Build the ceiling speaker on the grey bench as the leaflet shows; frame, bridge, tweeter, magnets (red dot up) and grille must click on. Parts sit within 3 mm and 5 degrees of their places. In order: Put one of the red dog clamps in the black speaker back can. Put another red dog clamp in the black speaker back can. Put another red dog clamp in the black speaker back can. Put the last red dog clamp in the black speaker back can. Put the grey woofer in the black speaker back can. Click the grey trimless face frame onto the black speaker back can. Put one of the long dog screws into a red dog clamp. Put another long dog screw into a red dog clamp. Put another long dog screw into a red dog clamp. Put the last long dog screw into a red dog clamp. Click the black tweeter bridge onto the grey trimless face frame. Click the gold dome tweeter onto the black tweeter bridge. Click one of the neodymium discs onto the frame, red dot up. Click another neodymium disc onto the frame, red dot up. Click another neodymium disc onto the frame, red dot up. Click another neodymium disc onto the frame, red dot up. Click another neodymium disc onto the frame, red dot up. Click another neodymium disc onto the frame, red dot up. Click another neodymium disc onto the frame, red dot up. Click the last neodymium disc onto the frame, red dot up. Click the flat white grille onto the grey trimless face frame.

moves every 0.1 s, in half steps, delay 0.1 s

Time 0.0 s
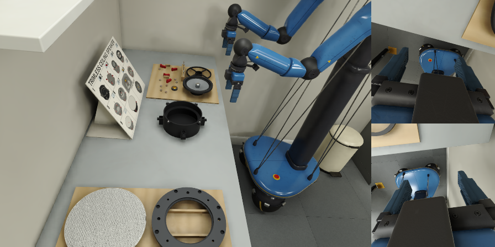C541 R576658609500600500492500600094e652624604 L566658491500600500492500600094e644617493

hold
B501501500
B504502500
B507504499
B511507498
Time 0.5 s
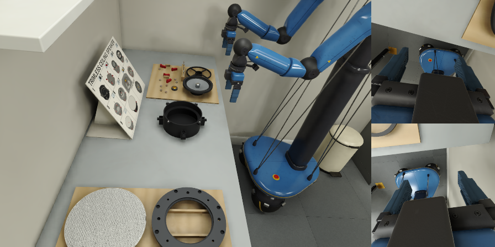C541 R575658609500600500493500600094e651624604 L566658491500600500492500600094e644617493

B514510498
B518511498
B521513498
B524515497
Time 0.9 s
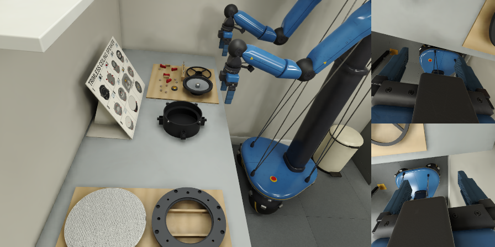C541 R569658605500600500493500600094e646624600 L559658486500600500493500600094e638617489

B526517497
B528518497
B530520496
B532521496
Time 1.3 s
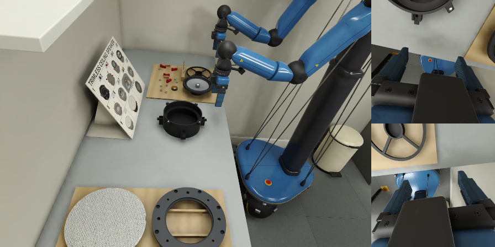C541 R559658598500600500494500600094e636624592 L547658479500600500494500600094e627617481

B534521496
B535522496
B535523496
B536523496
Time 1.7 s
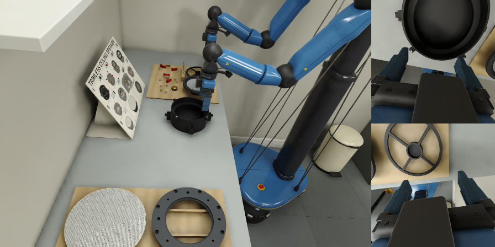C541 R545658589500600500495500600094e622624582 L532658471500600500495500600094e612617472

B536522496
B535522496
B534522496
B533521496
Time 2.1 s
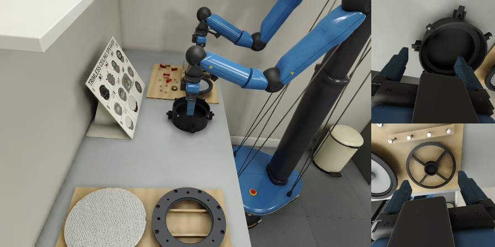C541 R530658580500600500497500600094e608624572 L516658462500600500496500600094e596617462

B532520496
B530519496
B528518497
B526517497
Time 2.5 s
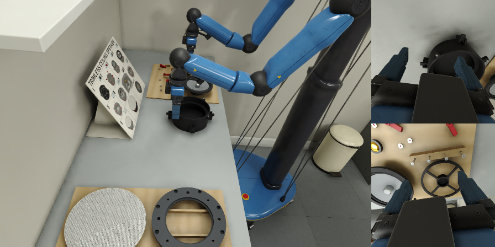C541 R517658572500600500498500600094e594624564 L501658454500600500498500600094e581617453

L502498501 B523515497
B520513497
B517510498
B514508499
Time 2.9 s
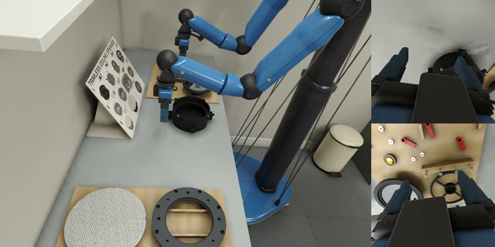C541 R508659566500600500499500600094e585624557 L491659449500600500498500600094e571617447

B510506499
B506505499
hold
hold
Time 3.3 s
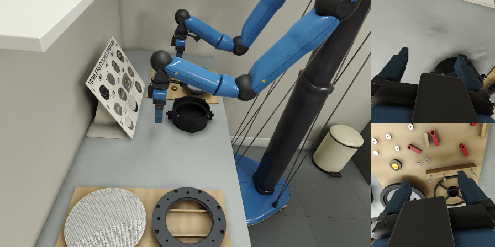C541 R504659564500600500499500600094e580624554 L487659447500600500499500600094e566617444

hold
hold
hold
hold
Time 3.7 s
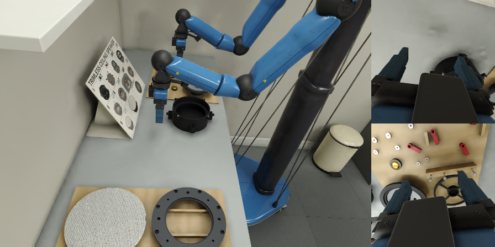C541 R505658565500600500499500600094e580624554 L488658447500600500499500600094e566617444

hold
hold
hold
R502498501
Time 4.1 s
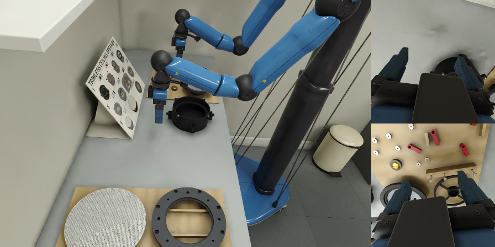C541 R505658564500600500499500600094e580624554 L488658447500600500499500600094e566617444

L500498500
R497490508501496509500 L504484495501504503500
R494478517504490518460 L508466484504508506500
R495494538503478510460 L522464463512522513500
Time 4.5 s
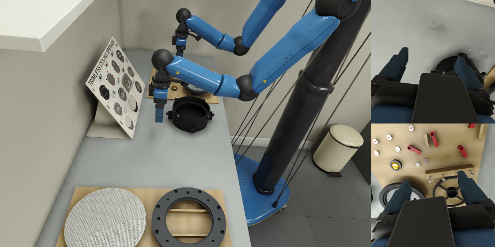C541 R504657566495600501497499600094e581625554 L488656446498600501501499600094e566617444

R499522563501464492460 L537472439519536524500
R498542578500456487500 L542482424521544531500
R495554579499454491460 L544490418521548535500
R495558566499462496460 L547494417517548540500
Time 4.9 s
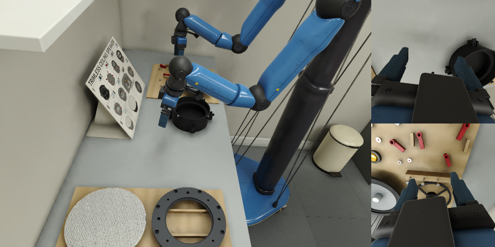C541 R504663580499600500469500595060e579624558 L496650432482597517530489595094e577623437

R497554550503470499467 L548494415514546543500
R500550530502482501500 L544496420512542543500
R500544513502492501500 L541502428509536539500
R499528504 L532514448506526530500
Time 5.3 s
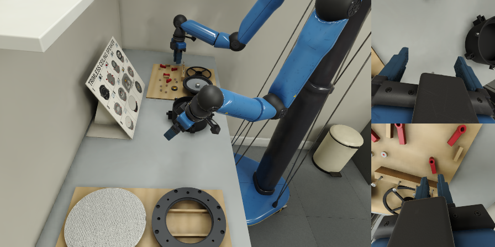C541 R503674589500600499452501587019e578623562 L505649414462585537562494578094e591627431

L515524469502516518500
R500502500 L507520487
L501508496499502502500
hold
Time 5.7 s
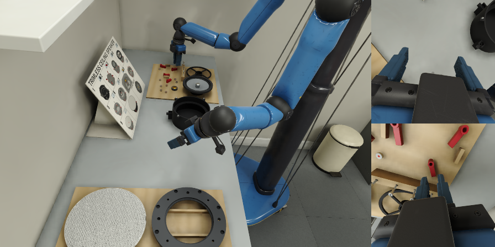C541 R503677589500600500451500587019e578623562 L509653408456579543570500571094e596627430

hold
R500512500500498500500 L509482510
R498526499500494500500 L520468522
R497530501 L535478544501498498500
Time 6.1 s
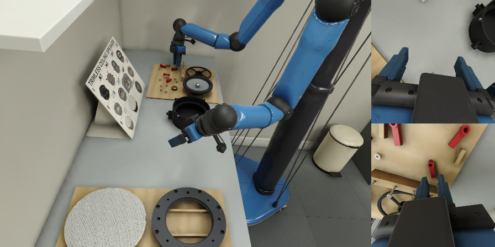C541 R503679589500600500450500587019e578623562 L510650410456579543570501571094e596627431

R499526502 L546498561
R501524503 L537518550
R502522501 L523528525
R501512498 L507520509
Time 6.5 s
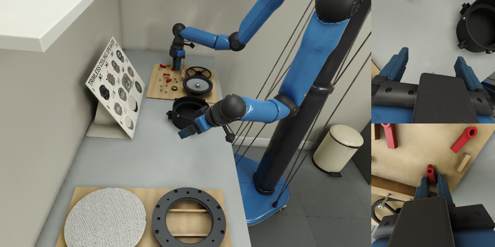C541 R502684590500600500449500586019e577623562 L517651419456579542570500572094e605629438

L502508501
hold
R500500500
R501500503500498500480
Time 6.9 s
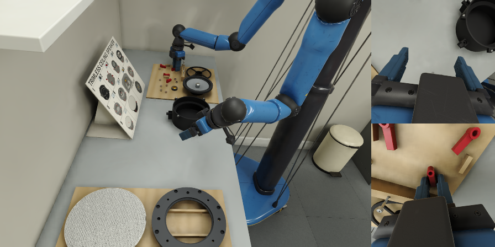C541 R502686589500600500449500586019e577623562 L519653420456579543570500572094e607629439

hold
hold
hold
L498500499
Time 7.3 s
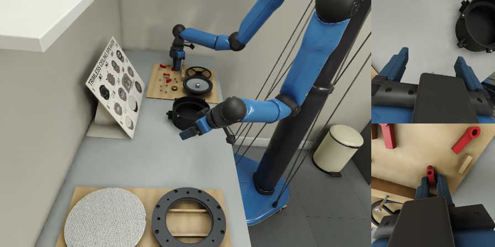C541 R503686590500600500448500585011e577623562 L519653420456579543570500571094e607629439

hold
hold
hold
R500474500
R499444496
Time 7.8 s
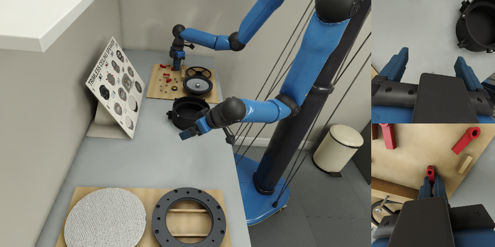C541 R503686590500600500448500585009e577623562 L518653420456579543570500571094e607629439

R504422476500492500500
R511416451498482499500
R518432419498468499500
R523458396500460500500
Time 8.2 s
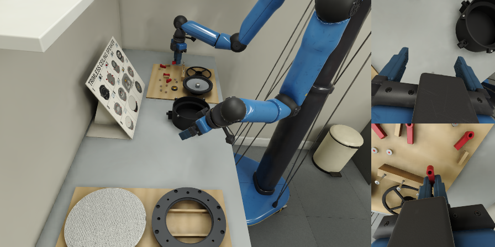C541 R503671584500600500443500582009e579623560 L518653420456579543570500571094e607629439

R525478384501456498500
R524486381499454497500
R522490380497452501500
R524492379499452504500
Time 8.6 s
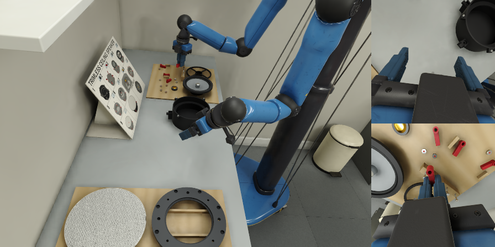C541 R508664564500600501422499563009e585626552 L519653420456579543570500572094e607629439

R524490379499454504500
R524490379499454504500
R524490379497452503500
R523492383497454503500
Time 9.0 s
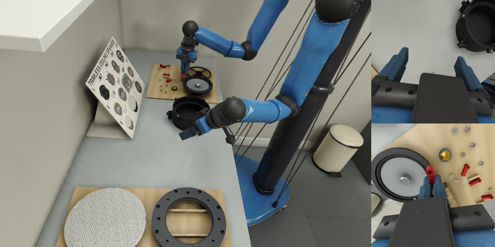C541 R513662534497600500404497528009e590627547 L518653420456579543570500571094e607629439

R521498393498458499500
R518506409501464498500
R513520439502476494500
R508528467501488492500
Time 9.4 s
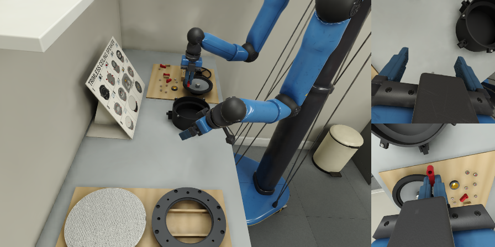C541 R518661511497600499400497497009e590627542 L518653420456579543570500572094e607629439

R505520487499494496500
R501508496
R502502501500500500500
hold
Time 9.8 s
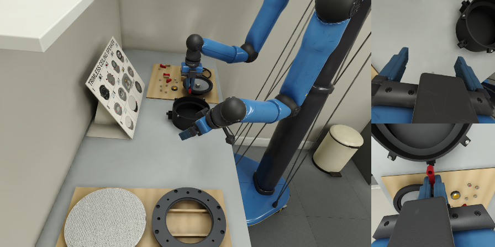C541 R519665507500600499400500491009e589626540 L518653420456579543570500571094e607629439

R500502500
R500516500
R502532501
R502538501
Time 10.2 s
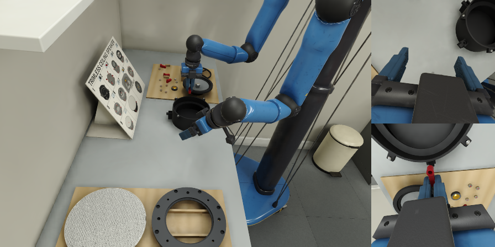C541 R519667507500600500400500491009e589627540 L519653420456579543570500572094e607629439

R502536501
R500526500
R500516500
R500510500
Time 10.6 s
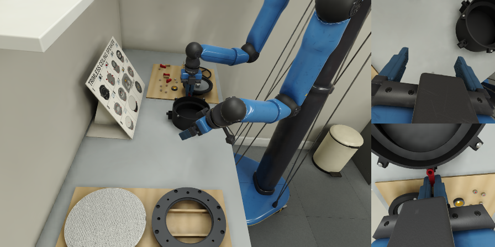C541 R519675507500600500400500491009e591627541 L518653420456579543570500571094e607629439

R500510500
R500512500
R500512500
hold
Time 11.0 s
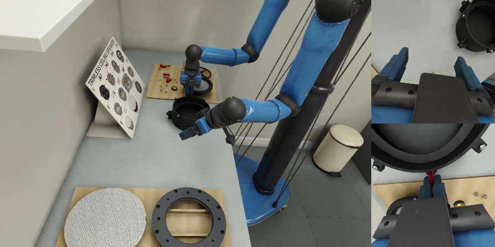C541 R519677507500600499400500491009e591627541 L518653420456579543570500571094e607629439

hold
hold
R502500501500500500512
hold
hold
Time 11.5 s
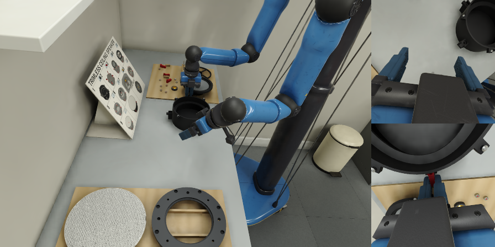C541 R519678507500600499400500492009e591627541 L518653420456579543570500571094e607629439

hold
hold
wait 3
R500476500
R497452503500502500500
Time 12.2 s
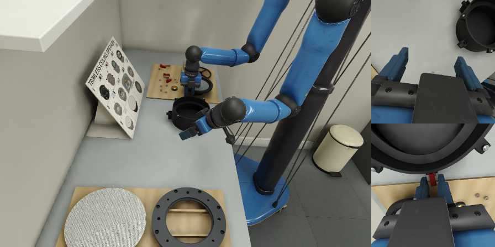C541 R519678507500600500400500491021e591627541 L518653420456579543570500571094e607629439

R484438526500512500500
R472440554500524500500
R460464577500534500500
R452490593501540498500
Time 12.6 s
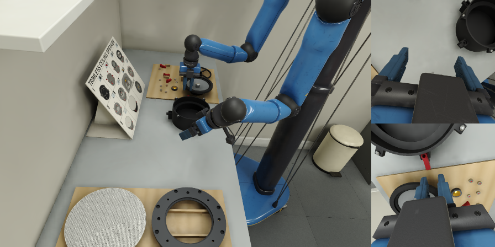C541 R516666513500600499400500501021e589626542 L519653420456579543570500571094e607629439

R449506601501544498500
R449512601502544501500
R450514599502544501500
R449514594502542501500
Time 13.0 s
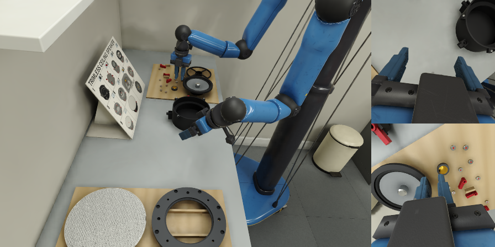C541 R505666534501600499405501532021e582625546 L518653420456579543570500571094e607629439

R456518582502536501500
R465524568502530501500
R477530545502520501500
R488532521502510501500
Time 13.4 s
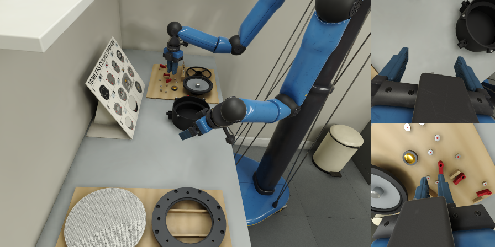C541 R496670552501600499418501557021e575622551 L518653420456579543570500572094e607629439

R495522507501504503500
hold
hold
hold
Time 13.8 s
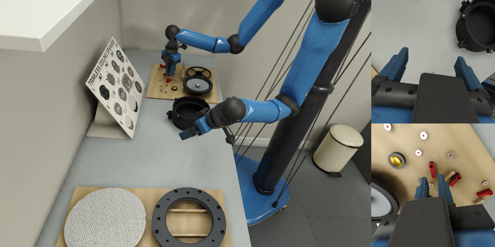C541 R494675555500600500421500561021e574622552 L518653420456579543570500571094e607629439

R500514500500498500500
R499526502500496500500
R499528502501496498500
R500526500
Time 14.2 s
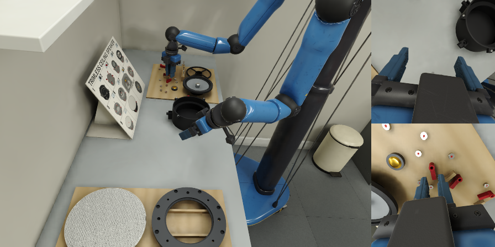C541 R494678555500600500420500560021e574622552 L518653420456579543570500571094e607629439

R501524498
R500522500
R500512500
hold
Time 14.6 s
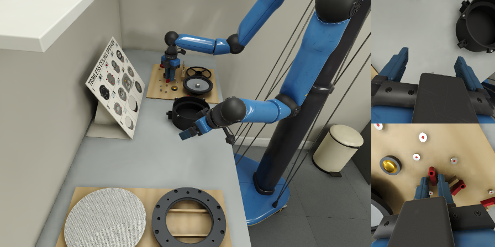C541 R494684555501600500420500559021e573622552 L518653420456579543570500571094e607629439

hold
hold
R500500500500500500479
hold
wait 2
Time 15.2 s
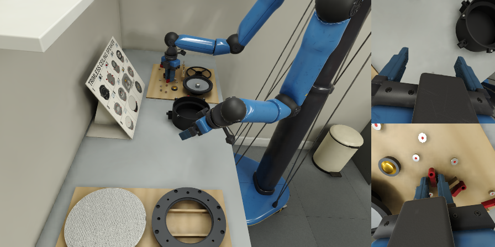C541 R494684555501600500420500559021e573622552 L518653420456579543570500571094e607629439

hold
hold
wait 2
R503470499
R506442494500502500500
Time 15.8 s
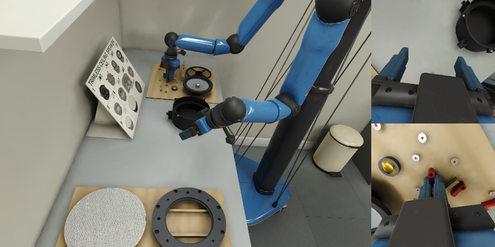C541 R494684555501600500420500559009e573622552 L518653420456579543570500571094e607629439

R525428466500510500500
R546430436500520500500
R563448414500526500500
R573468403498530499500
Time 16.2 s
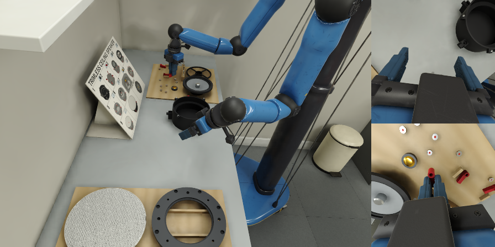C541 R499670548500600501425499566009e578624549 L518653420456579543570500571094e607629439

R578480396498532499500
R578486396497534501500
R575486397497534503500
R576486395494532504500
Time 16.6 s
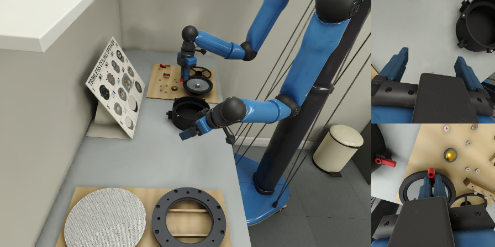C541 R515664526498600500442499582009e591627545 L519653420456579543570500571094e607629439

R576486394492532506500
R576484394492534506500
R576484394490534503500
R576486395492532499500
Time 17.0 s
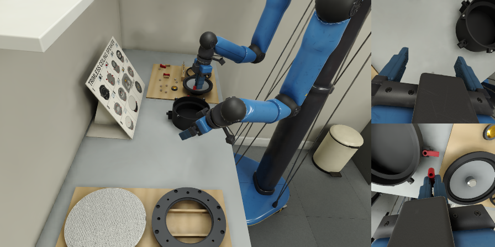C541 R531661504493600497464500593009e600629544 L518653420456579543570500571094e607629439

R569492404492530497500
R560500415495526496500
R546518442503518491500
R528530470509510486500
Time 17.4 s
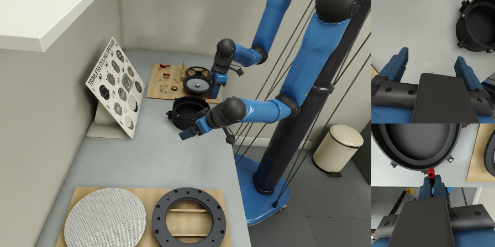C541 R546659483493600495486504599009e602629541 L518653420456579543570500571094e607629439

R513520488508506490500
R503506497
hold
R500500500
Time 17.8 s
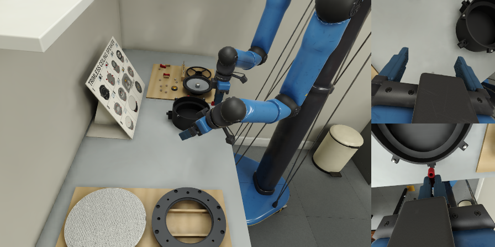C541 R550663479499600500491500600009e600628538 L518653420456579543570500572094e607629439

R500502500
R501518498
R501532498
R501538498
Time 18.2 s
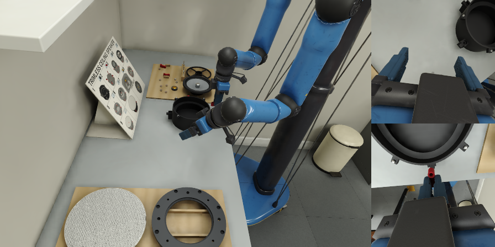C541 R550665479499600500491500600009e600628538 L519653420456579543570500571094e607629439

R500538500
R502528501
R502516501
R500512500
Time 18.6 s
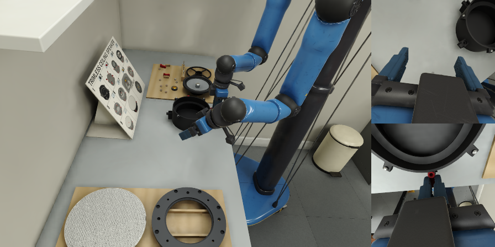C541 R550672479500600500491500600009e601628539 L518653420456579543570500572094e607629439

R500512500
R500510500
R500510500
hold
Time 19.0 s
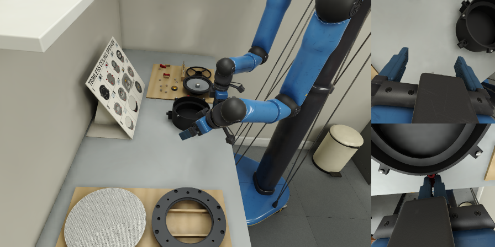C541 R550675479499600500491500600009e601628539 L518653420456579543570500571094e607629439

hold
hold
R500500500500500500512
hold
hold
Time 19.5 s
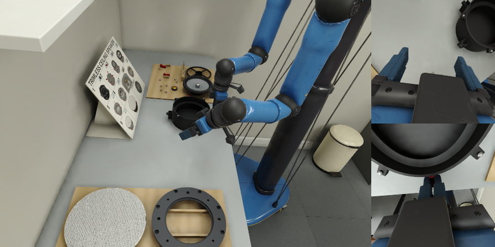C541 R550676479499600500491500600009e601628540 L518653420456579543570500571094e607629439

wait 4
R500500500
hold
hold
R500474500
R496448505500502500500
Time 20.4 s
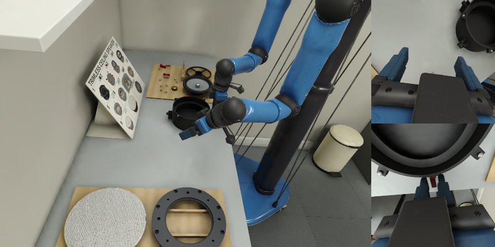C541 R550676479499600500491500600021e601628539 L518653420456579543570500571094e607629439

R479436529497512503500
R459440555495522507500
R444462578498532506500
R433488591501538503500
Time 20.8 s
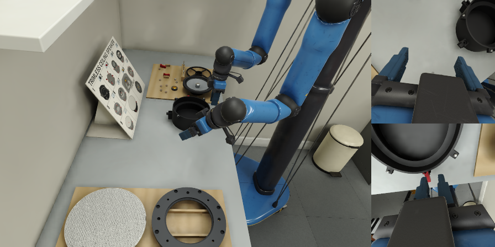C541 R546664485497600498500502600021e601629541 L519653420456579543570500571094e607629439

R431504598502540501500
R430510600504542499500
R431510598507542498500
R431510598505542498500
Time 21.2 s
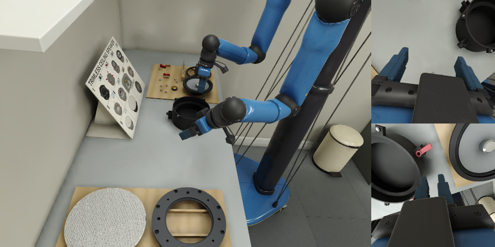C541 R531663505496600500529502596021e599629544 L518653420456579543570500571094e607629439

R431508598505540498500
R431510598504540499500
R431510598504542501500
R429508598503542503500
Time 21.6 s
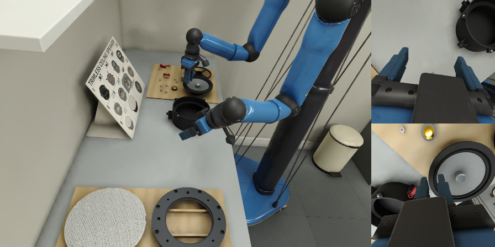C541 R516665527498600503557498582021e591627545 L518653420456579543570500572094e607629439

R429508598503540503500
R429510598505540504500
R431510598505542504500
R431510596502540505500
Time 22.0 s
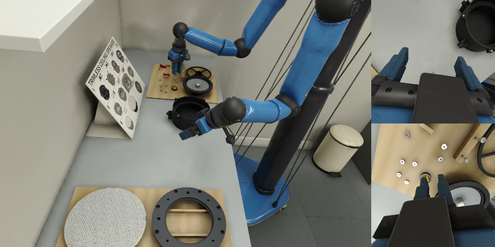C541 R502667545498600505577498564021e580624549 L518653420456579543570500572094e607629439

R437514586502536505500
R449520571502530505500
R468528548501518503500
R482532526501510503500
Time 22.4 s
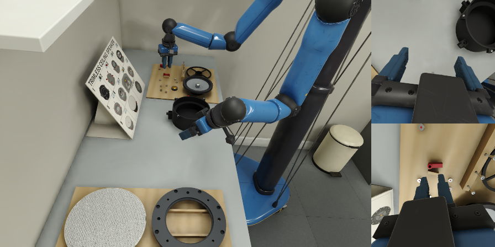C541 R487670567497600508593500537021e568619554 L518653420456579543570500572094e607629439

R493522508
hold
R500500500500500500500
R500500500
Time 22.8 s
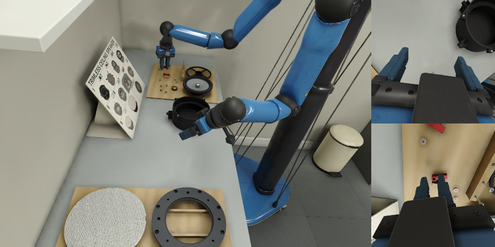C541 R485675570497600508594500533021e566618555 L518653420456579543570500571094e607629439

hold
R500502500
R500516500
R500530500
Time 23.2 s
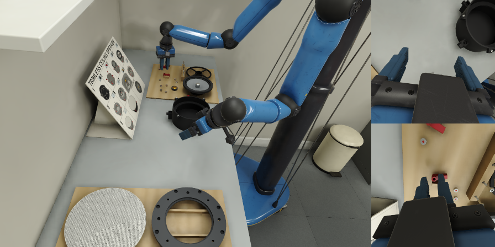C541 R485676570497600508594500533021e566618555 L518653420456579543570500571094e607629439

R502534501
R500528500
R500516500
hold
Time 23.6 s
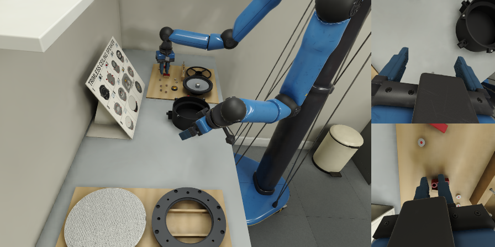C541 R485682570497600508594500533021e566618556 L518653420456579543570500572094e607629439

hold
R500498500500500500479
hold
hold
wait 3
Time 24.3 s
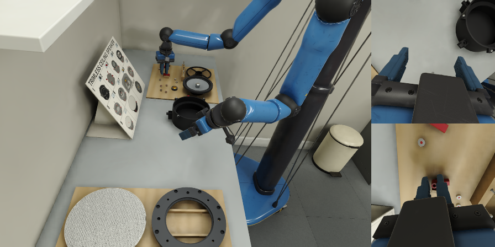C541 R485682570497600508594500533012e566618556 L518653420456579543570500571094e607629439

hold
R502500501
hold
hold
hold
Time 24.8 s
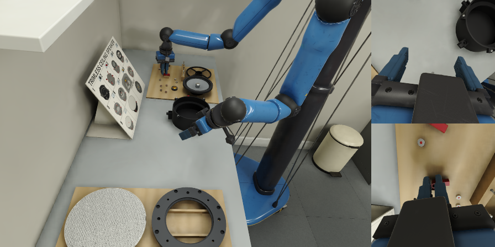C541 R485682570497600508594500533011e566618556 L518653420456579543570500571094e607629439

R499476502
R499458504
R500482511
R501516515
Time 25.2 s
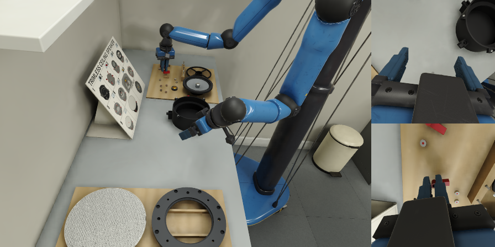C541 R485677571497600508594500533011e566618556 L518653420456579543570500571094e607629439

R498526512502500501500
R499522504
R500512500
R500502500500500500510
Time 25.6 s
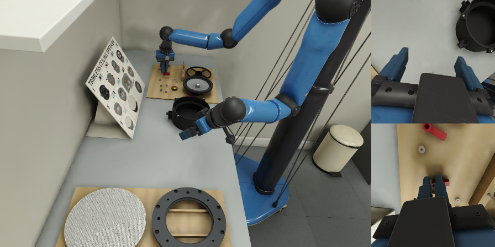C541 R485682573497600509594500533011e565618556 L518653420456579543570500571094e607629439

R500500500500500500508
hold
hold
hold
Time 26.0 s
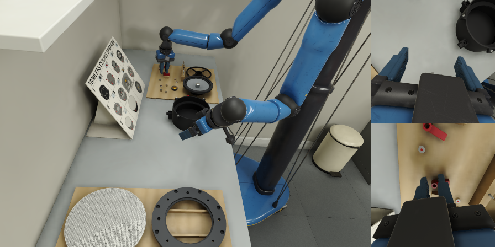C541 R485682573497600509594500533021e565617556 L518653420456579543570500571094e607629439

hold
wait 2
R503478499501490498500
R504460499499478497500
R508462501497458497500
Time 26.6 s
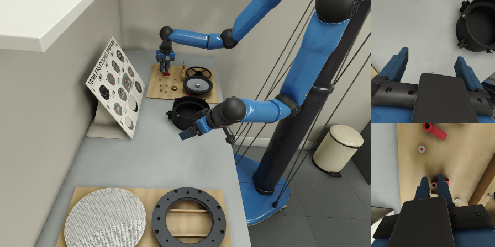C541 R485681573497600509593499536019e566618556 L518653420456579543570500571094e607629439

R513474500498440493500
R513484498498432493500
R511488500498430495500
R511490500498430495500
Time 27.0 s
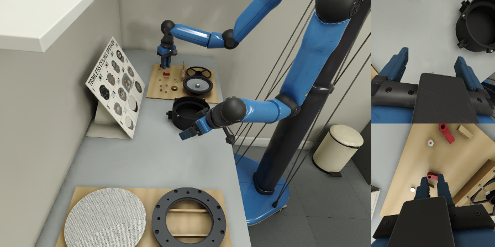C541 R487674572498600506571497570019e567618557 L519653420456579543570500571094e607629439

R511492500498432495500
R513494500498432495500
R513496500497430497500
R513500498497430497500
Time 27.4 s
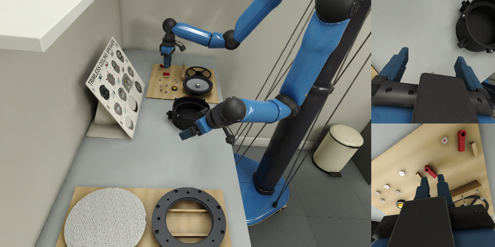C541 R489673572499600503526497596019e569619557 L518653420456579543570500571094e607629439

R513504498497436497500
R509518499497452497500
R504528499498470499500
R502518501500486500500
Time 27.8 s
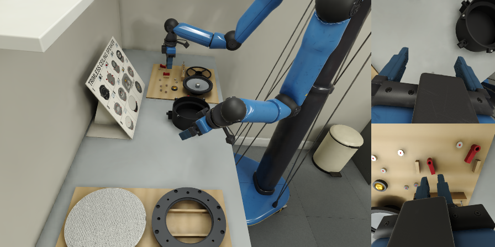C541 R492674572500600501480499598019e570620557 L519653420456579543570500571094e607629439

R500506500500496500500
R500500500
hold
R500500500500500500500
R500512500500498500500
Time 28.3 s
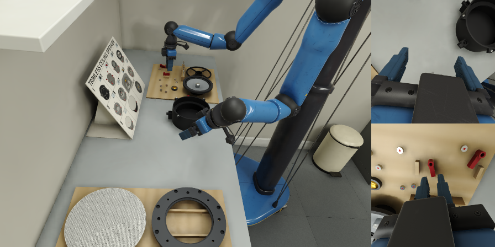C541 R492677572500600500474500597019e571620557 L518653420456579543570500571094e607629439

R500526500500496500500
R499530502500496500500
R499526502
R500522500
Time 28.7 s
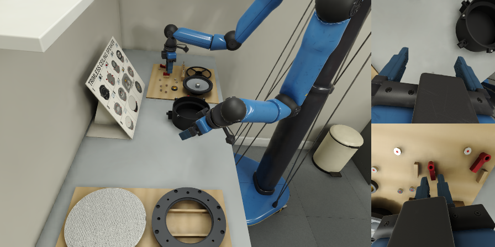C541 R492681572500600500472500596019e570620557 L518653420456579543570500572094e607629439

R501520498
R500512500
hold
hold
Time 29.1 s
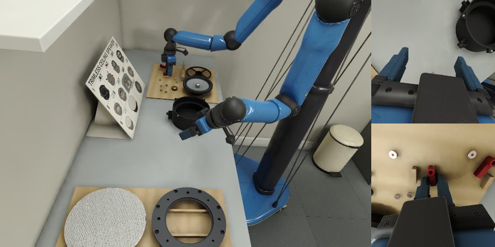C541 R492686572500600500472500596019e570620558 L518653420456579543570500571094e607629439

R502500501499500502481
hold
hold
R501498498
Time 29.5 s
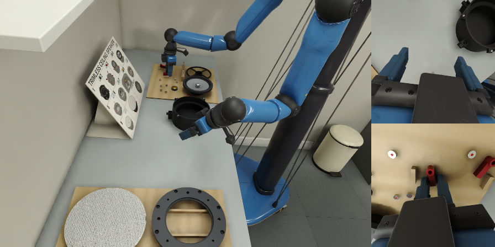C541 R492686573499600500472500596019e571620558 L518653420456579543570500571094e607629439

hold
R500500500
hold
hold
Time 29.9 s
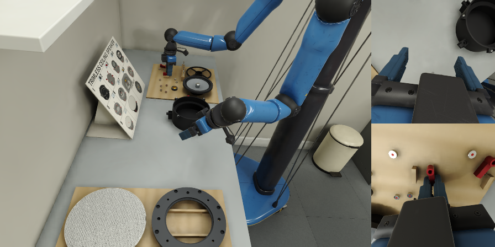C541 R492686572499600500472500596009e571620557 L518653420456579543570500571094e607629439

hold
R501478492500492500500
R501458479501482498500
R499458455501464498500
R500468434500446500500
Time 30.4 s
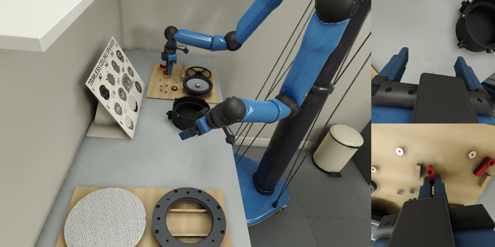C541 R492681570500600500465500594009e571620557 L518653420456579543570500571094e607629439

R502474424500436500500
R500480423500432500500
R499482421500432500500
R501484422499434497500
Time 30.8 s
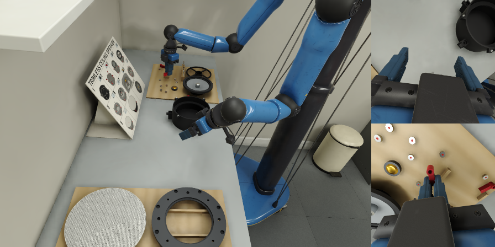C541 R492675555500600501427499569009e572621551 L518653420456579543570500572094e607629439

R500484423499434497500
R498484423500432500500
R501484422500432500500
R501484422500434500500
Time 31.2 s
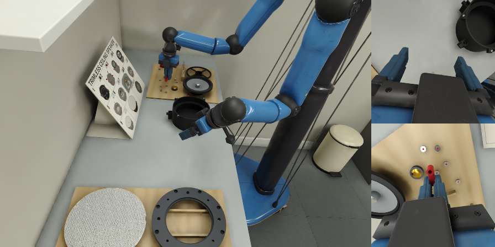C541 R492672537500600501403500523009e571620546 L518653420456579543570500572094e607629439

R501484422500434500500
R501484422498434499500
R501484422498434499500
R499484421500432500500
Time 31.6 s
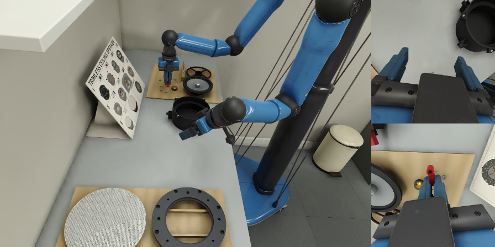C541 R492668520500600501404500473009e569619539 L518653420456579543570500572094e607629439

R498484423500432500500
R500484423500434500500
R501484422498434499500
R501484422498432499500
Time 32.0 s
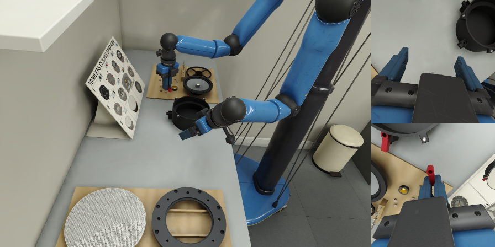C541 R492665503500600501430501429009e565616532 L518653420456579543570500572094e607629439

R501484422500432500500
R501486422500434500500
R500492423498436499500
R500498430498440499500
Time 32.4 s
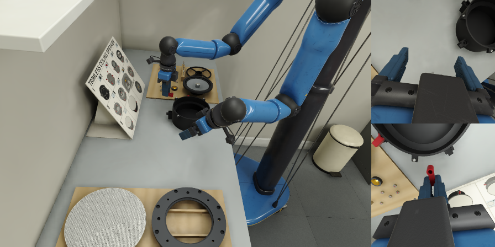C541 R492662485500600501474501403009e561611523 L518653420456579543570500572094e607629439

R500512451499456502500
R501524473499476502500
R500520489498490499500
hold
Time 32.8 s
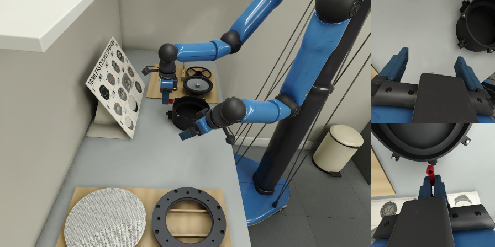C541 R492664474499600501508501400009e559606517 L518653420456579543570500572094e607629439

hold
hold
R502516501
R502532501
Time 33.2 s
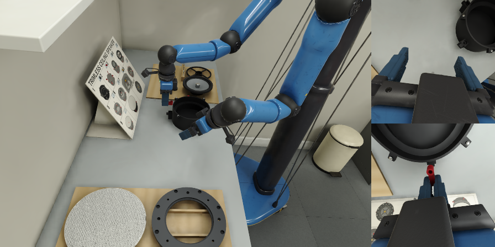C541 R491665474500600500509500400009e559606517 L518653420456579543570500571094e607629439

R499538502
R499536502499502502500
R500526500
R500516500
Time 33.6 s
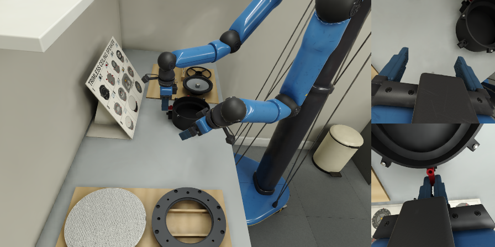C541 R491673474500600500509500400009e559606517 L518653420456579543570500572094e607629439

R500510500
R500510500
R500512500
R500510500
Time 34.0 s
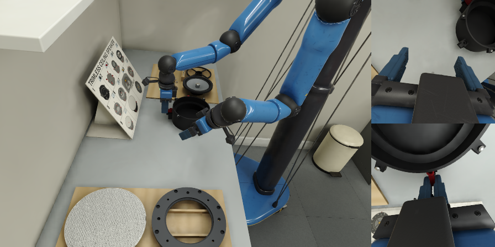C541 R491676474499600500508500400009e558606517 L518653420456579543570500571094e607629439

R500506500
hold
hold
R502500501500500500511
hold
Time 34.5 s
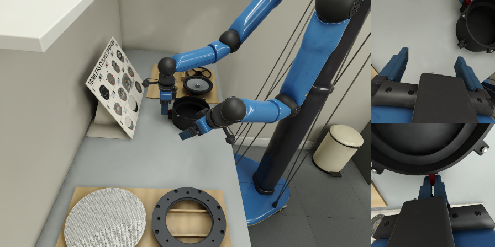C541 R491678474499600500508500400009e558605516 L518653420456579543570500571094e607629439

hold
hold
R500498500
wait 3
R499474502
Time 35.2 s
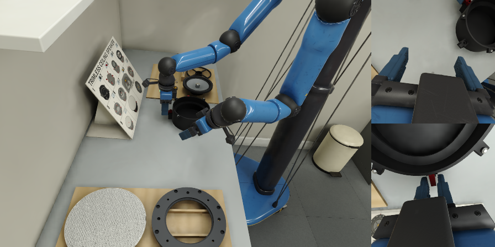C541 R492678474499600500508500400020e558605517 L518653420456579543570500571094e607629439

R498452512500504500500
R495460549500522500500
R492482588501540498500
R489494613501550498500
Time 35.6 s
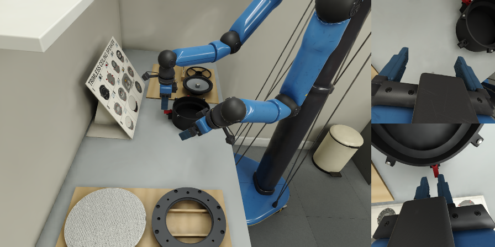C541 R491671478499600500501500400020e560608520 L518653420456579543570500571094e607629439

R488498623500554500500
R488500623500554500500
R486500621500554500500
R486500621501554498500
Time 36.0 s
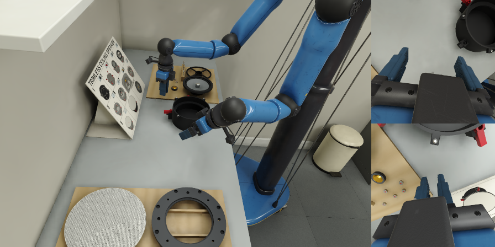C541 R488670504499600499462499407020e563615532 L518653420456579543570500571094e607629439

R488500623503554499500
R486498622502554501500
R486498621500554500500
R486498621500554500500
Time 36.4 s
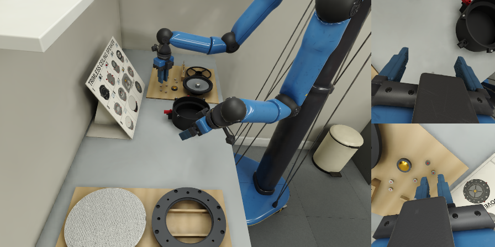C541 R485670531500600500428500431020e564617543 L518653420456579543570500571094e607629439

R486498621503554499500
R486498621503554499500
R486498621500554500500
R486498621500554500500
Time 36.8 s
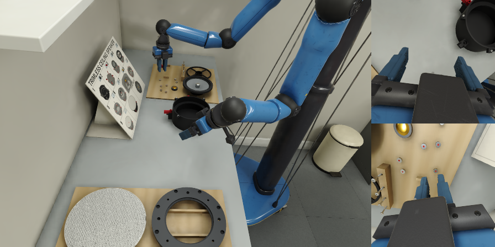C541 R482670558500600500406500466020e562616553 L518653420456579543570500571094e607629439

R487500619502552501500
R489504609502548501500
R492512588500540500500
R494522557500526500500
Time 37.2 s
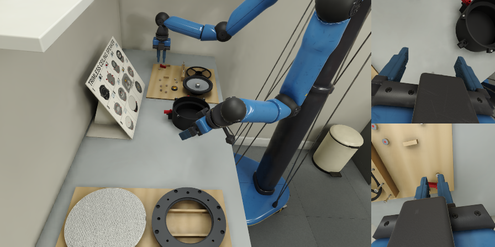C541 R480670583500600500400500505020e557611564 L518653420456579543570500571094e607629439

R497530531502514501500
R498520512502506501500
R499506502
hold
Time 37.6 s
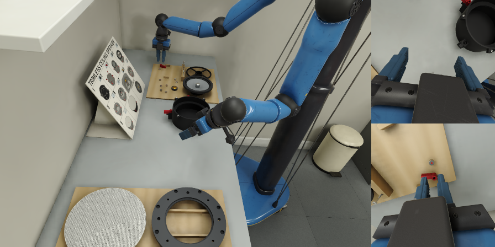C541 R479675592500600500402500519020e554608568 L518653420456579543570500572094e607629439

hold
R500516500
R500532500
R500534500
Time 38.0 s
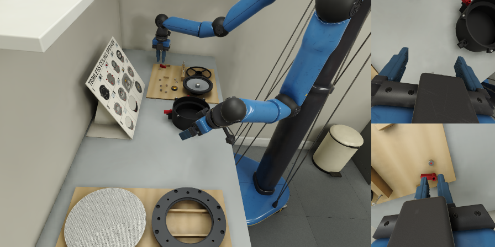C541 R479677592500600500402500519020e554608568 L519653420456579543570500571094e607629439

R500528500
R500516500
hold
hold
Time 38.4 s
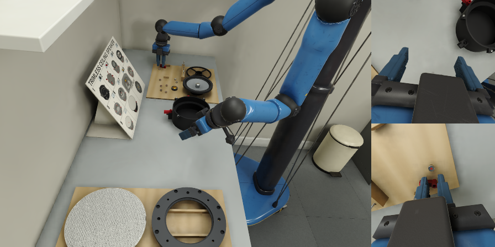C541 R479683592500600500402500518020e553607568 L518653420456579543570500571094e607629439

R500498500502500501480
hold
hold
R500500500
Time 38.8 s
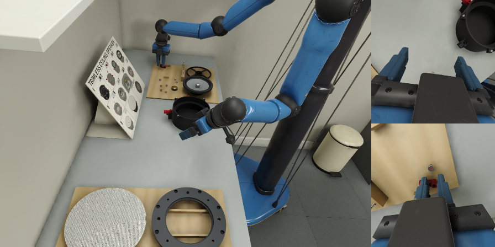C541 R479683592500600501402500518020e553607568 L518653420456579543570500571094e607629439

hold
hold
hold
hold
R501476498
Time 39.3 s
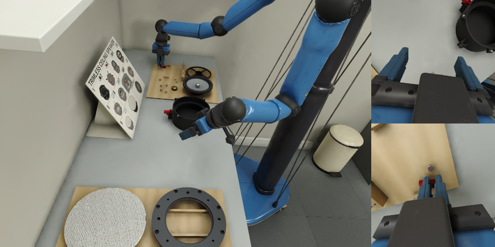C541 R479683592500600501402500518011e553607568 L518653420456579543570500571094e607629439

R501458496
R501482490498500499500
R504518484
R501528490
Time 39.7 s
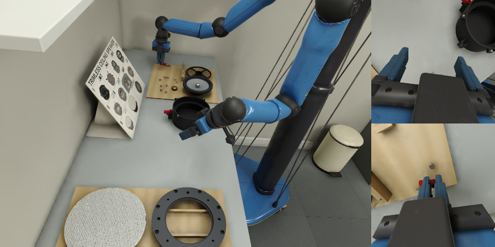C541 R479679590500600500402500518011e554608567 L519653420456579543570500571094e607629439

R499522496
R500510500
R502502501500500500510
R502500501500500500508
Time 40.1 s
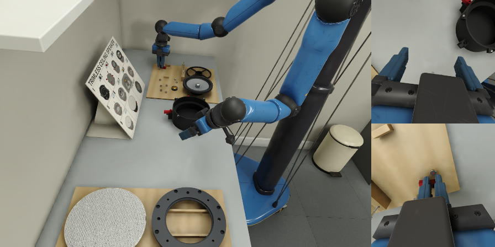C541 R479683589500600500402500518011e554608567 L518653420456579543570500571094e607629439

hold
R500500500
hold
hold
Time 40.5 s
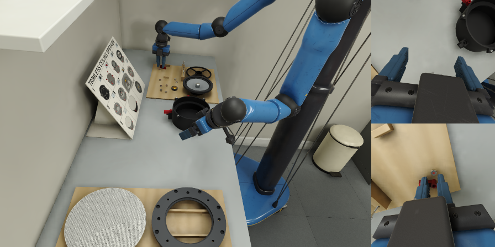C541 R479683589500600500402500518019e554608567 L518653420456579543570500571094e607629439

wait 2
R502480501499510502500
R504462501499522502500
R506464500500540500500
R508474501500558500500
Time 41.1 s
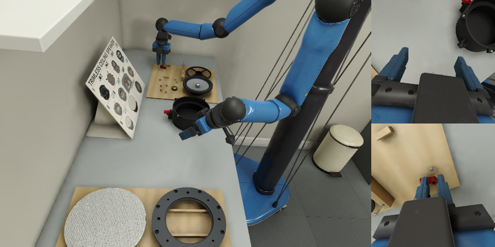C541 R479679590499600500404500526019e556609567 L518653420456579543570500571094e607629439

R509484499500566500500
R511488500501566498500
R508490501500566500500
R508492501500566500500
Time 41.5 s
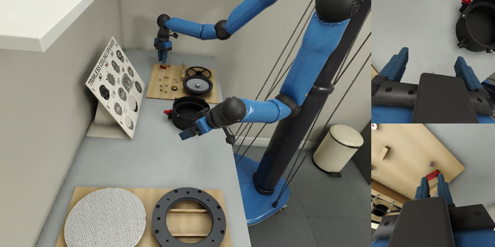C541 R481674590500600500426500567019e558611566 L518653420456579543570500571094e607629439

R511492500500566500500
R511494500500568500500
R510496501498568499500
R510496501498566499500
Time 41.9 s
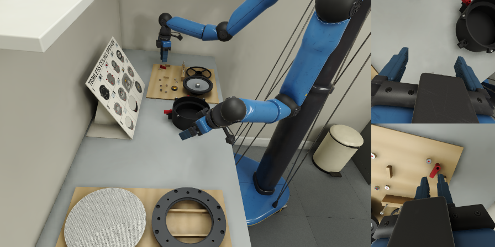C541 R483673590499600501469499595019e560613566 L518653420456579543570500571094e607629439

R509500499500566500500
R509508499500562500500
R506518500500546500500
R504526501500528500500
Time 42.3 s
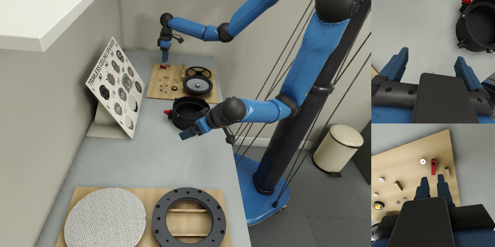C541 R485673590500600500517500598019e562614565 L518653420456579543570500571094e607629439

R502518501500514500500
hold
R500500500
hold
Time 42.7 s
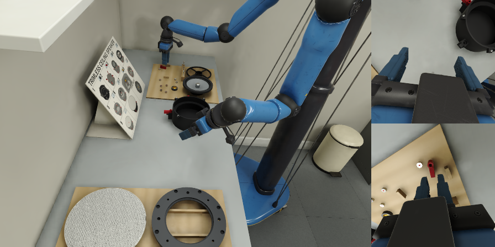C541 R486677590500600500531500595019e562614565 L518653420456579543570500571094e607629439

R501502498
R501514498
R503526499500498500500
R503528499
R500526500
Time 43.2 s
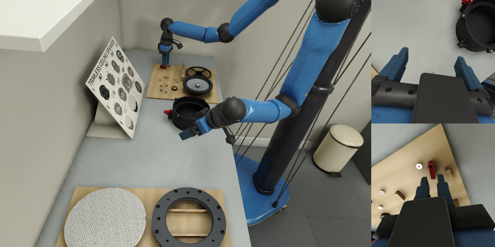C541 R486680590500600500530500595019e562614565 L518653420456579543570500571094e607629439

R500522500
R500520500
R500512500
hold
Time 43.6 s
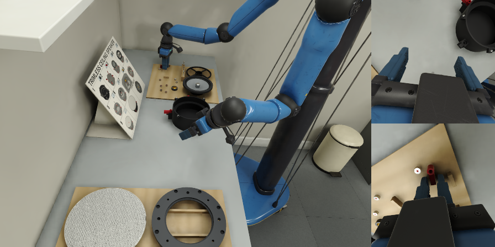C541 R486685590500600500530500595019e561614566 L518653420456579543570500571094e607629439

hold
R502500501500500500481
hold
hold
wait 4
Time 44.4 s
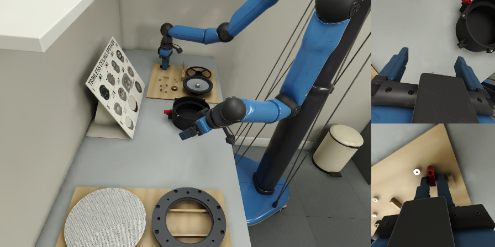C541 R486686590500600500530500595019e561614566 L518653420456579543570500571094e607629439

hold
hold
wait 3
R501474492500502500500 L503490492500508500500
R506452479500506500500 L504486482500518500500
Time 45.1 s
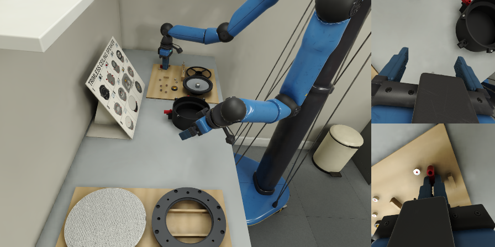C541 R486686590500600500530500595009e561614566 L518653420456579543570500571094e607629439

R516450444500512500500 L504510470500530500500
R525458407500520500500 L505542463500538500500
R530468387500526500500 L503554474502528501500
R532478380499528497500 L503552486500512500500
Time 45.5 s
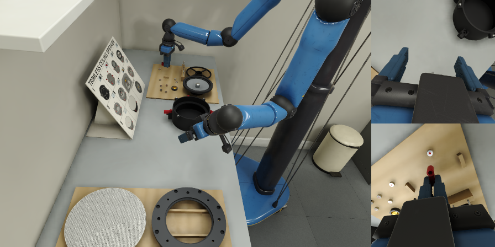C541 R489676578499600501539500592009e567618560 L519656415466579551583500555094e600628433

R534484381499530497500 L503530497
R534484381498530499500
R534484381498528499500 L501500503499500502500
R533484378498528499500
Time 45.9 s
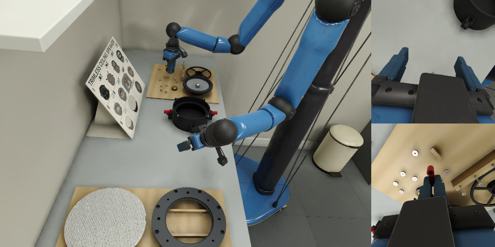C541 R496671552500600501558500582009e575623550 L520663413469579553586500551094e599628432

R533484378498528499500
R533484378498530499500
R533484378498530499500
R533484378498528499500 L500498500
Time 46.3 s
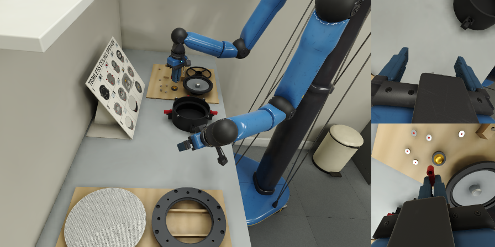C541 R503668526500600500574500567009e580624543 L520663413468579553586501551094e599628432

R533484378498528499500
R532484380500528500500
R533482378500530500500
R533482378498530499500
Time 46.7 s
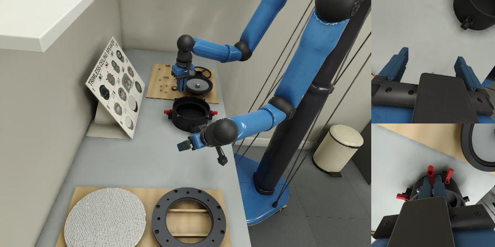C541 R510664499500600501586500550009e580623534 L520663413468579553586501551094e599628432

R532482380498528499500
R532484380498528499500
R532484380498528499500
R532486382498528499500
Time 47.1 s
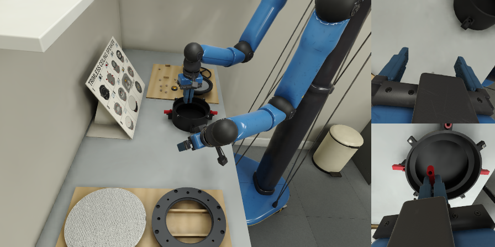C541 R517661473500600500595500530009e577619523 L520663413468579553586501551094e599628432

R529496396500524500500
R525508413499520502500
R516524444497514501500
R508534473
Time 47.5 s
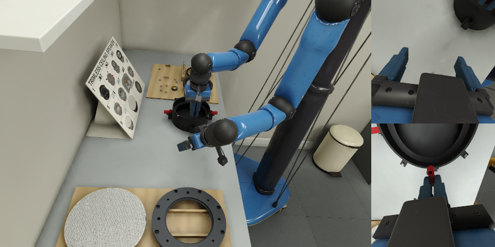C541 R523660450500600501599500512009e575612509 L520663413468579553586501551094e599628432

R501526492498502499500
hold
hold
hold
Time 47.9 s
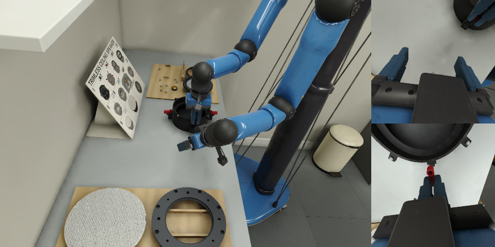C541 R524665446500600500600500508009e575611508 L520663413468579553586501551094e599628432

R502516501
R502532501
R500540500
R500536500
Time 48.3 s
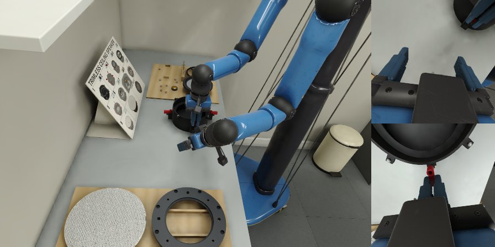C541 R524669446500600500600500509009e575611508 L520663413468579553586501551094e599628432

R500526500
R500516500
R500510500
R500510500
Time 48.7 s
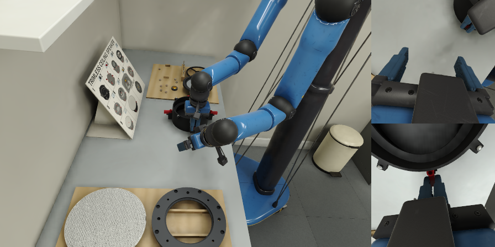C541 R524675446500600500600500509009e575611508 L519663413468579553586501551094e599628432

R500512500
R500510500
R500506500
hold
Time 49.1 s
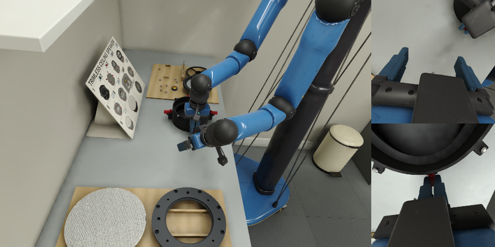C541 R524678446500600500600500509009e575611507 L520663413468579553586501551094e599628432

hold
R500500500500500500512
hold
hold
hold
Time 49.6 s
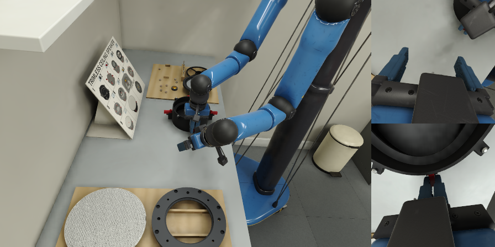C541 R524678446500600500600500509009e575611507 L520663413468579553586501551094e599628432

hold
hold
R501472503
R502446507500498500500
R504434536501492503500
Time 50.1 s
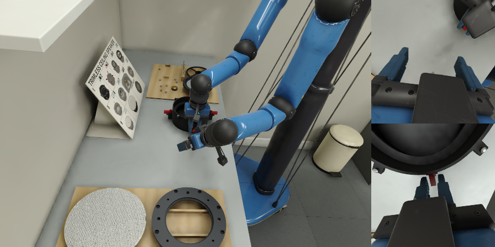C541 R524676446500600500600500509021e575611508 L519663413468579553586501551094e599628432

R507436570503484503517
R509456599506478502500
R509480616508474503500
R510496625508474503500
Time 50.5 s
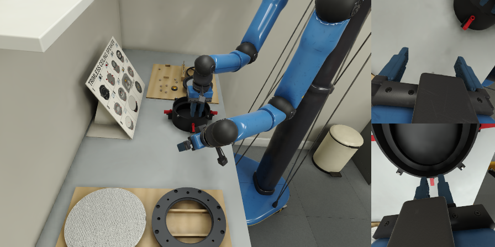C541 R525663459498600501598502519021e580618517 L520663413468579553586500551094e599628432

R510500625508474503500
R510502625507472505500
R511502623507472505500
R511502623509474505500
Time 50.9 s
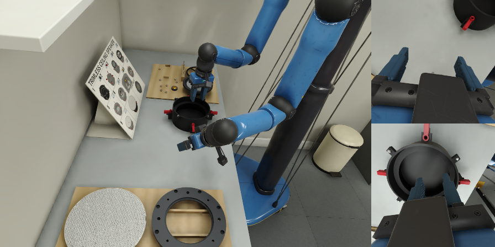C541 R528662486494600504592504539038e590626533 L519663413468579553586500551094e599628432

R511502623509474503500
R510502625510472501500
R511502623511472500500
R509506610510476501500
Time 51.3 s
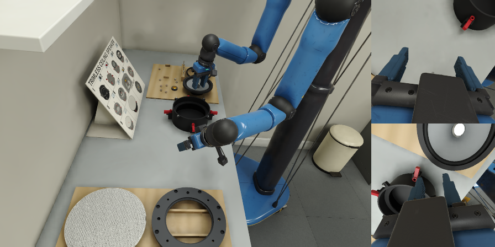C541 R530662513490599508582503557038e602629545 L520663413468579553586501551094e599628432

R509514593508480501500
R507526562506486500500
R502532535
R501524515502498501500
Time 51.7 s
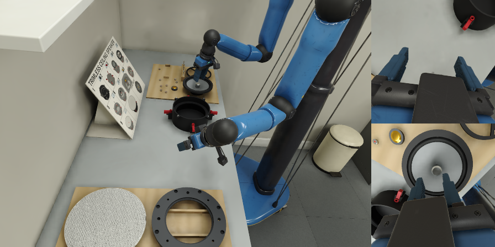C541 R532665532488599511572501569038e611630550 L520663413468579553586501551094e599628432

R501508504502498501500
hold
hold
R500516500
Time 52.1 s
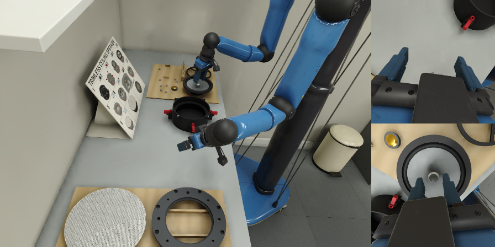C541 R532668534488599512571500570038e613629551 L519663413468579553586501551094e599628432

R500532500
R500536500
R500530500
R500516500
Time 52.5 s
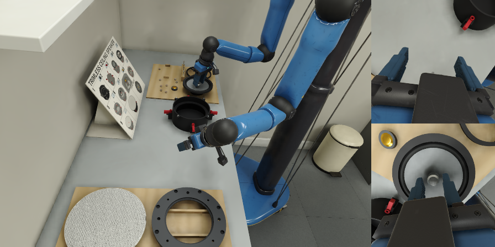C541 R532674534488598512571500570038e614629551 L520663413468579553586501551094e599628432

hold
hold
R502500501500502500462
hold
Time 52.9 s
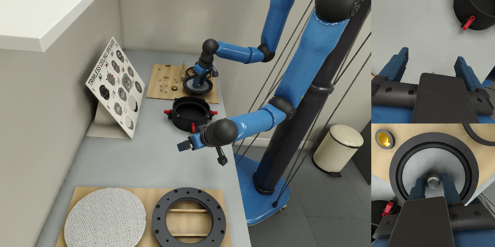C541 R532676534488598512572500570038e614629551 L520663413468579553586501551094e599628432

hold
hold
hold
hold
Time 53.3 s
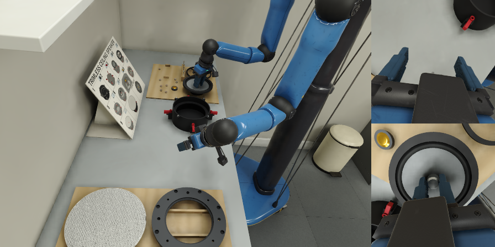C541 R532676534488598512572500569024e614629551 L520663413468579553586501551094e599628432

hold
hold
R500472500
R499444496
R492416474499496504500
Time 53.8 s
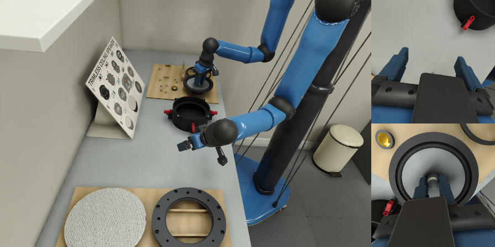C541 R532673534488599512572500569024e614629551 L519663413468579553586501551094e599628432

R489402449500494506500
R483418417497494509500
R477444392493492513500
R477466379494488511500
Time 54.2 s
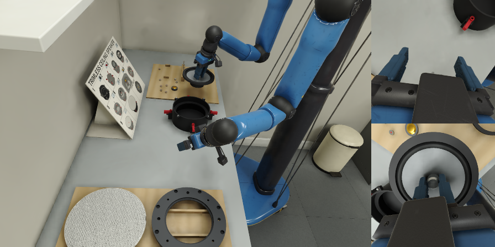C541 R529656521483598510569505572024e607629548 L519663413468579553586501551094e599628432

R478474377495488507500
R478478377496490505500
R479478380497490503500
R483484388499488497500
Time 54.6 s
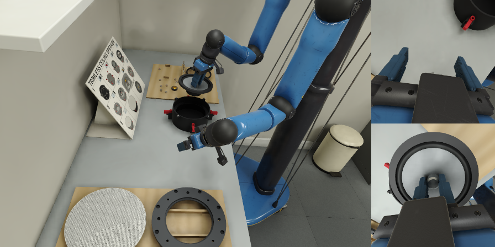C541 R524652494478597506563509577024e595628539 L519663413468579553586501551094e599628432

R486492404502490494500
R491508435507494492500
R498520465508496488500
R500514487505498491500
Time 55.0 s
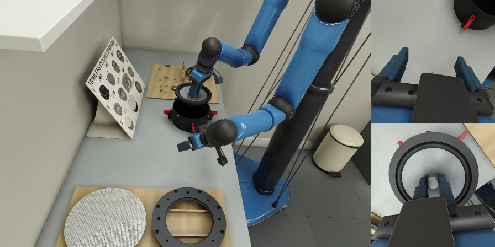C541 R522653477484598509558502581024e586623526 L519663413468579553586500551094e599628432

hold
hold
hold
R503518499
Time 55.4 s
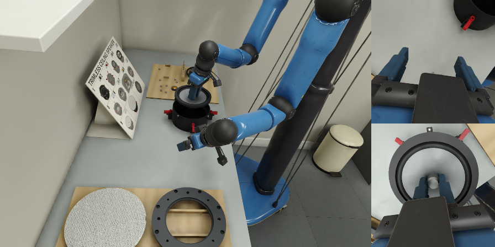C541 R522655476486599510558500582024e584622524 L519663413468579553586501551094e599628432

R503542499
R502550501502502501500
R500542500
R500522500499500502500
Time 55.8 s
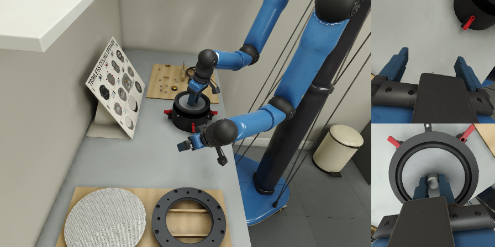C541 R522664476486598511559499581024e585622525 L519663413468579553586500551094e599628432

hold
R503494499
hold
hold
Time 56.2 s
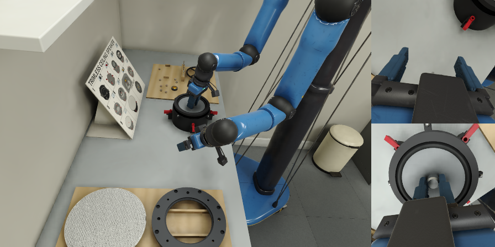C541 R522667476486598510558500581024e586623526 L519663413468579553586501551094e599628432

hold
R502504501
R502512501
R502518501
R502518501
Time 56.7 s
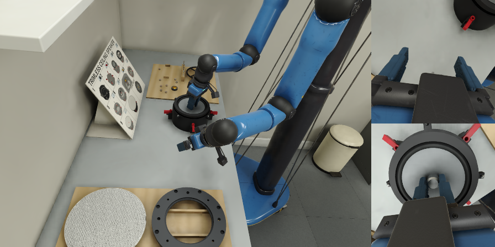C541 R522669476486598510558500581024e586623526 L519663413468579553586500551094e599628432

R502520501
R502520501
R502518501
R502514501
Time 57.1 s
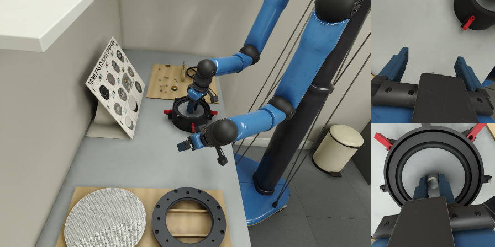C541 R522674476486598510558500581024e587623526 L519663413468579553586500551094e599628432

R500508500500500500500
hold
hold
hold
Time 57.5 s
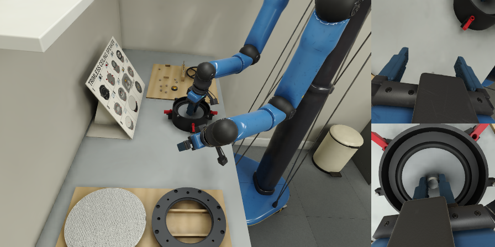C541 R522677476486598510558500581024e587623527 L520663413468579553586501551094e599628432

R500496500
hold
hold
hold
R500500500500500500512
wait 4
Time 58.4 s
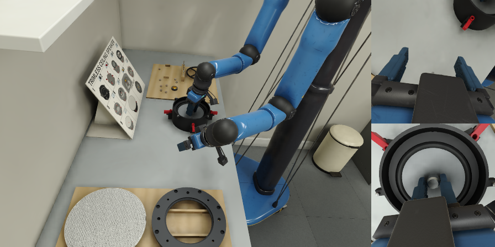C541 R522677476486598510558500581035e587623526 L520663413468579553586501551094e599628432

hold
hold
hold
R502472501 L501482485499496496500
R501444504500496500500 L500466464496490492472
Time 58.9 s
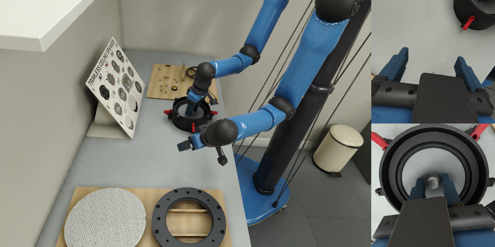C541 R522676476486598510559500581036e587623527 L520663413469579553586500551094e599628432

R496426518501480498500 L499476427495478485500
R493422538500462494463 L499498396493468478500
R490436552500448494500 L498510374491462478500
R489456560500438494500 L499516368489460477500
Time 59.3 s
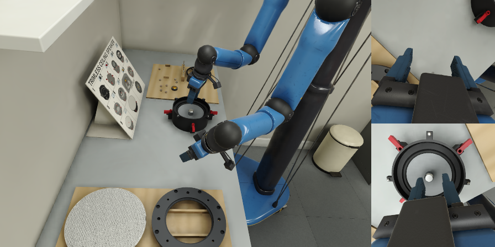C541 R521660482486599507541499591036e586624528 L519659395470585544575492566071e594626425

R490472564499434496500 L499516366487458478500
R490480564499434497500 L499516366486456480500
R490486564500434500500 L499516366487454483500
R488488564499436502500 L499516366486454485500
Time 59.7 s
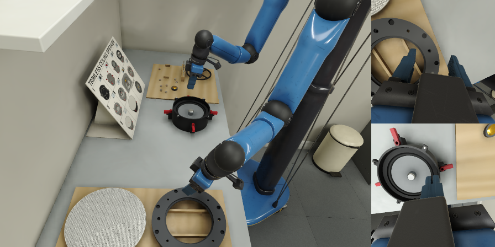C541 R518654496487599499492500600000e588626535 L519663365472592527548489587066e586621412

R488494562499438502500 L500518364485454488500
R490500556499440502500 L501518367484454490500
R494514540502456501500 L500520381486458491500
R496526524503476499500 L500524400487466493500
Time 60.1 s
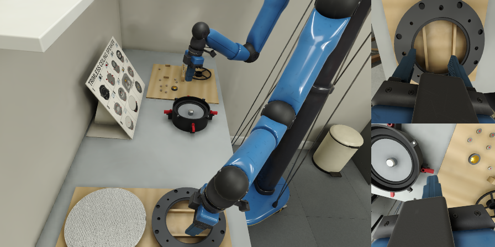C541 R516653508488599492449501586000e591627541 L519667336474596509515494599066e580612398

R499520510501490498500 L499532432491476497500
L499536461494486498500
L499524485
L501508496497498501500
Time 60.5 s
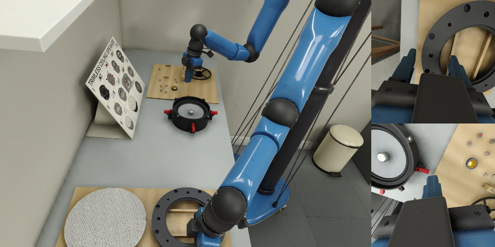C541 R516657510489599492443501582000e592627543 L519674323476597501500499600066e576604389

hold
hold
L499516502498496499500
L499532502498494499500
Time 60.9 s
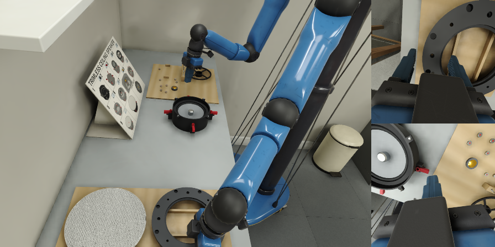C541 R516657510489599492443500582000e592627543 L519674323476597500499500600066e576604389

L501536503500496500500
L502530501500498500500
L502516501
hold
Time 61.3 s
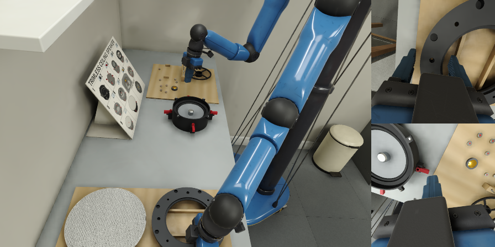C541 R516657510489599492443500582000e592627543 L519682324476597499496500600066e576603389

hold
hold
L500500500500500500460
L500500500500500500460
L500500500500500500460
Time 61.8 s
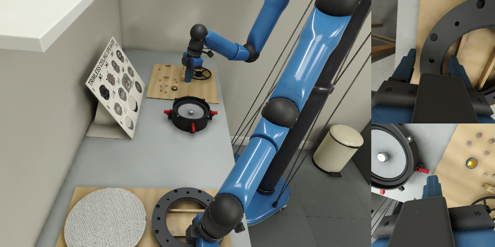C541 R516657510489599492443500582000e592627543 L519682324476597499496500600066e576603389

L500500500500500500460
L500498500500500500460
L500498500500500500490
L500498500500500500490
L500498500500500500490
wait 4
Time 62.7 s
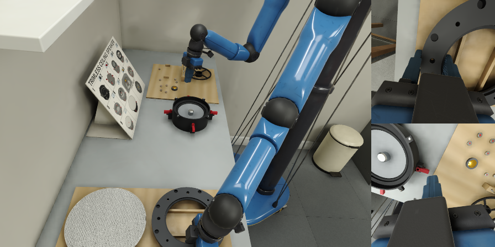C541 R516657510489599492443500582000e592627543 L519682324476597499496500600044e576603388

hold
L502474507
L501452520
L501450549
L503456582
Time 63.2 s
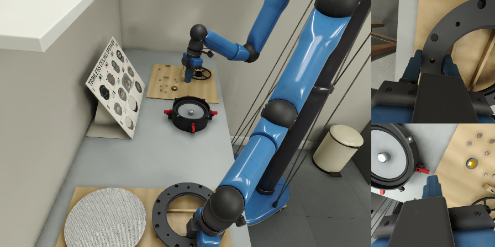C541 R516657510489599492443500582000e592627543 L519676326476597498496501600044e577606392

L503466603502498501500
L504476614
L503482622
L505484623
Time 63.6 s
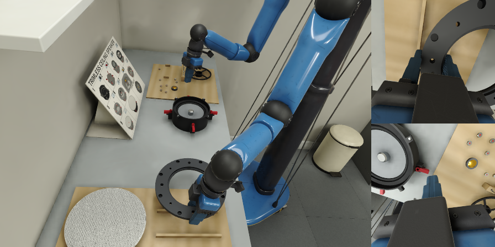C541 R516657510489599492443500582000e592627543 L520669349476597497495501600044e584619409

L505484621
L503484622503498499500
L503484622
L505484623
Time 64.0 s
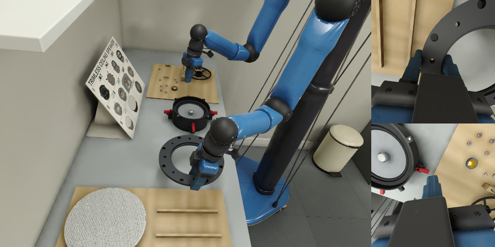C541 R516657510489599492443500582000e592627543 L521665376477597497493502600044e593626426

L505484623
L503484622504500501500
L503484622
L504482620502500501500
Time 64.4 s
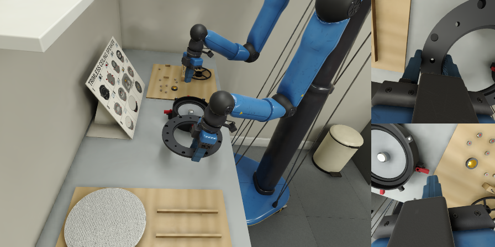C541 R516657510489599492443500582000e592627543 L522662402476597497493501600044e603629437

L503482622
L503484622504500499500
L505484623504500499500
L503484622
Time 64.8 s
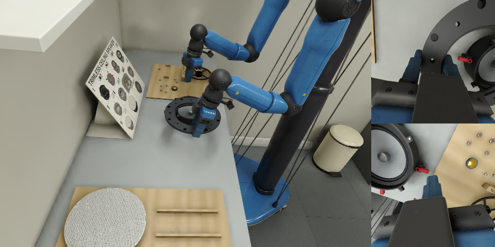C541 R516657510489599492443500582000e592627543 L523658428476597496492502600044e610630442

L502494611504500501500
L502504596
L502520566
L500534536503500499500
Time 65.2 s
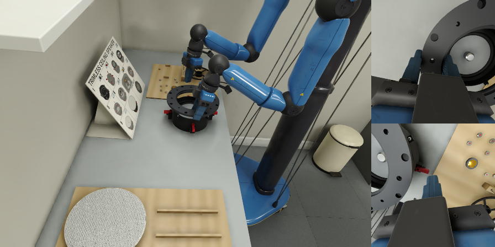C541 R516657510489599492443500582000e592627543 L524658451476597496492502600044e612630442

L501530515
L501512504
hold
hold
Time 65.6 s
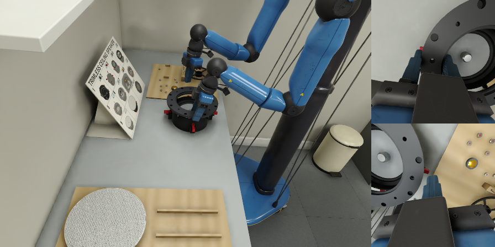C541 R516657510489599492443500582000e592627543 L524663453477597497491501600044e613630442

L499510502504500501500
L499522502506500502500
L500520500
L500512500
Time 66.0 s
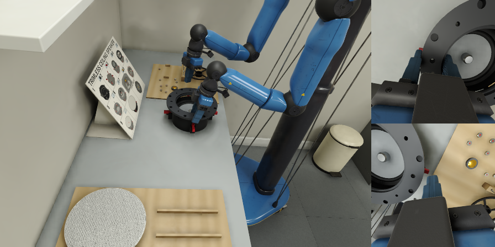C541 R516657510489599492443500582000e592627543 L523666453476597498491499600044e614629442

L502510501
L502510501
L499510502
L499508502
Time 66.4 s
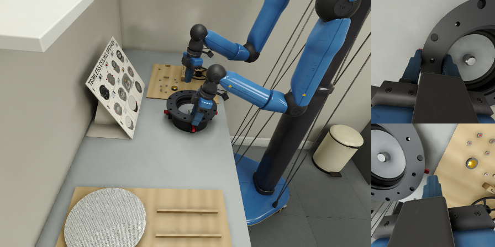C541 R516657510489599492443500582000e592627543 L524669453476597499491499600044e615629442

L500504500
hold
hold
R499510478
R497518454
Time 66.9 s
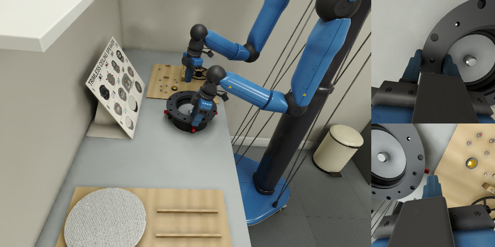C541 R516657510489599492443500582000e592627543 L523670453476597499491499600044e615629442

R496522441
R496526441
R498526459
R500524481 L500502500
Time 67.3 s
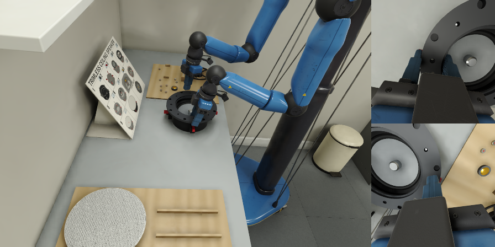C541 R515662499489599492443500582000e589626539 L523670453476597499491499600044e615629442

R499522496499500502500 L499508502
R500520500 L499512502
R500514500 L500512500
hold
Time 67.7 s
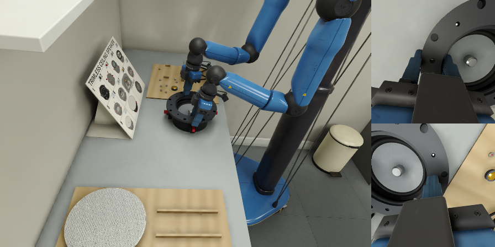C541 R515666496488599492443500582000e590626539 L523670453476597498491500600044e615629442

hold
R500496500 L499508502501500498520
R500484500 L499502502
R498482499
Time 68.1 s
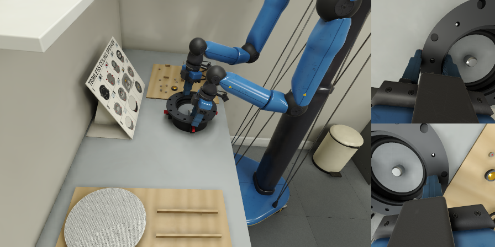C541 R515666496488599492443500582000e590626539 L523670453476597498491500600044e615629442

hold
hold
hold
hold
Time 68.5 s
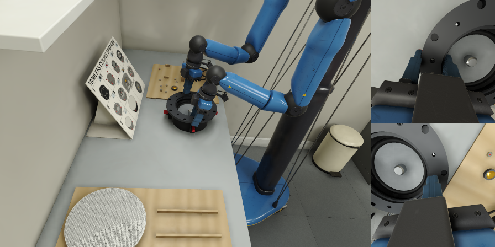C541 R515663496488599492443500582000e589626538 L523670453476597498491500600044e615630442

hold
hold
L500500500
hold
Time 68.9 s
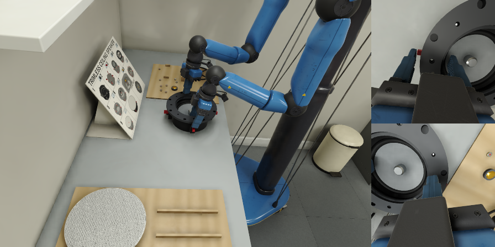C541 R515663496488599492443500582000e589626538 L523671454476597498491500600064e615629442

hold
hold
R500482513 L501472498
R498466529499500502520 L500448494501504503500
R495472562 L504448472506524506500
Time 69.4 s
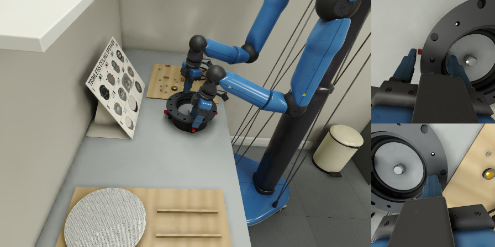C541 R515662497488599492443500582000e589626539 L524668453476597499491499600064e614629442

R494488593497500503500 L509458446510542512500
R495500609496500505500 L512464432512550519500
R495504613496500505500 L512466426513554522500
R494506612498500506500 L512468426512556526500
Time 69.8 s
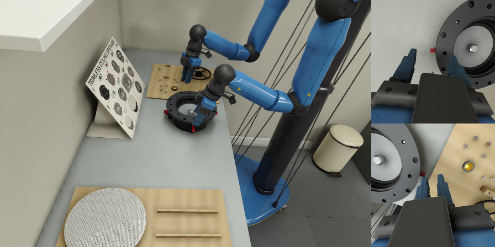C541 R514658516486598490443500582020e594628545 L525658443469594513519493598064e618629443

R491508614498500506500 L510470425509554529500
R491508614498500506500 L509476429506550530500
R492508612498502506500 L509484433506544530500
R494514600499502504500 L509500452503530522500
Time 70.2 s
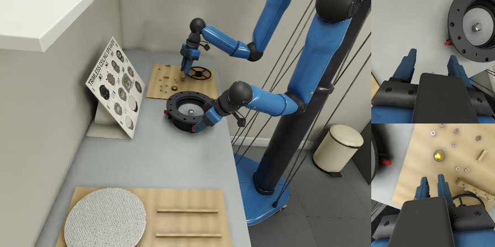C541 R513659537482598487443501582020e598629550 L527652429461586533553492584064e615629445

R496520583499500504500 L504514472502518513500
R495528556 L501514490500508506500
R498532529
R499522510
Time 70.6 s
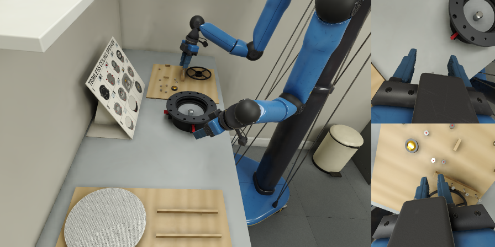C541 R511664558479597485443501582020e599629552 L528653419456578544570500571064e613629443

R499508502
hold
hold
hold
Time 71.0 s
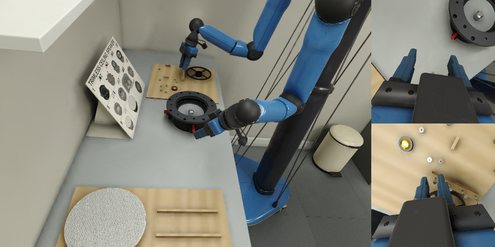C541 R511667560479597485443500582020e599629552 L528653420456579543570500571064e613629444

R499510502
R501520504499502502500
R501522503
R500518500
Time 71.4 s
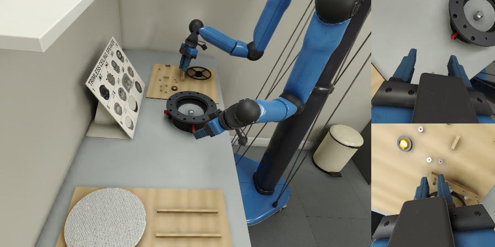C541 R511669560479597485444500583020e600629552 L528653420456579543570500571064e613629444

R500512500
hold
hold
R500498500500500500480
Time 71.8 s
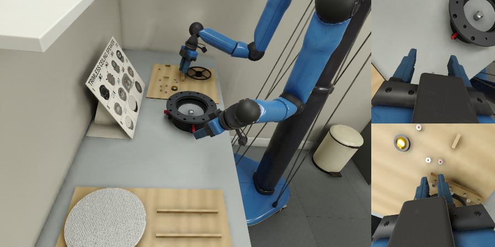C541 R511672560478597485444500583020e601629552 L528653420456579543570500571064e613629444

hold
hold
hold
hold
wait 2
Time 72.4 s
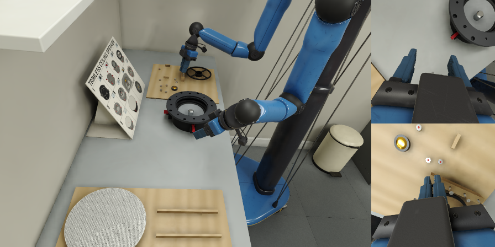C541 R511672560478597485444500583007e601629552 L528653420456579543570500571064e613629444

hold
R500472500
R500444494
R504430470
R506428441
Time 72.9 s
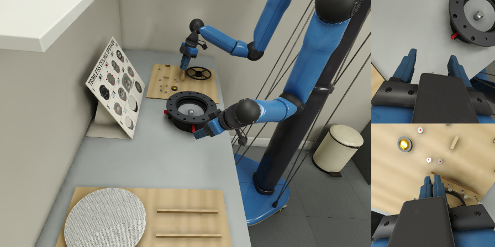C541 R511666560478596486444500583007e600629552 L528653420456579543570500571064e613629444

R509442410
R513462388
R514470378
R514470378498498499500
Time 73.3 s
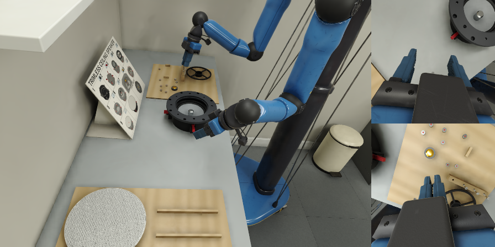C541 R513653542478597486444499583007e599629550 L528653420456579543570500571064e613629444

R514470378
R515472380
R513478386
R511488398
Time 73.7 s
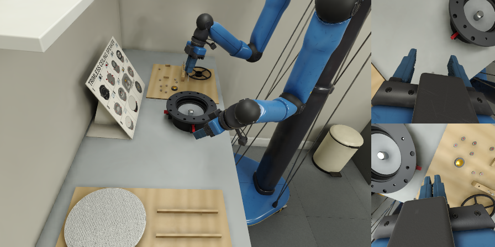C541 R516648518478597486444499583007e596628545 L528653420456579543570500571064e613629444

R509508429
R504524459
R502520484
R501506496500500500500
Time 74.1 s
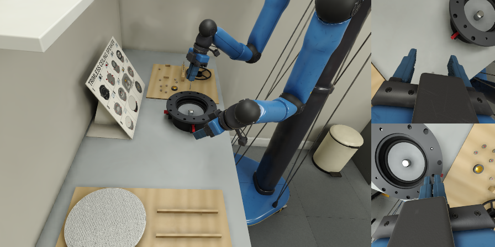C541 R518648499479597486443500582007e593627541 L528653419456579543570500571064e613629444

R500500500
hold
R500502500
R500508500496500499500
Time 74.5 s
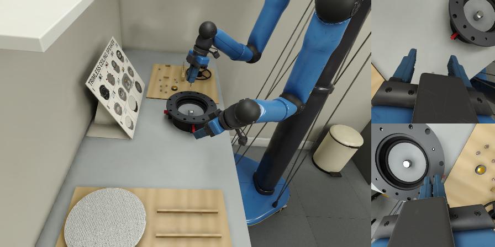C541 R518649498479597485443500583007e593627541 L529653420456579543570500571064e613629444

R502514501492500499500
R501520503492500499500
R501524503
R500528500
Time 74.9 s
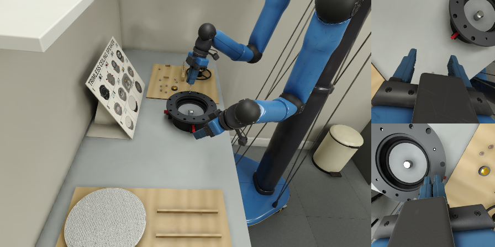C541 R518651498479596482444503582007e595628542 L528653420456579543570500571064e613629444

R500532500
R500534500
R500534500
R502534501
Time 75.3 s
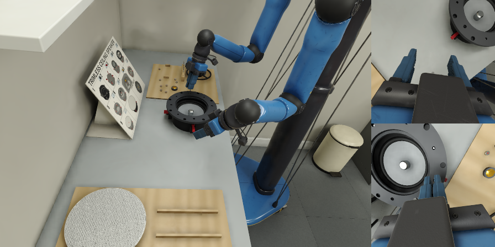C541 R518659498479596481443504582007e597628544 L528653420456579543570500571064e613629444

R501530503
R499516502
R500504500
hold
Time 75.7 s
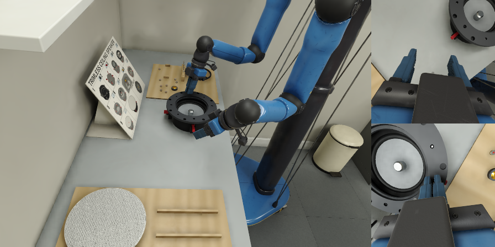C541 R518665499479596481443504582007e599629545 L528653420456579543570500571064e613629444

hold
R500500500500500500511
hold
hold
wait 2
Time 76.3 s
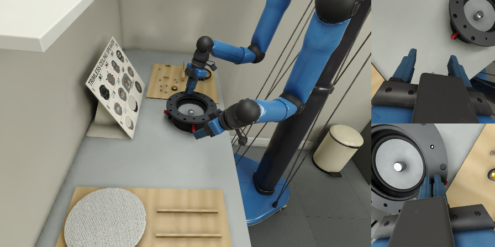C541 R518665498479596481443504582014e599629545 L528653420456579543570500571064e613629444

hold
hold
hold
R500478513
R497460533500500500503
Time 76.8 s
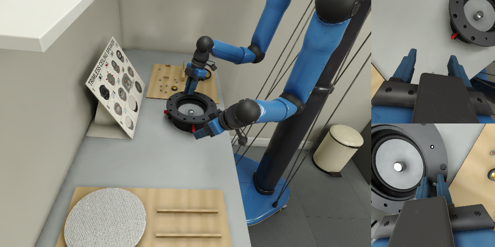C541 R518664499479596481443504582018e599629545 L528653420456579543570500571064e613629444

R494468570502500501500
R490486605503500499500
R488496623503500499500
R486502627
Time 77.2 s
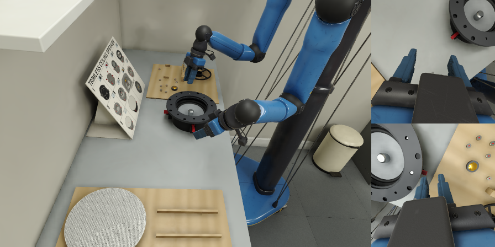C541 R516659516479596482443504582021e600629547 L529653420456579543570500571064e613629444

R489506626504500501500
R489506626
R487506625504500499500
R488506623
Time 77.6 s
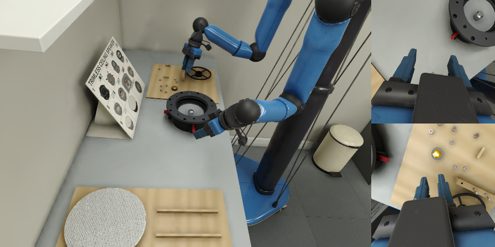C541 R514660544479596483443502582021e602629550 L529653420456579543570500571064e613629444

R489512613504502501500
R488518598504502501500
R492528569
R497534537
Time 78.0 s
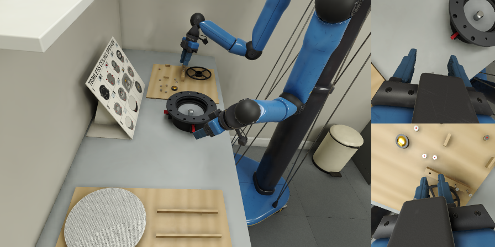C541 R511663567479596485444501583021e598629553 L528653420456579543570500571064e613629444

R499522515
hold
hold
hold
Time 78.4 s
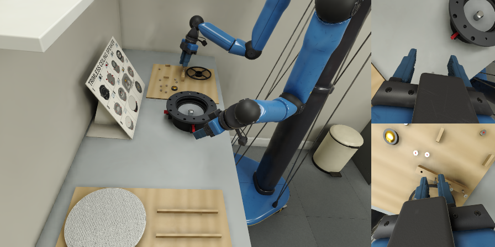C541 R511667570479597485444500583021e598629554 L528653420456579543570500571064e613629444

R497512501
R497522503
R499524502502498501500
R500518500
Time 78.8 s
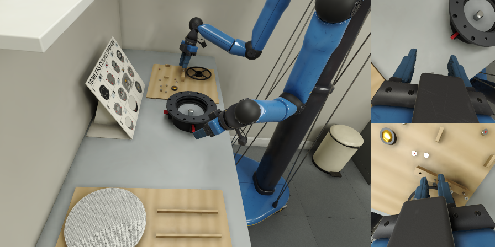C541 R511670570479597485444500583021e598629554 L528653420456579543570500571064e613629444

R502510501500500500500
hold
R500500500
R500500500500500500479
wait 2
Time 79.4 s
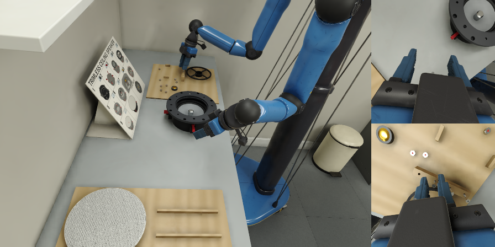C541 R511672570479597486443500582021e598629554 L528653420456579543570500571064e613629444

hold
hold
hold
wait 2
R500474500
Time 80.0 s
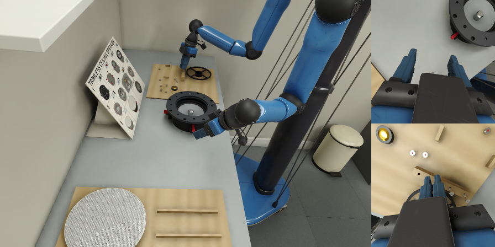C541 R511672570479597486443500582007e598629554 L528653420456579543570500571064e613629444

R499446496
R497432473
R492432446
R487450417
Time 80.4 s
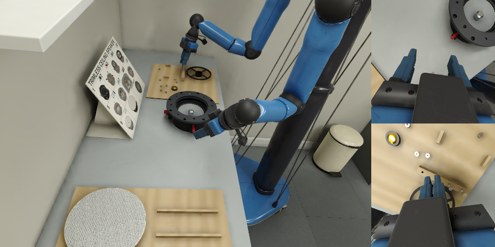C541 R511662568478597486444499583007e597628554 L528653420456579543570500571064e613629444

R485472393
R482482383
R483482381
R483480381
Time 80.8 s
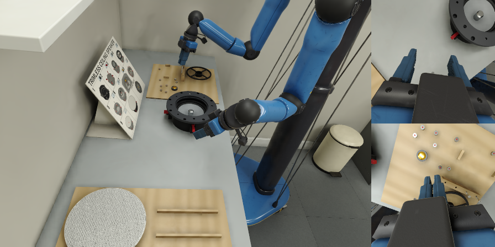C541 R507654547479597486444499583007e594628551 L528653420456579543570500571064e613629444

R483482381
R483482381
R483482381
R481482381
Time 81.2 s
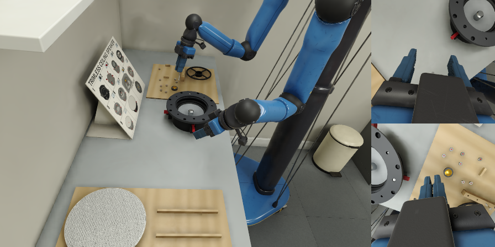C541 R504650521479597486444499583007e587626545 L528653420456579543570500571064e613629444

R481480381
R483480381
R484482384
R485490395
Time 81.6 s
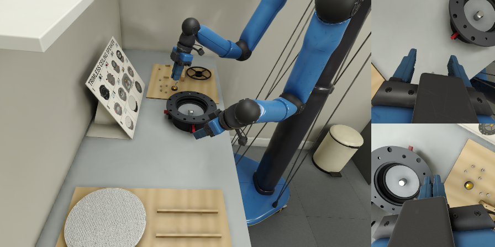C541 R500646494479597486444499583007e578622534 L528653420456579543570500571064e613629444

R486498408
R491514437
R495526466
R498520489
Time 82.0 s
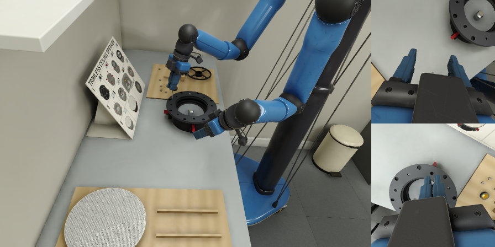C541 R497646475479597486443499582007e572617525 L528653419456579543570500571064e613629444

hold
hold
hold
R500508500496500499500
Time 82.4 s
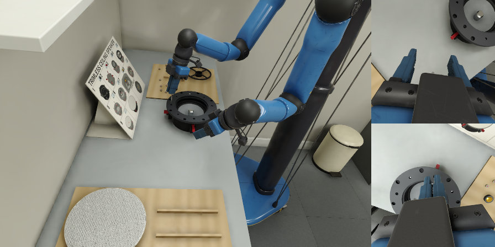C541 R497649473479597485443500582007e572617524 L528653420456579543570500571064e613629444

R500516500494500498500
R499520502
R499522502497500501500
R502528501
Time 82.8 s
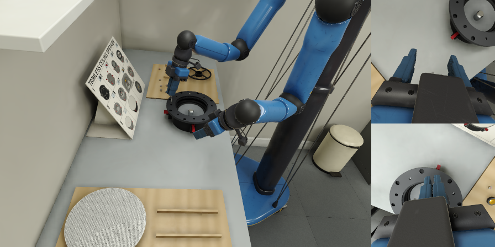C541 R497652473479596483443502582007e573618525 L528653420456579543570500571064e613629444

R502532501
R500534500
R500534500
R500532500
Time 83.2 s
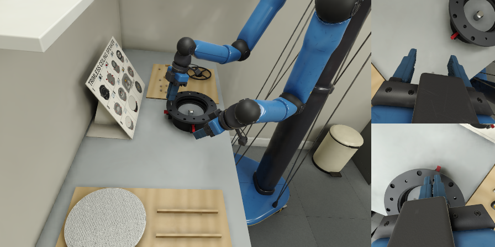C541 R497659473479596482443503582007e574619527 L529653420456579543570500571064e613629444

R500528500
R502518501
hold
hold
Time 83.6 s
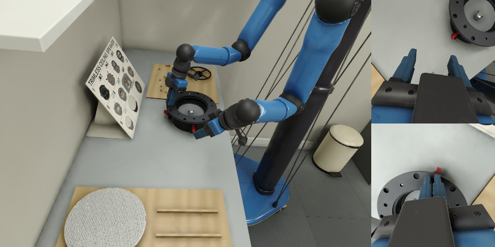C541 R497665473479596482443503582007e575619527 L528653420456579543570500571064e613629444

hold
hold
R500498500501500498511
hold
hold
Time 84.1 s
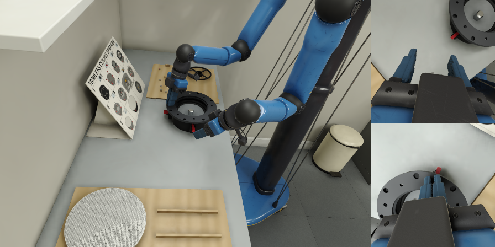C541 R497665473479596483443503582007e575619527 L528653420456579543570500571064e613629444

hold
hold
hold
R502480511
R504462529
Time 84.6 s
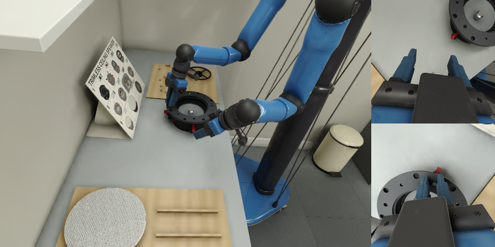C541 R497664473480596483443503582018e575619527 L528653420456579543570500571064e613629444

R509466565500500500503
R514482598
R516494616
R516500621502500501500
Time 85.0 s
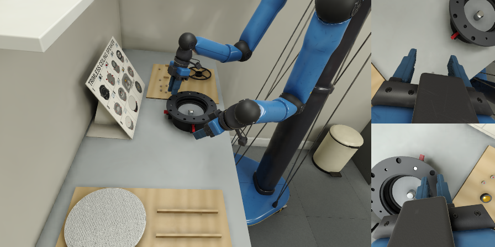C541 R499658490479596482443503582020e579622533 L528653419456579543570500571064e613629444

R516504621
R516506621
R514506620
R514504620
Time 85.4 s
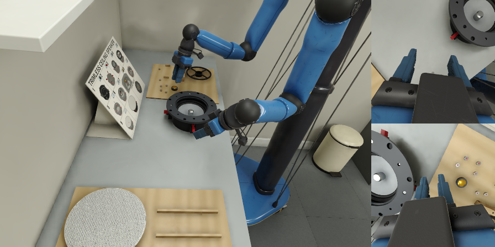C541 R503659516479596483443502582021e588626544 L528653420456579543570500571064e613629444

R516504621
R516504621504500501500
R516504621
R516504622
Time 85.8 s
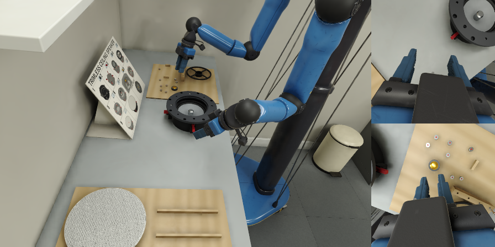C541 R506659542478596483443501582021e594628550 L528653420456579543570500571064e613629444

R516506621503502499500
R517506619
R515510607
R512518591
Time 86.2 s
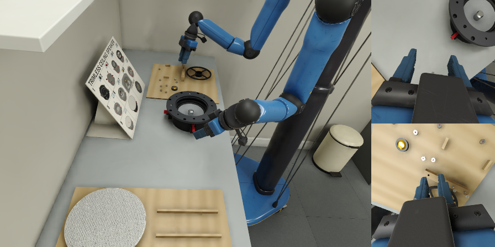C541 R510661568479596484444501583021e595628554 L528653420456579543570500571064e613629444

R507528562504500501500
R502532535
R502522513503500499500
hold
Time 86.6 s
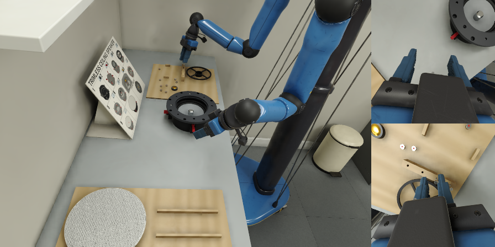C541 R511666580478596485444500583021e595628557 L528653420456579543570500571064e613629444

R500500500
hold
R499502502
R499510504
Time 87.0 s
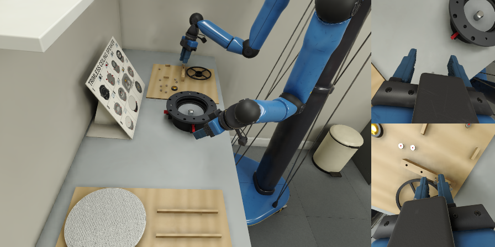C541 R511667580479597486444500583021e595628557 L528653420456579543570500571064e613629444

R501520504
R501522503
R500520500
hold
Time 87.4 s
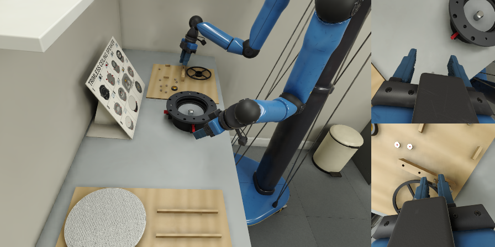C541 R511670580479597485444500583021e595628557 L528653420456579543570500571064e613629444

R500504500
R500500500500500500479
hold
hold
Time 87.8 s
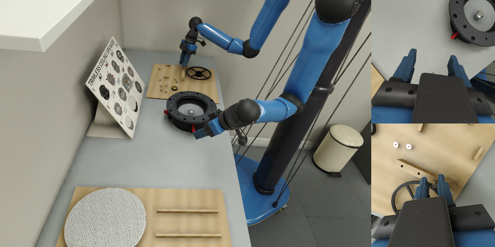C541 R511672580479597486444500583021e596628557 L528653420456579543570500571064e613629444

hold
hold
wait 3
R500470500
R502442494
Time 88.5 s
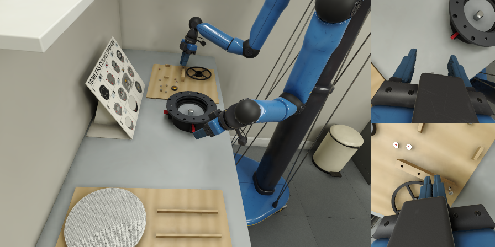C541 R511672580479597486444500583007e596628557 L528653420456579543570500571064e613629444

R511432470
R520436437
R530452405
R536472383
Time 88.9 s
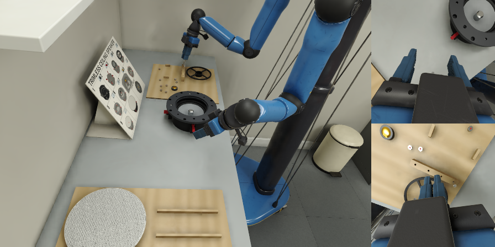C541 R513658574479597486444500583007e596628555 L528653420456579543570500571064e613629444

R538482376
R540484376
R540484376
R540482376
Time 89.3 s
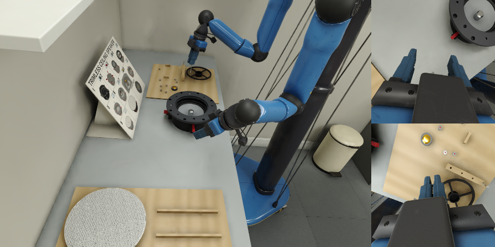C541 R521653548479597487444499583007e606629550 L529653420456579543570500571064e613629444

R538482376
R538482376
R540484376
R538484376497500501500
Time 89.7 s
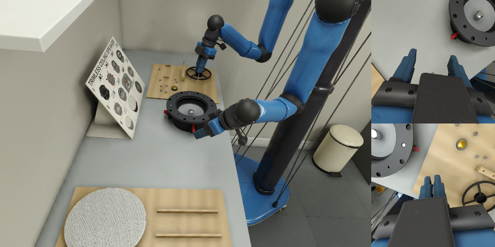C541 R529650524479597487444499583007e610630550 L529653420456579543570500571064e613629444

R538482376
R538482378496498501500
R536488383
R533498397
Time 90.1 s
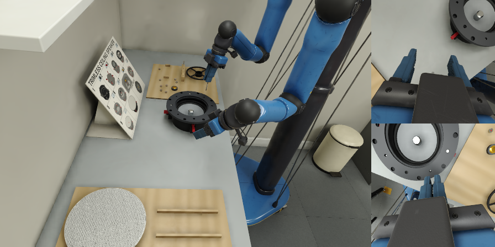C541 R538645494477596485444499583007e605629546 L528653420456579543570500571064e613629444

R524516428
R513528458501500498500
R506522483
hold
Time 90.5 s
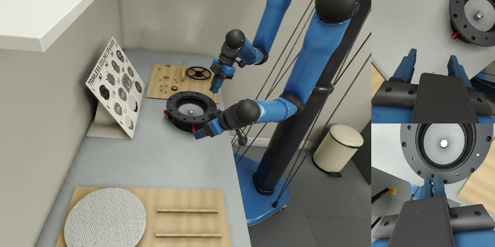C541 R543648478478597486444500583007e602629540 L528653419456579543570500571064e613629444

hold
hold
R500508500499500497500
R498516499497500497500
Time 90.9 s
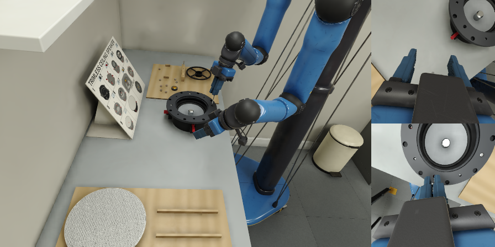C541 R543649477478596485444500583007e602629540 L528653420456579543570500571064e613629444

R498522499
R500524500498500499500
R502528501
R500532500
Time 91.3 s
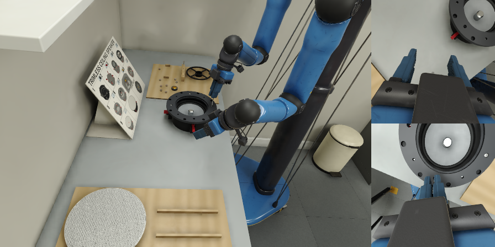C541 R543653477480597484444502583007e603629542 L528653420456579543570500571064e613629444

R500534500
R500534500
R500532500
R500530500
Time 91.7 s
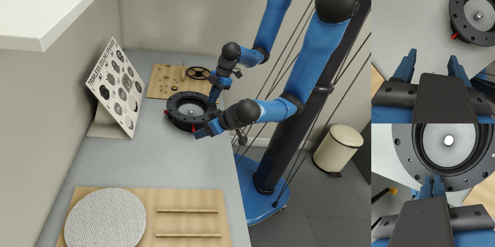C541 R543661477480597484444502583007e605629544 L529653420456579543570500571064e613629444

R500518500
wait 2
R502500501500500500511
hold
R500498500
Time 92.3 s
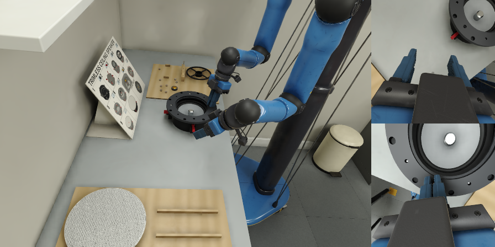C541 R543665477480597484444502583007e606629545 L528653420456579543570500571064e613629444

hold
hold
hold
R500500500
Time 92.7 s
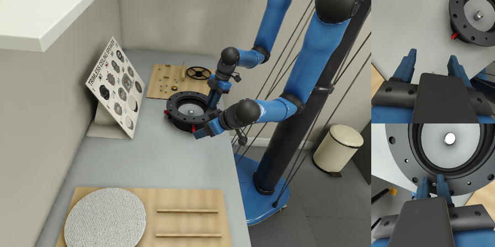C541 R543665477480597484444502583018e606629545 L528653420456579543570500571064e613629444

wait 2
R497478514
R490460535500500500503
R481466572
R471484604
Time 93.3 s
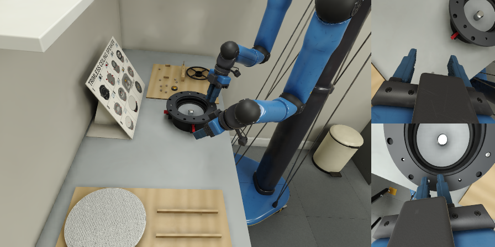C541 R541659482480597483444503583018e606629545 L528653419456579543570500571064e613629444

R465496621502500501500
R465502626
R465504626
R464504625
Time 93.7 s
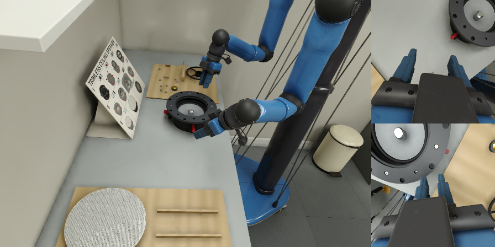C541 R534659509480597483443503582021e612629551 L529653420456579543570500571064e613629444

R464502625
R465504626
R464504625504500501500
R463504627
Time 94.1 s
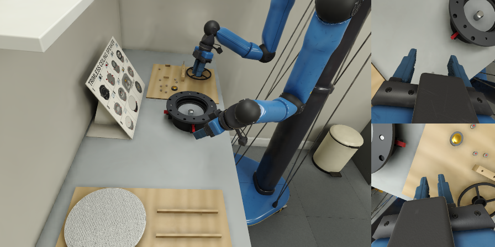C541 R528659532480597483443503582021e614629550 L529653420456579543570500571064e613629444

R463504627
R463504627
R464504625504502501500
R464504625
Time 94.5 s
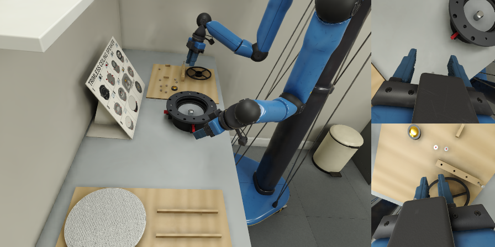C541 R519660563479597484443502582021e605629551 L529653420456579543570500571064e613629444

R467508616
R470514600
R479526569
R488534538
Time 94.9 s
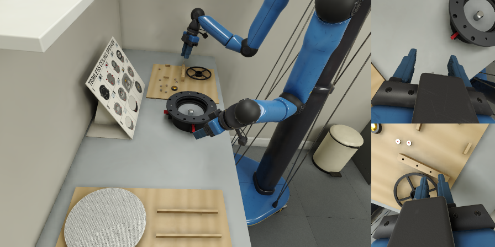C541 R512663587479597485444501583021e594628559 L528653420456579543570500571064e613629444

R496524518
hold
hold
hold
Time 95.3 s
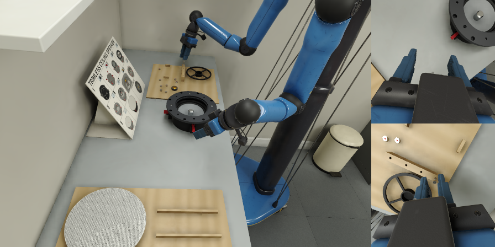C541 R511667590479597485444500583021e592627560 L528653420456579543570500571064e613629444

R498512499
R497522501
R499524502
R500520500
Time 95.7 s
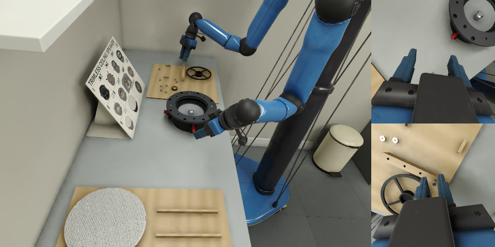C541 R511669590479597485444500583021e592627560 L528653420456579543570500571064e613629444

hold
hold
R500500500500498500479
hold
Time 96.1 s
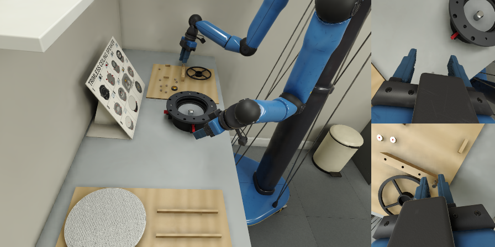C541 R511672590479597486444500583021e592627560 L528653420456579543570500571064e613629444

hold
hold
hold
hold
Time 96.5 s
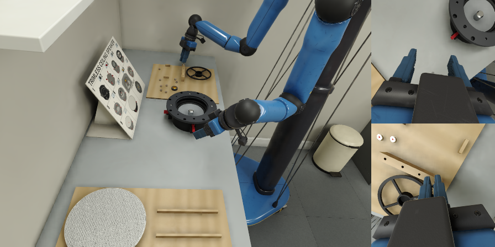C541 R511672590479597485443500582007e592627560 L528653420456579543570500571064e613629444

hold
hold
R502474501
R501446496
R501432473
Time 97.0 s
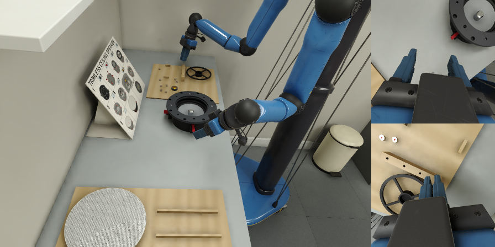C541 R511668590479597485443500582007e592627560 L528653420456579543570500571064e613629444

R505436444
R508454414500500500500
R508476390
R509486380
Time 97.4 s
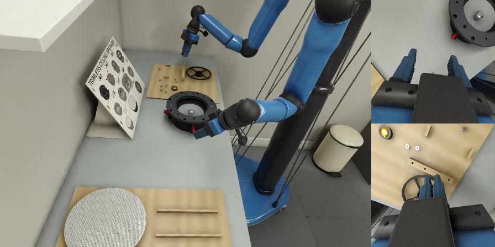C541 R512656576479597486444499583007e593628557 L528653420456579543570500571064e613629444

R510488378
R510488378
R510488378497500501500
R509488380
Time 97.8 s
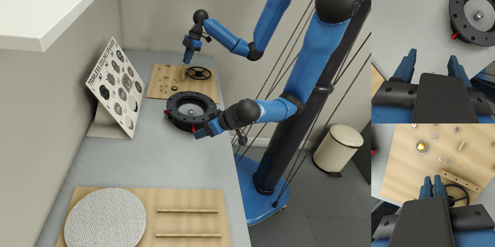C541 R514654549479597486444499583007e599629551 L528653420456579543570500571064e613629444

R510486378
R510486378
R508486377
R508488377
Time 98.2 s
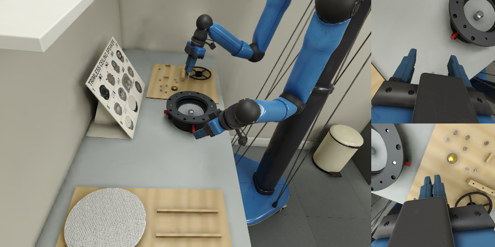C541 R516651523478597486444499583007e600629548 L529653420456579543570500571064e613629444

R510488378
R510486378
R510486378
R510486378
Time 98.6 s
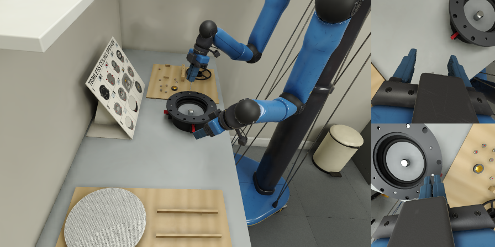C541 R518648497478597486444499583007e594628541 L528653420456579543570500571064e613629444

R510488378
R508488377
R510488378
R508492390
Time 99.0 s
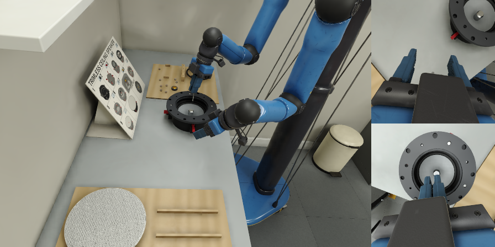C541 R520645470478597486444499583007e587624529 L528653420456579543570500571064e613629444

R508502407
R506516436
R502528465
R501522485
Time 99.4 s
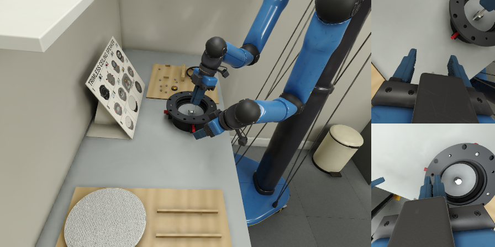C541 R522647452478597486444499583007e583619518 L528653419456579543570500571064e613629444

hold
hold
hold
R498508499498502499500
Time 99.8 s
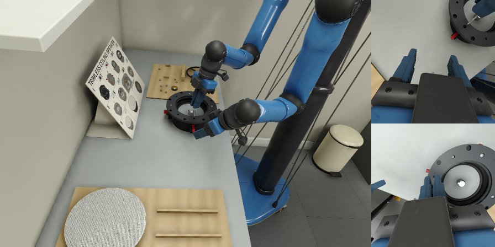C541 R522649452478596485444500583007e583619518 L528653420456579543570500571064e613629444

R498516499494502498500
R499520502
R501522503
R500528500
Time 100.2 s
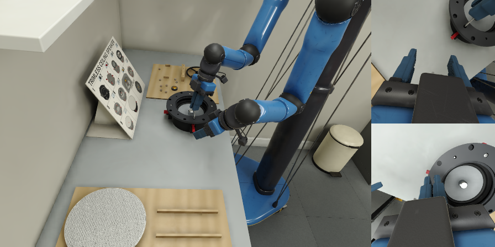C541 R522653452479596483444502583007e584620519 L528653420456579543570500571064e613629444

R500532500
R500534500
R500534500
R502532501
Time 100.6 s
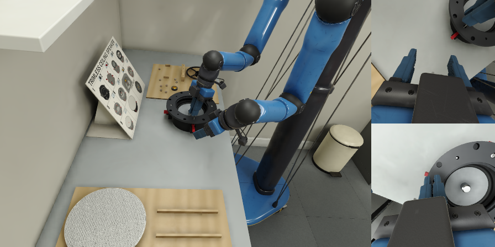C541 R522660452479596483444502583007e585621520 L528653420456579543570500571064e613629444

R502528501
R500518500
hold
hold
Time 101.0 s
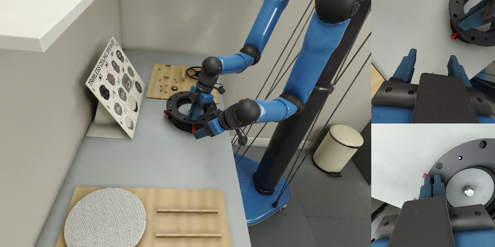C541 R522665452479596483444502583007e585621521 L528653420456579543570500571064e613629444

hold
hold
R500498500500500500511
hold
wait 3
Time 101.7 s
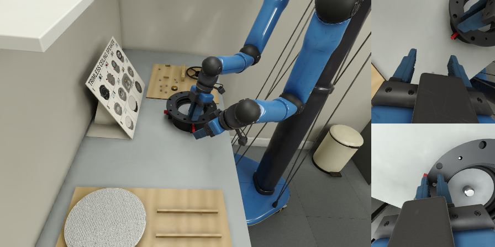C541 R522665452479596483444502583018e585621521 L528653420456579543570500571064e613629444

hold
R503480516
R504462536501504498538
R507470575499510496500
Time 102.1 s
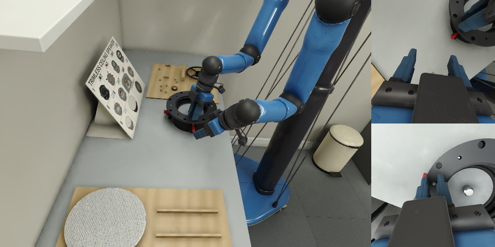C541 R522663453479596483444502583018e586622522 L528653420456579543570500571064e613629444

R513490611500514494500
R515504629503516492500
R515508631503518492500
R516512633503518492500
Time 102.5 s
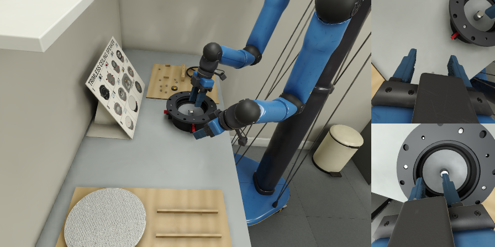C541 R524659474481597485452504588043e592626533 L528653420456579543570500571064e613629444

R517512631505518493500
R515512631505518493500
R514512633505518493500
R516512633504518495500
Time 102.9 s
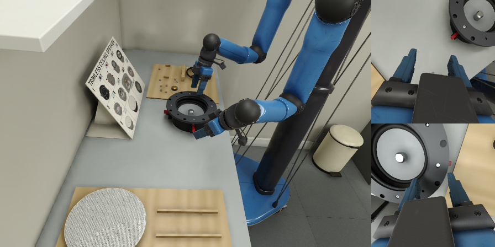C541 R527662502485598489465505594056e603629546 L528653420456579543570500571064e613629444

R517512631504518495500
R516512633505518493500
R514510633506518494500
R515510631506518496500
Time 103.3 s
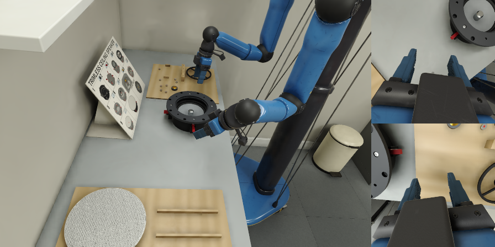C541 R531664531488599492478505597056e613629551 L529653420456579543570500571064e613629444

R515512631506518496500
R517514631506518494500
R515516629506518494500
R511526610506516496500
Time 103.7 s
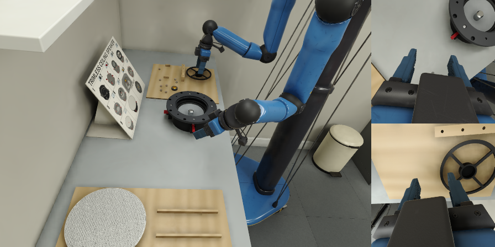C541 R534666560491600497491502600056e615629549 L529653420456579543570500571064e613629444

R510536584503512497500
R507546551503506499500
R503548522
R502532507
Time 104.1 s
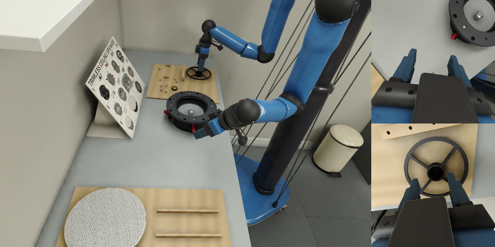C541 R536674578493600499500501600056e613629549 L528653420456579543570500571064e613629444

hold
hold
hold
R498514499500502500500
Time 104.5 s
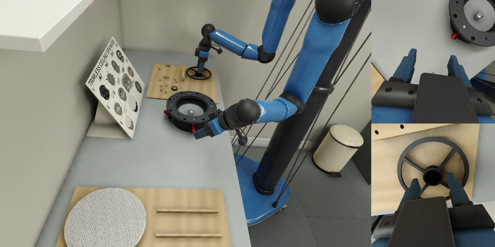C541 R536678579493600500500500600056e614629549 L529653420456579543570500571064e613629444

R498528499
R500530500503502499500
R501524498
R501514498500500500500
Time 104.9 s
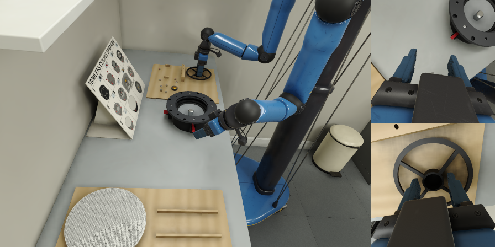C541 R536683579494600501501499600056e614629549 L528653420456579543570500571064e613629444

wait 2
R499500502500500500460
R500500500500500500460
R500500500500500500460
hold
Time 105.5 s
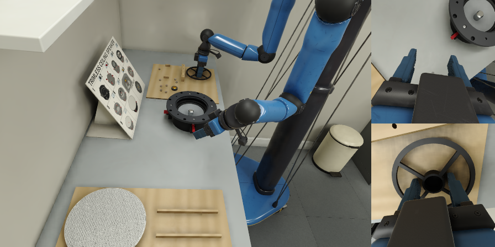C541 R536684579494600500501500600056e614629548 L528653420456579543570500571064e613629444

R500498500500500500460
R500498500500500500490
R500500500500500500490
R500500500500500500490
hold
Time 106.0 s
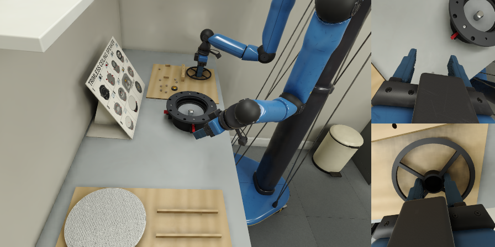C541 R536684579494600500501500600042e614629548 L528653420456579543570500571064e613629444

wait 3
R500474494
R499450480
R492444444500498500500
R488450409
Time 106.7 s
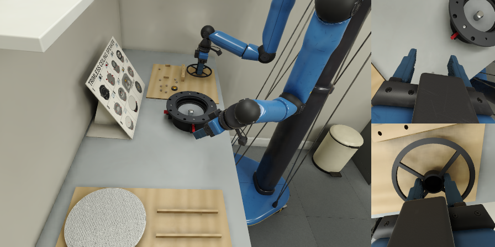C541 R536677575493600501501499600042e614629549 L528653420456579543570500571064e613629444

R485460388500496500500
R483470381
R484474379497496501500
R484474379
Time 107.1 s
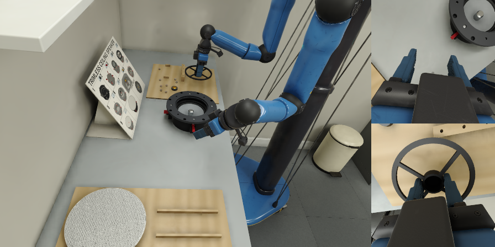C541 R532669551493600502499498600042e614629550 L529653420456579543570500571064e613629444

R482474379496496499500
R482474379496496499500
R483474377
R483474377497496501500
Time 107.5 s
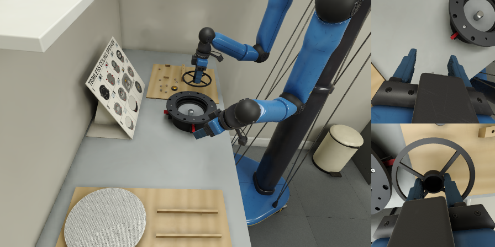C541 R528663525493600501496499600042e606629549 L528653420456579543570500571064e613629444

R484474379497496503500
R482474379497496503500
R483476377497496503500
R484480379
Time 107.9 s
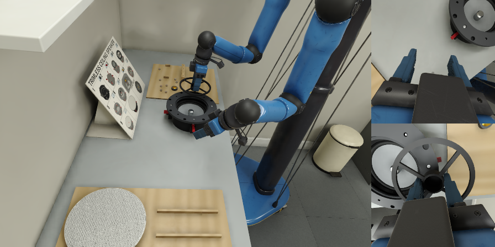C541 R525658498491600499493500600042e595628541 L528653420456579543570500571064e613629444

R486494397499498497500
R489510418499498496500
R492530450501498498500
R497540480
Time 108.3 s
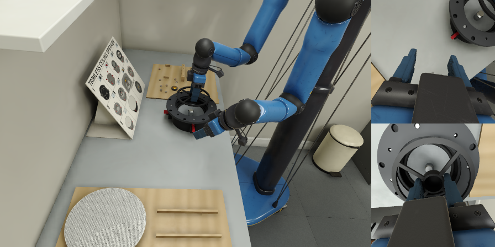C541 R522658478492600500492500600042e585623529 L528653419456579543570500571064e613629444

R499528496
R502510501498500499500
hold
hold
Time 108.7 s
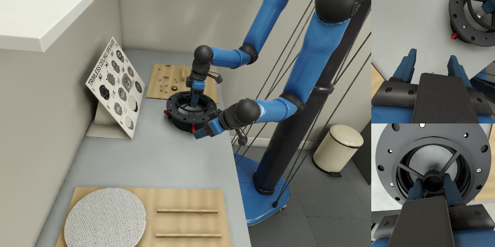C541 R522663476493600499491500600042e585623528 L529653420456579543570500571064e613629444

R498510499
R498520499503502499500
R500518500
R500512500
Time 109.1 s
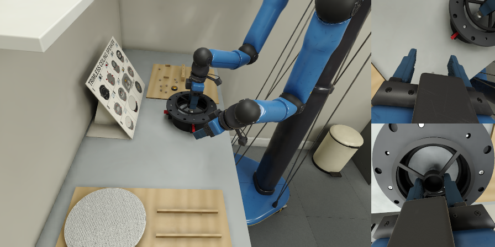C541 R522666476493600500492499600042e585623528 L528653420456579543570500571064e613629444

R502514501
R502516501
R500510500
hold
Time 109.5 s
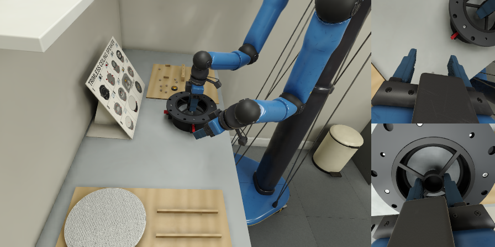C541 R522669476493600500492499600042e585623528 L529653420456579543570500571064e613629444

hold
R499508502
R499514502
R499520502
R499524502
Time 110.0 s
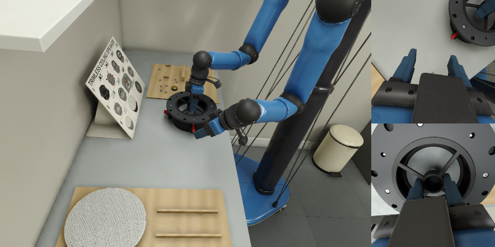C541 R522669476493600500492500600042e585623528 L529653420456579543570500571064e613629444

R499524502501500498500
hold
hold
R500512500501500498511
R500502500
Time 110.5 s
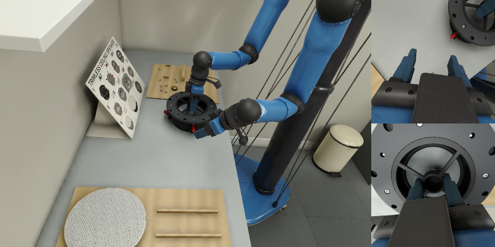C541 R522669476493600500492500600042e585623528 L529653420456579543570500571064e613629444

R500500500
hold
hold
hold
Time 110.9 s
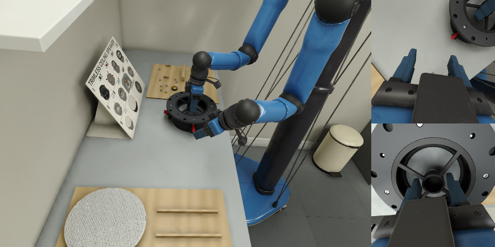C541 R522669476493600500492500600053e585623528 L528653420456579543570500571064e613630444

hold
hold
R499474502
R497450508
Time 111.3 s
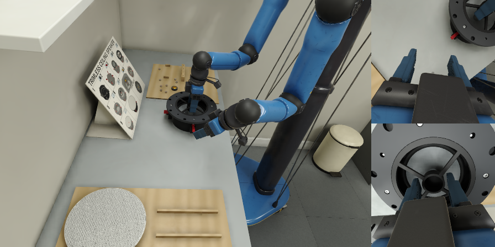C541 R522669476493600500492499600053e585623528 L529653420456579543570500571064e613630444

R487442536
R478450568501500498491
R469476593
R464504606
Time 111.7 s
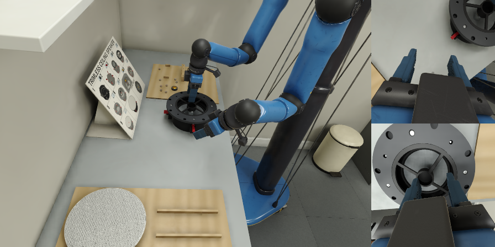C541 R519658484494600500492500600053e584623530 L529653419456579543570500571064e613629444

R463518608
R463522608
R461522607
R464524606
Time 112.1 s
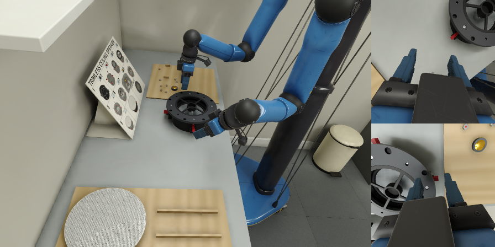C541 R511660507494600499492500600044e584625539 L528653420456579543570500571064e613629444

R466528600500500500500
R467534592
R474542572
R483550547
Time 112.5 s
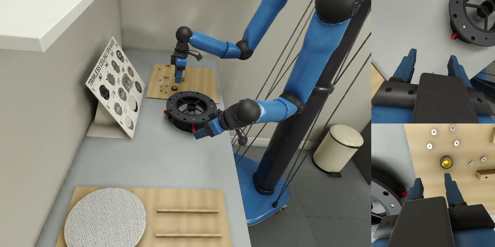C541 R503667530495600499492501600044e583625545 L529653420456579543570500571064e613629444

R492552523
R497544508
R500526500
R500508500
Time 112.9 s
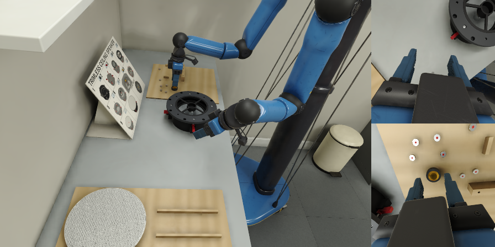C541 R501677536495600499492500600044e583625547 L528653420456579543570500571064e613629444

hold
hold
R500512500
R498524499501502498500
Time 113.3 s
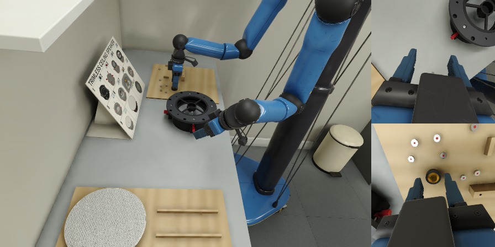C541 R501679536494600499492500600044e583625547 L528653420456579543570500571064e613629444

R500528500
R500522500
R502514501
hold
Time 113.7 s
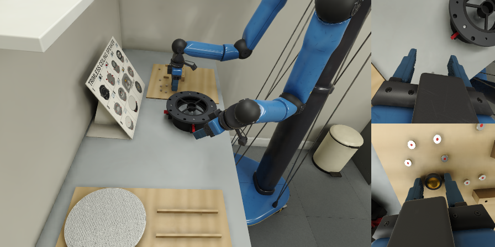C541 R501684536496600500493500600044e583625547 L528653420456579543570500571064e613629444

hold
R500498500499500502460
R501498498499500502460
R500500500500500500460
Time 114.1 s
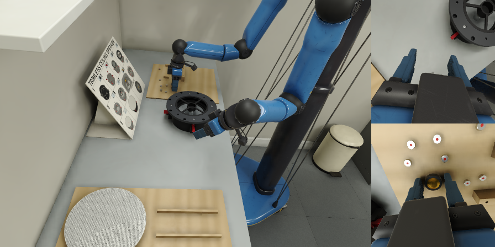C541 R501684536495600500493500600044e583625547 L528653420456579543570500571064e613629444

R500500500
R500498500500500500466
hold
R500500500
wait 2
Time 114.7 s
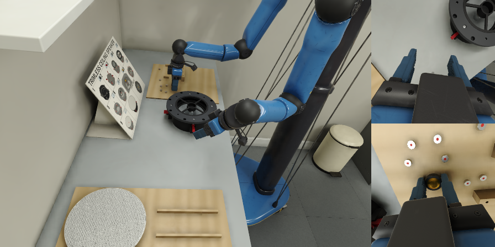C541 R501685536495600500493500600032e583625547 L528653420456579543570500571064e613629444

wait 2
R500474500
R501448496
R506426483
R514414462
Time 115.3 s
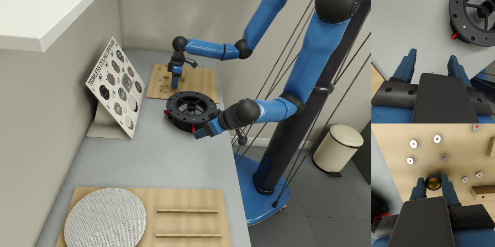C541 R501679536494600500493500600032e583625547 L528653420456579543570500571064e613629444

R522424433
R530446411
R535464398
R536476394
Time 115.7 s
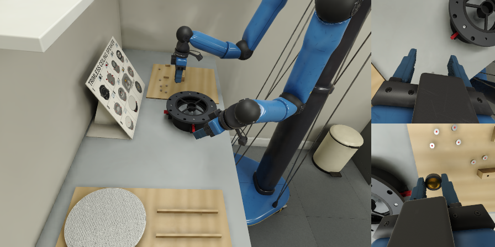C541 R505663523494600500493500600032e583625543 L528653420456579543570500571064e613629444

R539480393
R539480393
R537482392498498499500
R534484393
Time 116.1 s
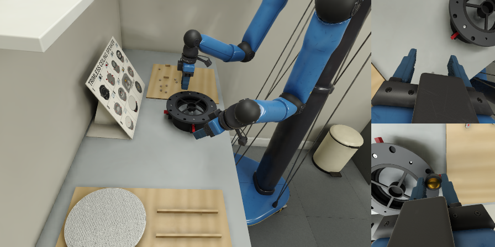C541 R512659502494600500493499600032e583624536 L528653420456579543570500571064e613629444

R531494407
R527506425
R516524455
R507534479
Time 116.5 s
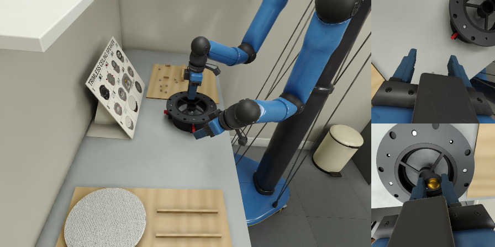C541 R520657479495600500492500600032e582622527 L528653420456579543570500571064e613629444

R504526495
R502508501500500500500
hold
hold
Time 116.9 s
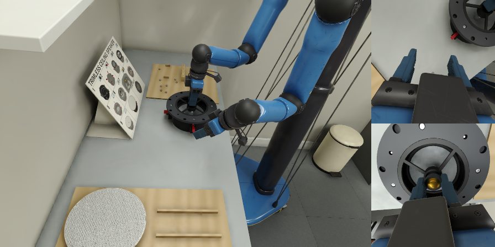C541 R521662476495600500492500600032e583622527 L528653420456579543570500571064e613629444

R498506499
R498512499
R500516500
R502518501
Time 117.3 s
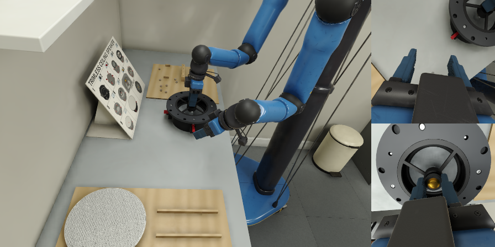C541 R521664476495600500492500600032e583622527 L529653420456579543570500571064e613629444

R502512501
hold
hold
hold
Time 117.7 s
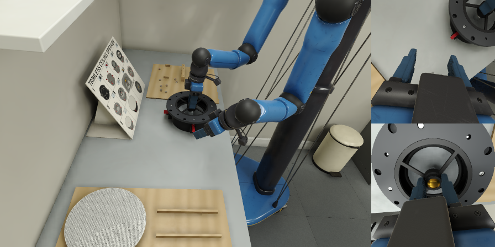C541 R521666476495600500492500600032e584623527 L529653420456579543570500571064e613629444

R500500500500500500510
R500500500500500500509
hold
hold
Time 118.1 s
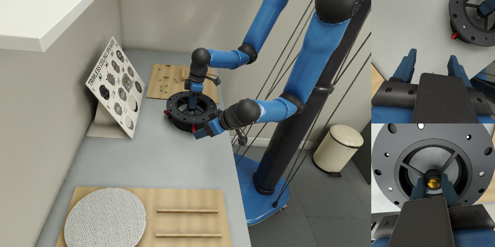C541 R521666476495600500492500600032e584623527 L529653420456579543570500571064e613629444

hold
hold
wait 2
R502492501501500498460
R504486501501500496460
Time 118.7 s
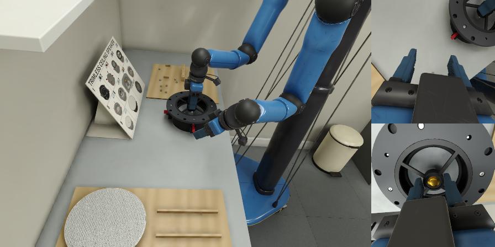C541 R521666476495600500492500600041e584623527 L528653420456579543570500571064e613629444

R502490501501500498472
R500498500
R502508501
R502516501
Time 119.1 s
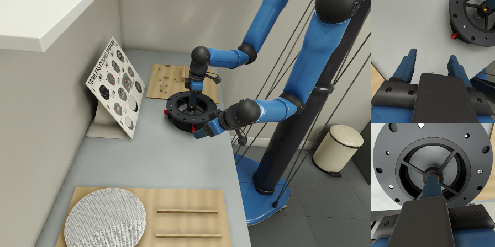C541 R522664476496600500492500600000e583622527 L528653420456579543570500571064e613629444

R500520500
R500518500
R500520500
hold
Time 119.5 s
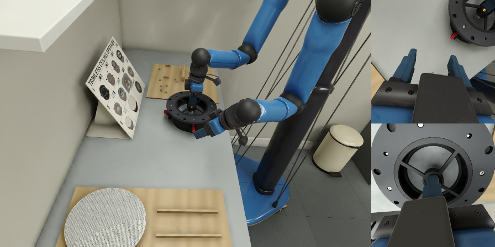C541 R522666476496600500492500600000e583622527 L529653420456579543570500571064e613629444

hold
R499490504
R493464513501504498519
R467454545500514500500
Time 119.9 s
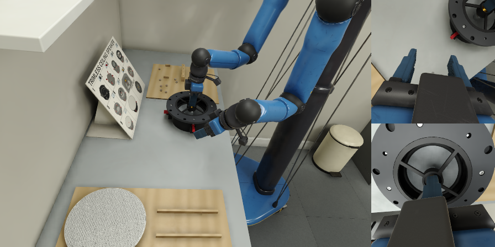C541 R522666477496600500492499600000e583623527 L529653420456579543570500571064e613630444

R445468582499524502500
R435492604499530502500
R433510610501532503500
R429520608501534503500
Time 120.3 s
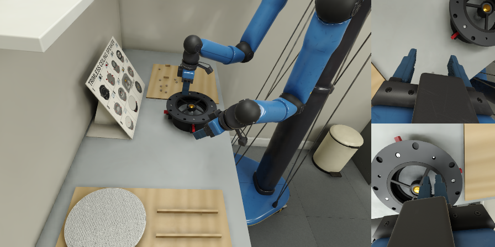C541 R511659492496600500508500600017e580622532 L529653419456579543570500571064e613630444

R428522606501534503500
R432528601501530503500
R442536592501526503500
R455546571501522503500
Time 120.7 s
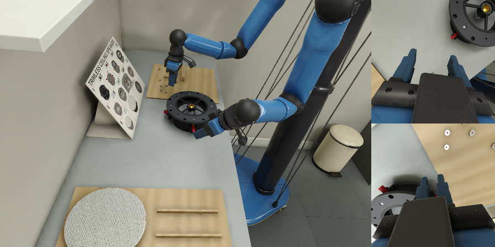C541 R496665515495600502532500595019e574621538 L528653420456579543570500571064e613629444

R470554547501514503500
R486558522501506503500
R495552507
R500530500
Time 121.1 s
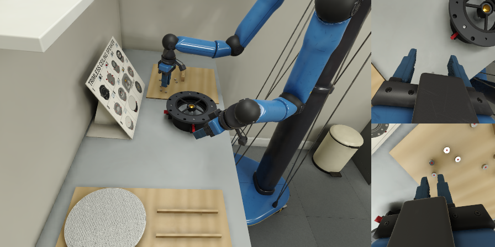C541 R489676527494600503543500590019e571620542 L528653420456579543570500571064e613629444

R501510498
hold
hold
R500510500500502500500
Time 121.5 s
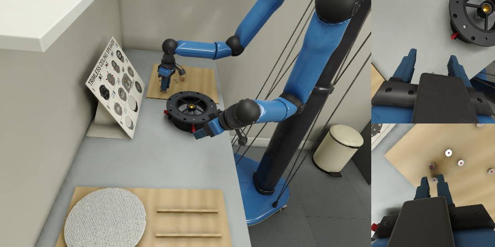C541 R489680527494600503543500590019e571620542 L528653420456579543570500571064e613629444

R499520502
R499522502
R500518500
R500510500
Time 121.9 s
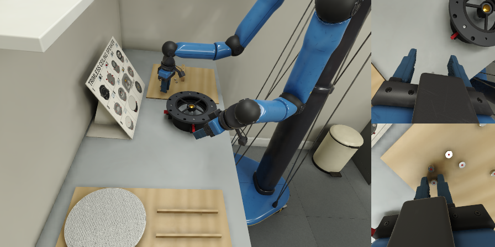C541 R489684527494600503544500590019e571620542 L528653420456579543570500571064e613629444

hold
R500500500
R500500500500500500481
hold
hold
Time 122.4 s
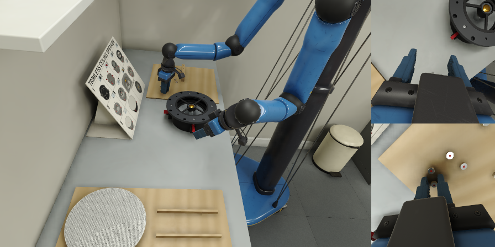C541 R489685527494600503544500590019e570620542 L528653420456579543570500571064e613629444

hold
hold
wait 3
R504476495
R512452485
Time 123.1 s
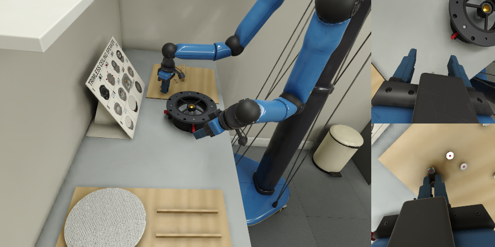C541 R489685527494600503544500590010e570620542 L528653420456579543570500571064e613629444

R525438465
R542434443500500500500
R553432430
R557436425
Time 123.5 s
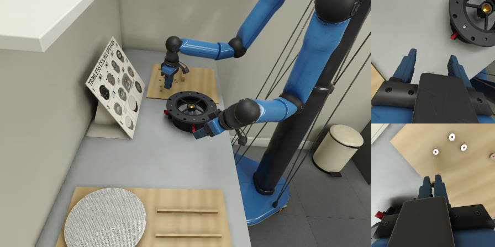C541 R494673520493600503544500590010e575622540 L528653420456579543570500571064e613629444

R554446428
R546460436
R534488453
R521512471
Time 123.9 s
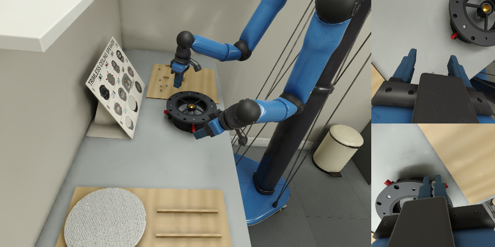C541 R505661504493600503544500590010e579623535 L529653420456579543570500571064e613629444

R508516488
R503506497
hold
hold
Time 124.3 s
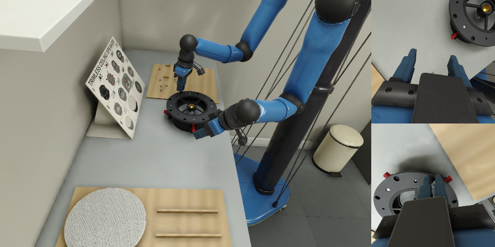C541 R508663501494600503544500590010e581623535 L528653420456579543570500571064e613629444

R500506500
R498512499
R500516500
R500516500
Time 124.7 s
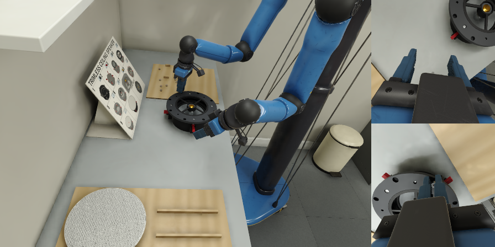C541 R508665500494600503544500590010e581623535 L529653420456579543570500571064e613629444

R500510500
R500504500
hold
hold
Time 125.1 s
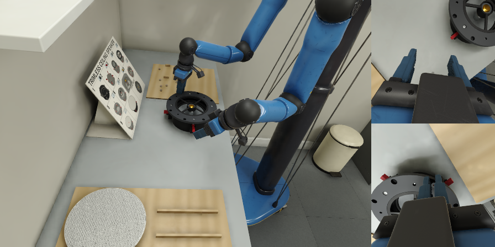C541 R508666500494600503544500590010e581623535 L529653420456579543570500571064e613629444

R500500500
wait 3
R500500500500500500510
R500500500500500500509
hold
hold
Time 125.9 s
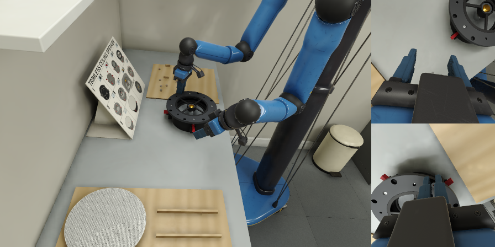C541 R508666500494600503544500590010e581623535 L529653420456579543570500571064e613629444

hold
hold
R500498500
R501494504
R502490511503500499500
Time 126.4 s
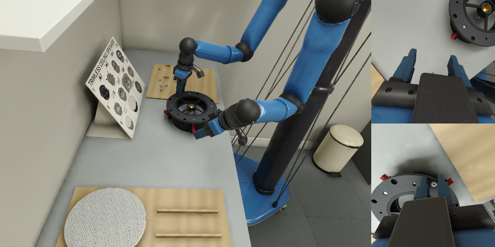C541 R508666500494600503544500590019e581623535 L528653420456579543570500571064e613629444

R504492525508500496500
R504498529512500496500
R502510518
R501518504503500499500
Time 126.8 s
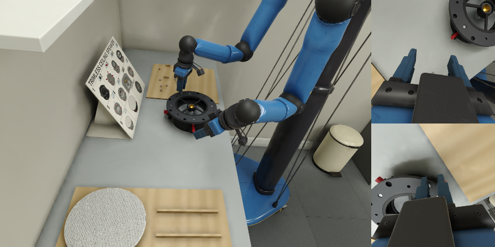C541 R509665505496600508544495590019e581623535 L529653420456579543570500571064e613629444

R500520500
R502524501
hold
hold
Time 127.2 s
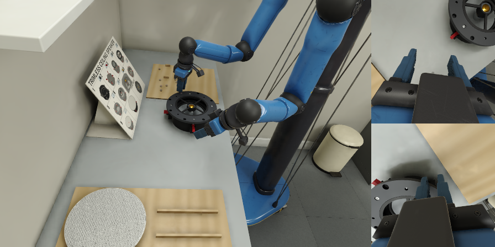C541 R509666505495600508544494590019e581623535 L529653420456579543570500571064e613629444

hold
R498498506
R489478513
R457486538499500502500
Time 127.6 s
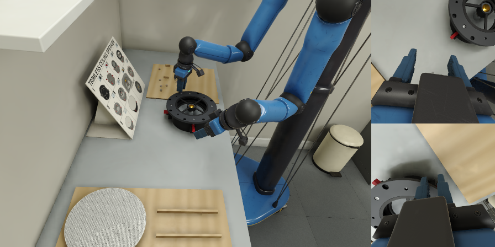C541 R509666506496600508544494590019e581623535 L529653420456579543570500571064e613630444

R430512566495500502500
R418532581495500502500
R416536580495500502500
R427538567495500502500
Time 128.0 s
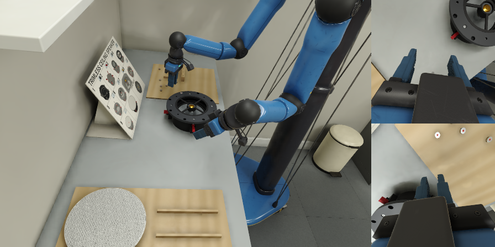C541 R496667518495600506544497590019e573621538 L529653419456579543570500571064e613630444

R443540552
R465544532
R485544514499500502500
R494528504
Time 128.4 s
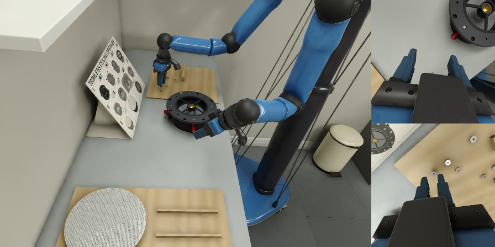C541 R483677530495600504544499590019e565617542 L528653420456579543570500571064e613629444

R499508502
hold
hold
R500512500499500502500
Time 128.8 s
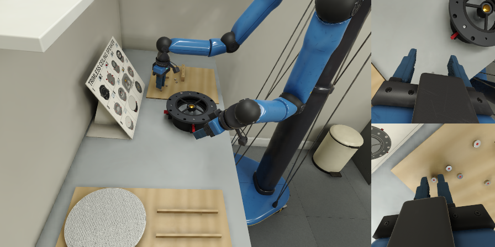C541 R482680530494600503544500590019e564617542 L529653420456579543570500571064e613629444

R500522500499498502500
R500524500
R500518500
R500510500
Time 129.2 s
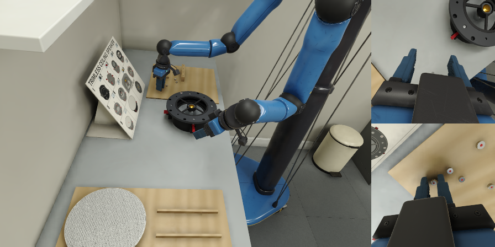C541 R482684530494600503543500590019e564617542 L528653420456579543570500571064e613629444

R500504500
hold
R502500501500500500480
hold
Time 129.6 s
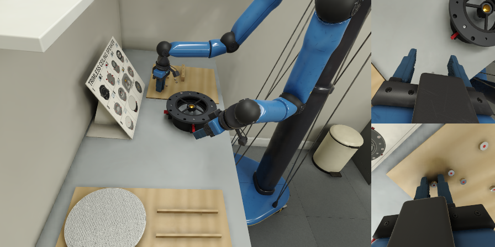C541 R482685530493600503543500590019e564617542 L528653420456579543570500571064e613629444

hold
hold
hold
hold
R503476492
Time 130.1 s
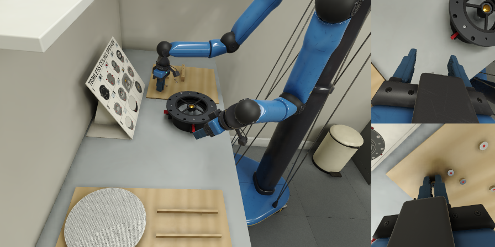C541 R482685530493600503543500590010e564617542 L528653420456579543570500571064e613629444

R505454481
R513444452
R523442425
R527444408
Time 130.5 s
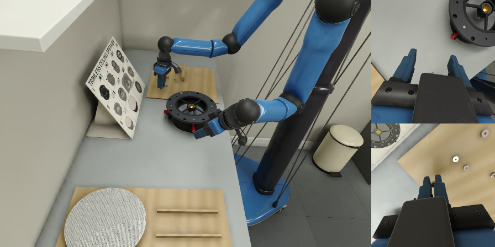C541 R484676523493600503543500590010e566617540 L528653420456579543570500571064e613629444

R527450401
R528452399
R530454400
R527462408
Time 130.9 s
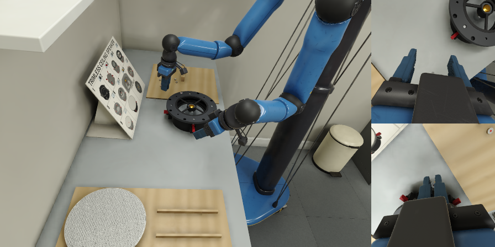C541 R490664501493600503543500590010e567617532 L528653420456579543570500571064e613629444

R523472419500502500500
R517496442
R511518468
R505516487498500499500
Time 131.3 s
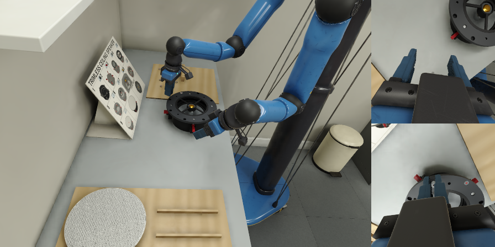C541 R495661486493600504544499590010e567614524 L529653420456579543570500571064e613629444

hold
R499500502
hold
R500502500
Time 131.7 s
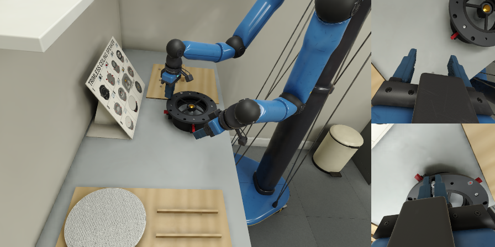C541 R495663485493600503544500590010e567614524 L528653420456579543570500571064e613629444

R500508500
R500512500
R500516500
R500516500
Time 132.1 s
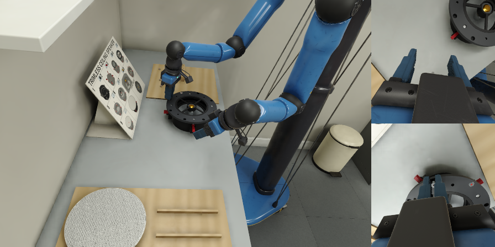C541 R495665485493600503544500590010e567614524 L528653420456579543570500571064e613629444

R502510501
hold
hold
R500504500500500500510
R500502500500500500509
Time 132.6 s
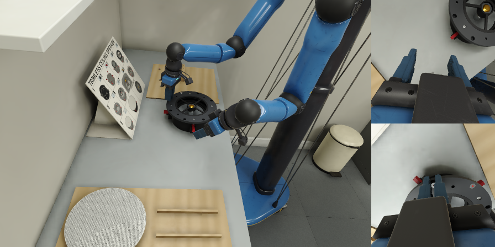C541 R495666485493600503544500590010e567614524 L529653420456579543570500571064e613629444

hold
hold
R499502502
R501496504
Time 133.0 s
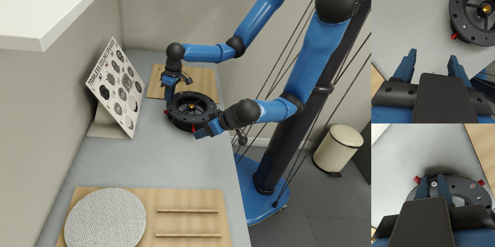C541 R495666485494600503544500590019e567614524 L529653420456579543570500571064e613629444

R500490511
R501490522508500496500
R504496529513500494500
R503506520
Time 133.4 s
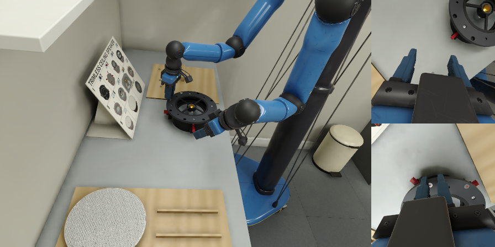C541 R495665488495600507544496590019e567615525 L528653420456579543570500571064e613630444

R502518507503500499500
R500520500
R502522501
R502522501
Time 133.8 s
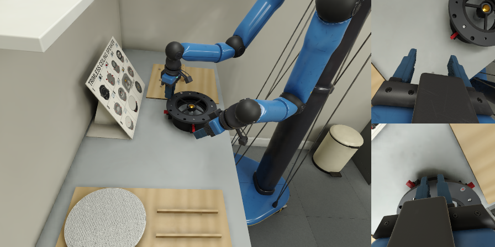C541 R496666490496600508544494590018e567614525 L529653420456579543570500571064e613629444

hold
hold
R502498501
R499476508
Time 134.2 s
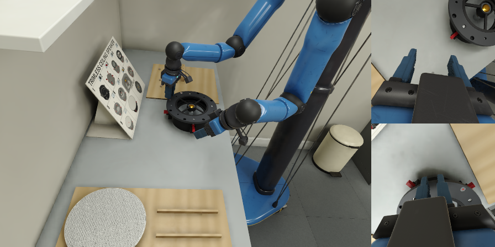C541 R496666490496600508544495590018e567614525 L529653420456579543570500571064e613629444

R490458535
R481458565
R477488587497500501500
R475520599496500501500
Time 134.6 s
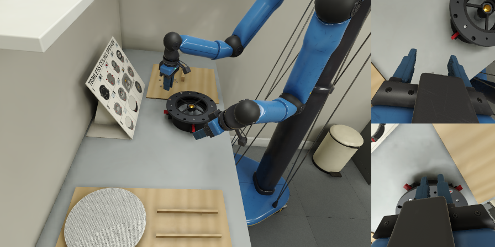C541 R492659500496600508543494590019e566615528 L528653419456579543570500571064e613630444

R474536603497500501500
R470540602497500503500
R471542598
R473542594497500501500
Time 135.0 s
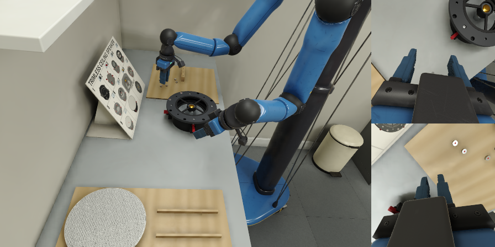C541 R487667522495600505544498590019e567618538 L528653420456579543570500571064e613629444

R477540581497500501500
R483538566
R489540543499500502500
R493538521
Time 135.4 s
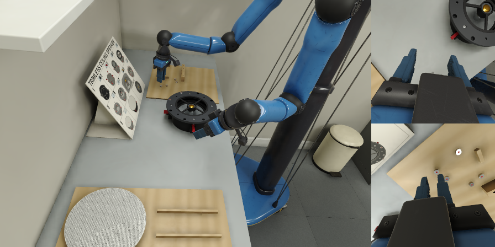C541 R482676539495600503544499590019e565617545 L529653420456579543570500571064e613629444

R497522508
hold
hold
hold
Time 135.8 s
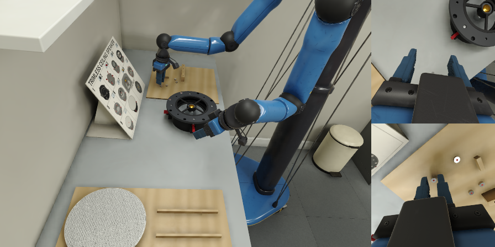C541 R481680541494600503543500590019e564617546 L528653420456579543570500571064e613629444

R500510500499500502500
R498522499
R500524500
R500518500
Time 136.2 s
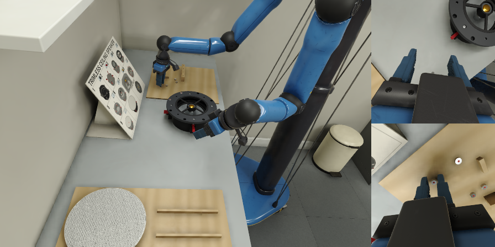C541 R481683541494600503543500590019e565617546 L529653420456579543570500571064e613629444

R501510498
hold
R500500500
R500500500500500500481
hold
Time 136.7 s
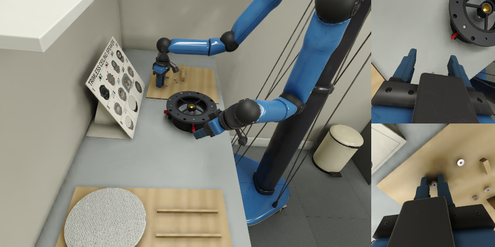C541 R481685540493600503543500590019e564617546 L528653420456579543570500571064e613629444

hold
hold
hold
hold
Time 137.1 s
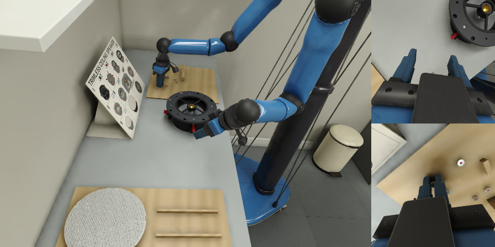C541 R481685540494600503544500590010e564617546 L528653420456579543570500571064e613629444

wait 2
R508478496
R517456489
R539448467
R566448447
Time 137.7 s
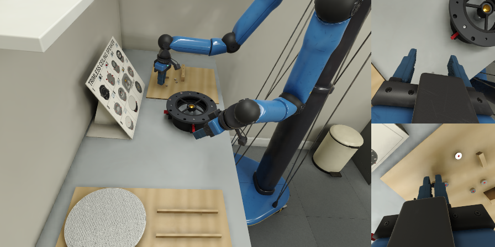C541 R484679538493600503544500590010e567618546 L528653420456579543570500571064e613629444

R580452437
R584458432
R584462430
R586464433
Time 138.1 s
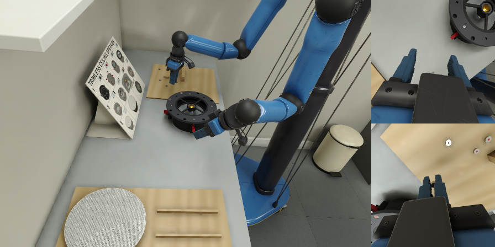C541 R501669524493600503543500590010e580624543 L529653420456579543570500571064e613629444

R586464433
R584464432
R579470435497500501500
R567482443496500505500
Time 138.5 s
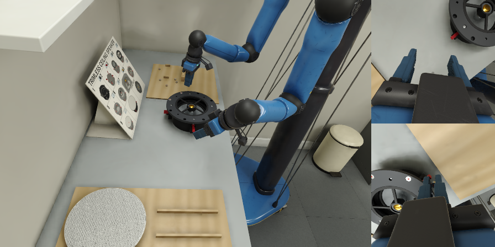C541 R519661510492600503543501590010e591627541 L528653420456579543570500571064e613629444

R548504462498500499500
R528522480502500494500
R512520491502500494500
hold
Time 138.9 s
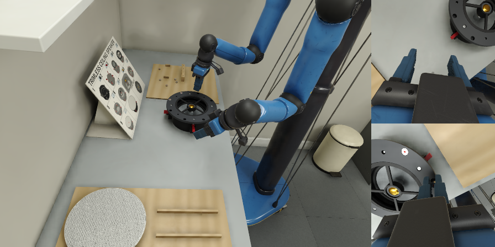C541 R528662503493600503543500590010e597628541 L529653420456579543570500571064e613629444

hold
hold
R501506498
R501512498
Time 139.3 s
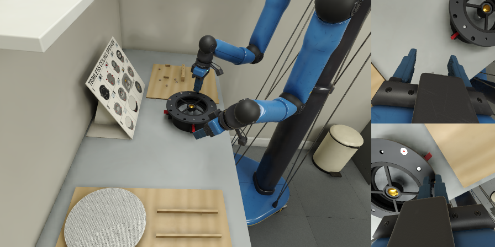C541 R528663502494600503543500590010e596628541 L528653420456579543570500571064e613629444

R501516498
R500516500
R500510500
hold
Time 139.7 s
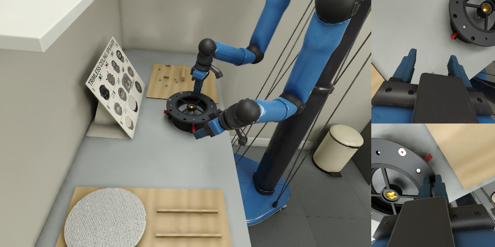C541 R528666502494600503543500590010e597628542 L528653420456579543570500571064e613629444

hold
R500502500500500500510
R500502500500500500509
hold
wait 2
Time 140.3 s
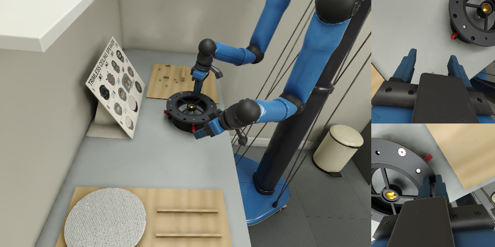C541 R528666502494600503543500590012e597628542 L529653420456579543570500571064e613629444

hold
R501498503
R502492505
R501488515504500499500
R503492527510500495500
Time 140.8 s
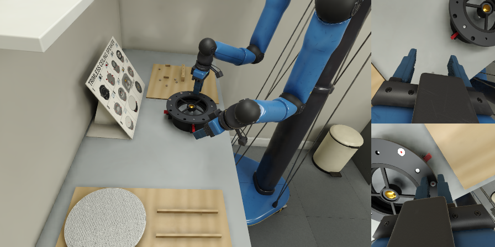C541 R528665503494600503543500590019e597628542 L528653420456579543570500571064e613630444

R503502527511500493500
R502514513
R501518503
R502520501
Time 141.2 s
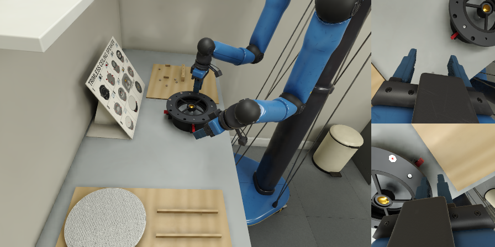C541 R529666507497600509543494590019e597628542 L528653420456579543570500571064e613629444

R502522501
R500522500503500499500
hold
hold
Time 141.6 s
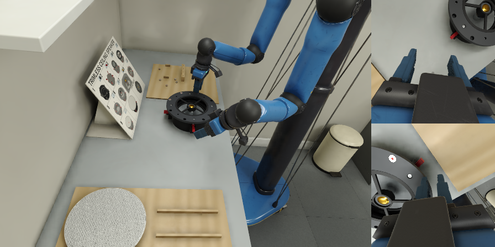C541 R529666507496600508543494590019e597628542 L529653420456579543570500571064e613629444

R500498500501500504500
R494474504497500508500
R468456523496500511500
R445458546497500509500
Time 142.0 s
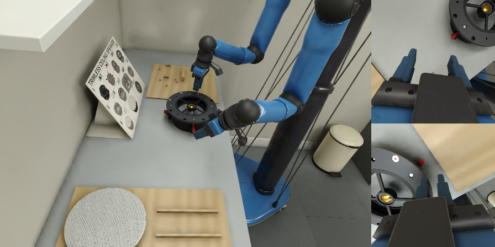C541 R527662508492599506543497590019e598629543 L528653420456579543570500571064e613630444

R435488564499500497500
R427520572502500488500
R422538574
R419540573499500497500
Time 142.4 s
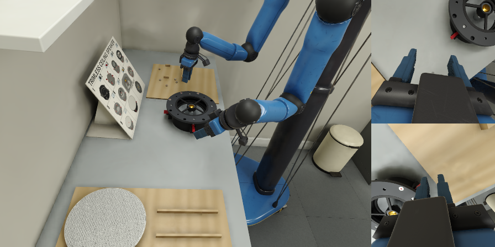C541 R513662522495600506544497590019e589627542 L529653420456579543570500571064e613630444

R421542572497500501500
R424542568497500503500
R436540560
R449538548499500504500
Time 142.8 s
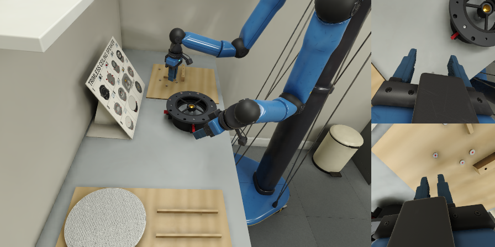C541 R495671537495600504544499590019e578624545 L528653420456579543570500571064e613629444

R466540528
R483538513
R494524504
R497508501
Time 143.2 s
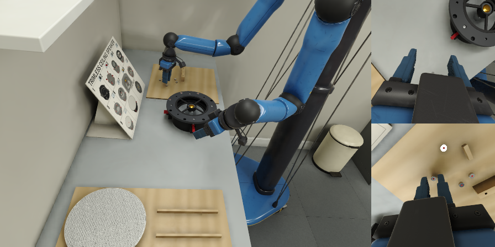C541 R489680543494600503544500590019e573621547 L528653420456579543570500571064e613629444

hold
hold
R500510500
R501520498
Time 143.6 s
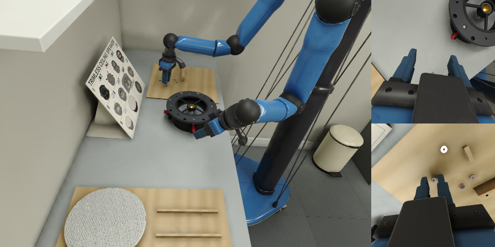C541 R489680543494600503544500590019e572621547 L529653420456579543570500571064e613629444

R501522498
R500520500
hold
R500502500
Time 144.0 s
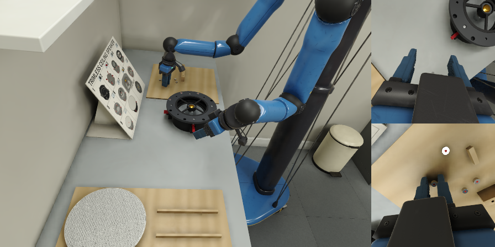C541 R489685543494600503544500590019e572621547 L528653420456579543570500571064e613629444

hold
R500500500500498500480
hold
hold
hold
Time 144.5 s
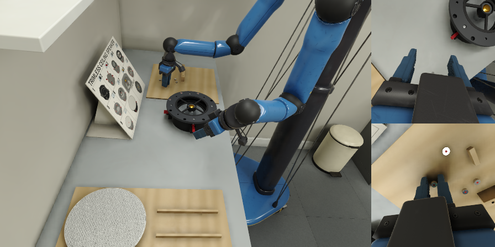C541 R489685543494600503543500590018e572621547 L528653420456579543570500571064e613629444

hold
hold
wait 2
R501472498
R502442488
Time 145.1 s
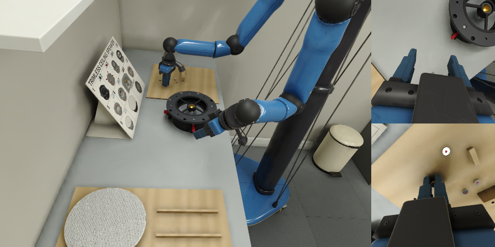C541 R489685543494600503543500590010e572621547 L528653420456579543570500571064e613629444

R505430455
R510432419
R511446393
R511462381498502499500
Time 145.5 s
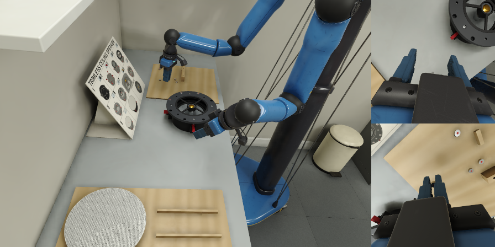C541 R490671534493600503543500590010e573621544 L528653420456579543570500571064e613629444

R512472377
R512472377
R512472377
R515472376
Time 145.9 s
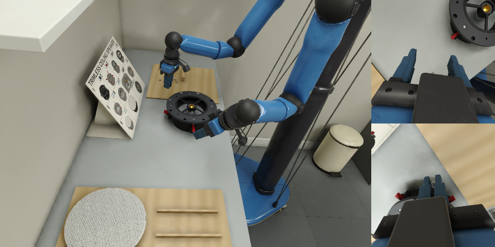C541 R493663503494600503544500590010e570618534 L528653420456579543570500571064e613629444

R514472378
R514474379
R513484388
R510498406
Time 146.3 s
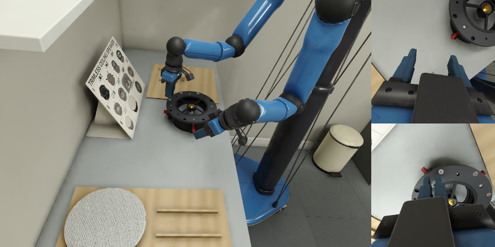C541 R496658477494600503544500590010e565612521 L528653420456579543570500571064e613629444

R505518438
R502534471
R501526492
hold
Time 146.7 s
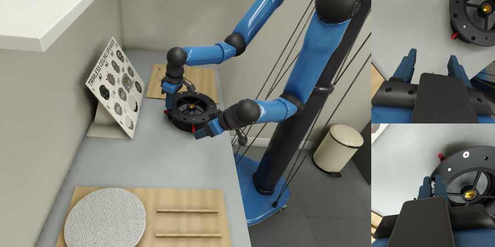C541 R497662465494600503544500590010e563607513 L528653419456579543570500571064e613629444

hold
hold
R500506500
R500514500
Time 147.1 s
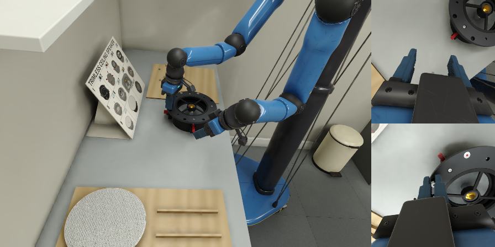C541 R497663465494600502544501590010e563607513 L529653420456579543570500571064e613629444

R500516500
R500516500
R500510500
hold
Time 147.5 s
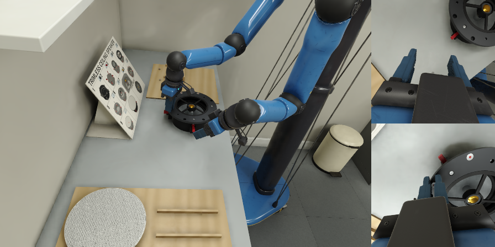C541 R497666465494600503544500590010e563607513 L528653420456579543570500571064e613629444

hold
R502502501500500500510
R502502501500500500509
hold
hold
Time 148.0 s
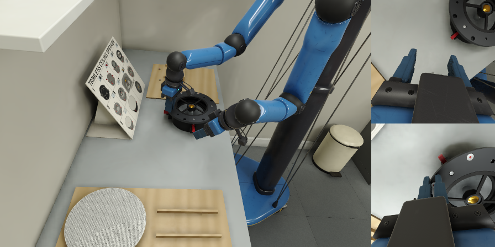C541 R497666465494600503544500590010e563607513 L528653420456579543570500571064e613629444

hold
hold
hold
R501496504
R503490510
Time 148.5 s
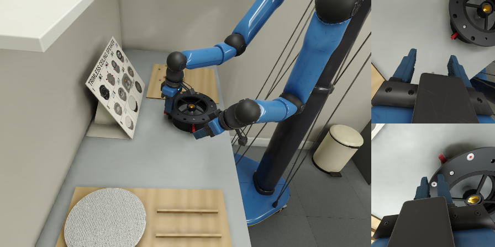C541 R497666465494600503544500590019e563607513 L528653420456579543570500571064e613629444

R503488520508500496500
R504494529513502494500
R501506520
R501518509503500499500
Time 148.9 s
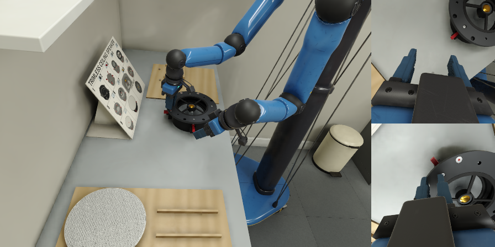C541 R497665469496600508544495589019e563607514 L529653420456579543570500571064e613629444

R501520503
R501522503503500499500
R501522503
hold
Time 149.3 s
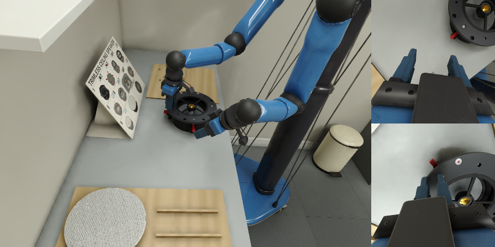C541 R497666470496600508544494590019e563607513 L529653420456579543570500571064e613629444

hold
R501496503
R501472509503496499500
R502452537500482500500
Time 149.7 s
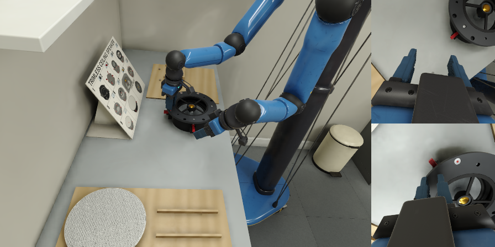C541 R498665470497600509544494590019e563607514 L529653420456579543570500571064e613630444

R505450570499466497500
R510478597497454497500
R509508612497446497500
R509526618497444497500
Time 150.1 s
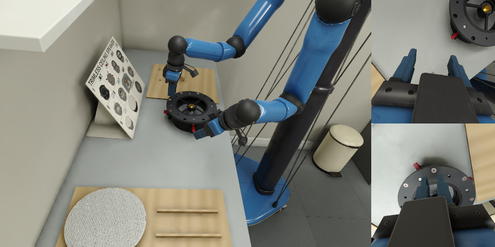C541 R499658486496600506517495598019e567613522 L529653419456579543570500571064e613630444

R507528617497444497500
R506530615499444497500
R508530613498444499500
R508528613498444499500
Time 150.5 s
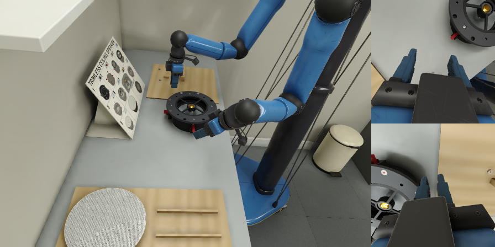C541 R500664512496600501475498597019e575621536 L528653420456579543570500571064e613629444

R508528613497442501500
R508528613497444501500
R508530609497446501500
R506530596499452502500
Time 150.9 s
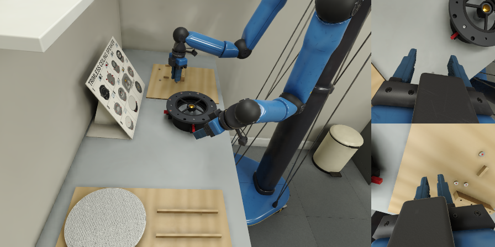C541 R502670537496600497437500578019e582625546 L529653420456579543570500571064e613629444

R505532576499462502500
R504536548499476502500
R504538525499486502500
R501524509
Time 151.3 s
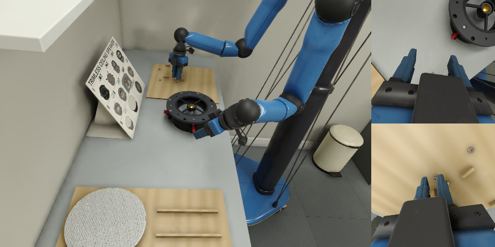C541 R503678551496600494420500560019e585626551 L528653420456579543570500571064e613629444

hold
hold
hold
hold
R500510500
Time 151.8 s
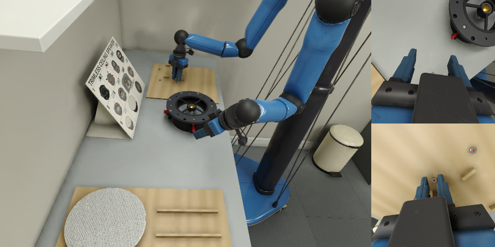C541 R503680552496600494419500558019e585626551 L528653420456579543570500571064e613629444

R500520500503500499500
R500524500
R499520502500500500500
hold
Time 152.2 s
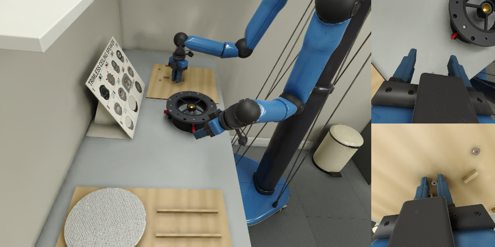C541 R503684552496600495419500558019e585626551 L529653420456579543570500571064e613629444

R500502500
R501500498500500500481
hold
hold
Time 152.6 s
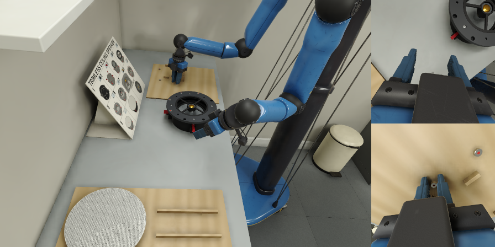C541 R503685552496600495419500558019e585626551 L528653420456579543570500571064e613629444

hold
hold
hold
R504474495
R510450484
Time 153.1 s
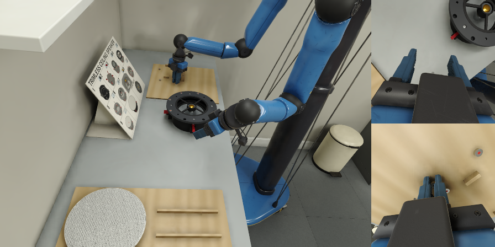C541 R503685552496600495419500558010e585626551 L528653420456579543570500571064e613629444

R528442457
R548444426
R561454407
R565462402
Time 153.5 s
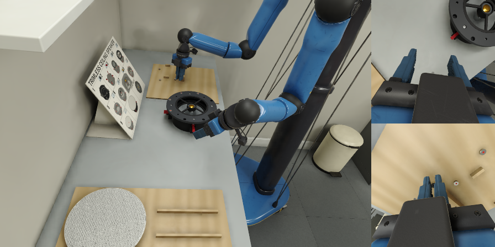C541 R509674542496600495419499558010e590627549 L528653420456579543570500571064e613629444

R566466400498500499500
R564468400
R564468400
R564468400498500499500
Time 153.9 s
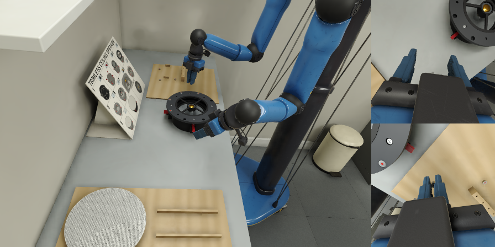C541 R523666521495600495419499559010e599629546 L529653420456579543570500571064e613629444

R564468398495500502500
R562470399494500506500
R558480408494498504500
R551496423
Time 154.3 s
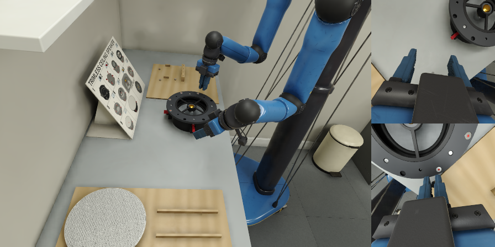C541 R536659499492599493419498559010e602629545 L528653420456579543570500571064e613629444

R533518450499500496500
R517534476503500492500
R505524491502500494500
R501508496
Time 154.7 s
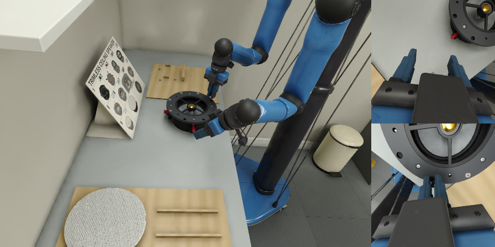C541 R544662488495600494419499558010e602629543 L529653420456579543570500571064e613629444

hold
hold
R500506500
R501514498
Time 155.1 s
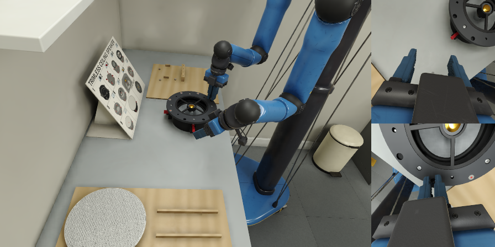C541 R544663487495600494419500558010e602629543 L528653420456579543570500571064e613629444

R501518498
R500516500
R500510500
hold
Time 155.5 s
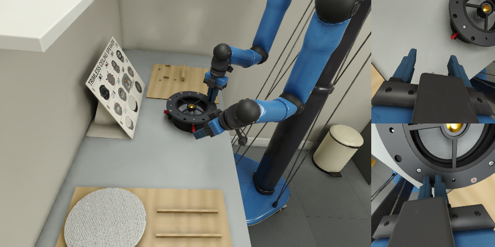C541 R544666487495600494419500558010e603629543 L528653420456579543570500571064e613629444

hold
R500500500
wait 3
R500500500500500500510
R500500500500500500509
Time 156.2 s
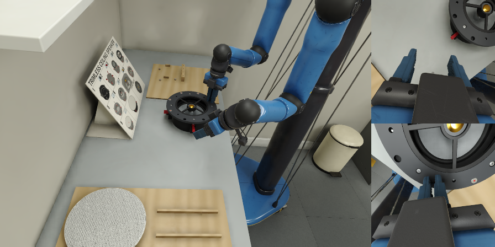C541 R544666487495600494419500558010e603629543 L529653420456579543570500571064e613630444

hold
hold
R500498500
R497494501
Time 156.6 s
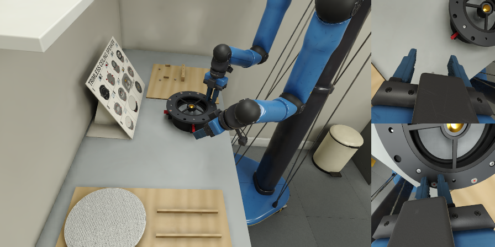C541 R544666487495600494419500558019e603629543 L529653420456579543570500571064e613629444

R488490504501500503500
R476492508506502508500
R474500508509502510500
R485512505506500506500
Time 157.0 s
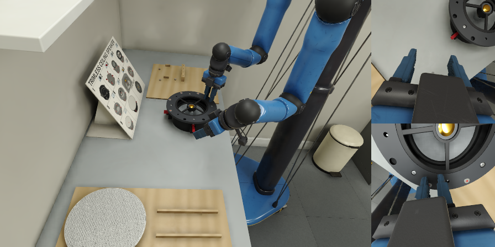C541 R541665488492600497419495559019e602629542 L529653420456579543570500571064e613629444

R497518503
R501520503
R501524503
R501524503
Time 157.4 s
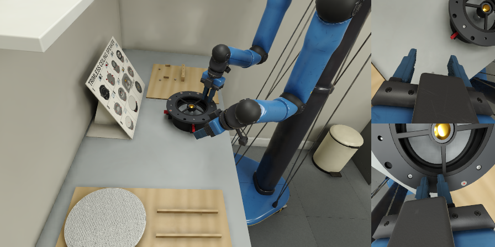C541 R539666488490599498419493559019e602629542 L529653420456579543570500571064e613629444

hold
hold
hold
R501494504
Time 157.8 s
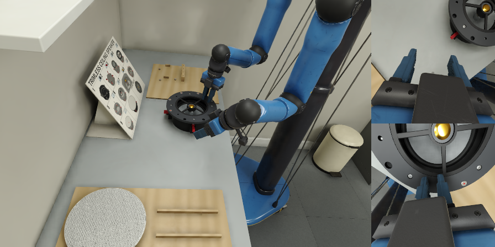C541 R539666488490599498419494559018e601629542 L529653420456579543570500571064e613629444

R496468511
R474452542499500504500
R455458577497500503500
R446486602498500499500
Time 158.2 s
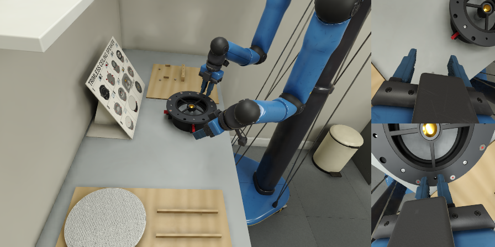C541 R536659494489599497419493559019e601629542 L528653419456579543570500571064e613630444

R443516611500500494500
R440530613
R437532609501500498500
R437532609499500497500
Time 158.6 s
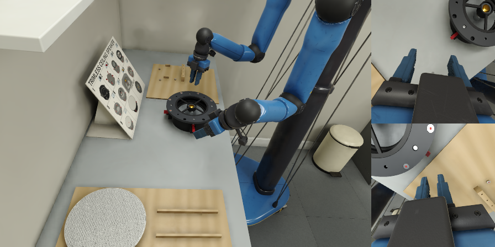C541 R523662518493600496419496559019e599629546 L529653420456579543570500571064e613630444

R439532610
R439532612501500498500
R442532609501500498500
R445534599
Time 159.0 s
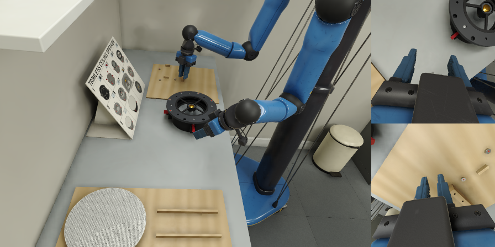C541 R510669542495600495419499559019e592628549 L529653420456579543570500571064e613629444

R452536585500500500500
R467540556
R483540530500500500500
R493526513
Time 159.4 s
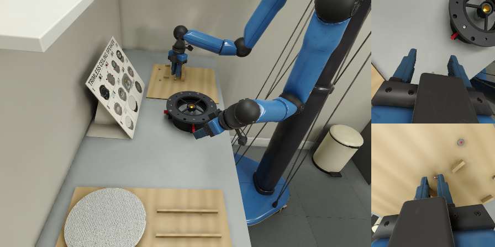C541 R501678558496600494419500558019e584626553 L528653420456579543570500571064e613629444

hold
hold
hold
R500512500
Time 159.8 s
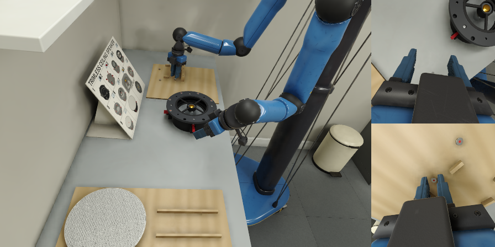C541 R501680559496600494419500559019e583625553 L529653420456579543570500571064e613629444

R500522500501500498500
R500522500
R500518500
hold
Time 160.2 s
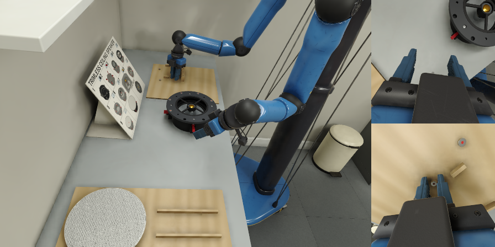C541 R501684559496600495419500559019e582625553 L528653420456579543570500571064e613629444

R502504501
R500500500
R500500500500500500481
hold
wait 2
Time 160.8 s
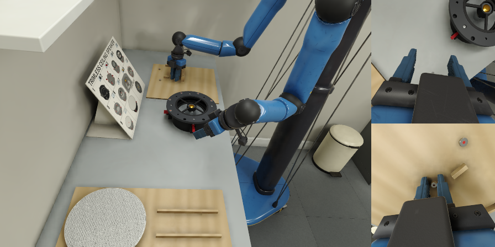C541 R501685559496600495419500559019e582625553 L528653420456579543570500571064e613629444

hold
hold
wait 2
R503474492
R509448480
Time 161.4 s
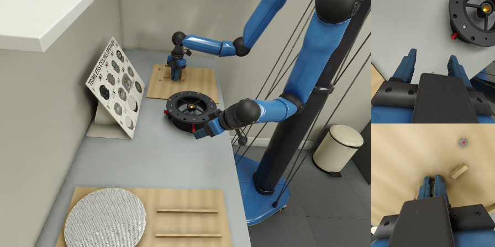C541 R501685559496600495419500559010e582625553 L528653420456579543570500571064e613629444

R527442448
R542448417
R552458397
R554466390
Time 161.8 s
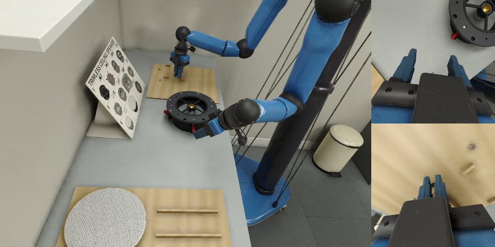C541 R506674548496600495419500559010e587627550 L528653420456579543570500571064e613629444

R555470388498498499500
R554470390
R556470391498500499500
R554470390
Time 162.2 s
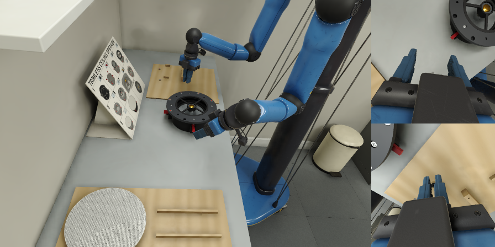C541 R518666524496600495418499558010e595628546 L529653420456579543570500571064e613629444

R555470388498500499500
R553470387497500503500
R553470387494500504500
R553470387492500504500
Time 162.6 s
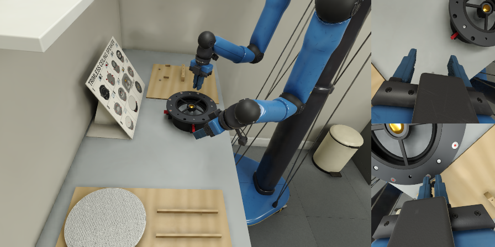C541 R529660500494600495419498558010e597628542 L528653420456579543570500571064e613629444

R553472387492500504500
R552478391
R547500411499500496500
R537522433505500491500
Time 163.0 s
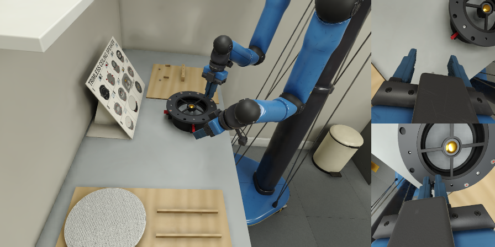C541 R541654476491599491419498558010e596627535 L528653420456579543570500571064e613629444

R521540461506498494500
R507546486503498497500
R503530499
hold
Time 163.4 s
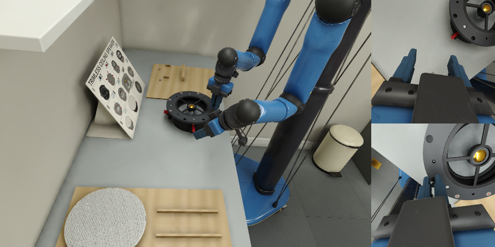C541 R546661467495600495418499558010e595626530 L528653419456579543570500571064e613629444

hold
hold
R500508500
R500514500
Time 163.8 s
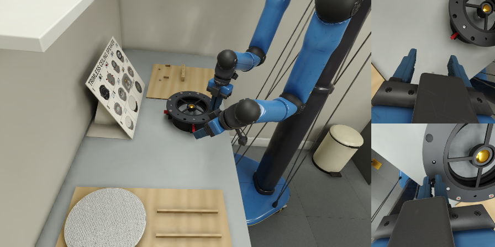C541 R546663467495600494418500558010e595626531 L529653420456579543570500571064e613629444

R499518502
R499516502
R500510500
R500504500
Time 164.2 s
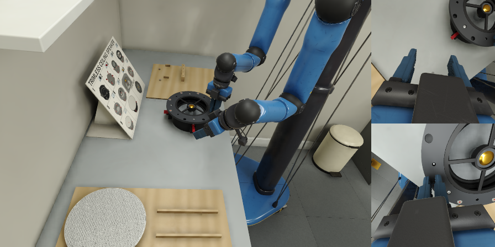C541 R546666467495600494418500558010e596626532 L528653420456579543570500571064e613629444

hold
hold
R500500500
hold
hold
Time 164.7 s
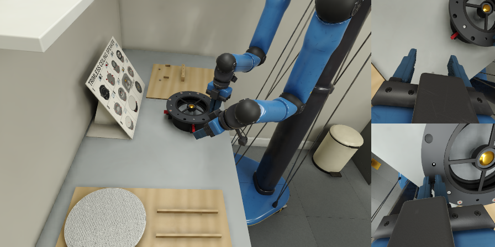C541 R546666467495600494418500558010e596626532 L529653420456579543570500571064e613629444

hold
R500500500500500500510
R500500500500500500509
hold
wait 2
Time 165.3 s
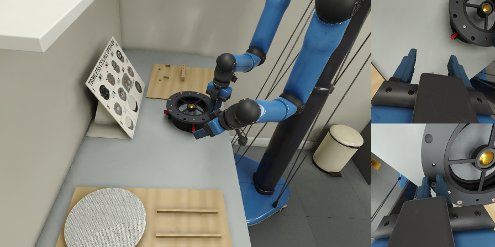C541 R546666467495600494418500558019e596626532 L528653420456579543570500571064e613629444

hold
R498498499
R496494501
R490490505502500501500
R478492509506502508500
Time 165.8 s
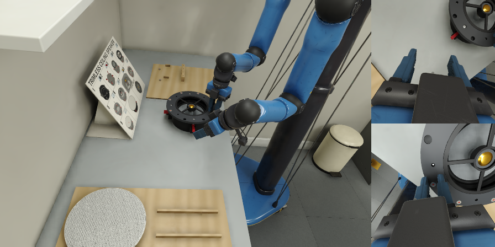C541 R545665467495600495418499558019e596626531 L529653420456579543570500571064e613629444

R473498510507502511500
R483510505504500506500
R496518501
R500520500
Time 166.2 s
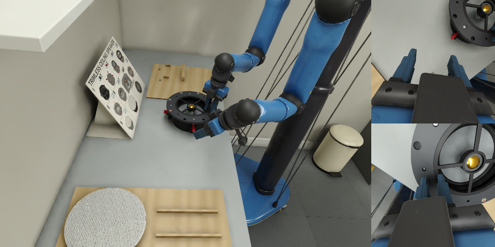C541 R541666468490600498419493558019e595626530 L529653420456579543570500571064e613629444

R501524503
R501524503502500501500
hold
hold
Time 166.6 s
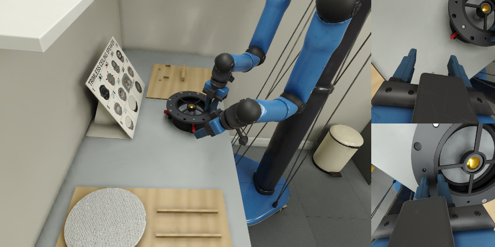C541 R541666468490599498419493558019e594626530 L529653420456579543570500571064e613629444

R501496504
R496468511
R472448537499500502500
R450448569497500501500
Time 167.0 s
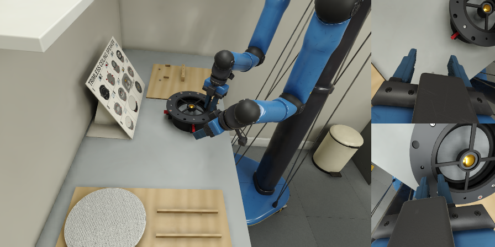C541 R540661470490600498419493558019e594626530 L528653419456579543570500571064e613630444

R438478590498500499500
R430506600501500498500
R425520603501500498500
R426522601499500497500
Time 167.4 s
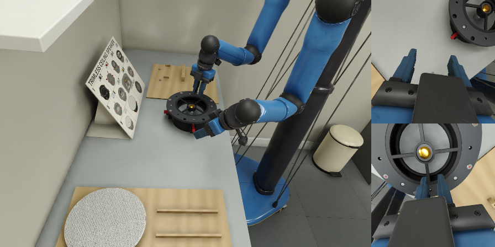C541 R525658490491600497419495558019e592626535 L529653420456579543570500571064e613630444

R427522601
R427522601501500498500
R427522601
R425520603500500500500
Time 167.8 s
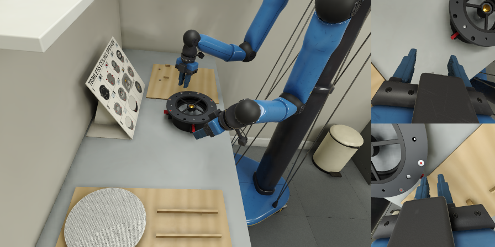C541 R509663512494600496419497558019e587626541 L528653420456579543570500571064e613629444

R425522603
R425522603500500500500
R426522601499500497500
R426524599
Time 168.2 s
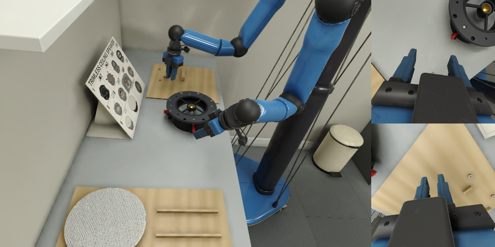C541 R493668535495600495419499558019e577623546 L528653420456579543570500571064e613629444

R437528588
R449534571500500500500
R467540544
R484542520
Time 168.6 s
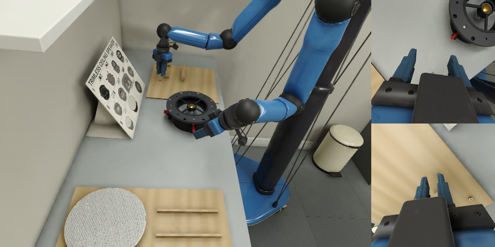C541 R481675553496600494419501558019e564617552 L528653420456579543570500571064e613629444

R494528504
R498508499
hold
hold
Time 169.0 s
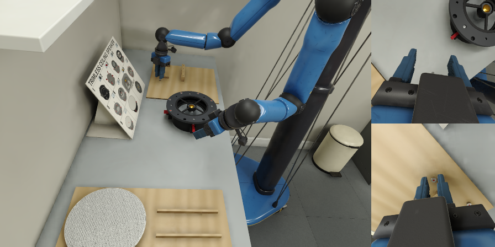C541 R480680554496600494419500558019e561615553 L528653420456579543570500571064e613629444

R500510500
R500522500500502500500
R501524498
R501520498
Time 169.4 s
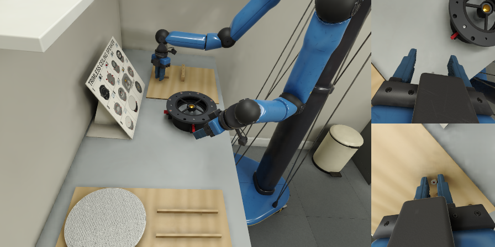C541 R480683554496600494419500559019e561615553 L528653420456579543570500571064e613629444

R500510500
hold
hold
R502500501500500500480
hold
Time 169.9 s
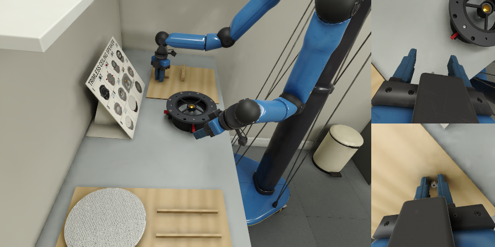C541 R480685554496600494419500559019e561615553 L528653420456579543570500571064e613629444

hold
hold
hold
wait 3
R501474498
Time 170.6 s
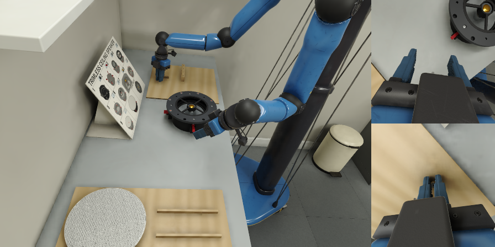C541 R480685554496600494419500559010e561615553 L528653420456579543570500571064e613629444

R501446492
R510430467
R520428439
R529446413
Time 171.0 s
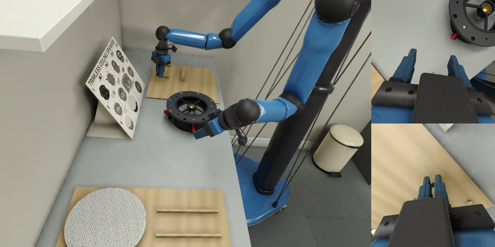C541 R480676551495600494419500559010e563616551 L528653420456579543570500571064e613629444

R535466396
R535478389
R536482388
R536484388
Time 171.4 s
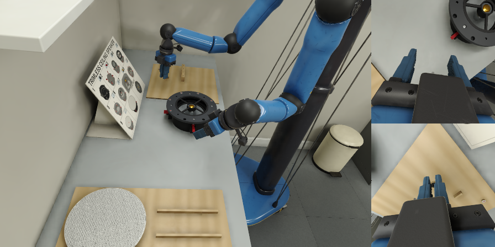C541 R487666530496600495419499559010e568619544 L529653420456579543570500571064e613629444

R536484388
R536484388
R536484388
R536482388
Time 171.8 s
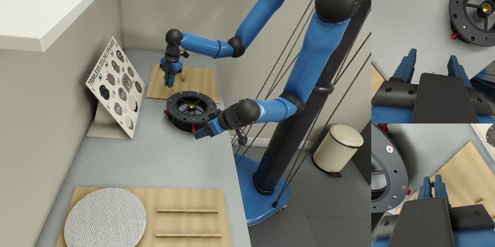C541 R495663505496600495419499559010e571619535 L528653420456579543570500571064e613629444

R536482388500498500500
R536482388
R536484388
R535484389
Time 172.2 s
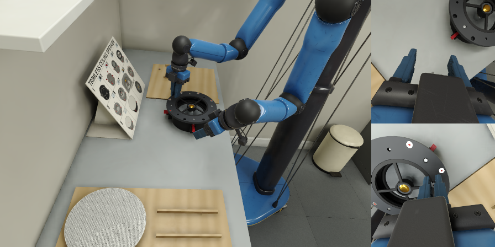C541 R503659480496600495419499558010e571617525 L528653420456579543570500571064e613629444

R535486391
R531496403
R527508420
R516524450
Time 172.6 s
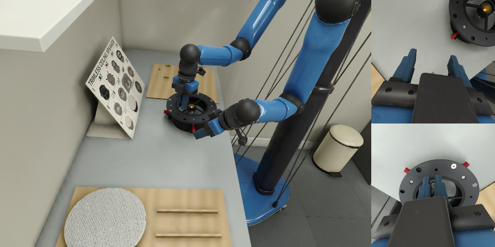C541 R510657456496600496419499558010e570612513 L528653420456579543570500571064e613629444

R507534479
R504524495
R500508500
R499500502
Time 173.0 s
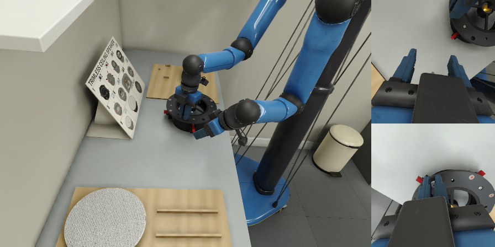C541 R513663449496600495419499558010e571610509 L528653420456579543570500571064e613629444

hold
hold
R499508502
R499514504
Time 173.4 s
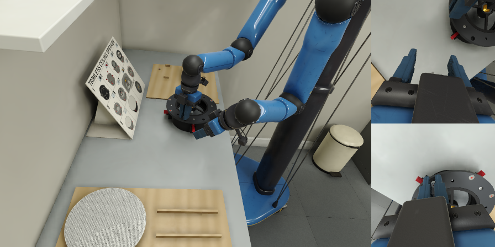C541 R513663449496600495419500558010e571610510 L529653420456579543570500571064e613629444

R501518504
R501516503
R500510500
hold
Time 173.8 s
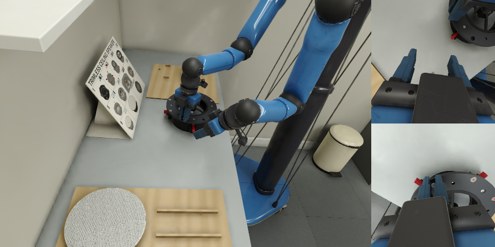C541 R513666450496600495419500558010e571610510 L529653420456579543570500571064e613629444

hold
hold
R498500499
hold
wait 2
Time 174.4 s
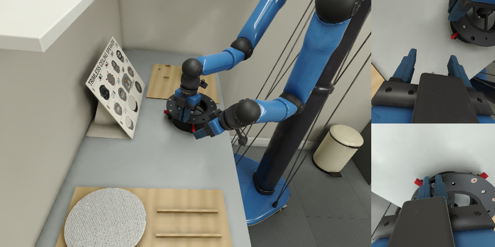C541 R513666450496600495419500558010e571610510 L529653420456579543570500571064e613630444

R500500500
hold
hold
hold
R500500500500500500510
R500500500500500500509
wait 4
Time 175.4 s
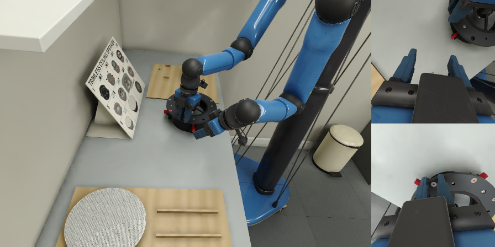C541 R512666450496600495419500558019e571610510 L528653420456579543570500571064e613629444

R500498500
R497494501
R490490503
R478492507504500508500
R471498509509500512500
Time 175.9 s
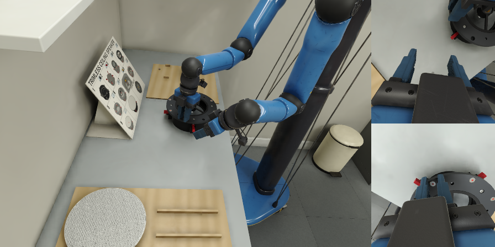C541 R512665450496600495419500558019e570610510 L529653420456579543570500571064e613629444

R481508506
R495518502501502503500
R500520500
R502524501
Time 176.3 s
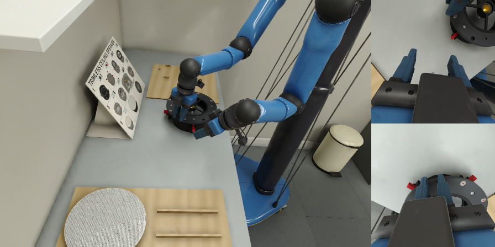C541 R508666451491600499419493558019e569609509 L529653420456579543570500571064e613629444

R500524500
hold
hold
hold
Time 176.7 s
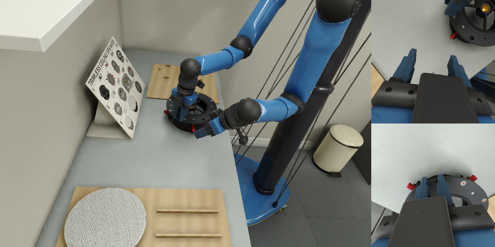C541 R508666451491600498419493559019e569608509 L529653420456579543570500571064e613629444

R501494503
R499468510
R486446544
R480448584
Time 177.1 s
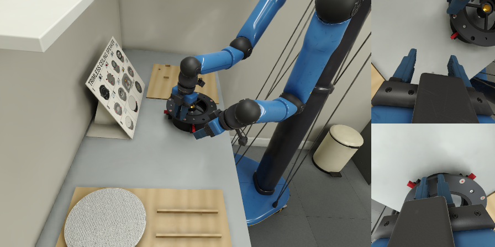C541 R508663452491600499419493559019e569609509 L528653419456579543570500571064e613630444

R477474613498500499500
R472502624
R470516625
R469520623501500498500
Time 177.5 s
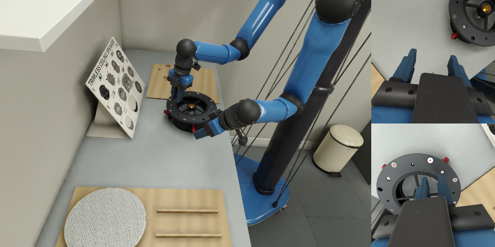C541 R502657474491600497419494559019e571616521 L529653420456579543570500571064e613630444

R469520623
R471520623499500497500
R472518624
R472518624501500498500
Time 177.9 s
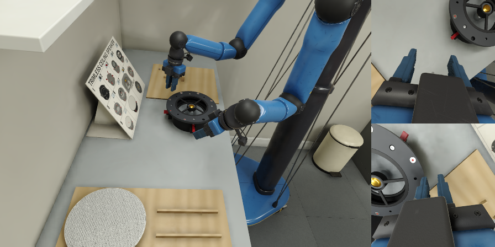C541 R496661501492600497419496559019e572620534 L528653419456579543570500571064e613629444

R471518623
R471520623501500498500
R471520623
R469518621500500500500
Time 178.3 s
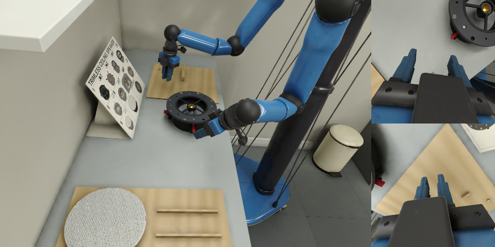C541 R490666529494600496419497558019e571620544 L529653420456579543570500571064e613629444

R471518621500500500500
R471518623500500500500
R471518623501500498500
R469518621501500498500
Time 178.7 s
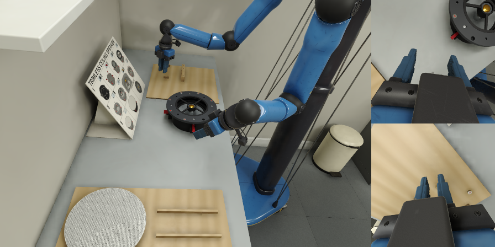C541 R483670556495600495419498558019e566618553 L528653420456579543570500571064e613629444

R473522609500500500500
R477526594500500500500
R484532562
R492534533
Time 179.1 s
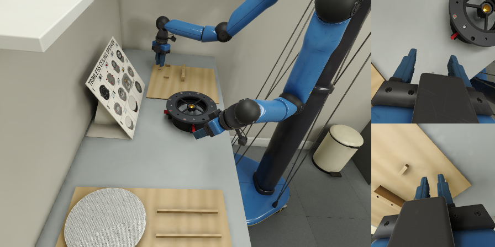C541 R477675580496600494419500558019e557611564 L528653420456579543570500571064e613629444

R497524514
hold
hold
hold
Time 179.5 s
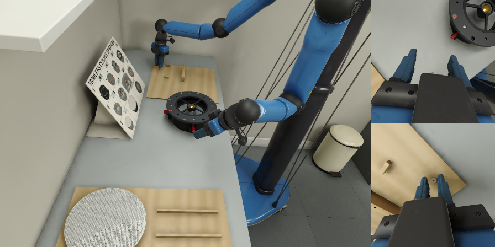C541 R476680585496600495419500558019e555609566 L528653420456579543570500571064e613629444

R501510498
R501520498498500499500
R501522498
R500518500
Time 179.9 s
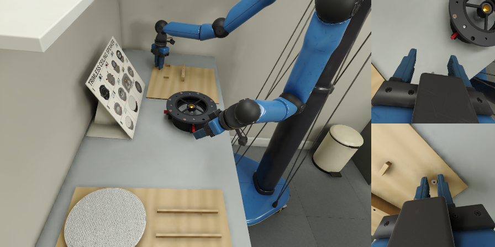C541 R476683584496600494419500558019e554608566 L529653420456579543570500571064e613629444

R500512500
hold
hold
R502498501500500500480
hold
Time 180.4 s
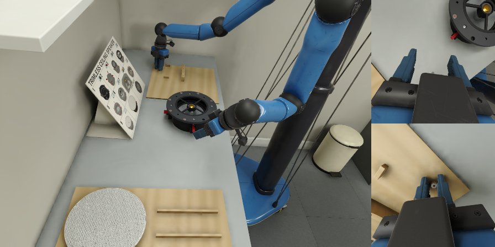C541 R476685584496600494419500558019e553608566 L528653420456579543570500571064e613629444

hold
hold
hold
hold
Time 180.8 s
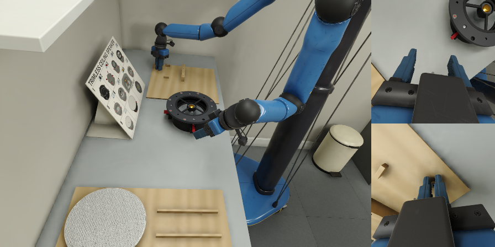C541 R476685584496600494419500558010e553608566 L528653420456579543570500571064e613629444

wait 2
R501474498
R504446489
R517436457
R533438425
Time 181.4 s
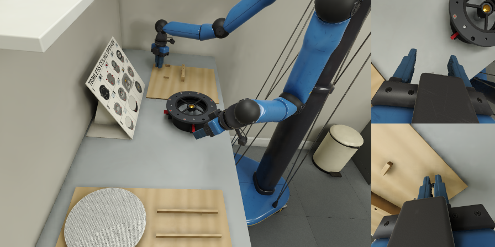C541 R477679583496600494419500558010e555610565 L528653420456579543570500571064e613629444

R543456403
R548474390
R549484386
R548486385
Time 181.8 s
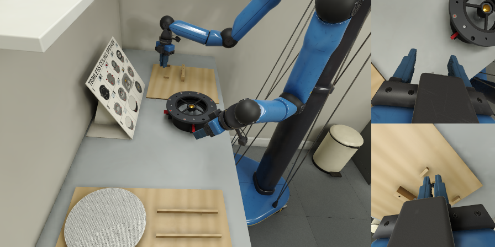C541 R485669564496600494419500558010e566618556 L529653420456579543570500571064e613629444

R548486383
R550486384500500500500
R551486387
R549484386
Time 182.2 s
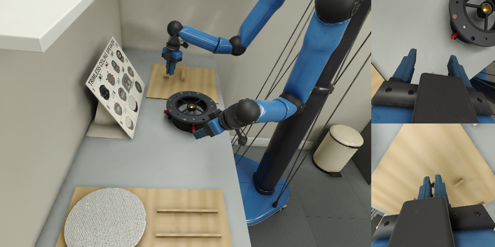C541 R495666539495600495419499558010e576623548 L528653420456579543570500571064e613629444

R550484384
R550486384
R548486385
R548486385
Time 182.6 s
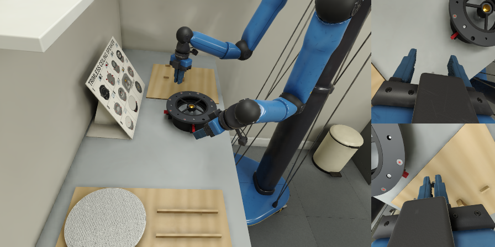C541 R506663514495600495419499558010e582625541 L529653420456579543570500571064e613629444

R549484386
R550484384
R548486383
R548486383
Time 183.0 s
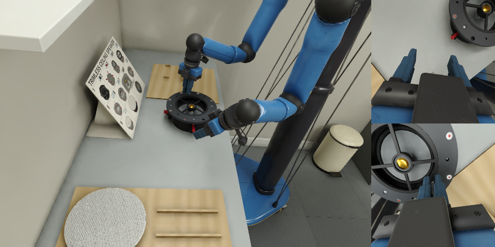C541 R517659489495600495419499558010e584624533 L528653420456579543570500571064e613629444

R549486386
R549488388
R543496399
R537508415
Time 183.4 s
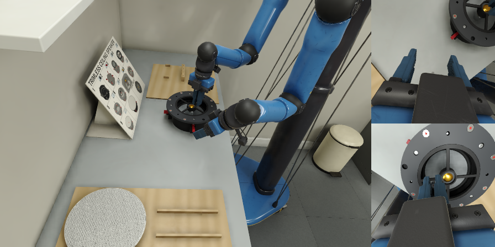C541 R527657464495600495419499558010e583621522 L528653420456579543570500571064e613629444

R523526447
R511536474
R503524491
R500508500
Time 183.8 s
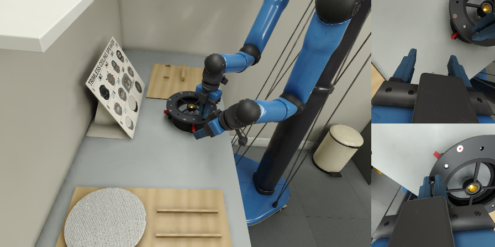C541 R533662452496600495419499558010e584619516 L529653419456579543570500571064e613629444

hold
hold
R501506498
R501514498
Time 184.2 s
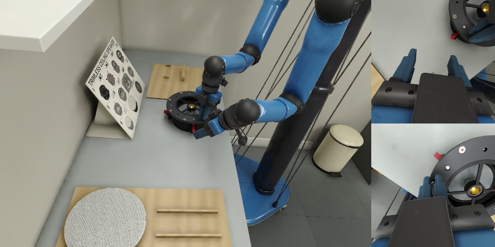C541 R533663452496600494419500558010e584619516 L528653420456579543570500571064e613629444

R500516500
R501516503
R501510503
hold
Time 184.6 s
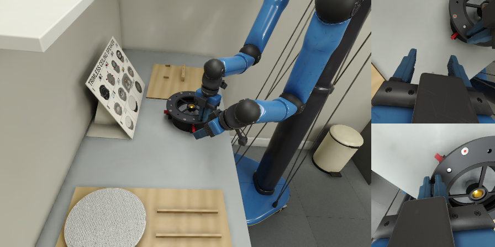C541 R533666451496600495419500558010e584619517 L528653420456579543570500571064e613629444

hold
R500504500500500500510
R500504500500500500509
hold
R502504501
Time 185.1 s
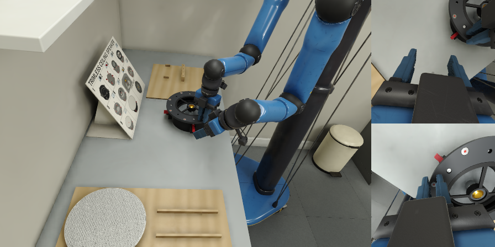C541 R532666451496600494419500558019e584619517 L529653420456579543570500571064e613629444

R500500500
R497494503
R487490506503500503500
R475490510507502509500
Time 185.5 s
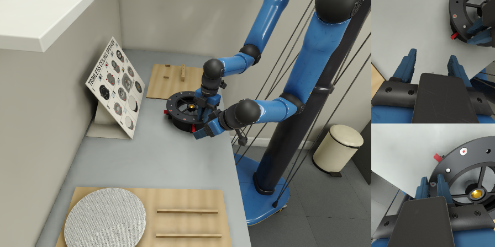C541 R532665452495600495419499558019e584619517 L529653420456579543570500571064e613630444

R475500510507502511500
R488512504
R498520499
R500522500502500501500
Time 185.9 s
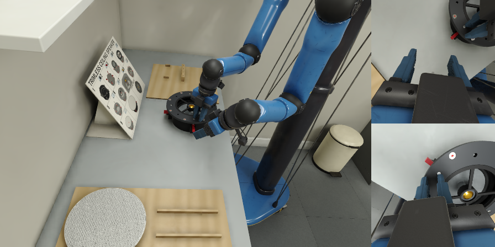C541 R528666453490599498419493559019e583619516 L529653420456579543570500571064e613629444

R500524500
hold
hold
R499506502 L482488498497504501500
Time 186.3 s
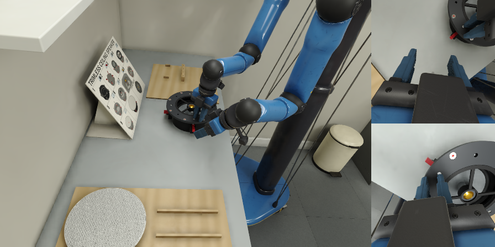C541 R528666453490600499419493559019e583618516 L529653420456579543570500571064e613629444

R495490502499498502495 L465476498491510501460
R476478513501494504500 L437482499482518502460
R454472526501492504500 L410494502475524506460
R436480536502488507500 L392504504472530507500
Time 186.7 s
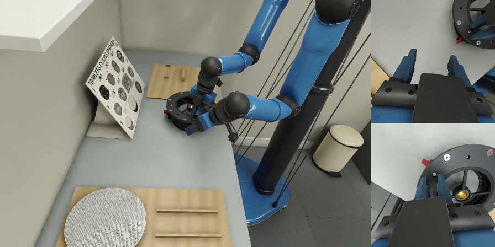C541 R525663455489599499418491556019e582618516 L518650419459582540577508564057e607629439

R424490545502484507500 L385508506469532508464
R419496547502484507500 L382512502468534506500
R418496545502484507500 L383512500468534506500
R419496543504484508500 L382512502469534504500
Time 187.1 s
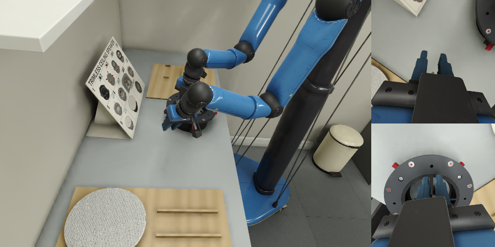C541 R508661465484599498412487547014e577617518 L493652420464588530589523539024e588626432

R421496544503484510500 L385512501469536504500
R420498546503484510500 L385512501471536503500
R422500546504484508500 L387512502472536501500
R430502541504486508500 L395518503474534501500
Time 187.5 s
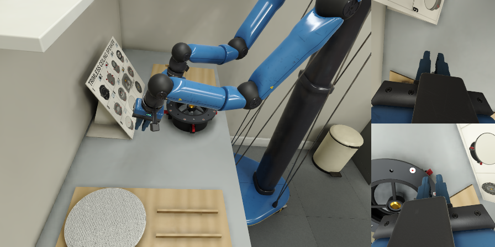C541 R490661474479598498408481535014e569614520 L468655421470593520595530507014e565616430

R441510534502488507500 L408526501478528501500
R462516523502492505500 L439534499485518499500
R483522511 L471536498491510501500
R495514502 L492526497
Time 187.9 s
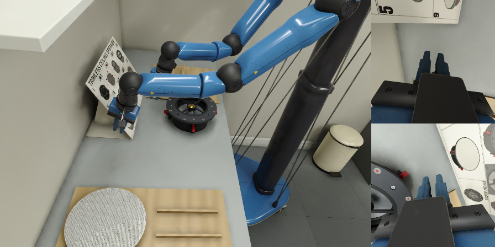C541 R479664481475597498407477527014e563611522 L451661422474596512595528486014e546600430

R500502500
hold
L503500499500500500500
hold
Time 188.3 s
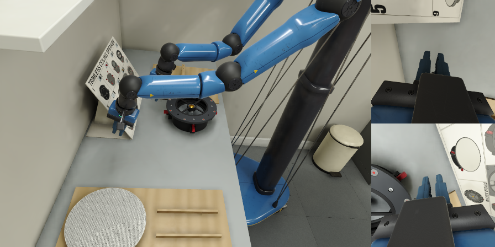C541 R479665481475597498407476527014e562611522 L450663422473595512594529485014e545599430

B500503500
B500509500
B500516500
B500523500
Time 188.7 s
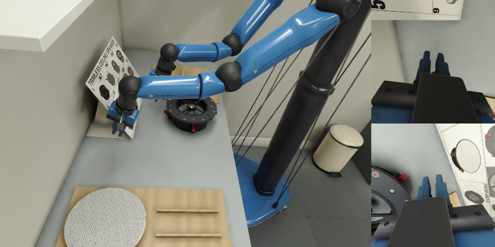C541 R479665479475597498407476527014e562611521 L450663420473596511594529484014e545599428

B500530499
B500536499
B501541499
R501500498 B501545499
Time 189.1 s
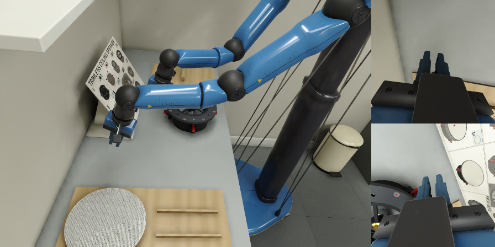C541 R479665465475597498407476528014e563611508 L450663405473596511594529484014e545599416

B500550499
B500554499
B500556499
B500558500
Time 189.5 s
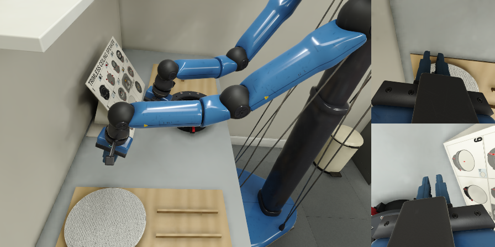C541 R479665443475597498407476528014e563611487 L450663384473596512594529484014e544599394

B500560500
B501560499
B501560498
B501559499
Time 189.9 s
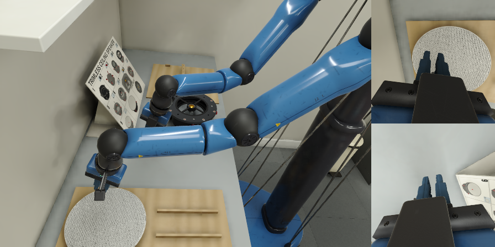C541 R479665417475597499407476528014e563611461 L450663357473595512594529484014e544599368

B500556499
B500553499
B500550499
B501546499
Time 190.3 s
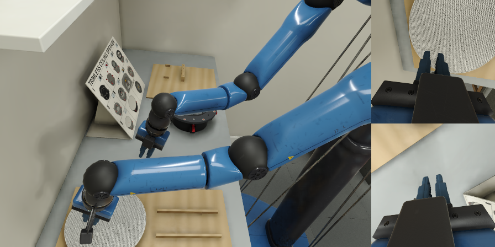C541 R479665395475597499407476528014e563611436 L450664336473595512594529484014e544599343

B501541499
B500535500
B500529500
B500523500
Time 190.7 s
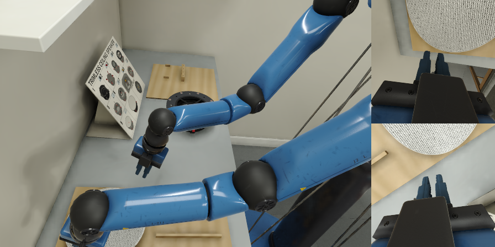C541 R478665375475597499407476528014e563611418 L449664316473595512594529484014e544599325

B500516500
B500509500
hold
hold
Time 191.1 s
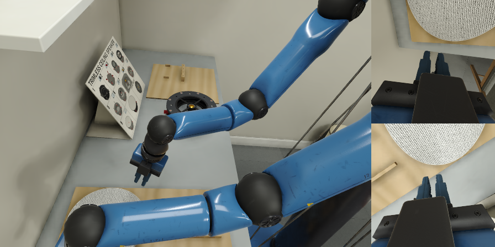C541 R478665369475597499407476529014e563611410 L449663310473595512594529483014e544599318

hold
hold
hold
hold
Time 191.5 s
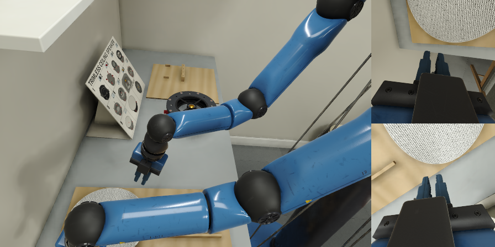C541 R478665370475597499407476529014e563611410 L449663311473596512594529483014e544599318

R501502498 L501502498
R500514500e500514500 L500514500e500514500
R499528502e500532500 L499528502e500532500
R499536502e500540500 L499536502e500542500
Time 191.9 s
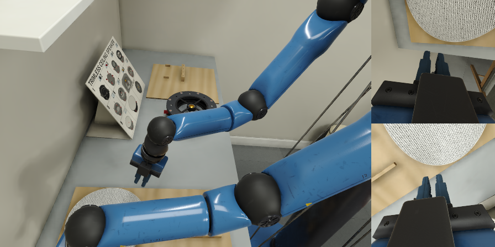C541 R478667370475597499407476529014e563612410 L449666311473595512594529483014e543600318

R500532500e500536500 L500532500e500536500
R500520500e500522500 L500520500e500522500
hold
L502498501
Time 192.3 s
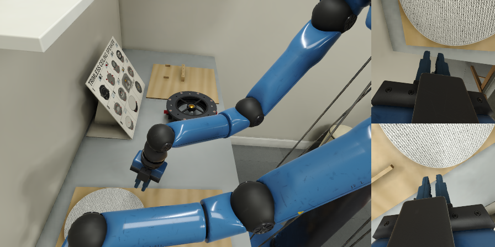C541 R478673370475597499407476529014e563619410 L449672311473596512594529483014e544607318

hold
hold
hold
R485488507502496501500 L501488498
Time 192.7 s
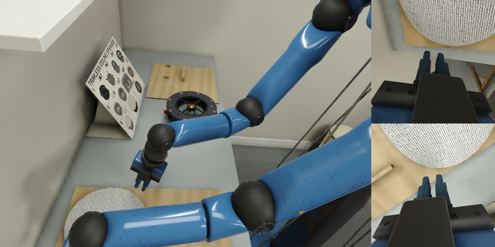C541 R478673370475597499407476529014e563619410 L449671311473595512594529483014e544607318

R464478519501492503500 L501482496
R437492533502488505500 L501506496
R422520540504484508500 L501540496500498500500
R438538531502486505500 L499546497
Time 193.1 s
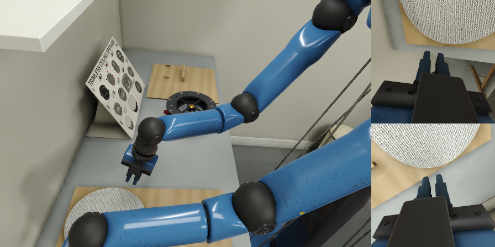C541 R468671375472596499406473521014e558616411 L450672310473595512594529484014e544608318

R469542516501492503500 L498536499
R489528507 L500518500
L504504499
hold
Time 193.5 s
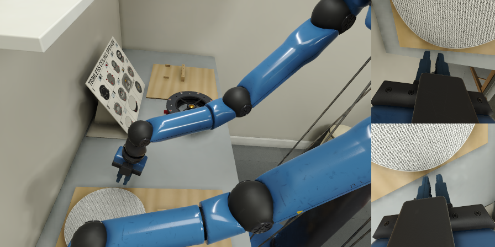C541 R461679379471596498405472516014e551611411 L449679310473595512594529484014e542606317

hold
hold
hold
R498500499 L497500501
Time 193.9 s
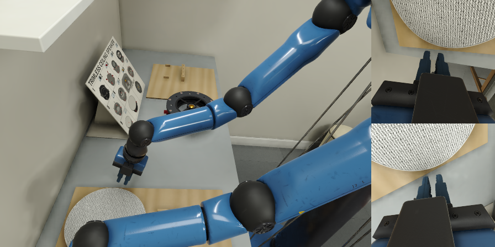C541 R462678379471596498406471516014e551611412 L450678310473595512594529484014e543606317

R498500499
hold
hold
R501516498501500503500 L501516503
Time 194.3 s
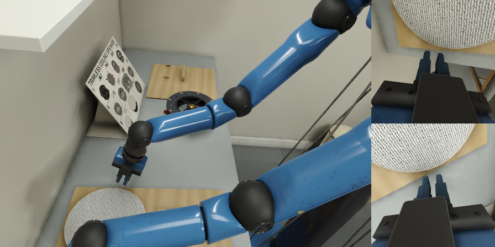C541 R461679379471596498406471516014e551611411 L449678310473595512594529484014e542606317

R499532496 L502532505
R501530492 L502530507
R499516491 L501518509
R500506489 L502508511
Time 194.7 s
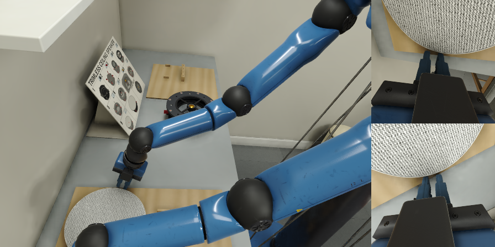C541 R461684377470595498406470516014e550609410 L449684311473595512594529484014e541605317

R500502489 L504502512
R499500491 L503498510
R499498491 L503502510502502501500
hold
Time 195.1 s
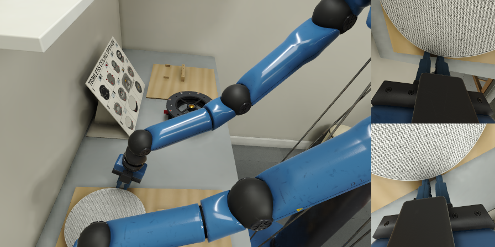C541 R461685377470595499406470516014e549607409 L450684312472595511594529484014e542605318

hold
R502478494 L503478514
R507456505 L506458524
R519448530497500501500 L520454550
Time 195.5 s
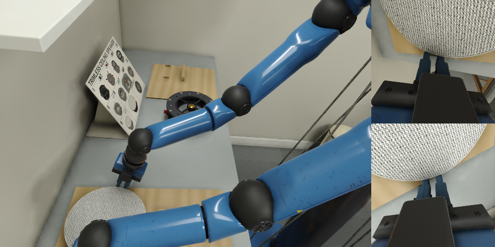C541 R461682377470595500406470516014e550608409 L450681313472595511594530484014e543607318

R535454557 L534458576503504499500
R548462579497502501500 L543464598503506499500
R554470592 L549470613503506499500
R558476598497502501500 L551478618503506499500
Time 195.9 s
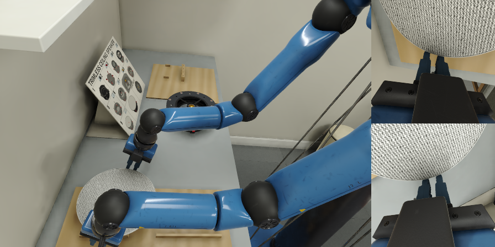C541 R470673392470595500406470518014e560620418 L457673328472595511594530482014e552616325

R558476598497502501500 L551480618503506499500
R556476599498502499500 L551480618503506499500
R556476599498502499500 L553478619504506499500
R558478599498504499500 L553478619505506498500
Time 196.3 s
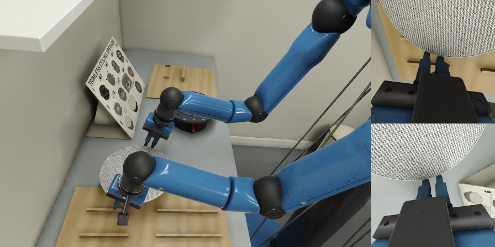C541 R482668415470595501407470521014e575630429 L468669352472595511593530479014e562623334

R558478598 L553478619503506497500
R558478599497502501500 L552478621503506499500
R558478599497502501500 L552478621504508499500
R558476598498502499500 L553478619504508499500
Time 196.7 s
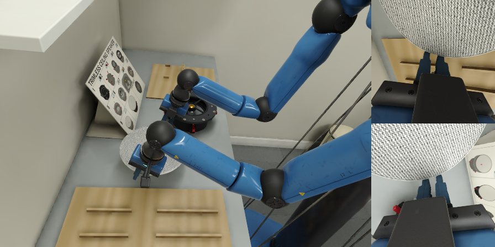C541 R495664439469595502408470524014e587635437 L478664375473595512593529477014e568626343

R557476597498502499500 L553478619
R556478599497502501500 L553476619503506499500
R558478599497502501500 L553476619
R558478599498502499500 L552476621504506499500
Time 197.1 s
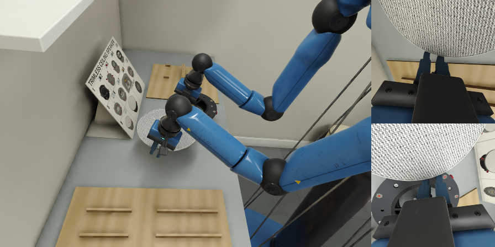C541 R507659462470595502409470527014e595636441 L489660399473595513592529474014e571626351

R558478599498502499500 L552476621504508499500
R558478599500502500500 L553476619
R556478599500502500500 L553476619505506498500
R555482594497502501500 L552480614505506498500
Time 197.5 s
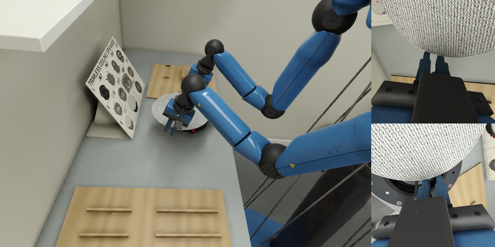C541 R520655485470595504409470530014e598637445 L500655423474595514591529471014e572623362

R553490589497502501500 L552486610503506499500
R544510573 L543506594503506499500
R532530552498500499500 L532526571
R517540525 L521538543
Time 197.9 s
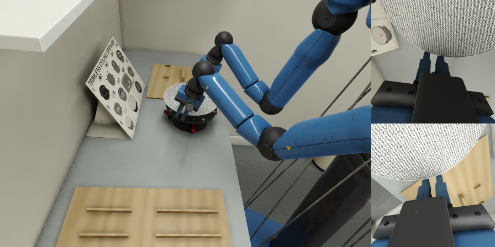C541 R531655504470595504410470532014e598636450 L509656442475596514590529468014e573617373

R505542504 L512538521
R501528492 L505526510
hold
R499502491
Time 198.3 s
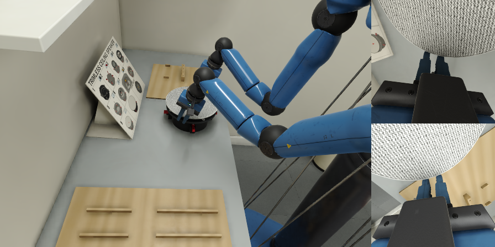C541 R532662507470595504410470533014e600636450 L510663445475596514590529468014e574617375

hold
L505496510
hold
hold
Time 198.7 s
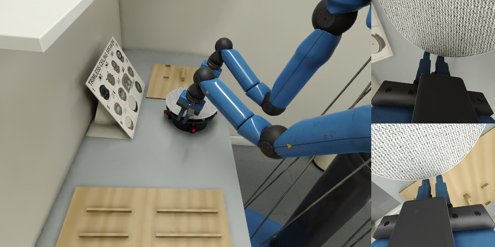C541 R532662507470595505410470533014e600636449 L510663446475596515590529468014e574617375

R498512493 L505508510
R500524494 L505520510
R500524494 L505522510
R500518494 L505514510
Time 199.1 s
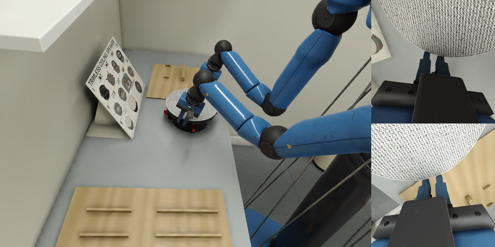C541 R532666507470595504410470533014e600637449 L510666446475596515590529468014e575617375

R501510492
L503498510
hold
hold
R500496500 L502494501
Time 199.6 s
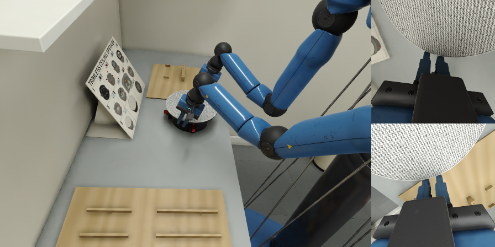C541 R532667507470595505410470533014e601637448 L510668446475596515590529468014e575617375

R502490505 L499488496
R503476499 L501476503502502501500
R497468484 L505468515
R486476461 L514476539
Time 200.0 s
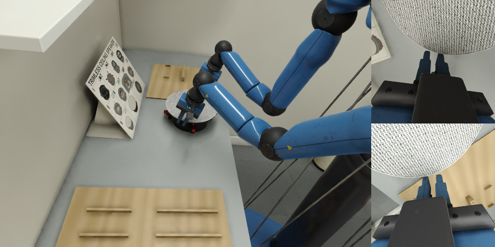C541 R533665508470595503410470532014e600636449 L510665446475595516590529467014e575618374

R482492449 L520490556
R485508459500500500500 L517508542
R491514478 L509514522
R497518490 L502518507
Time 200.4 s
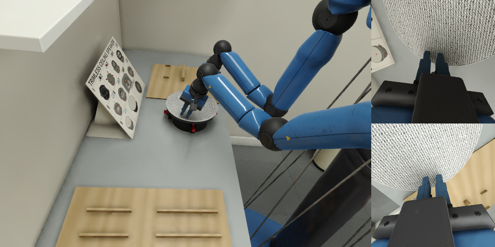C541 R530663499470595504410470532014e601637446 L513663455475595516590529467014e574613380

R499518496 L501520503
R499518496
L499520502
hold
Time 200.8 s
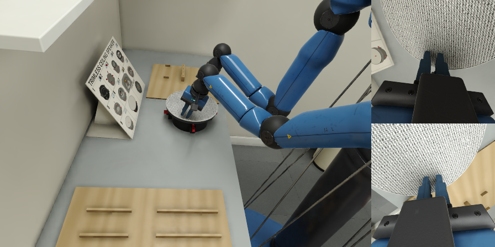C541 R529665498469595505410469532013e602637445 L514664455474595516590530467014e574612381

hold
R499514497 L499522502
R499516497 L499524502
hold
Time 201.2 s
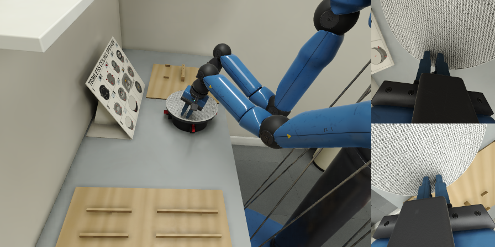C541 R529665498469595505410469532013e602637445 L514664455474595516590530467014e574612381

hold
hold
R499518497 L499526502
R499520497 L499528502
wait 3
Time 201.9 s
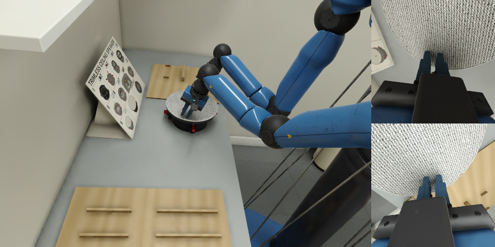C541 R529665498469595505410469532012e602637445 L514664455474595516590530467014e574612381

R499514497 L499518502
R499508497 L499510502
R498508495 L500510500
R499508491 L499510496
R498508489 L500510494
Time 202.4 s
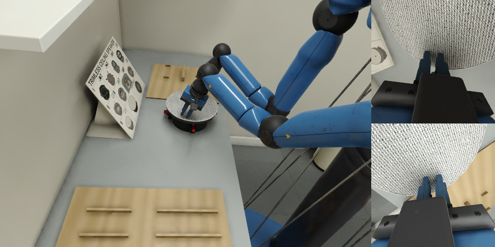C541 R529665498470595505410470532013e602637445 L514664455474595516590529467014e574613381

R498508489 L498510493
R498508489 L498510493
hold
hold
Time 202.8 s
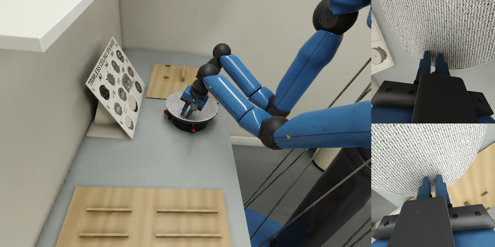C541 R529665497470595505410470532013e603637445 L514664455474595516590530467014e575613380

hold
hold
R498508493 L498510493
R497508490 L497510490
L498510489
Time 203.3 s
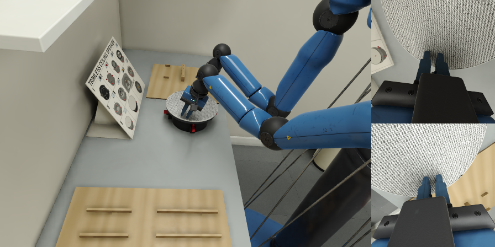C541 R529665497470595505410470532013e603637444 L514664455474595517590530467014e575614380

R498508493
hold
hold
R499510497 L499510497
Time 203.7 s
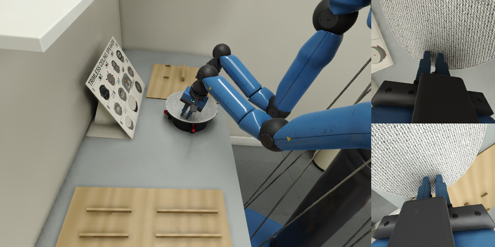C541 R529664496470595505410470532013e603637444 L513664454474595517590530467014e575614379

R501512498 L500512500
R500516500 L500514500
R500520500 L498518499
R499520497 L498518499
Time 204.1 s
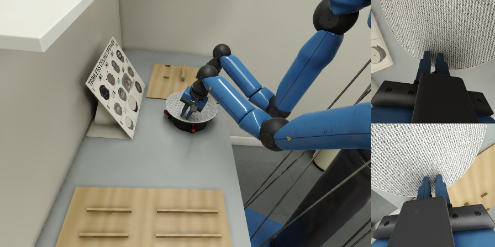C541 R529665496469595505410469532013e603637444 L513664454474595517590530467014e575614380

hold
hold
R501496498 L498500499
R503476503496500499540 L499482496501500498540
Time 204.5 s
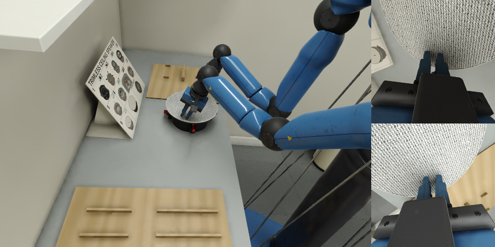C541 R529665496469595505410469532013e603637444 L513665454474595517590530467014e574613380

R521462525500500500540 L497464480501500498540
R541456545503500503540 L494454457500500500540
R556466558503500503540 L494464439500500500540
R562478565503500503540 L494478428500500500540
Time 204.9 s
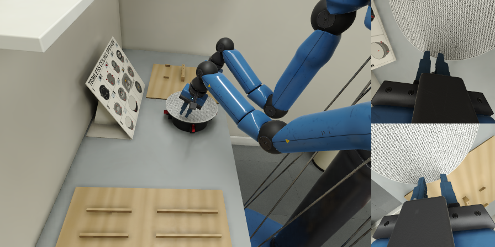C541 R533658501469595505410469532036e602637446 L512658450475595517590529467014e575616377

R559486568505500504540 L490486426500500500540
R555490565506500502529 L488490432500500500540
R543492552 L491492448498500499540
R531492537502500501500 L495494462
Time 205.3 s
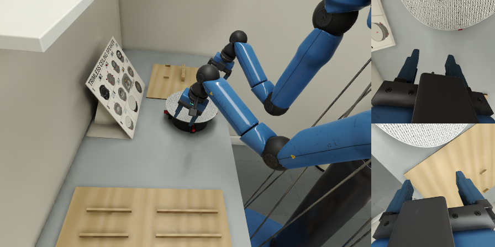C541 R546654515466594508411465530093e603637451 L511654434475595517590530467054e576622368

R517496519 L499496480
R507500505
hold
hold
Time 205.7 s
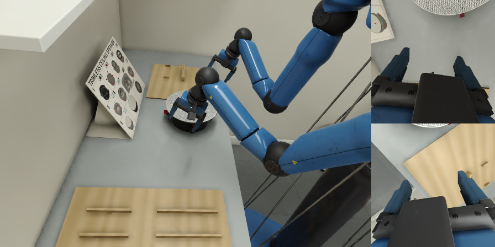C541 R551653520466594508411465530094e603636453 L510653429475595516590529467094e577624365

hold
hold
hold
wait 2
R500498500
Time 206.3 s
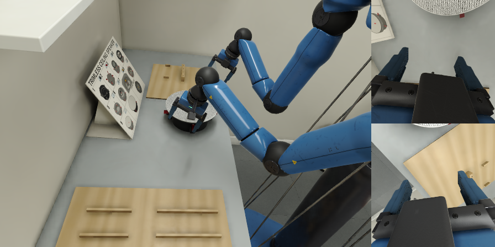C541 R551653520466594508411465530094e603636453 L510653429475595516590529467094e577623365

L501500498
hold
R503500499
hold
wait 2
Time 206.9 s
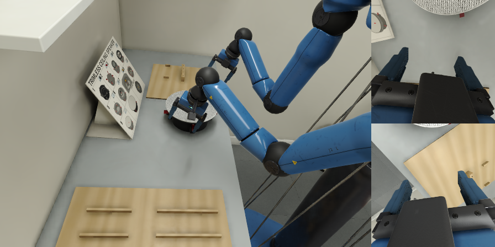C541 R551653520466594508411465530094e603636453 L510653429475595516590529467094e577624365

hold
hold
hold
hold
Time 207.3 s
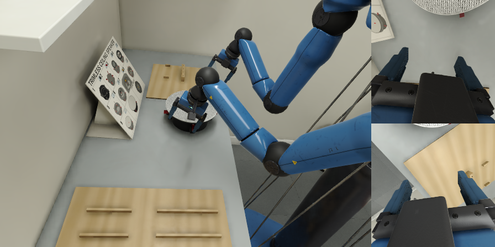C541 R551653520466594508411465530094e603636453 L510653429475595516590529467094e577624365

hold
hold
hold
hold
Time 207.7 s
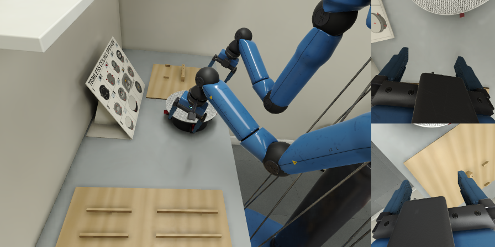C541 R551653520466594508411465530094e603636453 L510653429475595516590529467094e577624365

done
